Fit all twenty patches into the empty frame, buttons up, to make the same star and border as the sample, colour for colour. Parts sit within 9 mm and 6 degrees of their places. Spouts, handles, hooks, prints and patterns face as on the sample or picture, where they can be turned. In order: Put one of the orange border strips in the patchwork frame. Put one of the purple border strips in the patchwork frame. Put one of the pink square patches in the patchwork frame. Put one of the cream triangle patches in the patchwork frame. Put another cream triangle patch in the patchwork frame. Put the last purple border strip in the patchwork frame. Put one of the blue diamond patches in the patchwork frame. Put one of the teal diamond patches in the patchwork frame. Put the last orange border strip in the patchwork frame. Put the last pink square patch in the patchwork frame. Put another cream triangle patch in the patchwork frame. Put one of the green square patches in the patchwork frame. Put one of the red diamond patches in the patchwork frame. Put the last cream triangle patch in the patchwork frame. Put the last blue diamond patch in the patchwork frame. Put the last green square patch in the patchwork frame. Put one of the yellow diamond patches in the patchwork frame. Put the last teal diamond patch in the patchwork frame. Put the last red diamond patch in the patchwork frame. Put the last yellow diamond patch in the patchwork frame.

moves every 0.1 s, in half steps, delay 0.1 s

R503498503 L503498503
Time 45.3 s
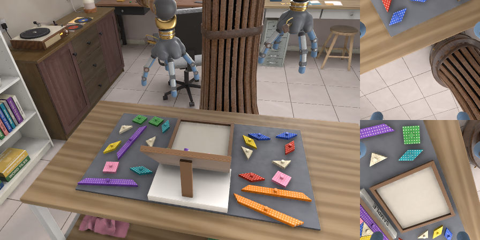C538 R483633490500600500599500515196t500390679i609500679m500609679r391500679e454560590 L601615494500600500401500485195t500610679i610500679m500390679r390500679e567550592

B503497496
B510491486
L498500500 B520482472
B529474460
B535467450
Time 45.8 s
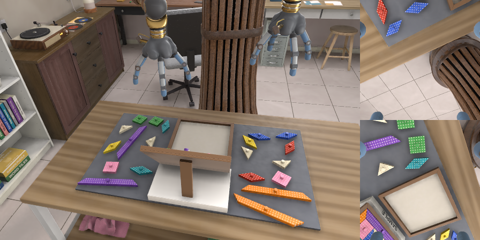C538 R475633491500600500599500511196t500390679i609500679m500609679r391500679e449560591 L592615489500600500401500489195t500610679i610500679m500390679r390500679e562550588

B539462444
B541460442
B539462443
R506492509 B535466448
B530472456
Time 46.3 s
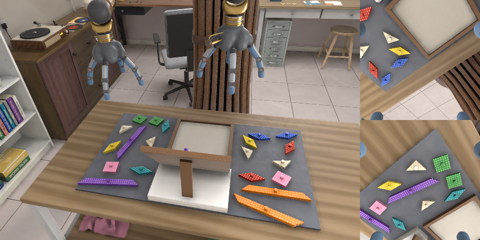C538 R426634491500600501599500490196t500390679i609500679m500609679r391500679e423560596 L540616464501600500401501510195t500610679i610500679m500390679r390500679e533550569

B522479467
B513487480
hold
hold
R515496501498500500500 B500500500
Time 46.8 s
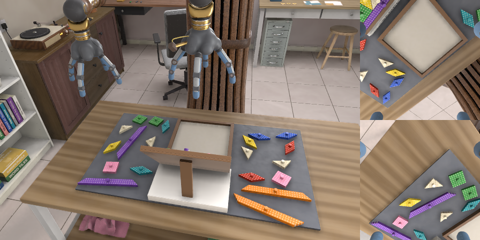C538 R403634497501600500598499479196t500390679i609500679m500609679r391500679e411560602 L514615459501600500402501521195t500610679i610500679m500390679r390500679e518550563

R524498498496500499500 L502498501500500500500
R547502489490502494500
R574504483488504491500
R598500481484504491500
R610496481482502492500
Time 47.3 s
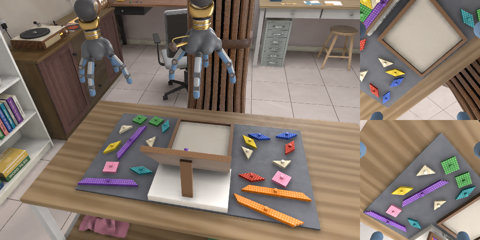C538 R417634494505600492597493478196t500390679i609500679m500609679r391500679e417564604 L513615458501600500402501521195t500610679i610500679m500390679r390500679e518549563

R616496479481502490500e504500516
R616498479481502488500e455470508
R603500482483502488500e440460499
R587500484485502489500e448462489
R559498490490502492500e462472488
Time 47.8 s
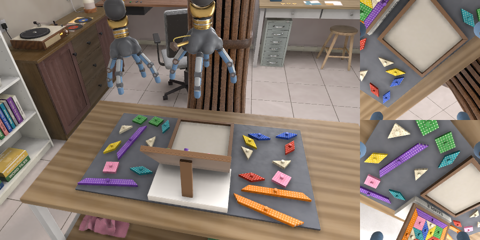C538 R447633488514596475595481477196t500390679i609500679m500609679r391500679e415563607 L514615459501600500402501521195t500610679i610500679m500390679r390500679e518550563

R534498496493500496500e478484493
R516498498497500497500e489492496
hold
hold
hold
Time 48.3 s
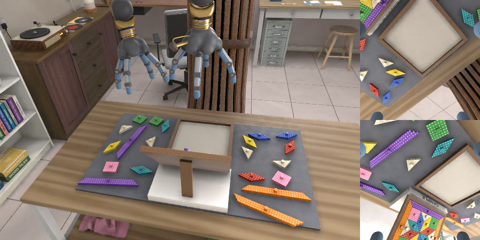C538 R454633486516594471595477477196t500390679i609500679m500609679r391500679e410559605 L514615459501600500402501521195t500610679i610500679m500390679r390500679e518550563

hold
hold
R503498503
hold
hold
hold
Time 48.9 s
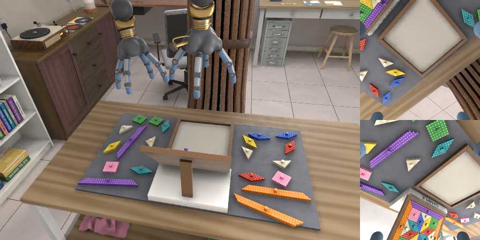C538 R453633486517594471595477477196t500390679i609500679m500609679r391500679e410559605 L514615459501600500402501521195t500610679i610500679m500390679r390500679e518550563

R498478492500496502500t500505500i495500500m500495500r505500500 Lt500494500i494500500m500506500r506500500
R493454479501492504500t500511500i489500500m500489500r511500500e489494470 Lt500489500i489500500m500511500r511500500
R486434456502486508500t500511500i489500500m500489500r511500500e487494443 Lt500489500i488500500m500512500r512500500
R481422435503478512500t500509500i489500500m500489500r511500500e473478410 Lt500491500i489500500m500511500r511500500
R474416422505474511500t500506500i489500500m500489500r511500500 Lt500494500i489500500m500511500r511500500
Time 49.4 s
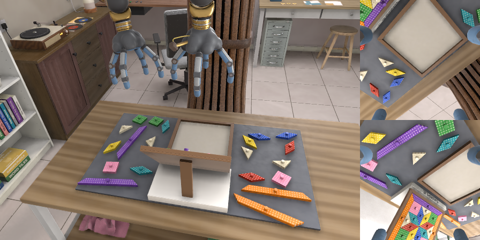C538 R451625481515595473596480483180t500400679i600500679m500600679r400500679e408557599 L514615459501600500402501521179t500600679i600500679m500400679r400500679e518550563

R473418418505472511500t500505500i489500500m500489500r511500500e461448386 Lt500495500i489500500m500511500r511500500
R472418416505472511500t500506500i489500500m500489500r511500500e490470394 Lt500495500i489500500m500511500r511500500
R470426413505470513500t500507500i489500500m500489500r511500500e498468392 L503498503t500493500i489500500m500511500r511500500
R469436409505466513500t500508500i489500500m500489500r511500500 Lt500492500i489500500m500511500r511500500
R466450399505464513500t500508500i489500500m500489500r511500500 Lt500491500i489500500m500511500r511500500
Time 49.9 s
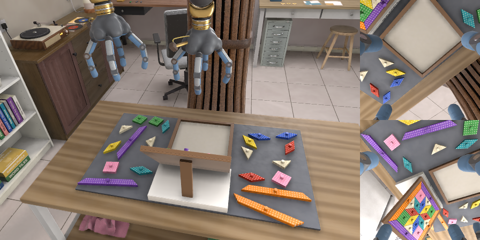C538 R441601455510598483599492514151t500411679i582500679m500582679r418500679e401546568 L514615458501600500402501521151t500589679i582500679m500418679r418500679e518550563

R462474390507462513500t500508500i489500500m500489500r511500500 Lt500491500i488500500m500512500r512500500
R460490388507462513500t500509500i489500500m500489500r511500500 Lt500491500i488500500m500512500r512500500
R461496392507464511500t500509500i488500500m500488500r512500500 Lt500491500i488500500m500512500r512500500
R463498402507466511500t500509500i488500500m500488500r512500500 Lt500491500i488500500m500512500r512500500
R468500413506468509500t500509500i488500500m500488500r512500500 Lt500491500i488500500m500512500r512500500
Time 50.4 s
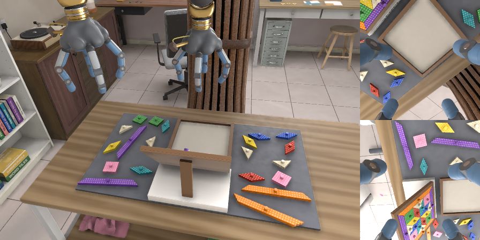C538 R430596424505600495588498548121t500425679i566500679m500566679r434500679e403525534 L514615458501600500402501521120t500575679i565500679m500435679r435500679e518550563

R470500423504472507500t500511500i488500500m500488500r513500500 Lt500489500i488500500m500512500r512500500
R477498444502480508500t500512500i487500500m500487500r513500500e553456428 Lt500488500i487500500m500513500r512500500
R485498469501488506500t500512500i487500500m500487500r513500500 Lt500488500i487500500m500513500r513500500
R490500490499494504500t500513500i487500500m500487500r513500500 Lt500487500i487500500m500513500r513500500
R496502501t500513500i487500500m500487500r513500500 Lt500487500i487500500m500513500r513500500
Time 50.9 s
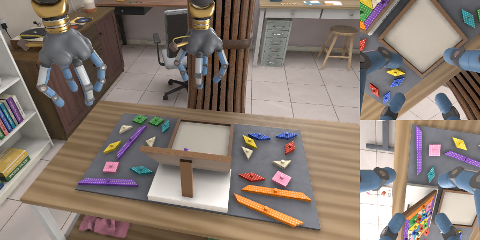C538 R425596408501600501576499565090t500440679i549500679m500549679r451500679e417512512 L514615458501600500402501521088t500559679i548500679m500452679r451500679e518550563

Rt500513499i487500499m500487499r513500499 Lt500487500i487500500m500513500r513500500
Rt500513499i487500499m500487499r514500499 Lt500487500i487500500m500513500r513500500
Rt500513500i487500500m500487500r513500500 Lt500487499i487500499m500513499r513500499
Rt500511500i488500500m500488500r512500500 Lt500487499i492500499m500508499r512500499
Rt500511500i495500500m500495500r505500500 Lt500487499i494500499m500506499r506500499
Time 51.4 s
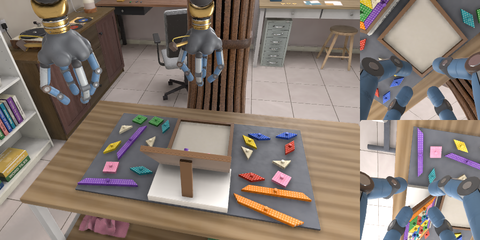C538 R424596408500600500576500565047t500462679i529500679m500529679r472500679e417512512 L514615459501600500402501521045t500537679i528500679m500472679r472500679e518550563

R505496505t500512500i495500499m500495499r504500499 L507498503t500489500i496500500m500504500r504500500
R505496505t500507500r502500499 Lt500500499i497500499m500503499r503500499
Rt500506497i485500494m500485494r514500494 Lt500494496i485500493m500515493r515500493
Rt500502500i499500500m500499500r501500500 Lt500497500i499500500m500501500r501500500
Rt500505498i495500497m500495497r505500497 Lt500499502
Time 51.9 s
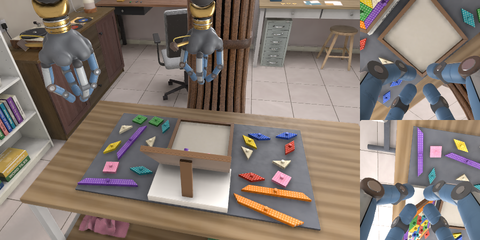C538 R424596408500600500576500565022t500475677i517500677m500517677r482500676e417512512 L514615459501600500402501521023t500525676i517500676m500483676r484500676e518550563

Rt500498502i506500503m500506503r494500503 Lt500500503
Rt500500501i503500502m500503502r497500502 Lt500499500i499500500m500501500r501500500e516516490
Rt500505498i493500497m500493497r507500497 Lt500490495i486500493m500514493r514500493e536536488
Rt500501500i502500501m500502501r498500501 Lt500498500i499500500m500501500r501500500e545542483
Rt500501501 Lt500495498i495500497m500505497r505500497e549540480
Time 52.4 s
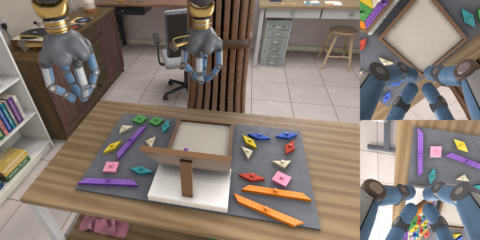C538 R424596408500600500576500565018t500479677i517500677m500517677r483500677e417512512 L514615459501600500402501521014t500520676i515500675m500485675r486500675e522554563

Lt500503503i509500504m500492504r491500504e548538479
Rt500500501 Li506500503m500494503e546534477
L502498501t500503502e546530475
L502498501e544526476
Le542524476
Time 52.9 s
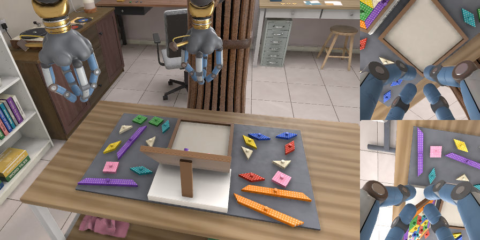C538 R424596408500600500576500565024t500478679i522500679m500521679r478500679e417512512 L514615458501600500402501521023t500522679i521500679m500479679r479500678e536565559

Le539522475
Le537518475
Le535516475
Le533514474
Le531510474
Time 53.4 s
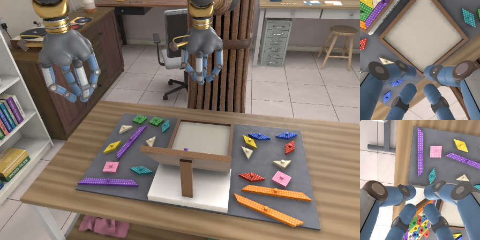C538 R424596408500600500576500565024t500478679i522500679m500522679r478500679e417512512 L514615459501600500402501521024t500522679i521500679m500479679r478500679e548572554

Le530508477
Le528508477
Le526506478
Le524504478
Le522504479
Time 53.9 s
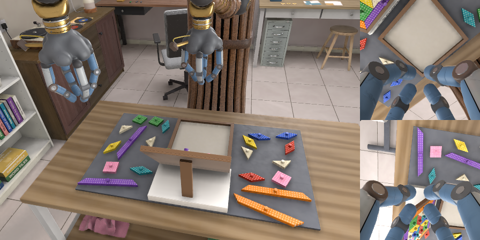C538 R424596408500600500576500565024t500478679i522500679m500522679r478500679e417512512 L514615459501600500402501521024t500522679i521500679m500479679r478500679e558575549

Le518504479
hold
hold
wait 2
L502498501
L500498498
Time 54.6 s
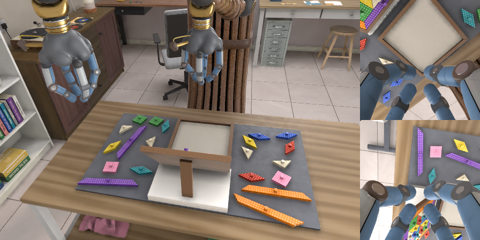C538 R424596408500600500576500565024t500478679i522500679m500522679r478500679e416512512 L514615459501600500402501521024t500522679i521500679m500479679r478500679e563576546

L495498495500502502500
L492498492501504504500
L487496487501506504500e491490478
L483494481501506504500e489486470
L482494477501506504500e485484469
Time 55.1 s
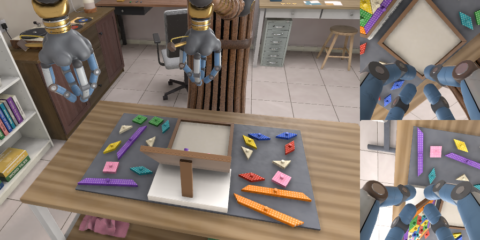C538 R424596408500600500576500565024t500478679i522500679m500522679r478500679e417512512 L511615456499600501403499524024t500522679i521500679m500479679r478500679e561575543

L482492473501508506500e484484467
L481490470499508506500e485482462
L481490463499510506500e484480458
L480486459499510506500e485476452
L483486455499510506500e488474447
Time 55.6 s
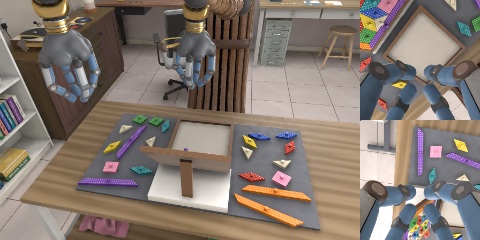C538 R424596408500600500576500565024t500478679i522500679m500522679r478500679e416512512 L505613448495600502405494531024t500522679i521500679m500479679r478500679e558571535

L488484449499510506500e491472445
L493482444499510506500e495470442
L498480439497510505500e498468439
L504480437497510505500e504466437
L512480436497510505500e507464435
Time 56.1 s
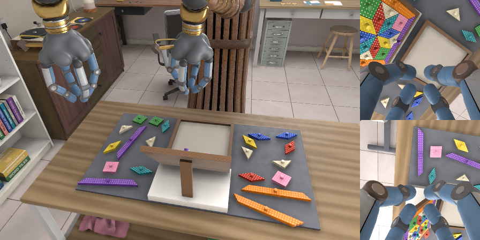C538 R424596408500600500576500565024t500478679i522500679m500522679r478500679e416512512 L501609432491600503409490541024t500522679i521500679m500479679r478500679e556564520

L521480431497510503500e511462434
L529480430496510501500e517460432
L537480430496508501500e522460433
L545482430496506501500e526458434
L556482430496506501500e530456436
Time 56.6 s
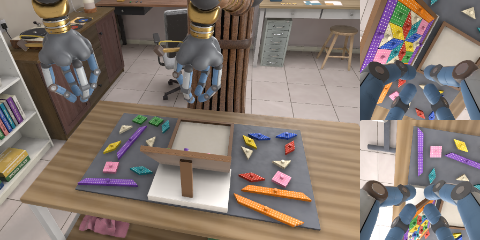C538 R424596408500600500576501565024t500478679i522500679m500522679r478500679e416512513 L506604414490599502413490549024t500522679i521500679m500479679r478500679e561555503

L562482432498506499500e533456439
L568484437497504497500e534456441
L574486440497502497500e537458446
L578488445497502497500e538458450
L579488449499502496500e538456452
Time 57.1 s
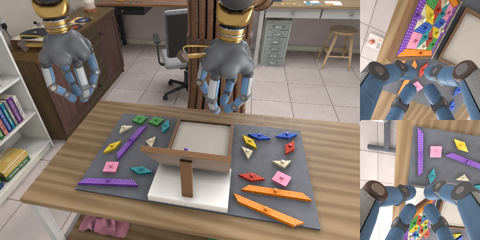C538 R424596408500600500576501565024t500478679i522500679m500522679r478500679e416512513 L524600393493600500416493553024t500522679i521500679m500479679r478500679e571545489

L580488455499502496500e537456457
L579490461499500496500e535460463
L574492466499500496500e533462466
L571492471499498496500e530464469
L564490475499498496500e525464474
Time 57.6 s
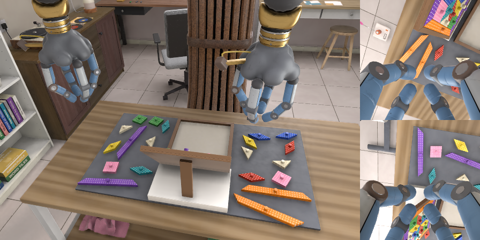C538 R424596408500600500576500565024t500478679i522500679m500522679r478500679e416512513 L545598380497600500416497554024t500522679i521500679m500479679r478500679e582537479

L556494483499500496500e519466477
L546494487e516470480
L535496492500500498500e510474481
L524496497500498498500e505476485
L514496499e497480488
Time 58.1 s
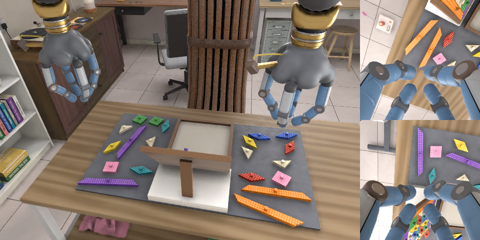C538 R424596408500600500576500565024t500478679i522500679m500522679r478500679e416512513 L559597374499600500416499554024t500522679i521500679m500479679r478500679e590533475

Le493480489
hold
hold
hold
hold
hold
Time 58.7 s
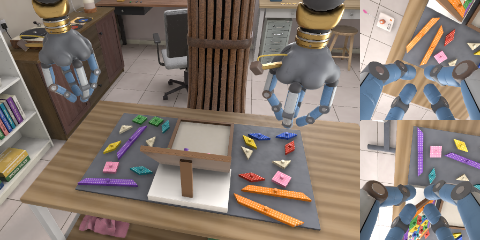C538 R424596408500600500576500565024t500478679i522500679m500522679r478500679e416512513 L561597374500600500415500553024t500522679i521500679m500479679r478500679e590532475

L501498506
L500496508
hold
hold
hold
Le501480487
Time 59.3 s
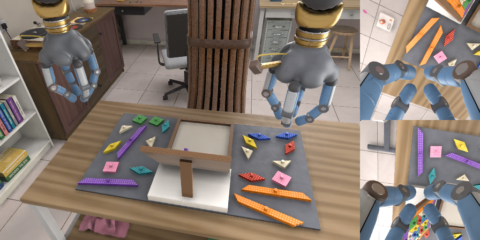C538 R424596408500600500576500565024t500478679i522500679m500522679r478500679e416512513 L561597374500600500415500553024t500522679i521500679m500479679r478500679e590533476

Le510476483
Le516472482
Le516472482
Le516472482
Le516470482
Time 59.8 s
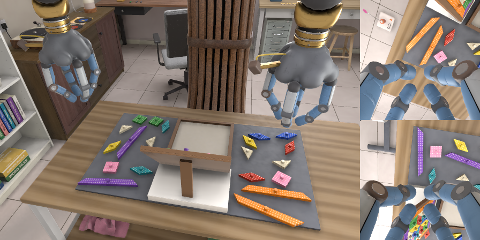C538 R424596408500600500576500565024t500478679i522500679m500522679r478500679e416512513 L561597374500600500415500553024t500522679i521500679m500479679r478500679e595531474

Le512468481
Le510468481
L503498503e510468481
Le508466482
Le506466482
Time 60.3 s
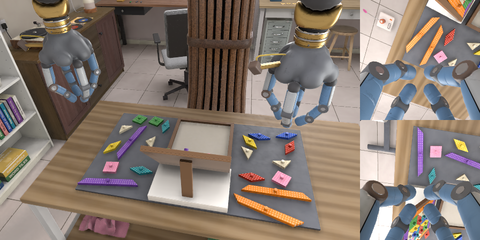C538 R424596408500600500576500565024t500478679i522500679m500522679r478500679e416512513 L561597374501600500415501553024t500522679i521500679m500478679r478500679e602526471

Le504466483
Le502466483
Le500464484
Le498464484
Le496464484
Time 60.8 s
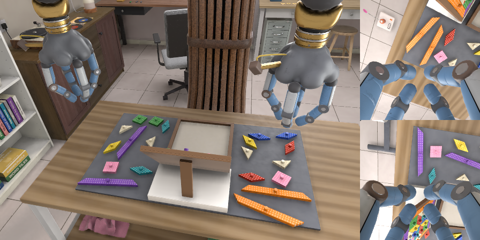C538 R424596408500600500576500565024t500478679i522500679m500522679r478500679e416512513 L561597374500600500415500553024t500522679i521500679m500478679r478500679e608520469

Le494464485
Le492464485
hold
Le482484492
hold
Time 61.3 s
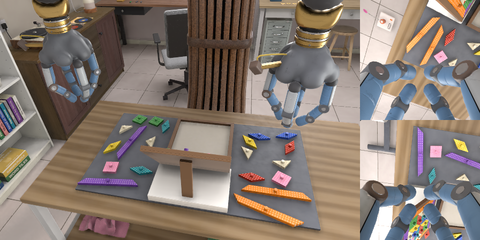C538 R424596408500600500576500565024t500478679i522500679m500522679r478500679e416512513 L561597374500600500415500553024t500522679i521500679m500478679r478500679e612513466

hold
hold
L501500506
R501504504 L501504506
R501512504e517510486 L501510504e476508495
R503518503e515520486 L501518504e478518495
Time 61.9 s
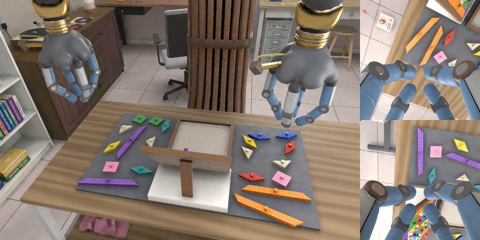C538 R424597408500600500576500565024t500478679i522500679m500522679r478500679e416512513 L561597374500600500415500553024t500522679i521500679m500478679r478500679e612512466

R503524503e515526486 L503526503e478526495
R500532502e515530486 L503532503e478530495
R501540504e517536486 L501540504e476536495
R501544504e517540486 L501544504e474538496
R501544504e519540485 L501544504e475538498
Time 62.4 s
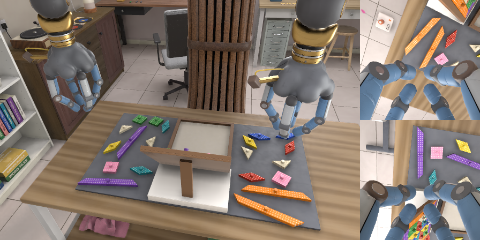C538 R424606408500600500576500565024t500478679i522500679m500522679r478500679e416521513 L561606374500600500415500553024t500522679i521500679m500478679r478500679e612521466

R503538503e517538486 L501538504e477534497
R503534503e515536486 L501534504e478532495
R501538504e515536486 L503538503e479536497
R501536504e515536486 L503536505e479536497
R503532503e515534486 L501532506e479532497
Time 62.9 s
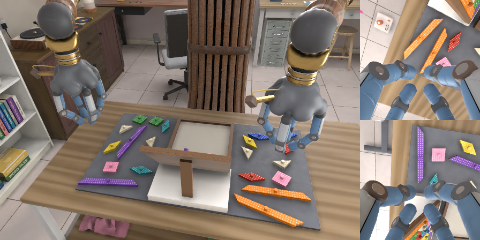C538 R424618408500600500576500565024t500478679i522500679m500522679r478500679e417532512 L561618374500600500415500553024t500522679i521500679m500478679r478500679e611532466

R503532503e515532486 L501532504e478530495
R501536504e515536486 L501538504e476532495
R501536504e515536486 L501536504e478534495
R501536504e515536486 L501534504e479534497
R501534504e515534486 L501534504e479534497
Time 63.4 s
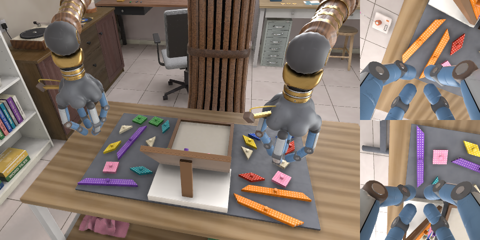C538 R424628408500600500576500565024t500478679i522500679m500522679r478500679e417543512 L561629374500600500415500553024t500522679i521500679m500478679r478500679e611543466

R503534503e515534486 L501534504e479532497
R503534503e515536486 L503534503e479532497
R501532504e513534487 L503532503e481532496
R501532504e513534487 L501532504e481532496
R501532504e513534487 L501534504e481534496
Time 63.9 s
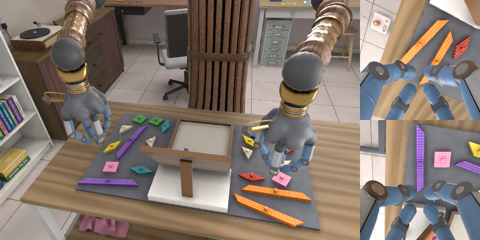C538 R424638408500600500576500565024t500478679i522500679m500522679r478500679e417553512 L561638374500600500415500553024t500522679i521500679m500478679r478500679e611553466

R503538503e515538486 L501538504e479536497
R501538504e515538486 L501538504e479536497
R501536504e516536488 L501534504e481534496
R500532502e513534487 L501532504e481532496
R503536503e515536486 L501536504e481536496
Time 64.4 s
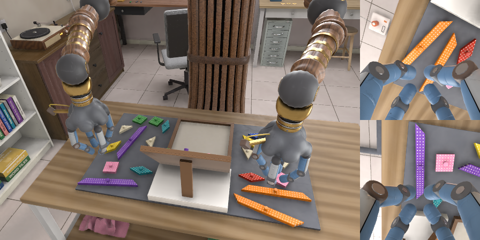C538 R424649408500600500576500565024t500478679i522500679m500522679r478500679e417564512 L561650374500600500415500553024t500522679i521500679m500478679r478500679e611564466

R503538503e516538488 L501538504e481536496
R501538504e516538488 L501538504e481536496
R500536502e514536489 L503536503e481536496
R501534504e514536489 L501536504e481536496
R501534504e514536489 L501536504e481534496
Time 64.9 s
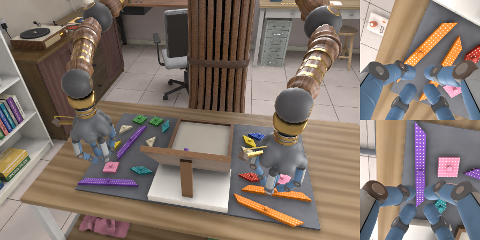C538 R424660408500600500576500565024t500478679i522500679m500522679r478500679e417575512 L561661374500600500415500553024t500522679i521500679m500478679r478500679e611575466

R501536504e514536489 L501536504e481534496
R503534503e513536487 L501534504e483534496
R502534501e514536489 L501534504e483536496
R500536502e514538489 L503536503e481536496
R501534504e514536489 L503534503e483534496
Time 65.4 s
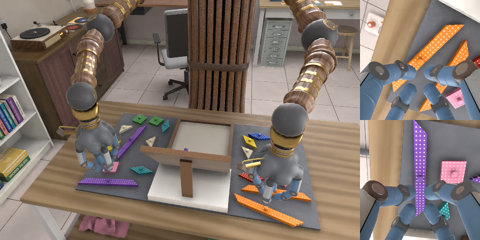C538 R424669408500600500576500565024t500478679i522500679m500522679r478500679e417585512 L561670374500600500415500553024t500522679i521500679m500478679r478500679e611585466

R501526504e510532490 L501526504e485530495
R501518504e510524490 L501518504e485524495
R501510504e512514489 L501510504e483514496
Re513504487 Le481504496
R500500502
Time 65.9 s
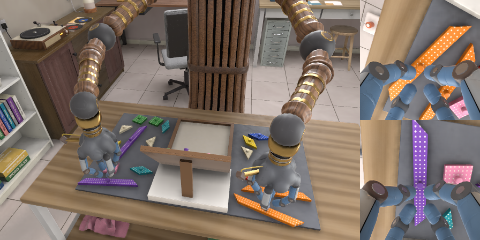C538 R424677408500600500576500565024t500478679i522500679m500522679r478500679e416593512 L561678374500600500415500553024t500522679i521500679m500478679r478500679e612593466

hold
hold
hold
L500524502
L502546501
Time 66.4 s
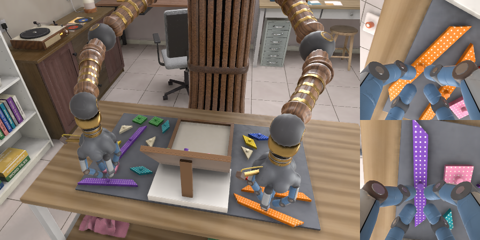C538 R424678408500600500576500565024t500478679i522500679m500522679r478500679e416593512 L561679374500600500415500553024t500522679i521500679m500478679r478500679e612593466

R500500502 L501548504
R499502502 L501538504
R499508502 L501524504
R499514502 L501510504
R499514502
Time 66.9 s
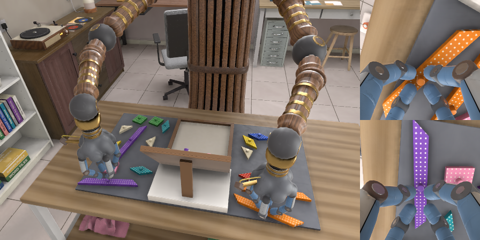C538 R424679408500600500576500565024t500478679i522500679m500522679r478500679e417594512 L561689374500600500415500553023t500522679i521500679m500479679r478500679e607597467

R500510500 L503506503
R502504500 Lm500499500
R502500501500500500500
Lm500498501
Lt500501501
hold
Lt500502501
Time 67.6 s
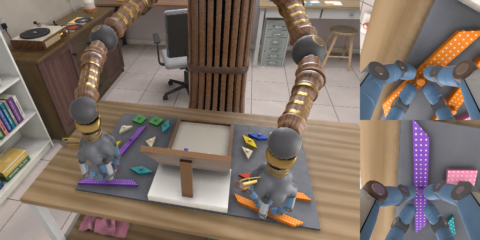C538 R423681408500600500576500565024t500478679i522500679m500522679r478500679e418595512 L561689374500600500415500553023t500521678i521500679m500479678r478500679e606597467

R500498502
hold
R500498502
hold
Lt500502501m500497502
hold
R500506502 L503504503t500496501i495500500m500503501r504500500
R503522503 L503502503m500504500
R503532503 L503502503t500495500i495500500m500505500r505500500
R502530501500500500500 Lt500494500i494500500m500505500r505500500
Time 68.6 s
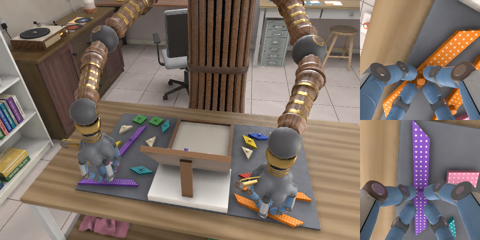C538 R423684408500600500576500565024t500478679i522500679m500522679r478500679e419596511 L561689374500600500415500553019t500519679i519500679m500480679r481500679e607597467

R501520504 Lt500495500i495500500m500505500r505500500
R503510503 Lt500497500i494500500m500505500r501500500
R501504504 Lt500502500i494500500m500501500
Lt500497498i496500498m500503498r505500498
Lt500493497i492500495m500507496r510500496
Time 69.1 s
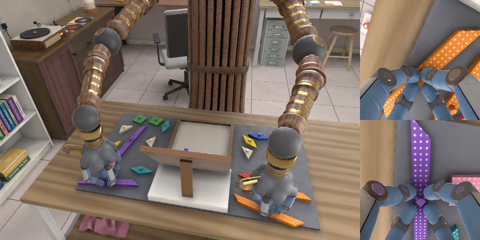C538 R423689408500600500576500565024t500478679i521500679m500521679r478500679e421598511 L561689374500600500415500553010t500515680i513500680m500485680r483500680e607597467

Rm500501500 Lt500492497i492500494r510500495
Ri501500500
Lt500494497m500508496
Rm500501501
Rt500506500i496500501m500496501r504500501 L503498503
R500500502 L503490505
R500498502t500506499m500495500r505500500 L506476509
Rt500500499i494500499m500494499r506500499 L510462516
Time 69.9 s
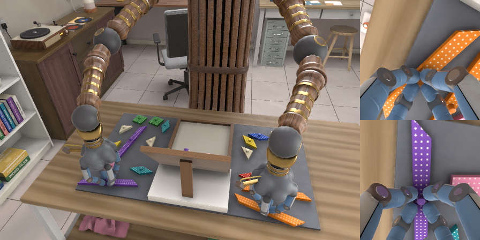C538 R423689407500600500576500565017t500482680i519500679m500519679r481500679e421598511 L561688374500600500415500553008t500513679i513500679m500485679r484499679e607597467

R501500506i494500499m500494499r506500499 L518458533e550496503
Rm500499500r505500500 L523464556e571506514
Ri499500500m500499500r501500500 L528470569e575518524
Rt500504499i495501497m501495497r505500497 L520480586e571528531
Rt500506497i492501495m501491495r507500495 L504488606e564534537
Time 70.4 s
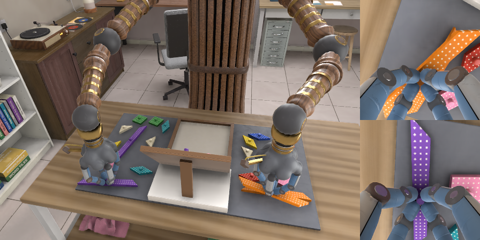C538 R423689408500600500576500565015t500482679i515499679m499516680r486500680e421598511 L566679385500600499415501553008t500513679i513500679m500485679r484499679e627600471

Rt500505498 L489494620504504499500e552538539
L474496625504516499500e539536536
L460500628502538500500e527528529
L447500627502566500500e516512517
L441500625504586499500e504498501
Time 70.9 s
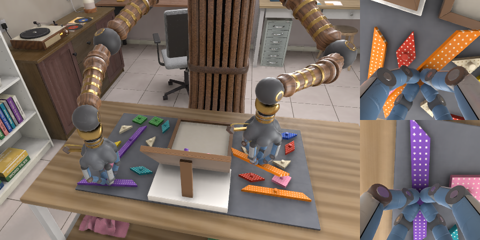C538 R423689408500600500576500565009t500485677i514499678m500514678r486500678e421598511 L560677420500600498429501570008t500513679i513500679m500485679r484499679e644609483

L434502622504596499500e493490489
L432506616504598499500e482488484
L434512606504594499500i492501495m499508496r508502496e473488480
L444514585504578499500e471490480
L465512553502548501500e476496487
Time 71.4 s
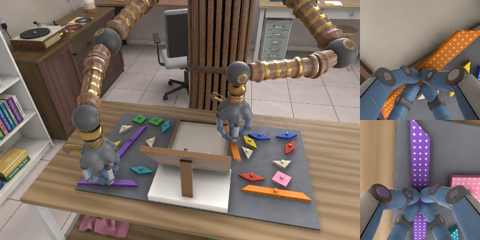C538 R423689408500600500576500565009t500485677i514499678m500514678r486500678e421598511 L544679449500600499501501600008t500513679i513500679m500485679r484499679e643607481

L482508527502524501500
L494506512
hold
hold
hold
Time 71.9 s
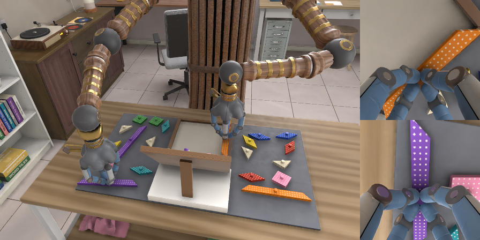C538 R423689408500600500576500565009t500485677i514499678m500514678r486500678e421598511 L539681456500600500525500597008t500513679i513500679m500486679r484500679e640607480

hold
hold
L500498500
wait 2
Rm500494497 L499504502504500499500
L499508504508502498500
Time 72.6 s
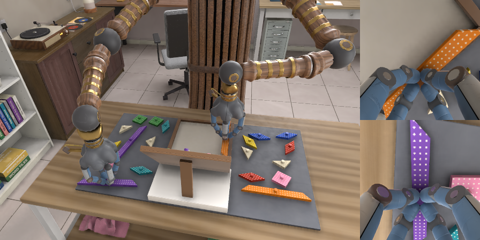C538 R423689408500600500576500565009t500485677i514499678m500514678r486500678e421598511 L539681456500600500525500597008t500513679i513500679m500486679r484500679e640607480

L499508504508502498500
L499508502
L500510502502500500500
L502510501
L500508498
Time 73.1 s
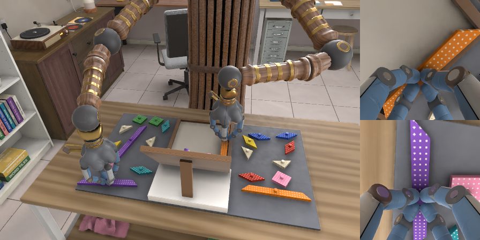C538 R423689408500600500576500565009t500485677i514499678m499514678r486500678e421598511 L538684457501600506526494596008t500513679i513500679m500486679r484500679e638608479

L499508496
Rr506501497 L500508500496500501500
L502508501494500501500i493501496m498507496r509501495
L505506503494500501500
L505504503494500501500
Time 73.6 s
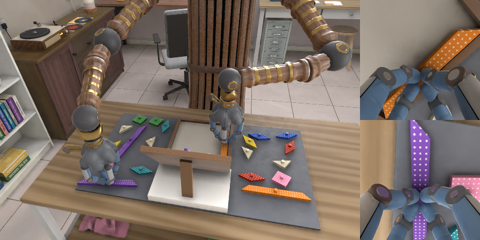C538 R423689408500600500576500565009t500485677i514499678m499514678r486500678e421598511 L538687456501600504526496597008t500514679i513500679m500486679r484500679e638609480

L505502503
L503502503
hold
Ri494502497
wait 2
R502490501 Lt500497498i497500498m499504498r504501498
R503480503 L502500501500502500500t500499500i499500500m500501500r501500500
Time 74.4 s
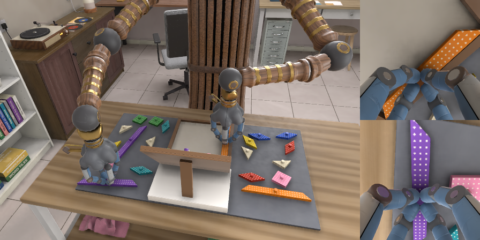C538 R423689408500600500576500565010t500485677i514499678m499514678r486500678e421598511 L539687456501600501526499597008t500514679i513500679m500486679r484500679e639610481

R505468511 Lt500501500i501500500m500499500r499500500
R510460524 Lt500502500i502500500m500498500r498500500
R519460547500502500500r507502497e457500535 Lt500503500m500497500r497500500
R530464569e450508549 L501500504500502500500t500503500i503500500m500497500r496500500
R542474585501504498500e454522558 L501492504t500508500i507500500m500492500r492500500
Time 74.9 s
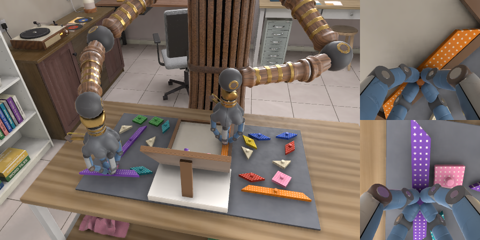C538 R426680415499600499576501565010t500485677i514499678m499514678r486500678e413597517 L539687456501600501527498596012t500516679i515500679m500484679r483500679e640610481

R557484596501506498500m501493496e461532562 L502482501t500508500m500492500r492500500
R570492599e472536558 L508474492500502500500t500504500m500496500r497500500
R579496595503504497500i493501496e486536546 L520470479500506500500
R591500582504504499500e500534529 L540474458500510502500r502500500
R602500567504504499500e512532509 L559482435500516502500m500501500e534464496
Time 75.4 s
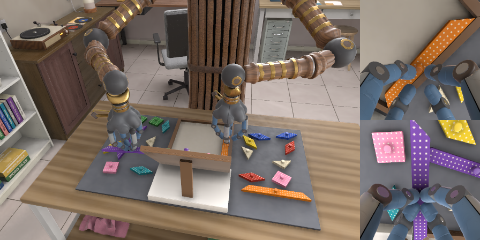C538 R442677438500600499579501562010t500486677i515499678m500514678r486500679e401606535 L541682454501600501530498595026t500523679i522500679m500477679r476500679e641607480

R612500550504504499500e526528490 L570490422498520500500e534462498
R620500530502504500500e540522470 L575496417498520500500e531468501
R624500510501506498500e552516451 L575498417500520500500e527472502
R621498492 L576498419498520500500e520474499
R617498475502504500500 L574498419498520500500e516476498
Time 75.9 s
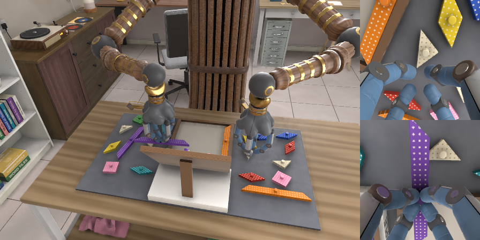C538 R472677449500600500581500558009t500485677i515499678m500514678r486500679e409613532 L559680433500600502546499589025t500522679i522500679m500478679r478500679e651597480

R615500463500504500500 L573500417498520499500e509478496
R606506459500504498500i493502497 L570502420498520499500e503480493
R592510456500504498500 L564502430498518500500e498486492
R568512464r506501496 L546502448498514500500e497492495
R536510479498502499500 L526502471498508499500e493496496
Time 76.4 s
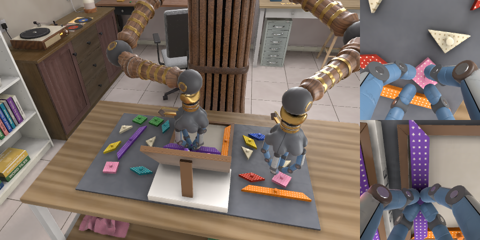C538 R505679438500600502584499555010t500485677i515499679m500514678r486500679e430612514 L581681408500600501563499577025t500522679i522500679m500478679r478500679e655591480

R512506491 L510500490498504499500
hold
hold
hold
Ri493502496
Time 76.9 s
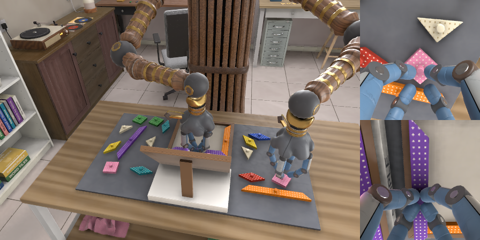C538 R508680436501600501584499554009t500485677i514499679m500514678r486500678e435612511 L583682406500600500566500575025t500522679i522500679m500478679r478500679e655591480

hold
hold
R495498503m500494497 L495496503
hold
hold
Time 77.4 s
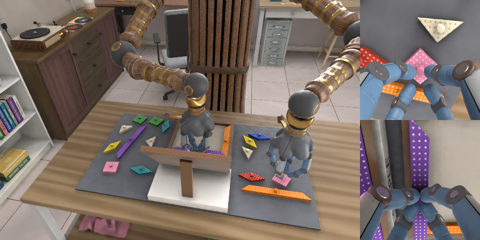C538 R508680436501600500584499554009t500486677i514499678m500514678r486500678e435612511 L583682406500600500566500575025t500522679i522500679m500478679r478500679e655591480

hold
R499504504501500504500 L501520504t500496500i496500500m500503500r503500500
R497508505502502508500 L501538506t500494500i495500500m500505500r505500500
R495510505502502508500 L499534504t500494500i494500500
R497508505501500506500 L499518502t500494500i494500500m500505500r505500500
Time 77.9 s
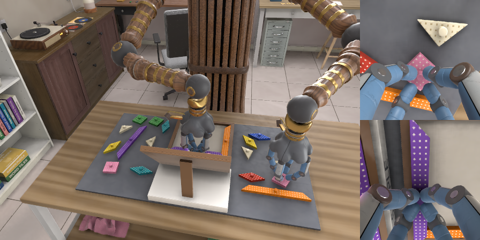C538 R507682436497600501585502553009t500486677i514499678m500514678r486500678e436612510 L583687406500600500566500575018t500518679i519500679m500481679r481500679e654593480

R499508504 L499506504t500494500i494500500m500505500r505500500
R500508502 L499500504t500494500i494500500m500505500r505500500
R504508499500502500500 Lt500500499i499500499m500501500r506500500
R508508498 Lt500496497i495501497m500505497r505501497
R506508499498502499500 Lt500493495i491501494m500509494r509501494
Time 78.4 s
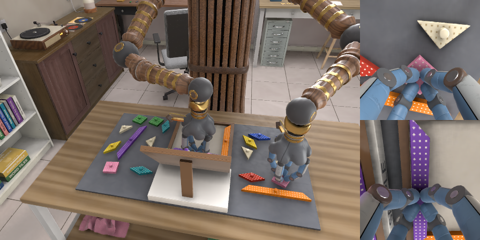C538 R508685436495600502585503553009t500486677i514499678m500514678r486500678e438612509 L583688406500600500566500575011t500514680i515500680m500484680r485500680e654595481

R500508502497502495500 L499502502m500509495r507500495
R497506503499500494500 Lt500493497i491500495m500507496
R494504499499498494500
R496502499
R498500500500498498500r506500497
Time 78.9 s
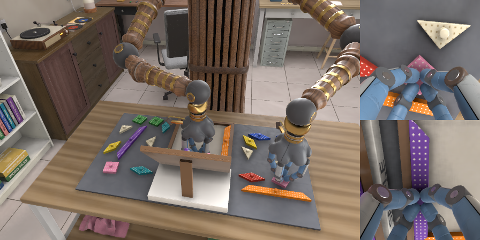C538 R508687436499600501585501553010t500486677i514499678m500515678r486500678e437614511 L583689406500600500566500575008t500513679i514500679m500485679r485500679e653595481

hold
Rm500493496
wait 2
Rt500501499i497501498m500497498r503500498 L499492502
R499500502500502500500t500501500i500501500m500500501r500501500 L499482502
Rt500499500i501500500m500501500r499500500 L495468505498498500500e500484492
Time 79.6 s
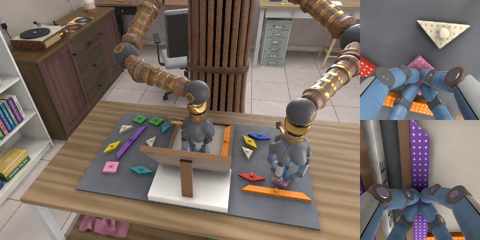C538 R508687436500600501584500554010t500486677i514499678m500515678r486500678e437614511 L583688406500600500566500575009t500513679i514499679m500484679r485499679e654595481

Rt500498500i502500500m500502500r498500500 L486458511500496500500e500480492
R499496502t500497500i502500500m500502500r498500500 L468456522500492500500e493486489
R499494502500502500500t500497500i503500500m500503500r497500500 L452462532500488500500e485492487
R499486502t500497500i505500500m500505500r495500500 L441474538500486500500
R495478503498502500500t500497501r495500500 L436486542500486500500
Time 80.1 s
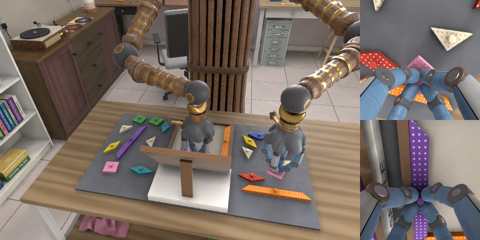C538 R508687435499600501585500552015t500483678i517499679m500517679r483500678e437614511 L577679410500600500561500579009t500513679i514499679m500484679r485499679e654591479

R484472510498512500500t500497501 L434494544500486500500
R471472517500526500500i502501500 L434496544502486500500e466510485
R449478530500544500500 L434498542502484500500e461510484
R429486539500560500500t500499500 L434500542500484500500e462514486
R418494544500570500500 L434500544500486500500e460516489
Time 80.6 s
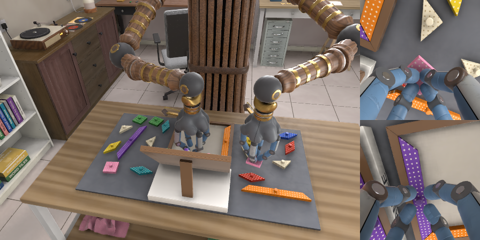C538 R504681438499600500592501539023t500479678i521500678m500521679r479500678e431616516 L561677420500600500550500587009t500513679i514499679m500484679r485499679e647593476

R416500546500574500500 L434498544500486500500e458516489
R416500546502574500500 L436498543500484502500e458516489
R416500546502572500500e454516560 L436498543500484502500
R416500546500572500500e436488552 L436500542500486500500
R416502544500572502500e443488554 L436502542500486500500
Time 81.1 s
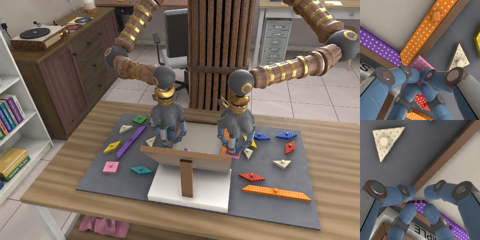C538 R481680450500600500596500472024t500478678i522500678m500521679r479500678e419626535 L543677432500600500536500593009t500513679i514499679m500484679r485499679e637597473

R422504543502568500500e452490550 L442508540500486500500
R433504538502560500500e466498547 L450512534500488500500
R454504525502540500500e485508532 L467514524500492500500
R478504513502520500500 L485510514500496502500
L497506505500498502500
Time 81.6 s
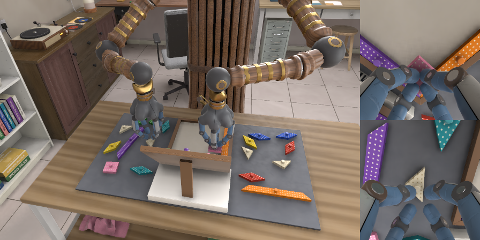C538 R460681460500600499561499421024t500478678i522500678m500521679r478500678e407625550 L526679442501600500524500597009t500513679i514499679m500484679r485499679e626602472

R503498503
R502498501500500502500
hold
Li492501497m501508496r508500496
hold
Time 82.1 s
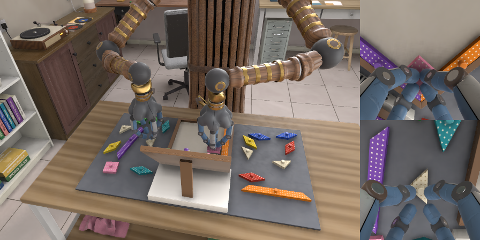C538 R458681461500600500556500417024t500478678i522500678m500521679r478500678e407626551 L525681443500600500523500597009t500513679i514499679m500484679r485499679e625603472

R503498503
R505498503 L504498501
hold
hold
hold
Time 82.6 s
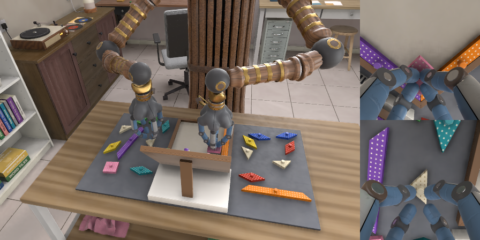C538 R459681461500600500557500417024t500478678i522500678m500521679r478500678e407626551 L525681443500600500523500597009t500513679i514500680m500484679r486499679e626603472

R502520501t500504500i496500500m500496500r504500500 L501506504500498500500
R502540501 L501514504i491500495m500509496
R502536501500498500500t500504500i496500500m500495500r504500500 L501516504500498500500
R502520501t500504500i495500500m500495500r505500500 L501514504
R503508503t500504500m500495500 L500512502
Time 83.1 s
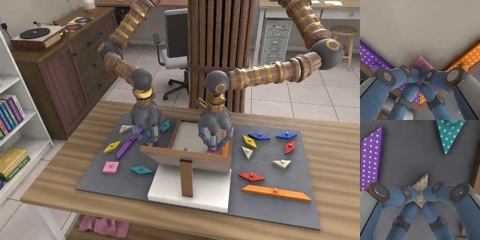C538 R459687461500600500557500418018t500482678i519500679m500519679r481500679e408628552 L525683443500600500522500598009t500513679i514499680m500484679r485499679e625604473

Rt500504500i495500500m500495500r505500500 L500510502
R500500502t500499500i495500500m500495500r505500500 L504510499
Ri495500500m500500499r500500499 L505510497
Rt500503498i496500497m500496497r504500497 L505506495
Rt500507497i492500495m500491495r508500495 L505502497
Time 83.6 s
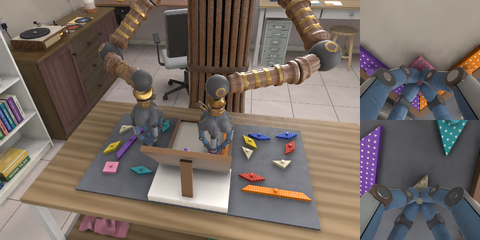C538 R459688461500600500557500418011t500484679i514500680m500514680r485500680e408629552 L526687443500600500521500598009t500513679i514499680m500485679r485499679e625606474

hold
Ri493500496
hold
hold
R500490502 Lt500497499i496500498m500504498r504500498
R502480501 L502500501500498498500t500499500i499500500m500501500r501500500
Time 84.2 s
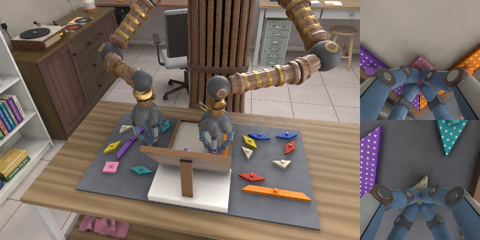C538 R459689461500600500557500418009t500485678i513500679m500513679r485500679e408629552 L526687442500600500521500598009t500513679i514500680m500485679r485499679e625606474

R506468501500504500500 Lt500501500i501500500m500499500r499500500
R514460497500512500500e499486480 L500502502500498500500t500502500i502500500m500498500r498500500
R531460491500528500500e498472464 Lt500502499i503500499m500498499r498500499
R547464483500542500500e498460447 L502498501500498500500t500503500i503500500m500497500r497500500
R559474478500550500500e511470442 L502488501t500509500i509500500m500492500r493500500
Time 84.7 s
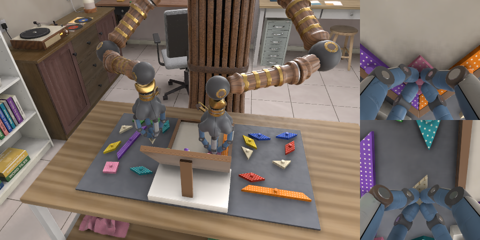C538 R464679460500600500543500410009t500485678i513500679m500513679r485500679e408625548 L526687442500600501520499598013t500515679i516500679m500483679r483499679e625606474

R564484477500556500500e531494448 L504476499498498500500t500508500i507500500m500494500r495500500
R567494478500558500500e533492449 L521470495498490500500t500505500i505500500m500497500
R565498479500560500500e536496453 L547470491500480500500i501500500r499501500
R564496477498560499500e548512460 L582476481500466500500t500499500m500501500e562496519
R566498476498558499500e558522466 L613486472500454500500t500499499e581504532
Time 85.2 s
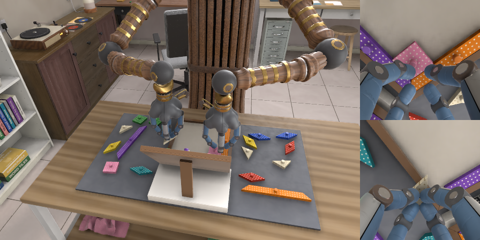C538 R481677453500600500490500401009t500485678i513500679m500513679r485500679e415621534 L533681440500600500508500600026t500523680i523500679m500477679r478500679e630604474

R567498478500558500500e562520465 L628494466500446500500e588510543
R565500479500558500500e562518465 L632498465500444500500e583512549
R564500477498558500500i494501497m501491495r508501496e561516470 L632498465500444500500e575512550
R563502477498558500500e561512471 L628500466500444500500e567510550
R557508481498554500500e558512476 L620502468500448498500e554508545
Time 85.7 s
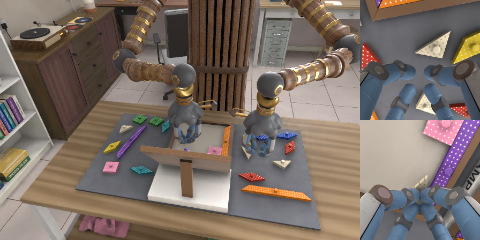C538 R498677447500600500442500418008t500485678i513500679m500513679r485500679e431626525 L566680431500600500461500592024t500522679i522500679m500478679r478500679e654607487

R550514484498546499500e549512482 L605504474500454498500e542508538
R532514488498532499500 L568504484500468498500e524506523
R515510494498516499500 L533502492500484498500e508502508
R502504500498506500500 L510500498
hold
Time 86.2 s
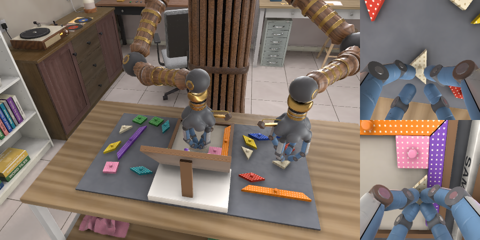C538 R510680442500600500416500445008t500485678i514500679m500513679r485500679e442629521 L590681425500600500431500572024t500522679i522500679m500478679r478500679e665609497

L499498502500500500500
hold
R501500504500500498500 L499502502t500498500i497500500m500503500r503500500
R501506504 L497520503t500496500i495500500m500505500r505500500
R500512502500502500500 L497536503t500496500i494500500m500505500r505500500
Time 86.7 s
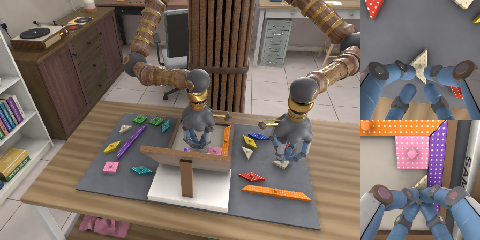C538 R510681442500600500416500446008t500485678i514500679m500513679r485500679e443629521 L590682425500600500431500572022t500521679i521500679m500479679r479500679e665609498

R499514502500502500500 L497532503t500496501i494500500m500506500r506500500
R499514502 L499520502t500496501i494500500m500506500r506500500
R499512502 L499508502t500495500i494500500m500506500r506500500
R499512502 Lt500494499i496500499m500506499r504500499
R500512500 L499502502t500497498i496500497m500504497r505500497
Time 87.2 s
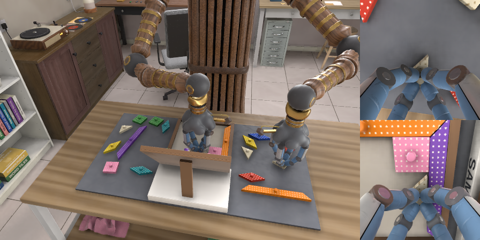C538 R510684442501600500416500446008t500485678i514500679m500513679r485500679e443631522 L590688425500600500431500572011t500516680i515500680m500485680r485500680e664612499

R500510498 Lt500494496i491500494m500508494r509500494
R500506498 Li490500494m500509494r510500494
R500502498 Li491500496m500508496r509500496
Lr508500496
R499498502 Lm500508496
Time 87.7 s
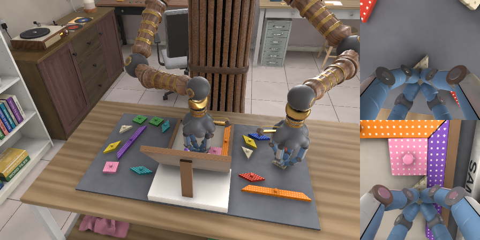C538 R510687441500600500416500446008t500485678i514500679m500513679r485500679e444631522 L590689425500600500431500572008t500514679i514500679m500486679r486500679e664612499

hold
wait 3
R497498503
hold
hold
hold
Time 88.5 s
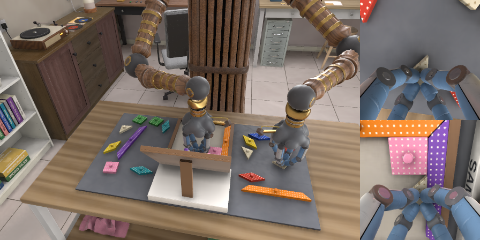C538 R510687441500600500416500446008t500485678i514500679m500513679r485500679e444631522 L590689425500600500431500572008t500514679i514500679m500486679r486500679e664612499

Rt500503498i497501498m500495497r504500498 L499492502
Rt500499500i499500500m500499500r501500500 L499482502
Ri501500500m500501500r499500500 L493468506500504500500e501482487
R499498502500498500500t500498500i502500500m500502500r498500500 L486458509500512500500e502476483
Rt500498500i502500500m500502500r498500500 L470456519500526500500e495476479
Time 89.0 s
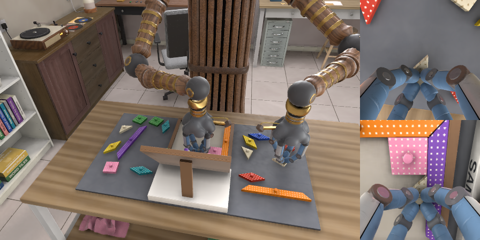C538 R510687441500600500416500446011t500484679i515500679m500514679r484500679e444631522 L589684425500600500433500574008t500514679i514500679m500486679r486500679e664610498

R499496502t500497500i503500500m500503500r497500500 L453462529500540500500e490476474
R497486503t500495500i506500500m500507500r495500500 L442474534500550500500e483478471
R495478503498498499500 L436486535500554500500e474484469
R479472507498494500500 L435494538500556500500e472486469
R457472516500490500500m500502500r498500500 L435498540500556500500e470486468
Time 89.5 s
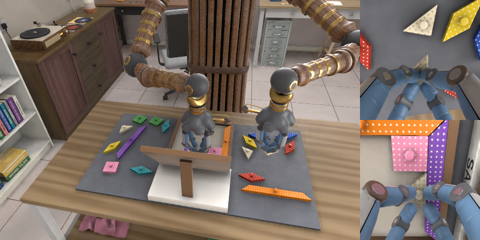C538 R509684442501600499417500444023t500478679i520500679m500521679r479500679e443631522 L574677433500600500470500595008t500514679i514500679m500486679r486500679e662604492

R424478526502482500500i501500500e445494527 L435498538500556500500
R395486535502476500500e430496545 L435498538502558500500
R379492538500472500500e425498558 L435498538502556500500
R376498541500472500500e421492559 L435498540500556500500
R376500541502472501500e406468555 L435498540500556502500
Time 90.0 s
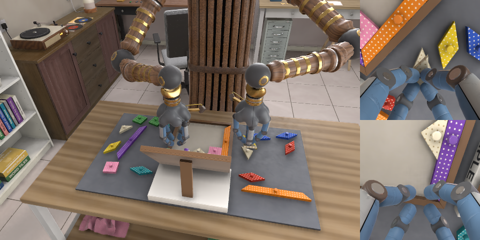C538 R483680450501600499430500428024t500478679i522500679m500522679r478500679e427631533 L557677443501600500525500597008t500514679i514500679m500486679r486500679e654600483

R376500539502470501500e410462554 L437498537500556502500
R376500539502470501500e424470563 L437500537500556500500
R378500541502472500500e437476564 L437502537500556500500
R386502539502474500500e446478560 L442508534500552500500t500496498i491500495
R401504533500478500500e458480551 L451512530500544500500
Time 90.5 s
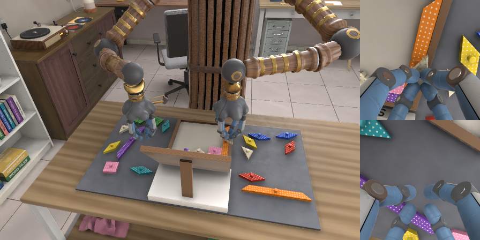C538 R452680459501600499451500413024t500478679i522500679m500522679r478500679e404624552 L540677452500600500568500573008t500514679i514500679m500486679r486500679e642596475

R435504521500484502500 L468512522500530502500
R468504512502492501500 L486510511500516502500
R491502504 L497506505
R500498502500500502500
R502498501
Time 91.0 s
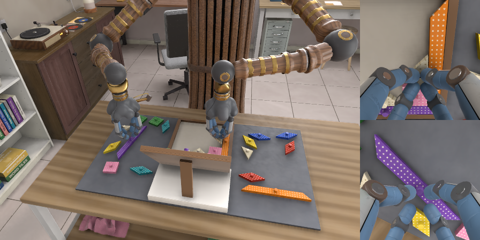C538 R436682464501600500462500407024t500478679i522500679m500522679r478500679e398621561 L532681457500600500585500553009t500515679i514500679m500486679r486500679e635596472

hold
hold
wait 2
R504496501
hold
hold
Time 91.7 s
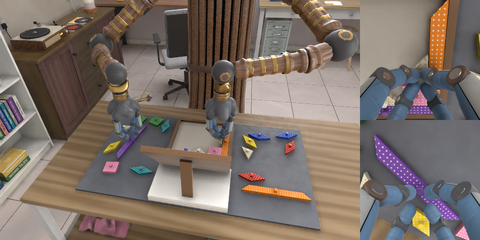C538 R436681464500600500462500407024t500478679i522500679m500522679r478500679e398621561 L532681457500600500584500554009t500515679i514500679m500486679r486500679e635596472

hold
R502520501t500505500i495500500m500495500r505500500 L500506502
R504540501 L501514504500502500500
R502534501i494500500m500494500r506500500 L503516503
R502518501t500505500i494500499m500494499r506500499 L503514503
R503508503t500505500i494500499m500494499r506500499 L503514503
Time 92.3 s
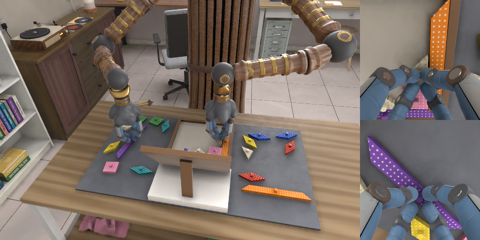C538 R437688464500600500462500407016t500483679i518500679m500518679r482500679e399623561 L532683457500600500585500553009t500515679i514500679m500486679r486500679e634597472

Ri494500500m500494500r506500500 L503512503
Rt500501499i497500498m500497498r503500498 L504510501
R500502502t500504497i493500495m500492495r508500495 L505510497
Rt500505496i492500494 L505506497
L504502499
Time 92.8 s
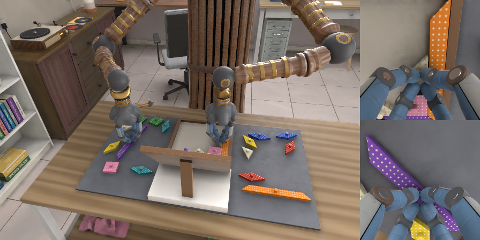C538 R437689464500600500462500407010t500485679i514500679m500514679r485500679e400624562 L533687457500600500585500553009t500515679i514500679m500486679r486500679e635599473

Ri493500496
Rt500504498
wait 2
R502490501 Lt500498499i495500498m500504498r505500498
R502480501 L502500501500502500500t500499500i499500500m500501500r501500500
R502468501e491484490 Lt500501500i501500500m500499500r499500500
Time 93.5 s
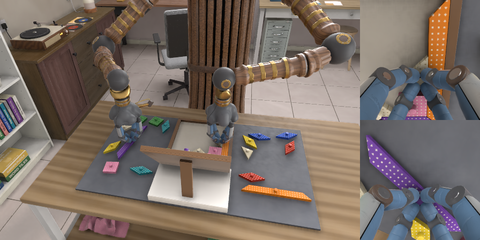C538 R437688464500600500462500407009t500485678i514500678m500514678r486500679e400624562 L533687457500600500585500553009t500515679i514500679m500486679r486500679e635599473

R505460503500498500500 Lt500502500i502500500m500498500r498500500
R518460506500490500500 L502500501500502500500t500503499i503500499m500498499r497500499
R535464510500478500500 L502498501t500503500i503500500m500497500r497500500
R563474516500462500500 L502488501t500505500i508500500m500493500r492500500
R587484523500448500500e501486469 L504476501500502500500i506500500m500494500r494500500
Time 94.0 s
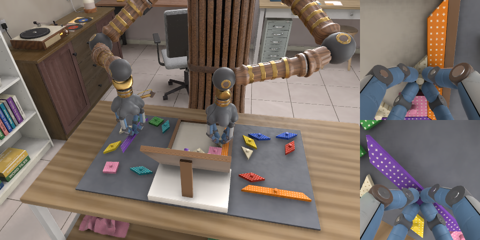C538 R442678466500600500474500403009t500485678i514500678m500514678r486500679e397620560 L533687457500600500586500552016t500518679i517499679m500483679r483500679e635599473

R598492526500440500500e504484464 L521470503500510500500r496500500
R601496528500438500500e509486459 L543470509500518500500
R605498527500438500500 L576478511500532500500e569464515
R603498528500438500500 L605488511500544500500i500501500e590458526
R603498528502438500500 L620494511500550500500e601454538
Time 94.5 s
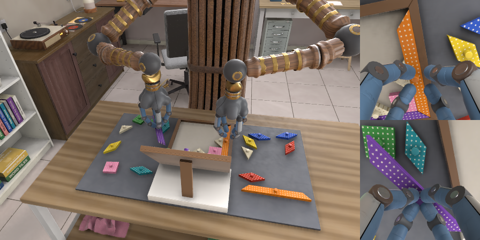C538 R467677472500600499526500403009t500485678i514500678m500514678r486500679e399616551 L543681458500600500592500538024t500522679i522499679m500478679r478500679e644593475

R603500528502438500500 L624496514502552500500e599456547
R601498528500438498500 L622498515502554500500e596450552
R601498528500438498500 L621500515500554500500e588444553
R601500528502438500500 L622498515500552498500
R598502526502440500500 L621500515501552498500
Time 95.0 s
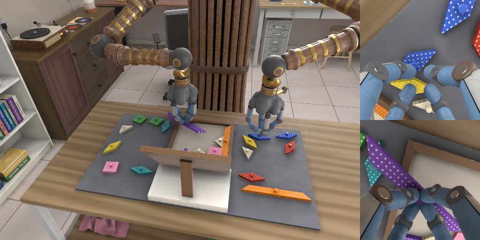C538 R498677480500600500580500441009t500485678i514500678m500514678r486500679e407612534 L580680462500600499599500483024t500522679i522500679m500478679r478500679e673578489

R590508526500444498500 L612502513502550500500
R580514525500450498500 L597504510500544500500
R553512516500466498500 L564504510500528498500
R525510509500482498500 L532502505500514498500e510478510
L509500502500506498500e497492497
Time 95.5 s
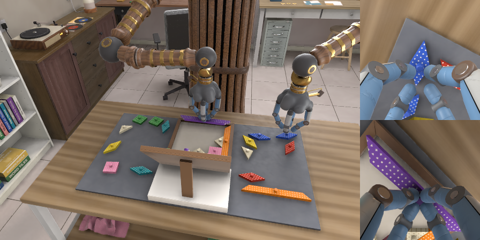C538 R519680486499600500598501481009t500485678i514500678m500514678r486500679e420611519 L606681465499600500585500448024t500522679i522500679m500478679r478500679e690566505

R499500502 L500498502e495502495
Le495504495
L500498502500500500500
hold
hold
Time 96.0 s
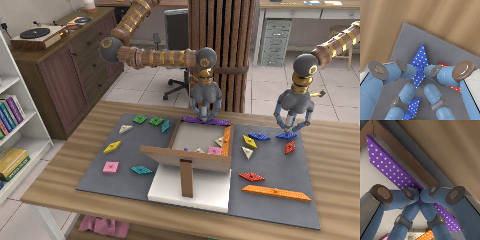C538 R520680486500600500598500482009t500485678i514500678m500514678r486500679e421611519 L606681465500600500584500446024t500522679i522500679m500478679r478500679e691565506

hold
hold
R497500503 L497498503
R497500503m499494497r507499496 L495498503
hold
hold
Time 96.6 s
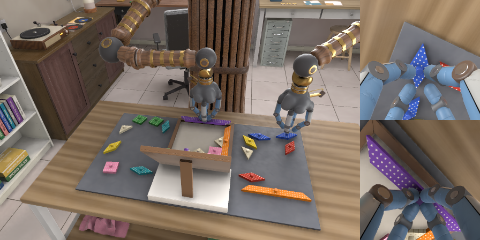C538 R519681486500600500598500482009t500485678i514500678m500514678r486500679e421611519 L606681465500600500584500446024t500522679i522500679m500478679r478500679e690565505

hold
R497502503501496504500 L499520502t500494500i495500500m500505500r505500500
R497508503502494508500 L500538502
R498510500501496506500 L500534502t500494500i494500500m500505500r506500500
R496510501501498504500 L500520502t500494500i494500500m500506500r506500500
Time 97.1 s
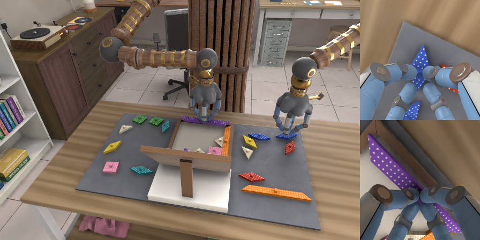C538 R519681486498600501599502484009t500485678i514500678m500514678r486499679e422610518 L606685465500600500584500446020t500519679i521500679m500479679r479500679e690568505

R497508503 L499506502t500494500i494500500m500506500r506500500
R499508502 L497500503t500494499i494500499m500506499r506500499
R504508501 Lt500499499i499500499m500501499r504500499
R508508500 L499502502t500495496i493499496m500507496r506500496
R504508501500500498500 Lt500492495i490499494m500510494r509500494
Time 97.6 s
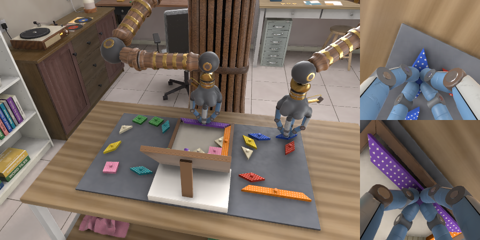C538 R519685486495600501599505486009t500485678i514500678m500514678r485499679e423611517 L606688465500600500584500446009t500513680i515500680m500485680r486500680e689570505

R499508502499500494500 Lt500492496m500510495r508500495
R495506505499500494500
R496504507499500494500 Li491500496
R497502507
R499502504
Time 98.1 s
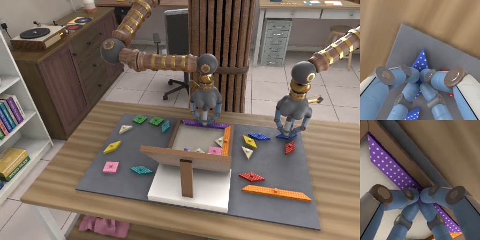C538 R520687486499600501599501486009t500485678i514500678m500514678r486499679e422613520 L606689465500600500584500446008t500513679i514500679m500485679r486500679e689570505

Rt500505497i494499497m500494497r508500496
hold
hold
Rt500502499i497500499m500497499r504500498 L497492503
R499498502500502500500t500500501i500501500m499500500r499500500 L497482503
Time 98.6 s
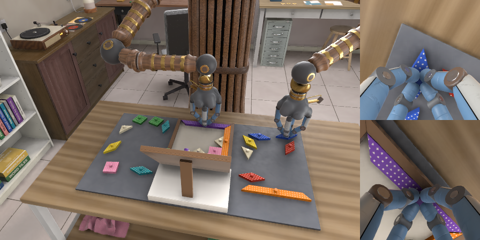C538 R520687487500600501599500486009t500485678i514500678m500514678r486499679e421613520 L606688465500600500584500446008t500513679i514500680m500485679r486500679e689570505

Rt500499500i501500500m500501500 L488468501500494500500
Rt500498500i502500500m500502500r498500500 L473458498500486500500
R499498502500502500500t500498499i502500499m500502499r498500499 L439458492500468500500e468504460
R499496502t500497500i503500500m500503500r497500500e499494496 L402462486500450500500
R498488500t500496500i505500500m500506500r495500500e498490492 L377476483500438500500
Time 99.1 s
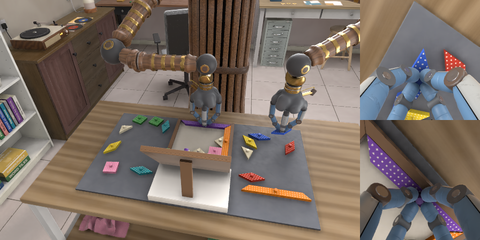C538 R520687487500600501599500484014t500482678i516500678m500516678r483499679e421613521 L596679463500600500593500463008t500513679i514500680m500485679r486500679e687568501

R494478501498502500500t500496500i505500500 L366488482500430500500
R478472503498512500500i504500500 L366494480500428500500
R456470504500526500500 L364496482500428500500e390562433
R423478505500548500500 L364498482500428500500e383556439
R394488504500566498500r499501500 L364500482498428500500e381552447
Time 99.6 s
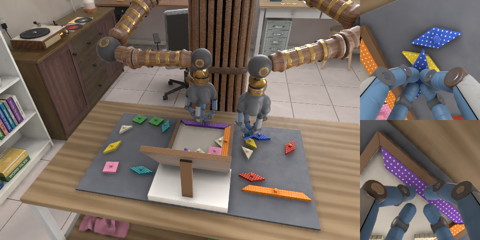C538 R513681487500600500595500469024t500478678i522500679m500521679r479499679e417611523 L560677457501600501596499529008t500513679i514500680m500485679r486500679e662584482

R378496506500574498500 L364502482498428500500e377550457
R376500506500576500500 L368502481498430500500e375544465
R386502504500570502500 L379508483498434500500e381538474
R400504505500562502500 L394514484496442501500e394534484
R435506503500542502500 L429514488496462501500e429524494
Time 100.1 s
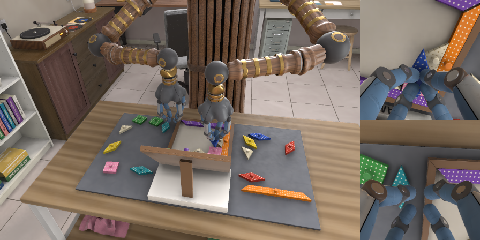C538 R480680487501600500553499415024t500478678i522500679m500521679r478500679e400617550 L523678451501600501557498582008t500513679i514500680m500485679r486500679e628597470

R467504501500522502500 L466510496497480503500e465514500
R490500500 L491504498
L502500500499498502500
L504498499
R502500501
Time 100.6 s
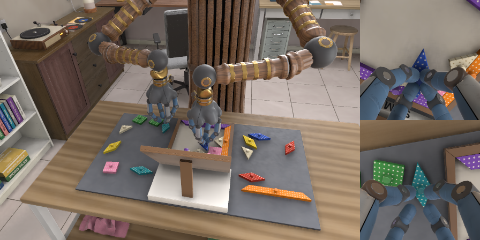C538 R473681487500600500540500408024t500478678i522500679m500521679r478500679e397619558 L516681450501600500544499590008t500513679i514500680m500485679r486500679e618600469

Li490501495m501510495
hold
R504498501 L504498501
R506498501 L506498501
hold
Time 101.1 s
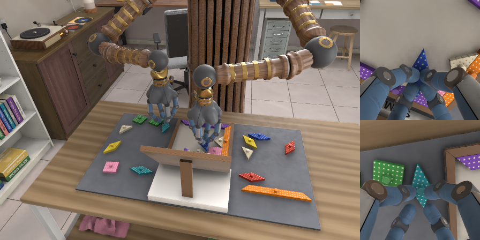C538 R473681487500600500540500408024t500478678i522500679m500521679r478500679e397619558 L516681450501600500545500590008t500513679i514500680m500485679r486500679e618600469

hold
hold
R503520503t500504500i496500500m500495500r505500500 L501506506
R503540503 L502514508498500500500
R503534503t500504500i495500500r505500500 L501516506
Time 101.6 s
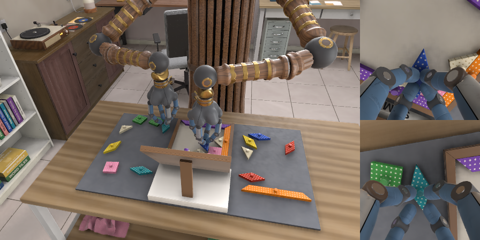C538 R474685487500600500540500408021t500480679i521500679m500520679r479500679e398619558 L516682450500600500545500589008t500513679i514500680m500485679r486500679e618601470

R500518502t500504500i495500500m500495500r506500500 L503514503
R500508502t500504500i495500500m500495500r505500500 L502512501
R502502501t500504500i495500500m500495500r506500500 L502512500
Ri499500500m500499500r503500500 L501512498
Rt500502498i495500497m500495497r505500497 L501510496
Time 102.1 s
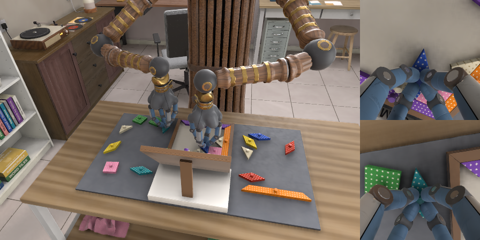C538 R474688487500600500540500408011t500485679i516500680m500515680r486500680e398621560 L516686450500600499545500589008t500513679i514500680m500485679r486500679e618603471

Rt500505497i492500495m500492495r508500495 L501506496
L501502496
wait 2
Lt500493497r507501497
hold
Lt500495497i493500496m501507496r505501497
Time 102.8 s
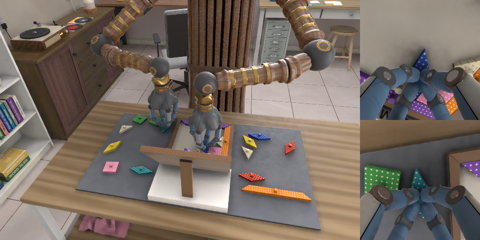C538 R474689487500600500540500408009t500485679i515500679m500514679r486500679e399621560 L516687449500600499545500589008t500513680i514501680m500485679r486500679e618604471

R502492501 Lt500498499i497500499m500502499r502500499
R502482501 Lt500501500i501500500m500499500r500500499
R500468502 L502500501498498500500t500501500m500499500r499500500
R500460502 Lt500502500i502500500m500498500r498500500
R500458502 L502500501500498500500t500503500i503500500m500498500r497500500
R502464501 L502498501t500507500i506500500m500495500r495500500
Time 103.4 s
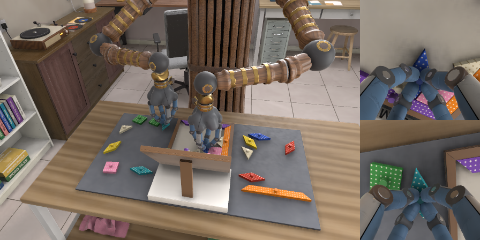C538 R474683488500600500540500408009t500485679i515500679m500514679r486500679e398620559 L516687449500600499544501590011t500514680i516501680m500483680r485500679e618604471

R502476501 L502488501t500510499i509499499m500494499r494500499
R502486501e496490491 L504476499i506499499m500496499
L516470490500498500500t500503500i503499500r497500500e510480491
L534470480500496500500t500499500
L558478460500492500500i499500500
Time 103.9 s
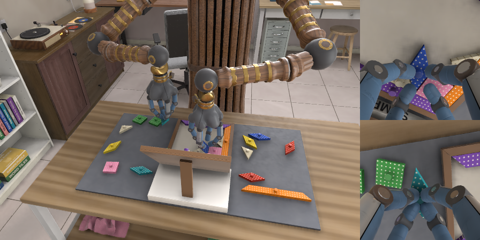C538 R474677488500600500540500408009t500485679i515500679m500514679r486500679e397617557 L517684449500600499543501590026t500524679i523500679m500478679r479500678e619601470

R504498499500498500500 L579486443500490500500e553486508
R515498492500492500500 L589494432500490500500e556484510
R531498483500482500500 L590498426500490500500e547488510
R559498464500462500500 L587498422500490500500e541490509
R586500445500444500500 L584498421500490500500e532488507
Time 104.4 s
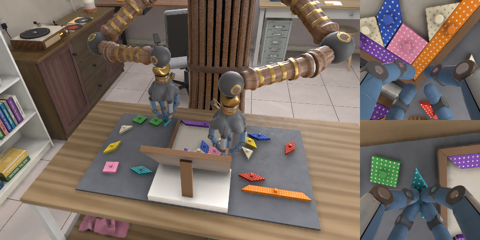C538 R477677486500600500546500411009t500485679i515500679m500514679r486500679e398617553 L538680432500600499535501594025t500522679i523500679m500478679r478500679e634598472

R602500435498434500500 L582498419500490500500e524488505
R607498430498428500500 L582498418500490500500e517488502
R609498432498428499500 L577498416500490500500e505488497
R607500432498430499500 L573498415498490500500e496486491
R598506436498434499500 L564500420498490499500
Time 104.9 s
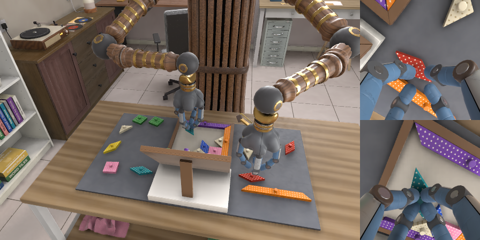C538 R501677469500600501586501450009t500485679i515500679m500514679r486500679e415607521 L559680411500600501527499596025t500522679i522500679m500478679r478500679e641594474

R585512443498442499500 L554504430498492499500
R555512463498460499500 L534504453498494500500
R527510484498478499500 L515502478
R507504496 L501498496
hold
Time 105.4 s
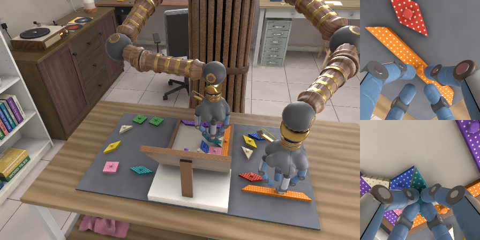C538 R524680454499600501600501500009t500485679i515500679m500514679r486500679e433602505 L574681392499600501519499598025t500522679i522500679m500478679r478500679e639592472

hold
R499500502500500498500 L500500502
hold
hold
hold
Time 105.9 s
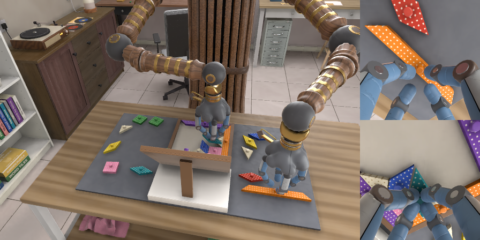C538 R524680454500600500600500501009t500485679i515500679m500514679r486500679e433602506 L574681391500600500519500598025t500522679i522500679m500478679r478500679e639592472

Rm501494496r507500496
R497498503 L497496505
R495498503 L495496505
L495496503
hold
R499498502
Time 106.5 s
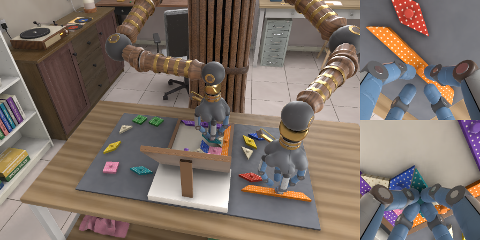C538 R524680454501600500600499500009t500485678i515500679m500514678r487500679e433602506 L573681392500600500519500598025t500522679i522500679m500478679r478500679e639592472

hold
R499500502 L500506502t500496500i496500500m500504500r505500500
R499508502498500500500 L500526502t500495500i495500500
R499514502 L499538504t500495500i495500500m500505500r505500500e479514497
R499514502 L499530502500498498500t500495500i495500500m500505500r506500500
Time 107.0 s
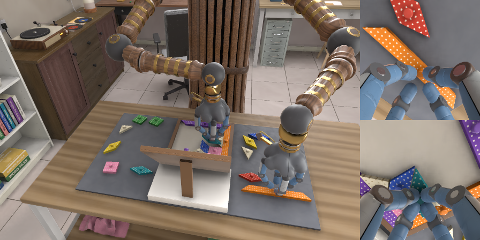C538 R524681454500600499600500501009t500485678i515500679m500514678r487500679e433603506 L574684392500600500519500598019t500519679i520500679m500480679r481500679e638594472

R499514502 L500514502t500495500i495500500m500505500r506500500
R499514502 L499504502t500495500i495500500m500505500r506500500
R499512502500498498500 L499500502t500499500i497500500m500501500r501500499
R500510500e503498495 Lt500497498i495500497m500505497r506500497
R501508496498498500500e506496492 Lt500495496i491500494m500508494r509500494
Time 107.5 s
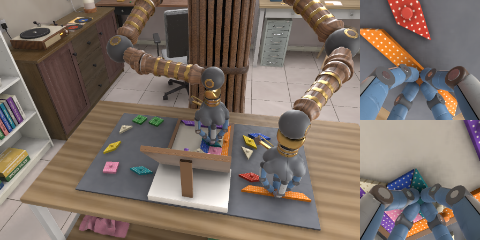C538 R524686455501600499600499501009t500485678i515500679m500514678r487500679e433605507 L574688392501600500518500598010t500515680i515500680m500484680r485500680e637595472

Li492500495m500508495
R500502502500498500500
Li493500496m500507497r508500496
hold
hold
Rt500503499i496501498m500496499r504500498 L499490502
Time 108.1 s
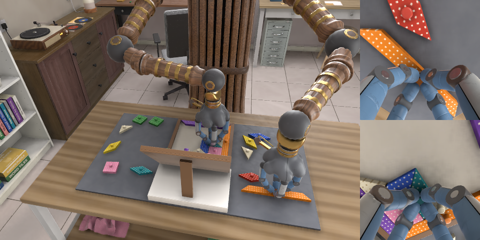C538 R524687454500600499600500503009t500486678i515500679m500514678r487500679e434604506 L574689392501600500518500598009t500514678i515500679m500485679r486500679e637595472

Rt500501500i499500500m500499500r501500500 L499480504
R499498502500502500500t500499500i501500500m500501500r499500500 L498466511500504500500
Rt500498500i502500500m500501500r499500500 L497458523500508500500
Rt500497499i502500499m500502499r498500499 L491458549500518500500e528484506
R500494502i503500499m500503499r497500499 L478462575500530500500e536488512
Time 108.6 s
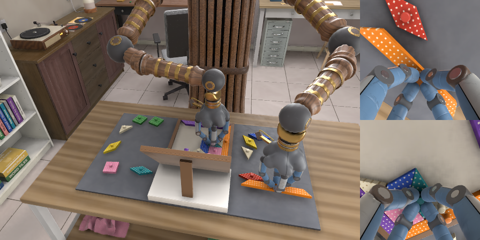C538 R524687454500600499600500502012t500484679i516500679m500516679r485500679e434604506 L573683394500600500521500598009t500514678i515500679m500485679r486500679e640593473

R499486502500502500500t500495500i505500500m500506500r493500500 L465474586500536500500e525496511
R494478501 L451486591502538500500e510502506
R477472499 L438494588502540500500e496504499
R454470496 L431500584502540500500e482504492
R420478490500502500500t500499500 L423500577502540500500e470504486
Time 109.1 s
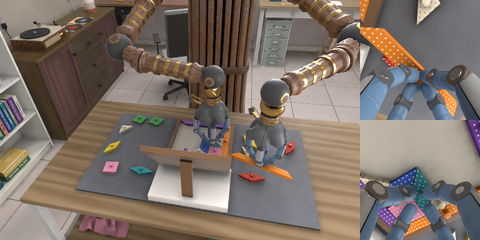C538 R522683454500600499600500501023t500479679i522500679m500521679r479500679e432602506 L563677416500600499553501585009t500514678i515500679m500485679r486500679e648592476

R392486484 L421498574502542500500e461502482
R377494481500502500500 L418498570502542500500e452502480
R372498480500504500500 L417498566502540500500e448500479
R371498476 L414498565500538500500e439502477
R373498474500502500500 L414498561500540502500e435500478
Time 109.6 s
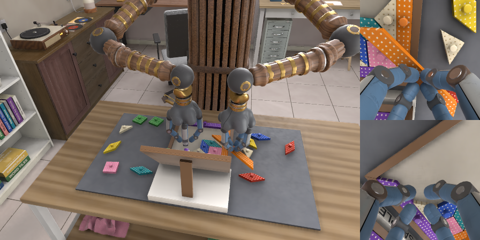C538 R493680448501600499600499499025t500478679i522500679m500522679r478500679e414598517 L541677436501600499581500558009t500514678i515500679m500485679r486500679e638592471

R376498471500504500500 L411498560502540501500e427500478
R375498467500504502500 L411498558502540500500e421500479
R377498465 L412500555500540500500e418500482
R378498462500502502500 L412500553500538502500e417498486
R378498462500504502500 L409500552500538502500e411498490
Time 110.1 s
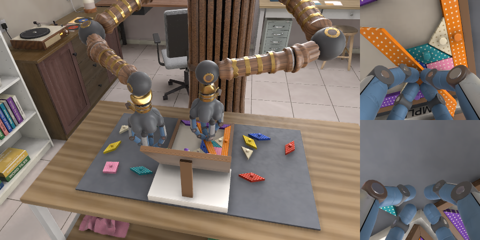C538 R458680439501600500600499496025t500478679i522500679m500522679r478500679e401594527 L516677452501600500597499523009t500514678i515500679m500485679r486500679e618591465

R382498460498504500500 L411502549500540502500e410498492
R390502460 L418508546500538500500
R406504464499502502500 L427512541498532500500
R439502475 L451510528499520502500
R473500488499502502500 L478508513500510502500
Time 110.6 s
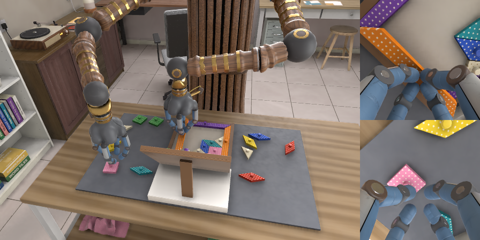C538 R426681428501600500600499494025t500478679i522500679m500522679r478500679e399591528 L491679465501600499599499487009t500514678i515500679m500485679r486500679e594591464

R495498497 L495504505
L501500504
hold
hold
hold
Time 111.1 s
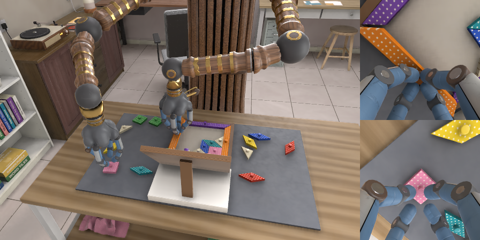C538 R422681426500600500600500493025t500478679i522500679m500522679r478500679e399591527 L488681466500600500598499482009t500514678i515500679m500485679r486500679e591592464

hold
R504498501 L504498501
R506498501 L508498500
hold
R504496501
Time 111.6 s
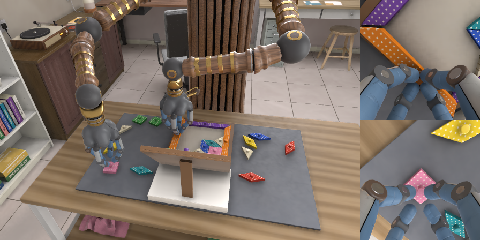C538 R422681426500600500600500493025t500478679i522500679m500522679r478500679e400591527 L489681466500600500598500483009t500514678i515500679m500485679r486500679e591592464

hold
hold
R503520503t500503500i496500500m500496500r504500500 L502504500496500501500
R503540503t500505500i495500500m500495500r506500500e518516488 L503508497493498504500
R503534503500500502500i495500500m500494500 L504510499493498504500
R500518502t500505500i494500499m500494499r506500499 L504510499
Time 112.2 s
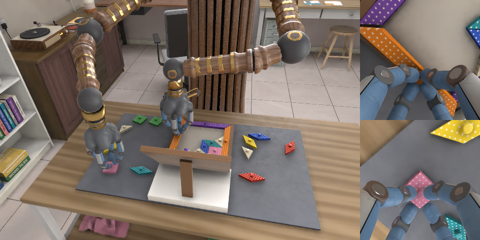C538 R422686426500600500600500493020t500480679i520500679m500520679r480500679e401592527 L489682466499600497599500483009t500514678i515500679m500485679r486500679e592592465

R501508504t500505500i494500499m500494499r506500499 L502510501
R501500504500500500500t500505500i495500500m500494500r506500500 L502508501
Rt500501499i498500499m500498499r502500499 L502508508
Rt500503497i494500496m500493496r507499496 L503506512
Rt500504496i492500494m500492494r508499494 L502506508e494502501
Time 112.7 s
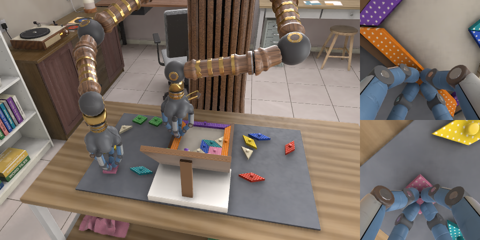C538 R422688426500600500600500493010t500485680i515500680m500515680r485501680e402593526 L489685466499600495599500483009t500514678i515500679m500485679r486500679e592594465

R502500501i493500495m500493495r507500495 L500508502504498499500e492500500
Ri493500496m500494496r506500496 L500508500506500499500
Rt500504498 L500504500506500499500
L500502500
Rm500494497 Lt500496498m500508495r507500496
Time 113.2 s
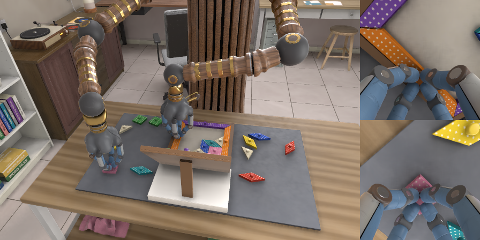C538 R422689426500600500600500493009t500485678i515500678m500514678r486500678e402594526 L488687467500600499599500484009t500514678i515500679m500485679r486500679e591594465

hold
hold
hold
R502488501 Lt500497498i494499497m499505497r505500497
R503478503 Lt500499499i498500499m500502499r502500499
R508468508 Lt500501500i501500500m500499500r499500500
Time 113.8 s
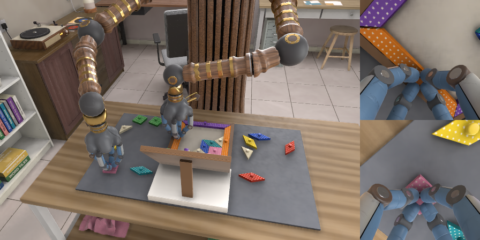C538 R422689426500600500600500493009t500485678i515500678m500514678r486500678e401593526 L488687467500600499599500484009t500514679i515500679m500486678r487500679e591595465

R518460516 L500500500500498500500t500501500i502500500m500499500r499500500
R540458532500502500500e484486512 Lt500502500i502500500m500498500r498500500
R561462552500504500500e482492519 L502496501t500502500i503500500m500497500r497500500
R576474562500504500500e485504522 L502486501t500506500i506499500m500494500r492500500
R583486567502504500500e490512521 L506478501500498502500
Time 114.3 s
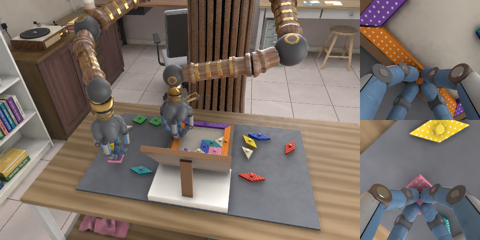C538 R428680432499600500600501492009t500485678i515500678m500514678r486500678e396590531 L488687466500600499599500485013t500517679i517501678m500484678r485501679e591595465

R588496568502504500500e497516515 L521472495500490502500
R589498566502504500500e502518510 L544470486500480500500
R591500565502504500500e509522502 L576476474500466500500r499499500
R593500563501504498500e510522500 L603486466500456500500
R594498560501504498500 L616494461502450500500
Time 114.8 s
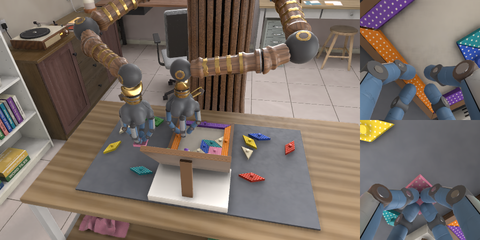C538 R451677450499600499599501488009t500485678i515500678m500514678r486500678e394594536 L495681464499600499600501496024t500522679i522500678m500478678r478501679e601593464

R594498558502504500500 L620498458502446500500e607512520
R593500556502504500500 L620500458500446500500e604510525
R595500554502504500500 L620500460500446498500e599510530
R594500552502504500500 L620500460501446498500e596508535
R594502550500504500500 L620500458502446500500e589506539
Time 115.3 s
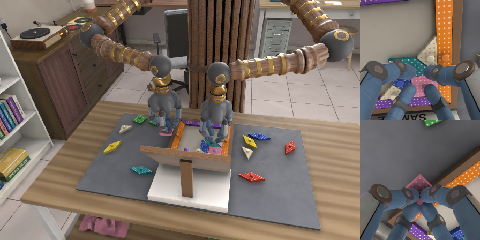C538 R479677467499600500599501483009t500485678i515500678m500514678r486500678e399600534 L530680452499600499587501550024t500522679i522500678m500478678r478500678e633596471

R589510547500504500500 L610502462502450500500
R579514539502504500500 L597504467500458498500
R553514527501502498500 L565506479500472498500
R526510515 L530504489500484498500
R508504506 L508500498
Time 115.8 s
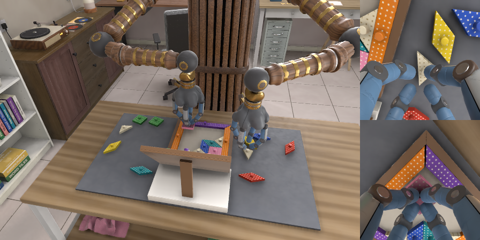C538 R502680478499600500598501480009t500485678i515500678m500514678r486500678e410608527 L558681442499600500558500581024t500522679i522500678m500478678r478500678e654598482

L500498502
hold
hold
hold
hold
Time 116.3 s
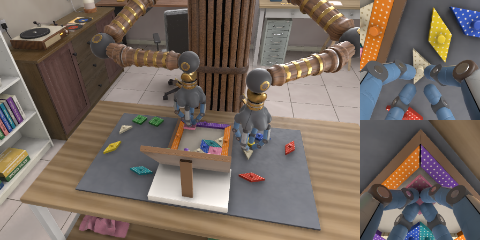C538 R503680479500600500598500480009t500485678i515500678m500514678r486500678e410609527 L559681441500600500556500583024t500522679i522500678m500478678r478500678e655598483

R497500503 L499498502
L497498503
hold
hold
hold
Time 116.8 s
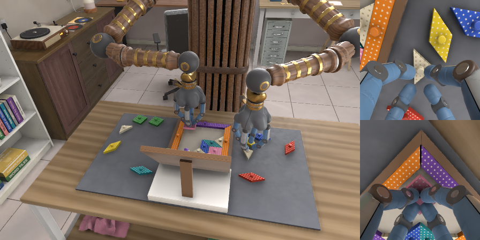C538 R502681479500600500598500480009t500485678i515500678m500514678r486500678e410609527 L559681441500600500556500583024t500522679i522500678m500478678r478500678e654598483

R499506502 L500520502t500495500i496500500m500504500r504500500e491506498
R499514504 L500540502e490516502
R501516504 L500534502t500495500i496500500r504500500e490516502
R500514502 L500518502t500495500i495500500m500504500r505500500e494510501
R499512502 L499508502t500495500m500504500e494506499
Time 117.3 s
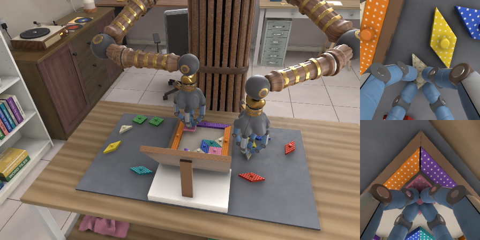C538 R502684479500600500598500480009t500485678i515500678m500514678r486500678e410610528 L559688441500600500556500583015t500517679i519500679m500482678r481500679e653601483

R499512502 Lt500495500i495500500m500504500r505500500e496502499
R497512505 Lt500500499i495500500m500505500r500500499
R496510507 Lt500498499i498500499m500502499r503500499
R496506507 Lt500495497i494500496m500506496r508500496
R499502504 Lt500493497i494500496m500507496
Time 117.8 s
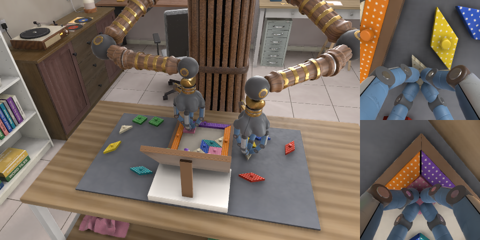C538 R502687480500600500598500480009t500485678i515500678m500514678r486500678e410611529 L559689441500600500556500583010t500515679i515500679m500485679r484500679e653601483

R499500502 Lt500494497
L500500502t500496498i495500497m500505497r504501498
Lt500496498m501506496r505501497
Li494500497m501507496
Rt500503499i495499498m500496498r505500498 L500498502
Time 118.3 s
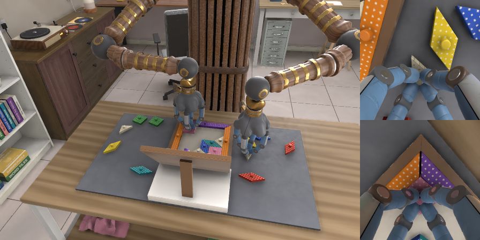C538 R502687480500600500598500480009t500485678i515500678m500514678r486500678e410611530 L559689441500600500556500583008t500513679i515500678m500485678r486499678e653601483

Rt500501499i498500499m500498499r502500499 L500490502
Rt500499500i501500500m500501500r499500500 L499482502i495500497m500506497r504501498
R499500502500502500500t500498500i501500500m500501500r499500500 L493470506t500497498i497500498m500504498r503501498
Rt500498500i502500500m500502500r498500500 L483460508500502500500
R500498502500502500500t500497500i503500500m500503500r497500500 L462458515500508500500
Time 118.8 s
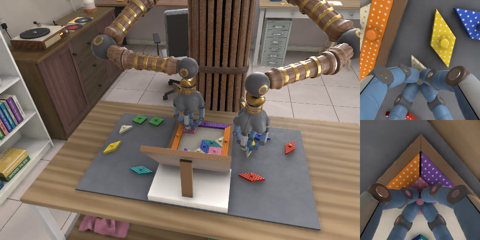C538 R501687480500600500598500479012t500484678i516500678m500515678r485500678e410611530 L559685442500600500556500583009t500513679i515500678m500485678r486500678e654600483

R500496502t500496500i505500500m500505500r495500500 L440464524500512500500i496500498m501504498e458484469
R499488502m500505500r495500500 L424476528500514500500e442490464
R495478503 L419486531500514500500e435498466
R480470511500504500500t500499500i502500500 L417494533500514500500e432504471
R459470520500508500500 L419496531500516500500e428504473
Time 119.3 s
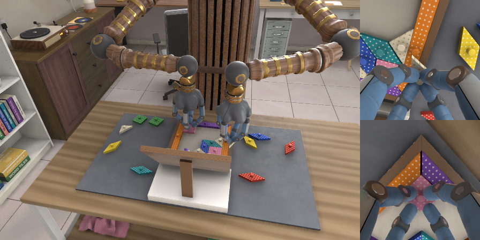C538 R500684481500600500598500478022t500479678i521500678m500521678r479501678e409611530 L540677448500600500566500576009t500514679i515500678m500485678r486500678e642597475

R425478530500512500500t500499501m500501501e445480554 L419498531500516500500e427504478
R394486541500516500500r499499501 L417498533500516500500e426504480
R379492546500518500500m500501500 L417498533500516500500e426504482
R376498549500520500500 L419500533499514502500e425502485
R375500547500520502500 L421500531499514502500
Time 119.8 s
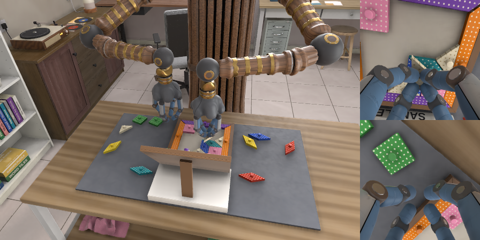C538 R478680489500600500594500466024t500478679i522500678m500522679r478500679e393606549 L519677456501600500575499566009t500514679i515500678m500485678r486500678e622597469

R379500546502520501500 L423502530500516500500
R387502543502518501500 L429508529500514500500
R402504539500516500500 L438512525499512502500e436504498
R436504525500512500500 L459512518499508502500e457502500
R468502514500506502500 L481510508500504502500t500496498m501505497r504501498e478504501
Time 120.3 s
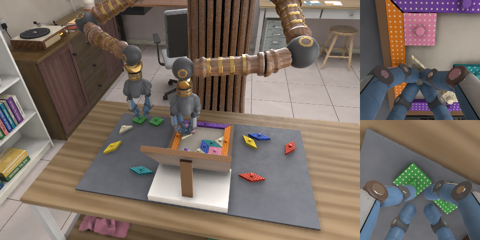C538 R443681502501600499586499448025t500478679i522500678m500522679r478500679e380600582 L496680464501600500584500554009t500514679i515500678m500485678r486500678e601598467

R491500506 L497506503m501504498r503501499
hold
L502498501
hold
hold
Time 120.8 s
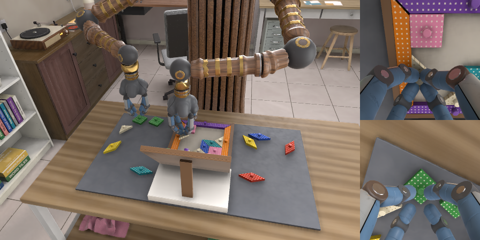C538 R441681503500600500585500447025t500478679i522500678m500522679r478500679e379599586 L495681465500600500585500553009t500514679i515500678m500485678r486500678e599599467

hold
R504498499
R506498499 L504498501
hold
hold
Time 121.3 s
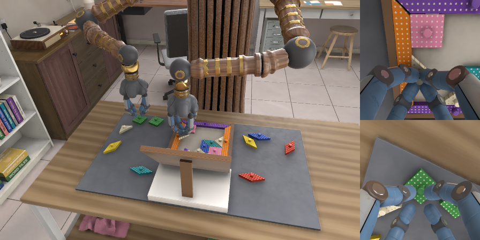C538 R441681502500600500585500447025t500478679i522500678m500522679r478500679e379599585 L495681465500600500585500553009t500514679i515500678m500485678r486500678e599599467

hold
R503520503t500506500i496500501m500496501r506500500 L503506503
R503540503 L505514505498500500500
R503536503t500506499i496500500m500495500r506500499 L505516503
R503520503t500506499i494500499m500493499r507500499 L502514501t500497499r504502498
R502508501500500500500t500505500i494500500m500494500r506500500 L503512503
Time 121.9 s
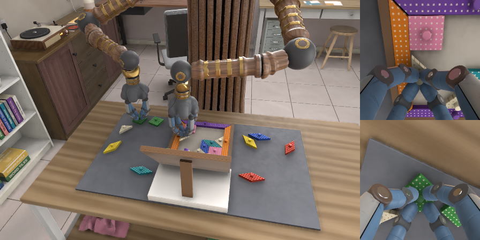C538 R441688503500600500585500447016t500484679i518500679m500519680r483500679e380602586 L495683465500600499585500553009t500514679i515500678m500485678r486500678e599600467

Rt500504500i495500500m500494500r505500500 L503512503
Rt500501499i498500499m500497499r503501499 L500512502
Rt500505496i494500495m500493495r507501495 L497510503
R500504502t500506496i492500495m500492494r509501494
Ri493500496r508501495 L500502502
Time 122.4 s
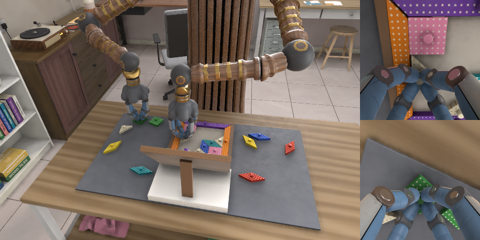C538 R441688503500600500585500447010t500486679i515500679m500515680r486499680e380603586 L495687465500600499585500553009t500514679i515500678m500485678r486500678e599602468

Rr507500496 L500500502
hold
Lr504501498
Lm501505497
R502498501 Li497500498m501504498
R502492501 Lt500499499i499500499m500501499r501500499
R502482501 Lt500501500i501500500m500499500r499500500
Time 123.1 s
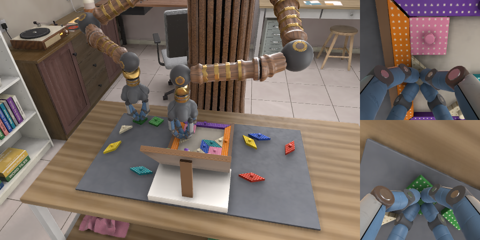C538 R441689503500600500585500447009t500487679i515500679m500515679r486500679e380603586 L495687465500600499585500553009t500514679i515500678m500485678r486500678e598602468

R509468502 Lt500502500i501500500m500498500r498500500
R521458501500498500500 L502500501500502500500t500503500i502500500m500498500r498500500
R547458499500494500500 Lt500503500i503500500m500497500r497500500
R571464496500494500500 L502496501t500507500i507500500m500494500r494500500
R587476494500492502500 L502486501
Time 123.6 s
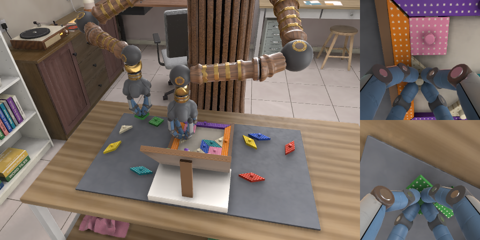C538 R444682503500600500586500448009t500487679i515500679m500515679r486500679e380601582 L495687466500600499585500553013t500516679i516500678m500483678r484500678e598602468

R594486491500490502500e526516416 L506476501500502500500t500504500i504500501r496500501
R598494488500490500500e533520412 L522470497500510500500i501500501m500499501
R597498484500490498500 L543470490500520500500e540474489
R596498482500490498500 L576476480500536500500e570468490
R596498480500490500500 L603484468500550500500e593466495
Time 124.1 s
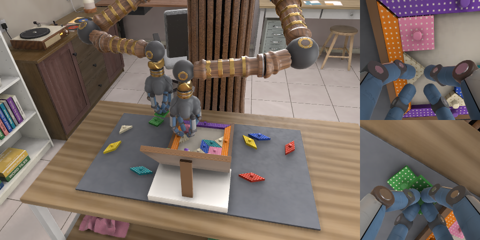C538 R472677499500600500590500457009t500487679i515500679m500515679r486500679e388606560 L499682464500600499589500546025t500522679i522500679m500477679r478500679e603598467

R595498474500490500500 L613494455502556500500e601466501
R594500472500490500500 L613498445502558500500e594464505
R591500469500490498500 L606498436500558500500e584460507
R589498467500490498500 L600498428500558498500e572460508
R586498462498490499500 L591498415500558498500e553462506
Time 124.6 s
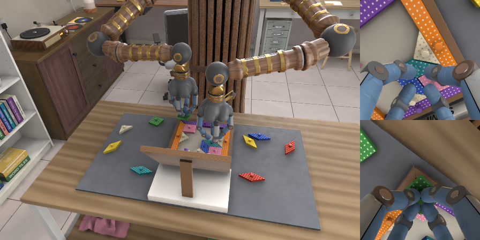C538 R498677492500600501594500466009t500487679i515500679m500515679r486500679e404611536 L529680451499600499600501494024t500522679i522500679m500478679r478500679e630588467

R585500458498490499500 L582498409501560498500
R584500456498492499500 L574498401500560498500
R580502455498492499500 L564500397500558500500
R574508456498490499500 L551502400500554500500e490486492
R563512461498492499500 L538502409498548499500e479488488
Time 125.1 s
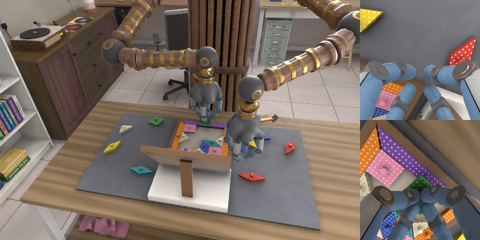C538 R520677481500600500596500473009t500487679i515500679m500515679r486500679e425613517 L549680427500600500584500446024t500522679i522500679m500478679r478500679e641580469

R541512474498494499500 L523502439496532499500e482496492
R520508487 L510502471498518499500
R503504497 L500500492
hold
L497498505498500500500
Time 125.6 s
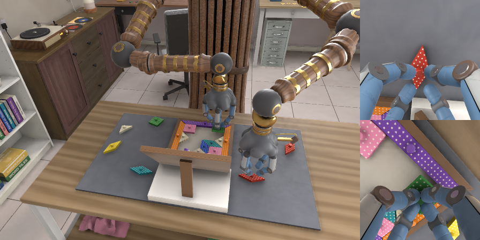C538 R533680473500600500598500479009t500487679i515500679m500515679r486500679e435612511 L558681409500600501562500422024t500522679i522500679m500478679r478500679e638578467

hold
hold
hold
L497498503
R497498503 L495498503
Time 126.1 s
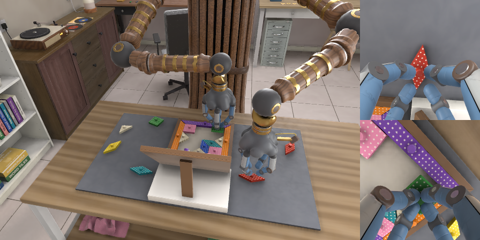C538 R532681473500600500598499479009t500487679i515500679m500515679r486500679e435612511 L557681409500600500562500422024t500522679i522500679m500478679r478500679e638578467

hold
hold
R499500502
hold
R499502502 L499510502t500495500i495500500m500505500r505500500
R499510502500500502500 L499530502
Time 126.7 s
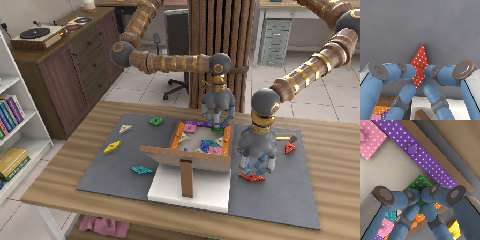C538 R532681473501600500598499479009t500487679i515500679m500515679r486500679e435613511 L557681409500600500562500422024t500522679i522500679m500478679r478500679e638578467

R499514502 L499536502t500495500i494500500m500506500r505500500
R500514502500502500500 L500526502t500495500i494500500m500506500r506500500
R499512502 L500512502t500495500i494500500m500506500r506500500
R499512504 L499502504t500495500i494500500m500506500r506500500
R501512504e501498498 L499500502t500498499i497500498m500503498r503500498
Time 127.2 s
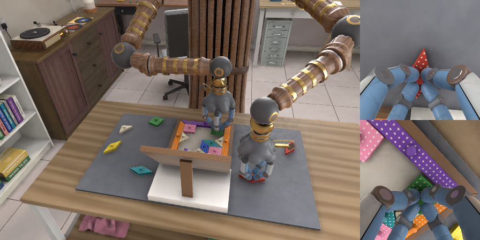C538 R532684473500600500598500478009t500487679i515500679m500515679r486500679e435614512 L557689409500600500562500422011t500515679i516500679m500485680r484500679e636582468

R503510503 L499502502t500495496i493500495m500507495r507500495
R505508503 Lt500494496i491500494m500509494r509500494
R505504503 Lr508500495
R501500504 Li492500496m500508496
hold
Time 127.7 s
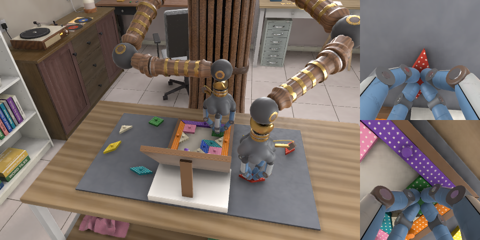C538 R533687473500600500598500478009t500487679i515500679m500515679r486500679e436614512 L557689409500600500562500422008t500514679i514500679m500486679r486500679e636583468

hold
Ri493500496m499493496r507499496
hold
Rt500502499i496500498m500496498r503499498 L499494502
Rt500499500i500500501m501500500r500501500 L499486502
Ri501500500m500501500r499500500 L499474504500498500500
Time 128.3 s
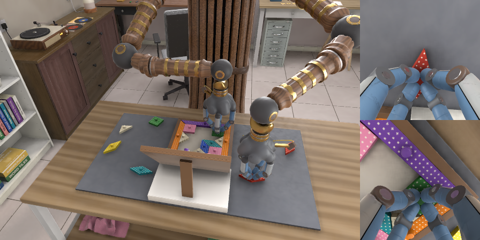C538 R533687473500600500598500478010t500486679i515500679m500515679r486499679e436615512 L557688409500600500562500422008t500514679i514500679m500486679r486500679e636583468

R500500502500502500500t500498500i502500500m500502500r498500500 L496462511e501476494
R500500502t500498500i503500500m500502500r498500500 L491458525500496500500
R499498502t500497500i503500500m500503500r497500500 L485460540500492500500
R499492502t500493500i507500500m500506500r493500500 L480470554500490500500
R499482502500502500500i505500500m500505500 L476480563502488500500
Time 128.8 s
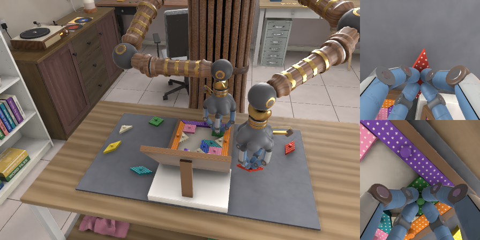C538 R533687473500600500597500477016t500483679i518500679m500518679r483499679e436615512 L555679416500600499566500425008t500514679i514500679m500486679r486500679e640577468

R487474505500506500500t500496500i503500500m500503500r496501500 L472490566502486500500
R466470506500512500500 L470496564500486500500e493502497
R436474509500522500500 L467498563500488500500
R403482514500536500500 L465498563502488500500
R379490518500544500500e413512576 L463500564502488500500
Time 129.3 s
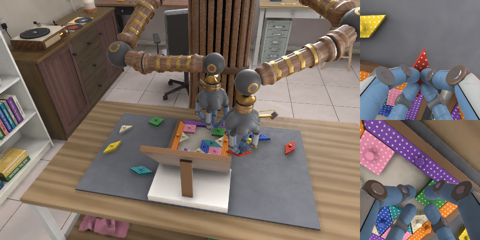C538 R523681475500600500593500464025t500478679i522500679m500522679r478500679e430614515 L547677433500600499575500434008t500514679i514500679m500486679r486500679e641577468

R369496518500548500500e413508586 L463498562500488500500
R367500518500550500500e421510592 L462498558500486500500
R369500518500550502500e429510594 L460500558502486500500
R369500518502548501500e440508594 L460500558502488500500
R368498516502548501500e446504595 L459498555500488500500
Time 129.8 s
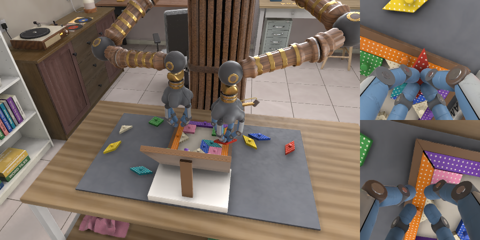C538 R486680479500600499566499425025t500478679i522500679m500522679r478500679e406618541 L536677450500600500583500444008t500514679i514500679m500486679r486500679e636580467

R369498518500550502500e453502591 L457504553500488500500
R371500518500550502500e461502589 L458510551502488500500
R370500516500548502500e470500585 L466512541502490500500
R370498516500548502500e475498580 L478512528500494500500
R376500516500546502500e481500570 L488512517
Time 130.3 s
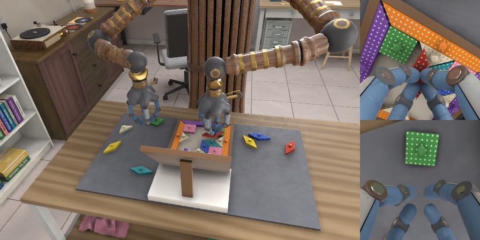C538 R449680483500600499524499403025t500478679i522500679m500522679r478500679e393619568 L525679462501600500588499453008t500514679i514500679m500486679r486500679e627585466

R387504516500544502500e489500558 L497506507500498502500
R414504512500534502500
R450502507500520502500
R481502505500508502500
R497500503500502502500 Lt500494497r507500497
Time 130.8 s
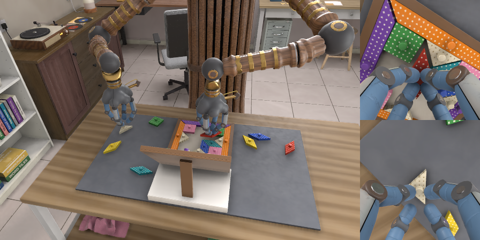C538 R425681486500600500493500400025t500478679i522500679m500522679r478500679e390619584 L524681463500600500589500454008t500514679i514500679m500486679r486500679e626586466

hold
hold
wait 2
R504498501 L504498501
R506496501
L504498501
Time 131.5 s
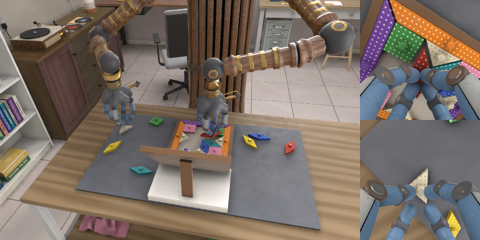C538 R425681486500600500493500400025t500478679i522500679m500522679r478500679e390619584 L524681463500600500589500454008t500514679i514500679m500486679r486500679e626586466

R502498501
hold
R502500501t500502500i498500500m500498500r502500500 L502500501
R502518501t500505500i495500500m500495500r505500500 L505506503498502500500
R502538501t500505500 L507512503
R502536501t500505500i495500500m500495500r505500500 L507516503
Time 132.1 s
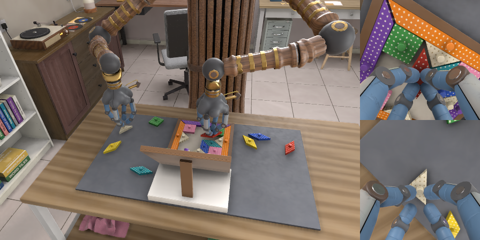C538 R425682486500600500493500400023t500479679i521500679m500521679r479500679e391620584 L524681463500600500589500454008t500514679i514500679m500486679r486500679e626587466

R502520501t500505500i495500500m500495500r505500500 L505514503500500502500
R502508501t500505500i495500500m500495500r505500500 L502512501
R502502501t500505500i494500500m500494500r505500500 L502512501
Rt500502499i498500499m500497499r503500499 L504512501
Rt500504497i493500496m500493496r507500496 L506510501500498500500
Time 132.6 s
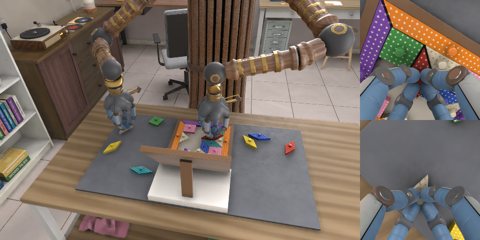C538 R425688486500600500493500400010t500486680i515500680m500515680r485500680e392622585 L525685464499600500588500453008t500514679i514500679m500486679r486500679e627589467

Rt500506496i492500494m500492494r509500494 L508506500
Ri492500495r508500495 L506504501500498500500
Rt500505497m500493496
Ri493500496r507500496
hold
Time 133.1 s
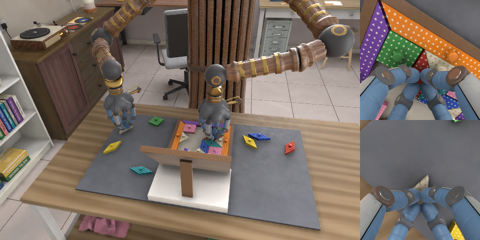C538 R425689486500600500493500400009t500486679i514500679m500514679r486500679e392622585 L526687463499600500589500455008t500514679i514500679m500486679r486500679e628590468

hold
R502490501 Lt500497498i496500498m501504498r504500498
R504480501 Lt500499500i499500500m500501500r501500500
R511468502500494500500 L503500503500502500500t500501500i501500500m500499500r499500500
R525460500500484500500e487478478 Lt500502500i502500500m500498500r498500500
R557458497500462500500e485472460 Lt500502500i502500500m500498500r498500500
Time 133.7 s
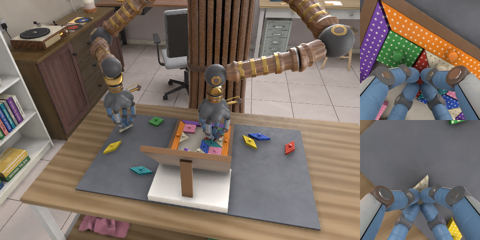C538 R426685486500600500495500400009t500486679i514500679m500514679r486500679e391621584 L526687463500600500589500454010t500515679i515500679m500485680r485500680e628590467

R587462494500442500500e489472443 L502498501500502500500t500503500i503500500m500497500r497500500
R607474492500428500500e496474429 L502488501t500507500i508500500m500492500r492500500
R615486492500422500500e503474417 L506478501i506500500
R619494493500420500500e510476411 L519470502500504500500t500504500m500496500r495500500
R619496493500420498500e520478407 L536468504500510500500t500501500r499500500
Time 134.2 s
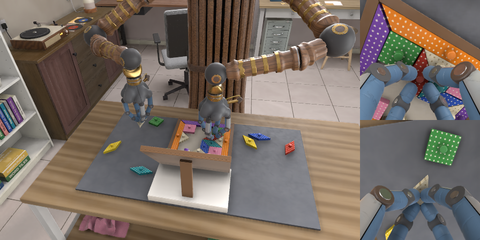C538 R450677484499600500549500413009t500486679i514500679m500514679r486500679e389613569 L527685463500600500588500453022t500521679i521500679m500479679r479500679e628589467

R619498493501420498500 L564476504500520500500e558468509
R619498493500420500500 L591486502500526500500e578464519
R619498493500420500500 L603494503500528500500e586466527
R619498493500420498500 L606498504500530500500e588468533
R618500493500420498500 L606500504500532498500e584466536
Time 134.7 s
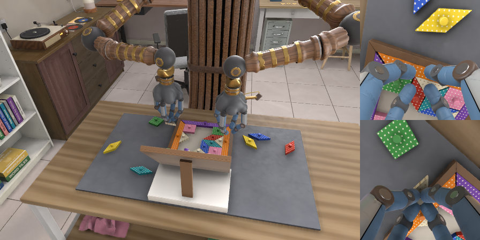C538 R483677482499600500597501474009t500486679i514500679m500514679r486500679e398606541 L546680464500600499578500437025t500522679i522500679m500478679r478500679e646580471

R616502494500420498500 L604500505501530498500e579464539
R607508494500426498500 L595502503501528498500e571466539
R593512493500436498500 L583506503500524498500e557468534
R561512496500456498500 L554506504500516500500e536482524
R529510501498478499500 L527502502500508500500
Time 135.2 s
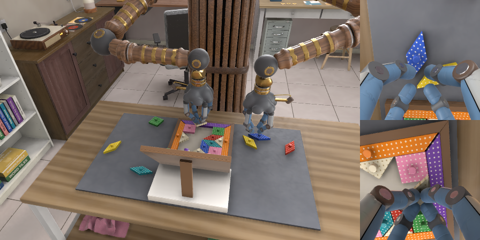C538 R511678480499600500592501540009t500486679i514500679m500514679r486500679e417601516 L571681464500600500559500419025t500522679i522500679m500478679r478500679e668570483

R509506502498492499500 L509500502
hold
R496498501500502498500
hold
hold
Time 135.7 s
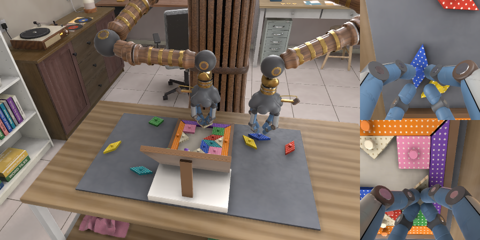C538 R518680479500600500584500554009t500486679i514500679m500514679r486500679e420600513 L577681465500600499554500416025t500522679i522500679m500478679r478500679e671569485

hold
R497500503 L497498503
R495500503
hold
hold
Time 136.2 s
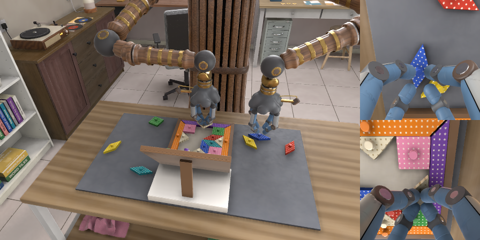C538 R518681479500600500584500554009t500486679i514500679m500514679r486500679e420601513 L577681465500600500554500416025t500522679i522500679m500478679r478500679e670569485

hold
R499506502 L499520502502502500500t500495500i494500500m500506500r505500500
R499514502 L497540503
R499516502 L497534503t500495500m500506500r505500500
R500514502500500500500 L499518504t500494500i494500500m500506500r506500500
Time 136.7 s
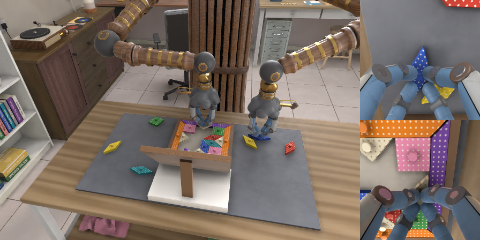C538 R518683479500600500584500554009t500486679i514500679m500514679r486500679e420601514 L576687465500600501553501415016t500518679i518500679m500482679r482500679e669572484

R500512502 L499508504t500495500i494500500m500506500r506500500
R499512504 Lt500494499i494500499m500506499r506500499
R499512504 Lt500498499i497500499m500503499r502500499
R499510504 Lt500495497i493500496m500507496r507500496
R499506504 Lt500493496i491500494m500510494r509500494
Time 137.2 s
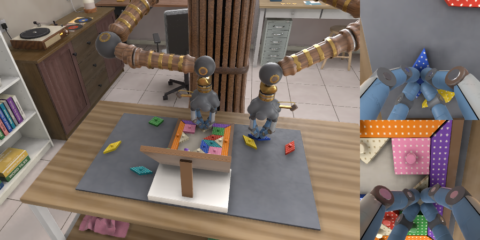C538 R518686480500600500584500554009t500486679i514500679m500514679r486500679e420603514 L576688465500600501553500415009t500515680i514500680m500486680r485500680e669574484

R499502504 Lm500509495r509500495
R501500504
Lr508500496
hold
hold
Rt500502499i497500498m500496498r504499498 L500492502500502498500
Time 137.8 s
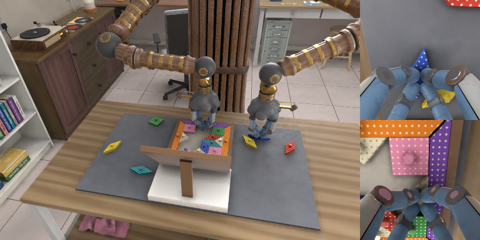C538 R518687480500600500584500554009t500486679i514500679m500514679r486500679e421604515 L576689465500600500553500415008t500514679i514500679m500487679r486500679e669574484

Rt500500501i499500500m500499500r501500500 L499482502
R499498502500498500500t500499500i501500500m500501500r499500500 L492468500500502500500
Rt500498500i502500500m500502500r498500500 L481460498500506500500
R499500502500498500500t500498499i502500499m500502499r498500499 L461460493500518500500
R499496502t500497500i503500500m500503500r497500500 L438462488500528500500
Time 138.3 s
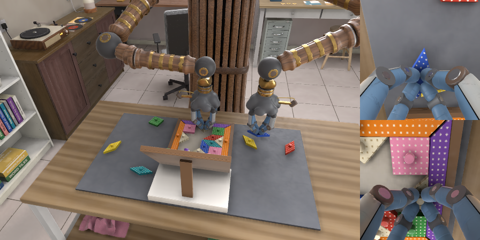C538 R518687480500600500584500555012t500484679i516500679m500516679r484500679e421604515 L574682464500600500549500413008t500514679i514500679m500487679r486500679e668570483

R497486503t500494500i505500500m500506500r494500500 L421474487500534500500e427484449
R495478503 L415486489500536500500
R479472507500496500500 L415494495500538500500
R460470515500490500500i502500500 L414498501500538500500
R428478525500484500500 L412498508498538500500
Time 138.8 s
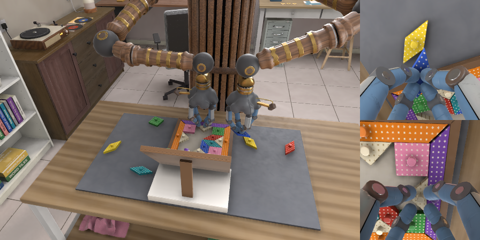C538 R516683481500600500583500556024t500479679i521500679m500522679r479500679e418601515 L554677461501600501521501402008t500514679i514500679m500487679r486500679e650567471

R401488533500480500500 L413498514498538500500e412502467
R387494536500478500500 L414498518500538502500e416502472
R381496538500476500500 L415498524500538502500e419506478
R383498537502476500500 L418500529500536500500e415508481
R385500537502476500500 L423502532500536500500e416506484
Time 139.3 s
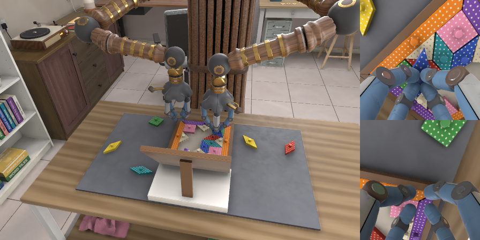C538 R486680490500600499569500573025t500478679i522500679m500522679r478500679e396592532 L528677465501600501480501402008t500514679i514500679m500487679r486500679e626568462

R393502535500476502500 L430508535500534502500
R407504532500480502500 L440512532499530502500
R439504522502488501500 L462514523499520502500
R472502511502494501500 L485510514500510502500
R493502504 L497504505500504502500
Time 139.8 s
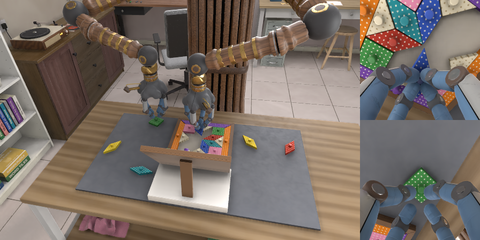C538 R462681498500600500555500584025t500478679i522500679m500522679r478500679e380581554 L511680473501600500455501411008t500514679i514500679m500487679r486500679e607571459

hold
hold
Li492500496m501509495r508501496
hold
hold
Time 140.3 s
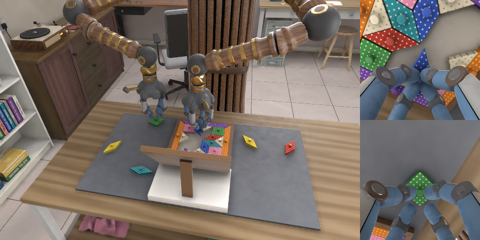C538 R461681498500600500554500584025t500478679i522500679m500522679r478500679e380580555 L511681473500600500454501411008t500514679i514500679m500487679r486500679e607571459

R504498499 L504500501
R506498499 L506500501
hold
hold
hold
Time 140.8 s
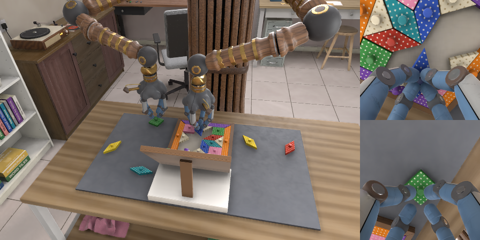C538 R461681497500600501554500584025t500478679i522500679m500522679r478500679e380580554 L511681473500600500454501411008t500514679i514500679m500487679r486500679e607571459

R501520504t500505500i496500500m500495500r505500500 L502506501
R503540503498500499500 L502512500502502501500
R503534503t500505500i495500500m500495500r505500500 L502514500
R501518504t500505500i495500500m500494500r506500500 L504514501
R502508501t500505500i495500500m500495500r505500500 L505514503
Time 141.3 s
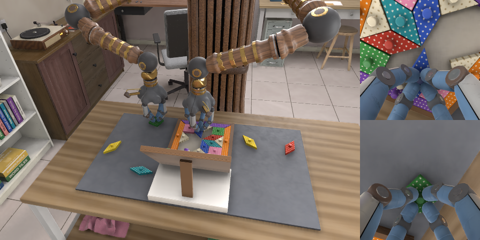C538 R461688498501600500554500584015t500483679i518500679m500518679r483500679e381584555 L511684473500600502453501412008t500514679i514500679m500487679r486500679e607573460

Rt500505500i495500500m500494500r506500500 L502512501
Rt500501499i499500499m499498499r502500499 L501510504500498500500
Rt500504497i495500497m499494496r506500496 L502510508500496500500
Rt500506496i492500495m499491494r509500494 L504508507
hold
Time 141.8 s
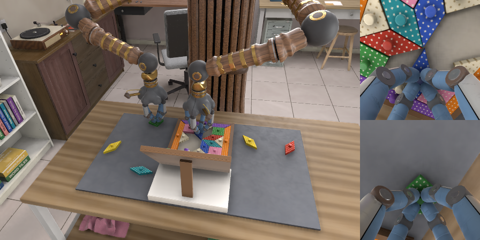C538 R462689498501600500554500584010t500486679i515500679m501515679r486500679e381585555 L512687474500600502455502411008t500514679i514500679m500487679r486500679e607576460

Rr508500496 L503500503
L501500504500498500500
hold
L502500501
Lt500495497i494500497m500507496r506500497
R502492501 Lt500498499i498500499m500502499r502500499
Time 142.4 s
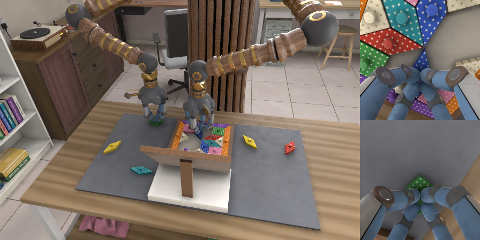C538 R461689498501600500554500584009t500486679i515500679m500515679r486500679e381585555 L512687474500600501456501410008t500514679i514500679m500487679r486500679e607576460

R502480501 Lt500501500i501500500m500499500r499500500
R505468497500498500500 Lt500502500i502500500m500499500r499500500
R509460488500496500500 L502500501500498500500t500502500i502500500m500498500r498500500
R516458470500492502500 Lt500503500i503500500m500497500r497500500
R523462449500488502500 L502496501500498500500t500506500i506500500m500493500r494500500e496496499
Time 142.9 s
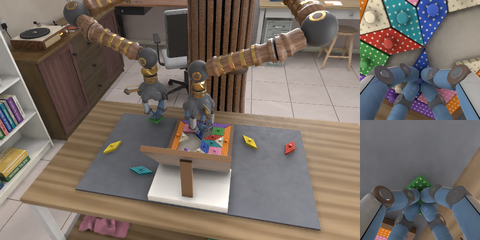C538 R463681496500600499552500585009t500486679i515500679m500515679r486500679e380581554 L512687474500600501456501410012t500516679i516500679m500485680r484500679e607576460

R531474439500486500500 L502488501t500508500i508500500m500493500r494500500e497486497
R537486436500486500500e534490433 L504478499t500505500i505500500e505488497
R539494436500486500500e538494432 L519470495t500501500i502500500m500498500e520484499
R541496437500484500500e540500435 L541470491e539476499
R545498438498484499500e543504439 L570478482e564476504
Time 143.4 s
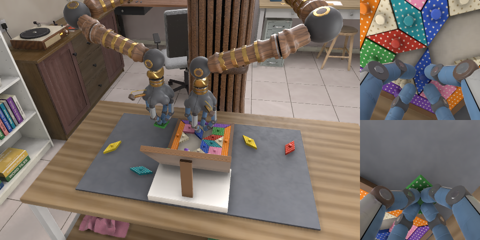C538 R471677478500600500540500592009t500486679i515500679m500515679r486500679e388577537 L514682473500600501457501410025t500523679i523500679m500478679r478500679e609573460

R548498440498484499500 L594486472e587478511
R548496442498484500500 L607492467498502500500e601476518
R550498443498486500500 L609498467e598476523
R551500445498486500500 L611500466
R551502447498484500500 L610500468
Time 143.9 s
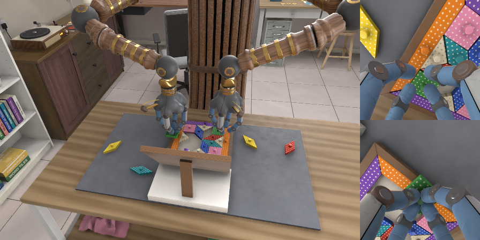C538 R485677461500600500526500597009t500486679i515500679m500515679r486500679e401577520 L541680464500600500456500410025t500522679i523500679m500478679r478500679e633565464

R551508453498486499500 L602502470
R546512461498488499500 L589506475500500498500e562484529
R529512475498492500500 L558504485e535484517
R514510489498496500500 L529502491e514494507
L508502498
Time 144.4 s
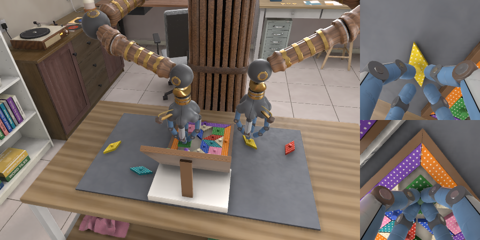C538 R496679450500600500515500599009t500486679i515500679m500515679r486500679e414580509 L564681457500600500456500410025t500522679i523500679m500478679r478500679e654560472

R498500500
hold
hold
L500498502
hold
R499498502m500492496 L499498502
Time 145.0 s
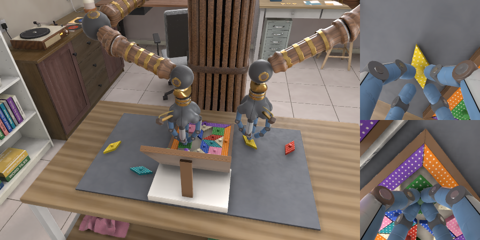C538 R497680450501600499515501599009t500486679i515500679m500515679r486500679e415581509 L565681457500600500456500410025t500522679i523500679m500478679r478500679e655560473

R497498505 L497498503
hold
hold
hold
R498506500 L500520502t500494500i494500500m500506500r506500500
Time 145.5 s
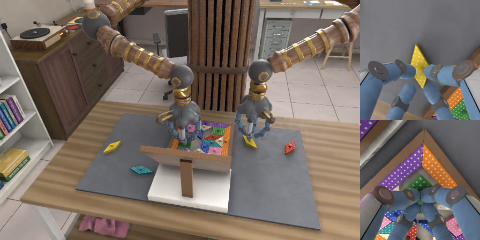C538 R496680450501600499515501599009t500486679i515500679m501515679r486500679e414580509 L565681457500600500456500410025t500522679i523500679m500478679r478500679e654560472

R498514500502500500500 L500540502
R498516500 L499534502t500494499m500506499r506500499
R498514500 L500520502498500500500t500494499i494500499m500507499r507500499
R499514502 L501508504t500495500i494500500m500506500r506500500
R500512502 L500502502t500501500i494500500m500501500r505500500
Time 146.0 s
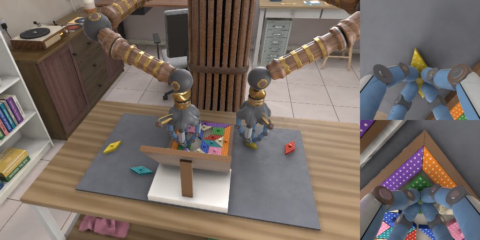C538 R496684449501600500515499599009t500486679i515500679m501515679r486500679e415583509 L565689457500600500456500410011t500515679i517500679m500484679r484500679e654565472

R496512499500504500500 Lt500498498i497500497m500504497r504500497
R493510496500508500500 Lt500494496i492500494m499508494r508500494
R493506496500508500500
R493502497498506500500 Li493500496r507500496
Lm500507496
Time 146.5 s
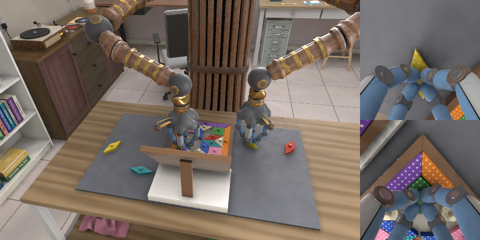C538 R495687448501600501519499598009t500486679i515500679m501515679r486500679e416585509 L565689457500600500456500410009t500514678i515500679m500486678r486500679e654566472

hold
R498498500500500500500
hold
Rt500504498i495500497m500494497r506500497 L499498502
Rt500501499i498500499m500498499r502500499 L499490502
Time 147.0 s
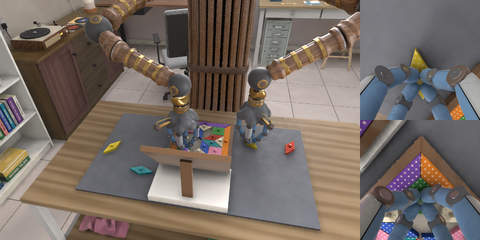C538 R494687448501600500521500598009t500487679i515500679m500515679r486500679e415585510 L565689457500600500456500410009t500514678i515500679m500486678r486500679e654566473

R498498500500502500500t500499500i501500500m500501500r499500500e505496495 L499480502
Rt500498500i501500500m500501500r499500500 L497468503500494500500
Rt500498500i502500500m500502500r498500500 L489462507500486500500
R499498502500502500500t500497500i503500500m500502500r498500500 L474460510500466500500
R500496502t500494500i506500500m500505499r494500499 L458464514500446500500e479504488
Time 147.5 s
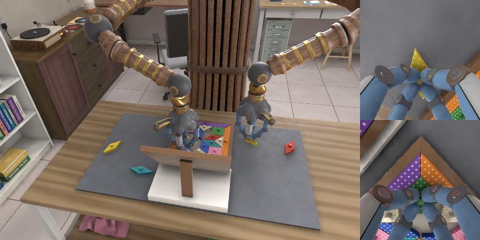C538 R494687448501600500521499598013t500485679i516500679m500517680r484501680e415584509 L564684457500600500459500409009t500514678i515500679m500486678r486500679e654562473

R500488502t500494500m500505499 L449476518500434500500e468518485
R497478503498502500500m500504500r495499500 L443488521500428500500e461534484
R480472503498510500500 L441494522500424500500e458544485
R459470501500518500500 L443498521500424500500e458546487
R425476497502534500500 L443498519500424500500e457548490
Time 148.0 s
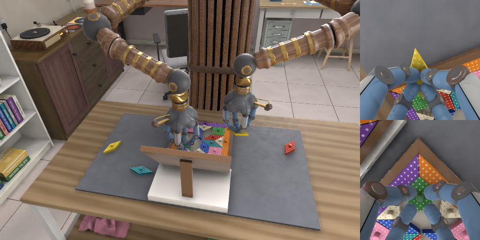C538 R493683448500600500526500597025t500478679i522500679m500522679r478500679e413582510 L550677462500600500523500403009t500514678i515500679m500486678r486500679e647568469

R399486488500546500500 L443498519500424500500e455546490
R386494479500554500500 L443500521500426500500e455544492
R386498469500556500500 L443500521500426500500e454546494
R398498450500556500500 L445500519500424500500e454546496
R416500431500554502500 L447504518498426500500e452544497
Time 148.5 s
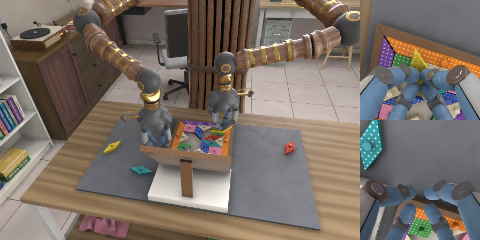C538 R469680444501600500560500580025t500478679i522500679m500523679r478500679e401581521 L535677466500600500578500437009t500514678i515500679m500486678r486500679e635581467

R446504416500550502500 L451508518498430500500
R478504413499544502500 L457514516500438500500
R498504439499530502500 L472514513500460502500
R505502468499516502500e533500472 L487510507499480502500
R506498490 L495502505498492500500
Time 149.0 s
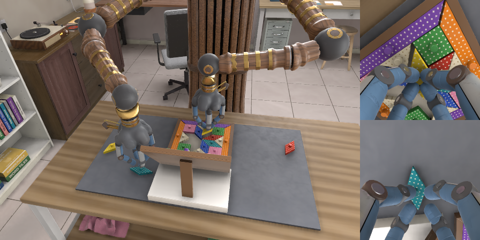C538 R452681422501600501591499542025t500478679i522500679m500523679r478500679e409584514 L521680471501600500600499499009t500514678i515500679m500486678r486500679e624593467

R506496499 L499498504500498500500
hold
L502500500
hold
hold
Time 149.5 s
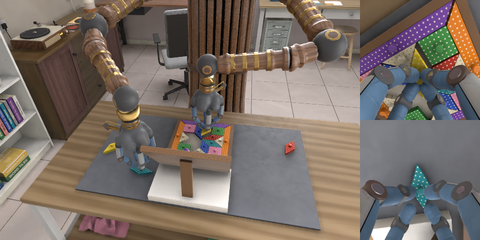C538 R453681421500600500592500539025t500478679i522500679m500523679r478500679e411583513 L520681471501600500600499503009t500514678i515500679m500486678r486500679e623593467

L503498503
R504496501 L505498503
hold
R502498501
L500500500
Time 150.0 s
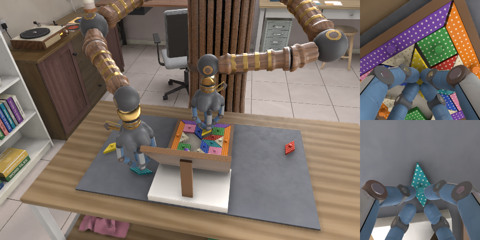C538 R453681420500600500592500540025t500478679i522500679m500523679r478500679e411583512 L521681471500600500600500503009t500514678i515500679m500486678r486500679e623594468

hold
R501510504t500505500i495500500m500494500r505500500 L500502502
R499530504 L503510503
R499536504t500505500i495500500m500494500r506500500 L502516501
R499528504t500505500i494500500m500493500r506500500 L502516501498502500500
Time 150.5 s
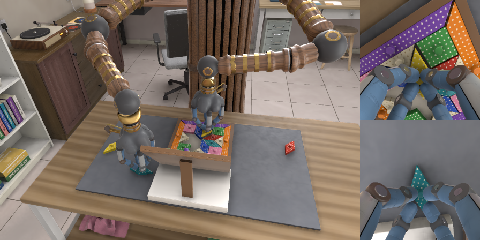C538 R453684421500600500592500540018t500481679i519500679m500519680r481500679e411585513 L521682471501600500600499503009t500514678i515500679m500486678r486500679e623594468

R499514502t500505500i495500500m500494500r506500500 L502514501
Rt500505500i494500500m500493499r506500499 L501512504
Rt500502499i497500498m499496498r503500498 L500510502m499507497
R503502503t500505496i492500495m499492494r507500495 L502510501500498502500
Rt500506496i491500495m500490494r509500495 L502508501
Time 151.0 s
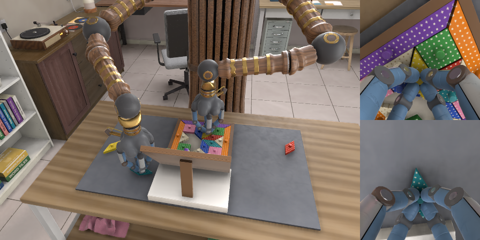C538 R453688421500600500592500540010t500485680i515500680m500514681r485500680e412587513 L521686471500600500600500502009t500514678i515500679m500486678r486500679e623596469

Ri492500496m500491495 L503504503
Rt500505497 L503502503e495496497
hold
R500500502
hold
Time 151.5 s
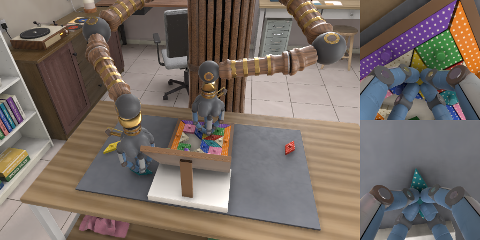C538 R453689421500600500592500540009t500485679i514500679m500514679r486500679e412587513 L521687471500600500600500503009t500514678i515500679m500486679r486500679e624596469

hold
R500490502 Lt500498498i497500498m500503498r504500498
R501480504 L501502504500498498500t500501500i500501500m500501500r501500500
R502468508e494482499 Li501500500m500499500r499500500
R504460516500502500500e488478503 L503500503500498500500t500501500i502500500m500498500r498500500
R510456533500506500500e478480513 Lt500502500i502500500m500497500r497500500
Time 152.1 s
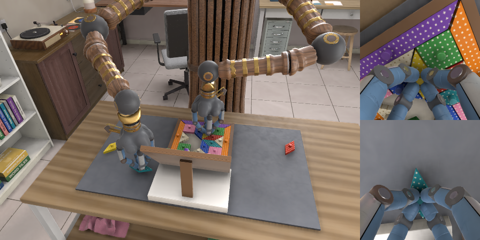C538 R453684422500600500592500539009t500485679i514500679m500514679r486500679e411585513 L521687471500600500600500504011t500516679i516500679m500485679r485500679e623596469

R516462550500508500500e470486523 L502498501t500503500i503500500m500497500r497500500
R524474558500508500500e474494522 L500488502t500506500i506500500m500493500r493500500
R535486562502510500500e482500519 L504478501i505500500
R545494559502512500500 L519470495500498500500m500496500r496500500
R549496554502512500500 L540468489500496500500
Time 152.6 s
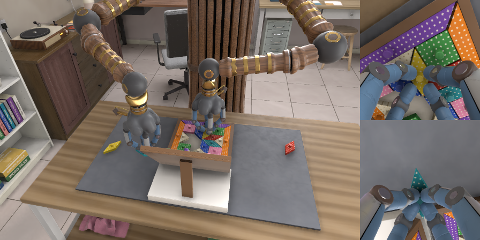C538 R459677436500600499595500531009t500485679i514500679m500514679r486500679e402581520 L522684471500600500600500504023t500521678i521500678m500478678r479500679e624595468

R555498551502510500500 L573476479500494500500
R556500549500510500500 L600486473500492500500e592478524
R558500546500510500500 L616494467500492500500e602476534
R557498544502510500500 L618498467502492500500e600480541
R559498542502510500500 L618500467502490500500e597480545
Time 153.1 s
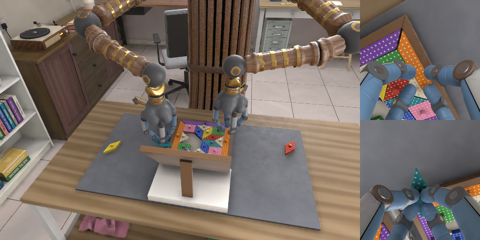C538 R472677448500600499598501522009t500485679i514500679m500514679r486500679e401584522 L543680465500600499599500510024t500522678i522500679m500478679r478500679e645590474

R560500539501512498500 L617500465500490500500e591476549
R560498539500512498500 L617498465500490498500
R560498537500510500500e521510483 L616498467500490498500
R560500537502510500500e528510477 L616500467500492498500
R560502536502510500500 L615500465500492498500
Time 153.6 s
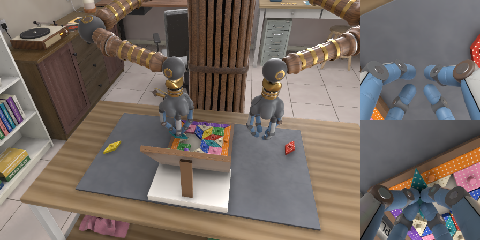C538 R491677460500600499599500510009t500485679i514500679m500514679r486500679e405587519 L579680454500600500598500520024t500522678i522500679m500478679r478500679e671584489

R557508534500510500500 L608502469500490500500
R549514528500508500500 L593504474500492500500
R533514519501506498500 L561504482e521488522
R515512511 L531502491500498498500
R503506505 L508500498500498498500
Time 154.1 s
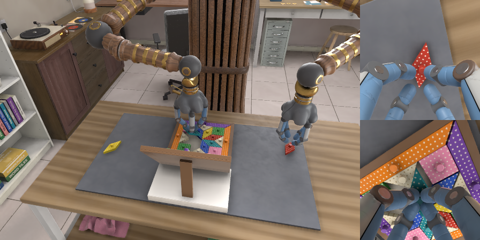C538 R504680467500600500600500502009t500485679i514500679m500514679r486500679e412593515 L603681447499600500597501526024t500522678i522500679m500478679r478500679e686579503

hold
Ri492499495m501492496
hold
R500498502498500500500
hold
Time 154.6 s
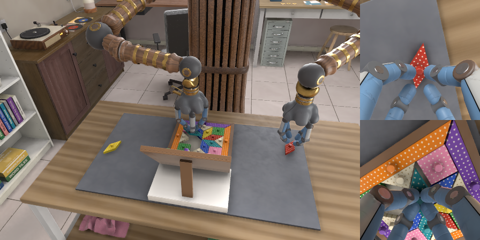C538 R504680467501600500600499503009t500485679i515500679m501514679r486500679e413593515 L604681446500600500596500527024t500522678i522500679m500478679r478500679e686579503

L497498503
L495498503
hold
hold
hold
R497506505500500502500 L500518502t500496500i496500500m500504500r504500500
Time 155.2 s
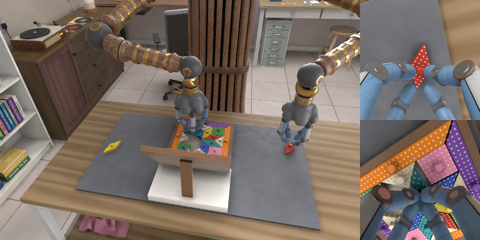C538 R504680467500600500600500503009t500485679i515500679m501514679r486500679e413593515 L603681447500600500596500527024t500522678i522500679m500478679r478500679e686579503

R497514505500502502500 L500538502
R499516502 L499534502t500496500i495500500m500505500r505500500
R499514502 L500518502t500496500i495500500m500505500r505500500
R499514502500500500500 L499506504t500496500i495500500m500505500r505500500
R499512502 L499500504t500496500i495500500m500505500r505500500
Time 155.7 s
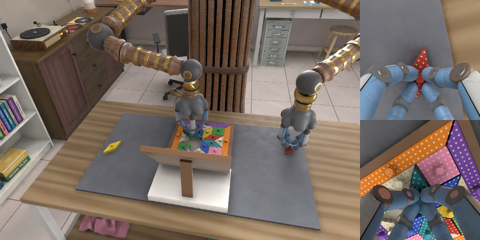C538 R504683467499600500600501502009t500485679i515500679m501514679r486500679e413595516 L604688446500600500596500527016t500518678i518500679m500482679r482500679e685583503

R497510505500498500500i492501496m499492496 Lt500496500i495500500m500505500r505500500
R497510507 Lt500499500i498500499m500502499r503500499
R497508505500498500500 Lt500496498i493500496m500507496r507500496
Lt500495496i492500494m500508494r508500494
R497500503 Li492500495m500508495
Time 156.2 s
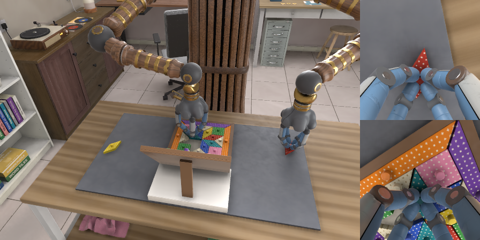C538 R504687468499600500600501503009t500485679i515500679m501514679r486500679e414597516 L604688447500600500596500527010t500515680i515500680m500485680r485500680e685583503

Lt500496497m500507496r507500496
hold
hold
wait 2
R497500503
R495500503
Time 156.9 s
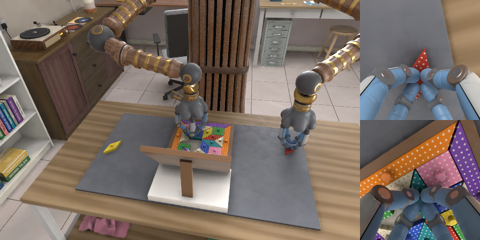C538 R504687468499600500600501503009t500485679i515500679m501514679r486500679e414597516 L604689447500600500596500527009t500514678i514500679m500486678r486500679e685583503

hold
hold
Rt500504498i494500497m500493497r507499496 L499490502
Rt500501500i498500499m500497499r503500499 L497480503
Rt500499500i501500500m500501500r499500500 L490468502500502500500
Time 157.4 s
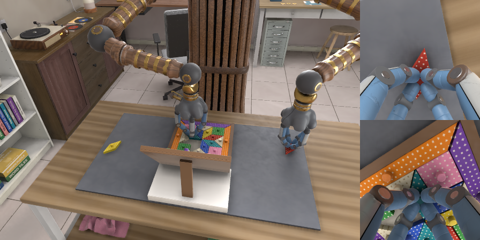C538 R503687468500600500600500503009t500485679i515500679m500514679r486500679e413597517 L604687447500600500596500527009t500514678i514500679m500486678r486500679e685583503

R497500503500502502500t500499500i501500500r499500500 L478460503500506500500
Rt500498500i502500500m500502500r498500500 L452460507500510500500e478480466
R499498502500502500500t500497500i503500500m500502500r498500500 L427464511500514500500e462482449
R497488503t500495500i505500500m500506500r494500500 L409474513500518500500
R494478501500502500500t500495500i505500500m500508499r493500499e495484495 L399486515500520500500
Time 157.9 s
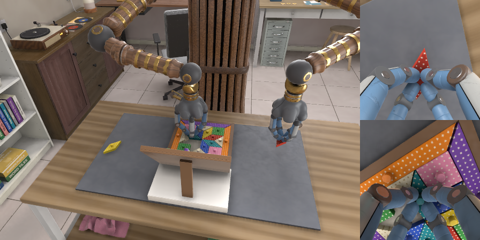C538 R503687469499600501600501502015t500482679i517500679m500517680r483500680e413597517 L591678448500600500598500518009t500514678i514500679m500486678r486500679e681578497

R479472499500510500500m500506499r495500499 L397494516500522500500
R460470497500522500500m500503500 L399498515500522500500
R426476492500542500500 L398498513500520500500e421510442
R396486487498558500500m500499500 L396498514500520500500e418508445
R381494484498564499500 L397498516500520500500e415510450
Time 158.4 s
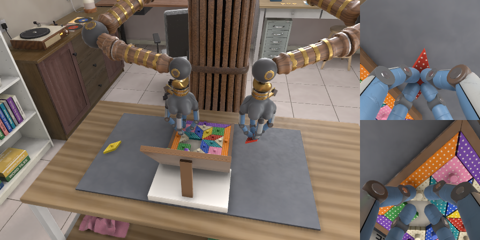C538 R494680467499600501599501483026t500478679i522500679m500523679r478500679e407594521 L566677451500600500600500500009t500514678i514500679m500486678r486500679e662581481

R378498485500566498500 L399498515498520500500e412510455
R378500485500568500500 L399498515499522502500e410510459
R379498485500568502500 L400498513500522502500e407510464
R379498483500568502500 L400498513500520502500e404510469
R379498483498568500500 L400498513499520502500e405506473
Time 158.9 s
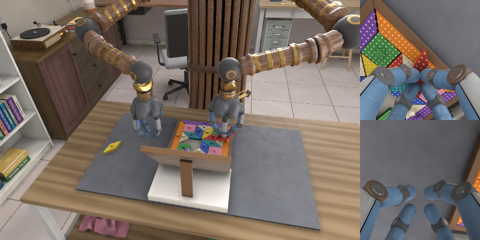C538 R456680461500600501563500422025t500478679i522500679m500522679r478500679e393596541 L534677455500600500597500477009t500514678i514500679m500486678r486500679e638583468

R379500485498566500500 L401500515498522500500
R381500484499566502500 L403502514498522500500
R390502486500562502500e491504523 L409508513499518502500
R407504487500554500500e493500514 L423512512500516502500
R438502490499536502500 L448512508500512502500
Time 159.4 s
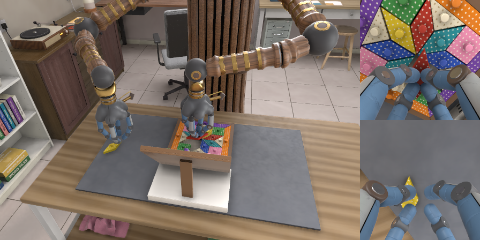C538 R426681457501600501510501401025t500478679i522500679m500522679r478500679e387599553 L509678458500600500592500460009t500514678i514500679m500486678r486500679e611585463

R470500497499518502500 L474510504499506502500
R492498500
hold
L502498501
hold
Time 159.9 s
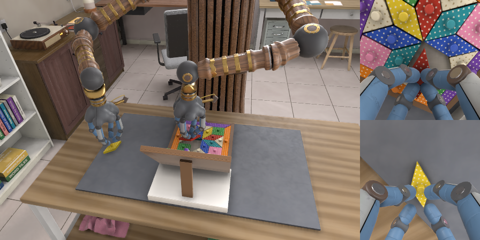C538 R417681455500600500492500400025t500478679i522500679m500522679r478500679e386599555 L501680459500600500589500455009t500514678i514500679m500486678r486500679e603586462

hold
hold
R504498501 L506498501
R506496501
hold
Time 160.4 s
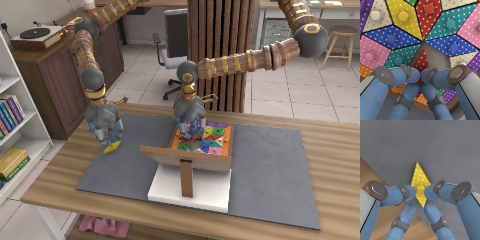C538 R417681455500600500492500400025t500478679i522500679m500522679r478500679e386599555 L501681459500600500589500455009t500514678i514500679m500486678r486500679e603586462

hold
R502498501500502500500 L502498501
hold
R503508503t500505500i494500500m500495500r505500500 L505502503
R503528503 L505510505e494502501
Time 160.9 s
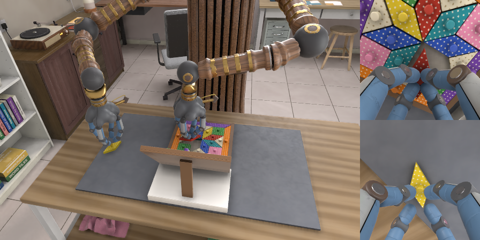C538 R417681455500600500491500400025t500478679i522500679m500522679r478500679e387599555 L502681458500600500589500455009t500514678i514500679m500486678r486500679e604586462

R505538503t500505500m500495500 L503514505
R503528503t500505500i494500500m500494500r505500500 L503514503
R502514501t500505500i494500500m500494500r505500500 L503514503
R502504501t500505500i494500500m500494500r505500500 L502512501
Rt500502499i497500499m500498499r502500499 L500512502
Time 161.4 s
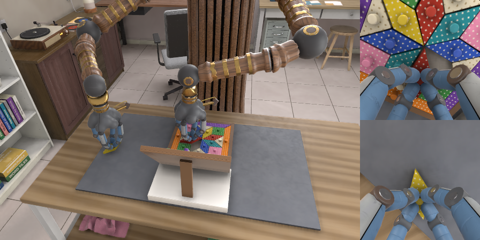C538 R417688455500600500492500400010t500485680i514500680m500515680r484500680e388603555 L502685459500600500589500455009t500514678i514500679m500486678r486500679e604588463

Rt500505497i493500496m500493496r507500496 L500512502
Rt500506496i491499494m500491494r509500494 L500508500
L500504500
Ri492500495
Rm500492496r508500496
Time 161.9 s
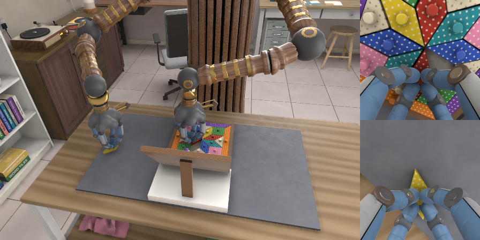C538 R417689455500600500492500400009t500486679i513500679m500514679r485500679e388603555 L501687459500600500589500455009t500514678i514500678m500486678r486500679e603590464

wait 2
R502490501 Lt500498499i496500498m500504498r504501498
R505480503 Lt500499500i499500500m500501500r501500500
R511468502 L502498501500502500500t500501500i501500500m500499500r499500500
R521460501 Lt500502500i502500500m500498500r498500500
R547458499500498502500e501484477 L502498501t500502499i502500499m500498499r498500499
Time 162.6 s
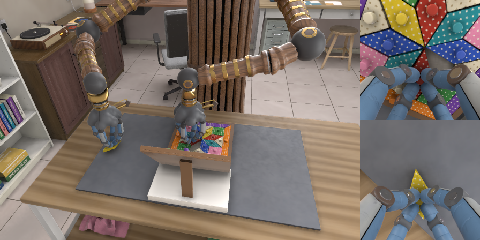C538 R418685456500600500491500400009t500486679i513500679m500515679r485500679e388602555 L501687459500600500589500454010t500515679i515500679m500485679r485500679e603589463

R573462497e508488465 L502490501t500503500i503500500m500497500r497500500
R591474495500496500500e519500459 L504466501500502502500t500505500i506500500m500494500r494500500
R600486495e527506455 L507442503
R601492495500496500500 L520428506500502500500
R602496497500496500500 L540426511500504498500e535456490
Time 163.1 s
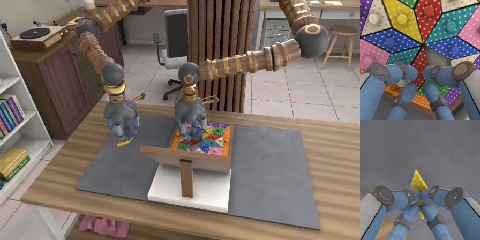C538 R435677455500600500494500400009t500486679i513501679m500515679r485500679e390600547 L502682459499600500589501454019t500520678i519500678m500481678r481500679e605586462

R602498497500496498500 L568444517502506500500e561462496
R600498495500496498500 L595466521502510500500
R601498495500496500500e543506445 L610484524500512500500
R602498497500494500500 L615496525500510500500
R600498495i493499497 L615502527501510498500e601486528
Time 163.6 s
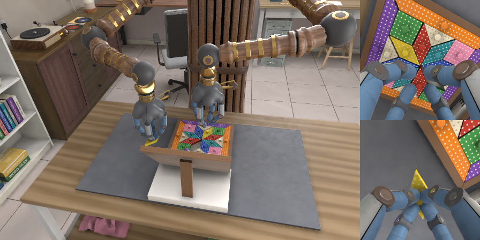C538 R466677453500600500498500400009t500486679i513501679m500515679r485500679e401603534 L522667464499600499585501447023t500522678i522500679m500478679r478500679e626577463

R600500495500496498500 L613500525501512498500
R600500495500496498500 L611500526501512498500
R598502498500496500500e560506447 L609500526501510498500
R592508497500496500500e559504452 L604498523501510498500
R579514496e553508461 L591500522501510498500
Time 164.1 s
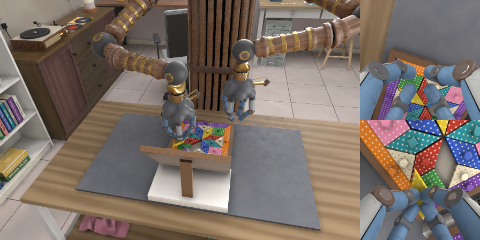C538 R494677452500600500502500400009t500486679i513500680m500515679r485500679e415606520 L553668470499600500579500438023t500522678i522500679m500478679r478500679e655573474

R553514498498498499500 L559500515
R525510500498498499500 L528498508500502498500
L507498504
R499500502
L499498502
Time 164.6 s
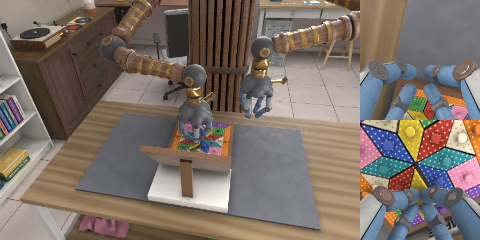C538 R507680451500600500504500400009t500486679i513500680m500515679r485500679e424608515 L568668474500600500576500435023t500522678i522500679m500478679r478500679e668569483

hold
hold
hold
R497498503 L497500503
R495498503
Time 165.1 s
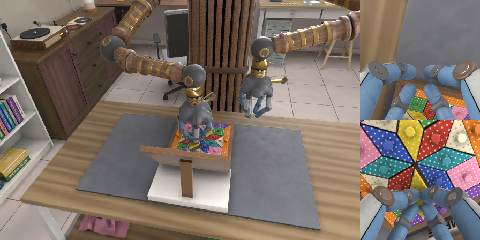C538 R507680451500600500504500400009t500486679i513500680m500515679r485500679e424608515 L568668474500600500576500435023t500522678i522500679m500478679r478500679e668569483

Ri492500496r508499496 L497498503
hold
hold
hold
R500506502
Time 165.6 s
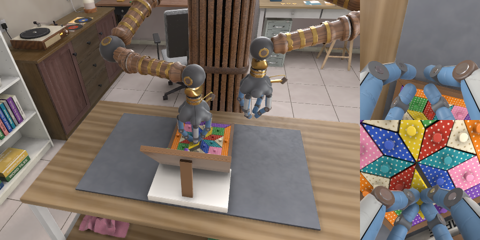C538 R506680451500600500504500400009t500486679i513500680m500515679r485500679e423608515 L568668474500600500576500435023t500522678i522500679m500478679r478500679e668570482

R500514502502502500500
R500516502
R500514502
R501514504
R500512502
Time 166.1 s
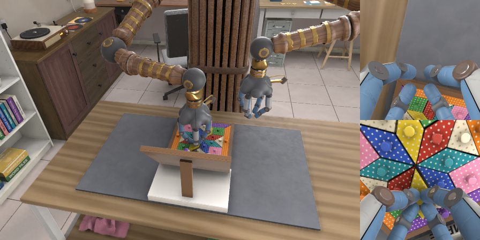C538 R507684451500600501503501400009t500486679i513500680m500515679r485500679e425609515 L568668474500600500576500435023t500522678i522500679m500478679r478500679e668570482

R499510502
R498508500
R498506500
R499502502500498500500
R499500502
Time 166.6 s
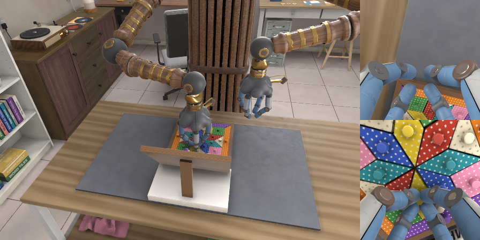C538 R507687451501600501503501400009t500486679i513500680m500515679r485500679e425611516 L568668474500600500576500435023t500522678i522500679m500478679r478500679e668570482

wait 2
Rt500503498i496500498m500496498r504500498
Rt500499500i499500500m500499500r501500500
R499500502500498500500i501500500m500501500r499500500
Rt500499500i502500500m500502500r498500500
R499498502t500498500i503500500m500503500r498500500
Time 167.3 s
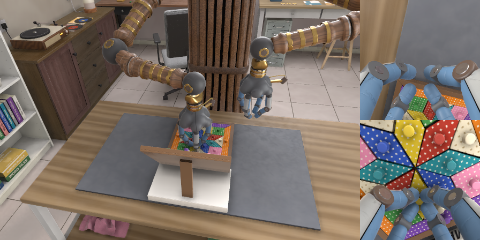C538 R507687451501600501504501400011t500485679i514500680m500515680r484500679e425611516 L568668474500600500576500435023t500522678i522500679m500478679r478500679e668570482

R499496502498498500500t500497500i503500500m500503500r497500500
R499482502t500493500i509500500m500507500r494500500
R499468502500500500500i507500499m500505499r496500499e498482490
R500460502t500497500r497500500e497478488 L499498502
R500460502500502500500i502500500m500501500e500482490
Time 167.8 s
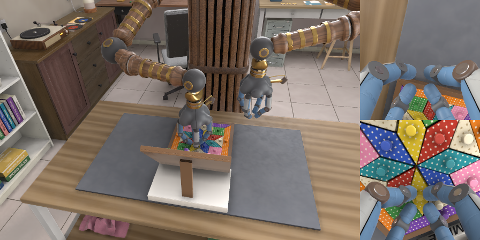C538 R507684451500600500505500400023t500479679i521500679m500521679r479500679e424609515 L568668474500600500576500435023t500522678i522500679m500478679r478500679e668569482

R499468502
R499480502500502500500
R499492502
hold
hold
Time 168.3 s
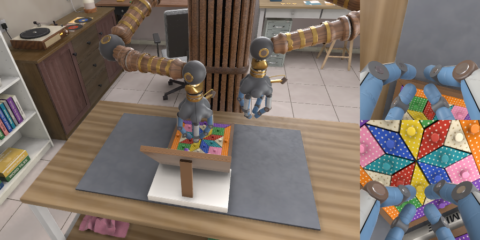C538 R507677451500600500504500400024t500478679i523500679m500522679r478500679e424606514 L568668474500600500576500435023t500522678i522500679m500478679r478500679e668569482

R494490508500494500500t500495500i504500500m500505500r495500500 Lt500506500i506500500m500494500r494500500
R483480514500486500500t500489500i510500500m500510500r490500500 Lt500512500i512500500m500488500r488500500
R461470525500466500500t500484500i515500500m500516500r485500500 Lt500517500i516500500m500483500r484500500
R440464541500446500500t500483500i518500500m500518500r482500500e438464527 Lt500518500i519500500m500481500r481500500
R423466549500434500500t500482499i519500500m500519500r481500500e425456540 Lt500518500i519500500m500481500r481500500
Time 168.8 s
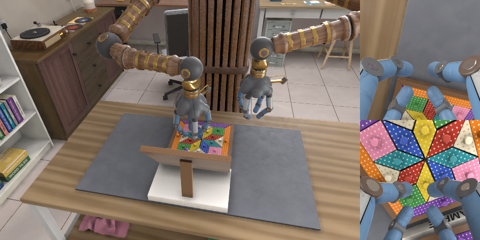C538 R504674453500600500513500401037t500471679i528500679m500528679r472500679e419603516 L568668474500600500576500435038t500530678i529500678m500472678r471500678e668569482

R416476554500428500500t500482499i519500500m500519500r481500500e425458548 Lt500518500i519500500m500481500r481500500
R417486556502426500500t500482500i519500500m500519500r481500500e427462556 Lt500518500i519500500m500481500r481500500
R417496556502426501500t500484500i518500500m500518500r482500500e432462559 Lt500515500i517500500m500483500r483500500
R416498554502426501500e436460562
R418498554502426500500e439458565
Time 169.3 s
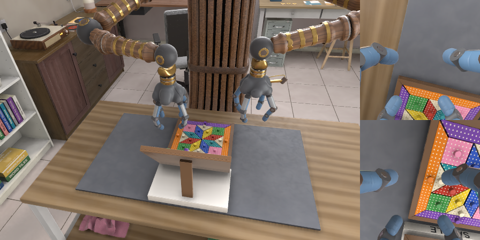C538 R480668468500600499576500435098t500441679i558500679m500558679r442500679e397592531 L568668474500600500576500435099t500560679i559500679m500441679r441500679e668569482

R418500554502424500500t500498500
R418500554500426502500
R425498550500432502500
R434498544502440500500
R456498531502460500500
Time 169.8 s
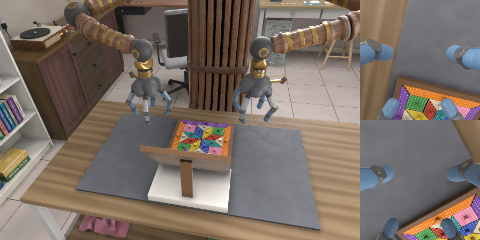C538 R458668482500600499600500501110t500435679i565500679m500564679r436500679e381580551 L567668474500600500576500435109t500564678i564500678m500436678r436500678e668569482

R477498516500480502500
R493498506500492502500
R500498502
hold
hold
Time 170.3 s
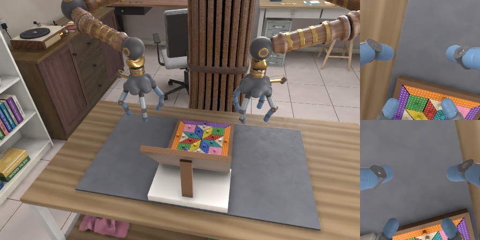C538 R451668486500600500598500522110t500435679i565500679m500564679r436500679e378576558 L567668474500600500576500435109t500564678i564500678m500436678r436500678e668570482

hold
hold
R502500501 L502500501
hold
hold
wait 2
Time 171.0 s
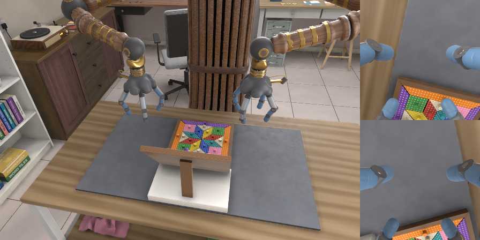C538 R451668486500600500598500521110t500435679i565500679m500564679r436500679e378577557 L568668474500600500576500435109t500564678i564500678m500436678r436500678e668570482

hold
hold
hold
hold
hold
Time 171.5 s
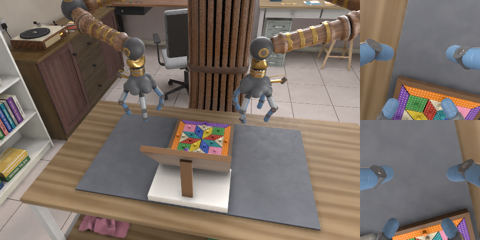C538 R451668486500600500598500521110t500435679i565500679m500564679r436500679e378577557 L568668474500600500576500435109t500564678i564500678m500436678r436500678e668570482

done
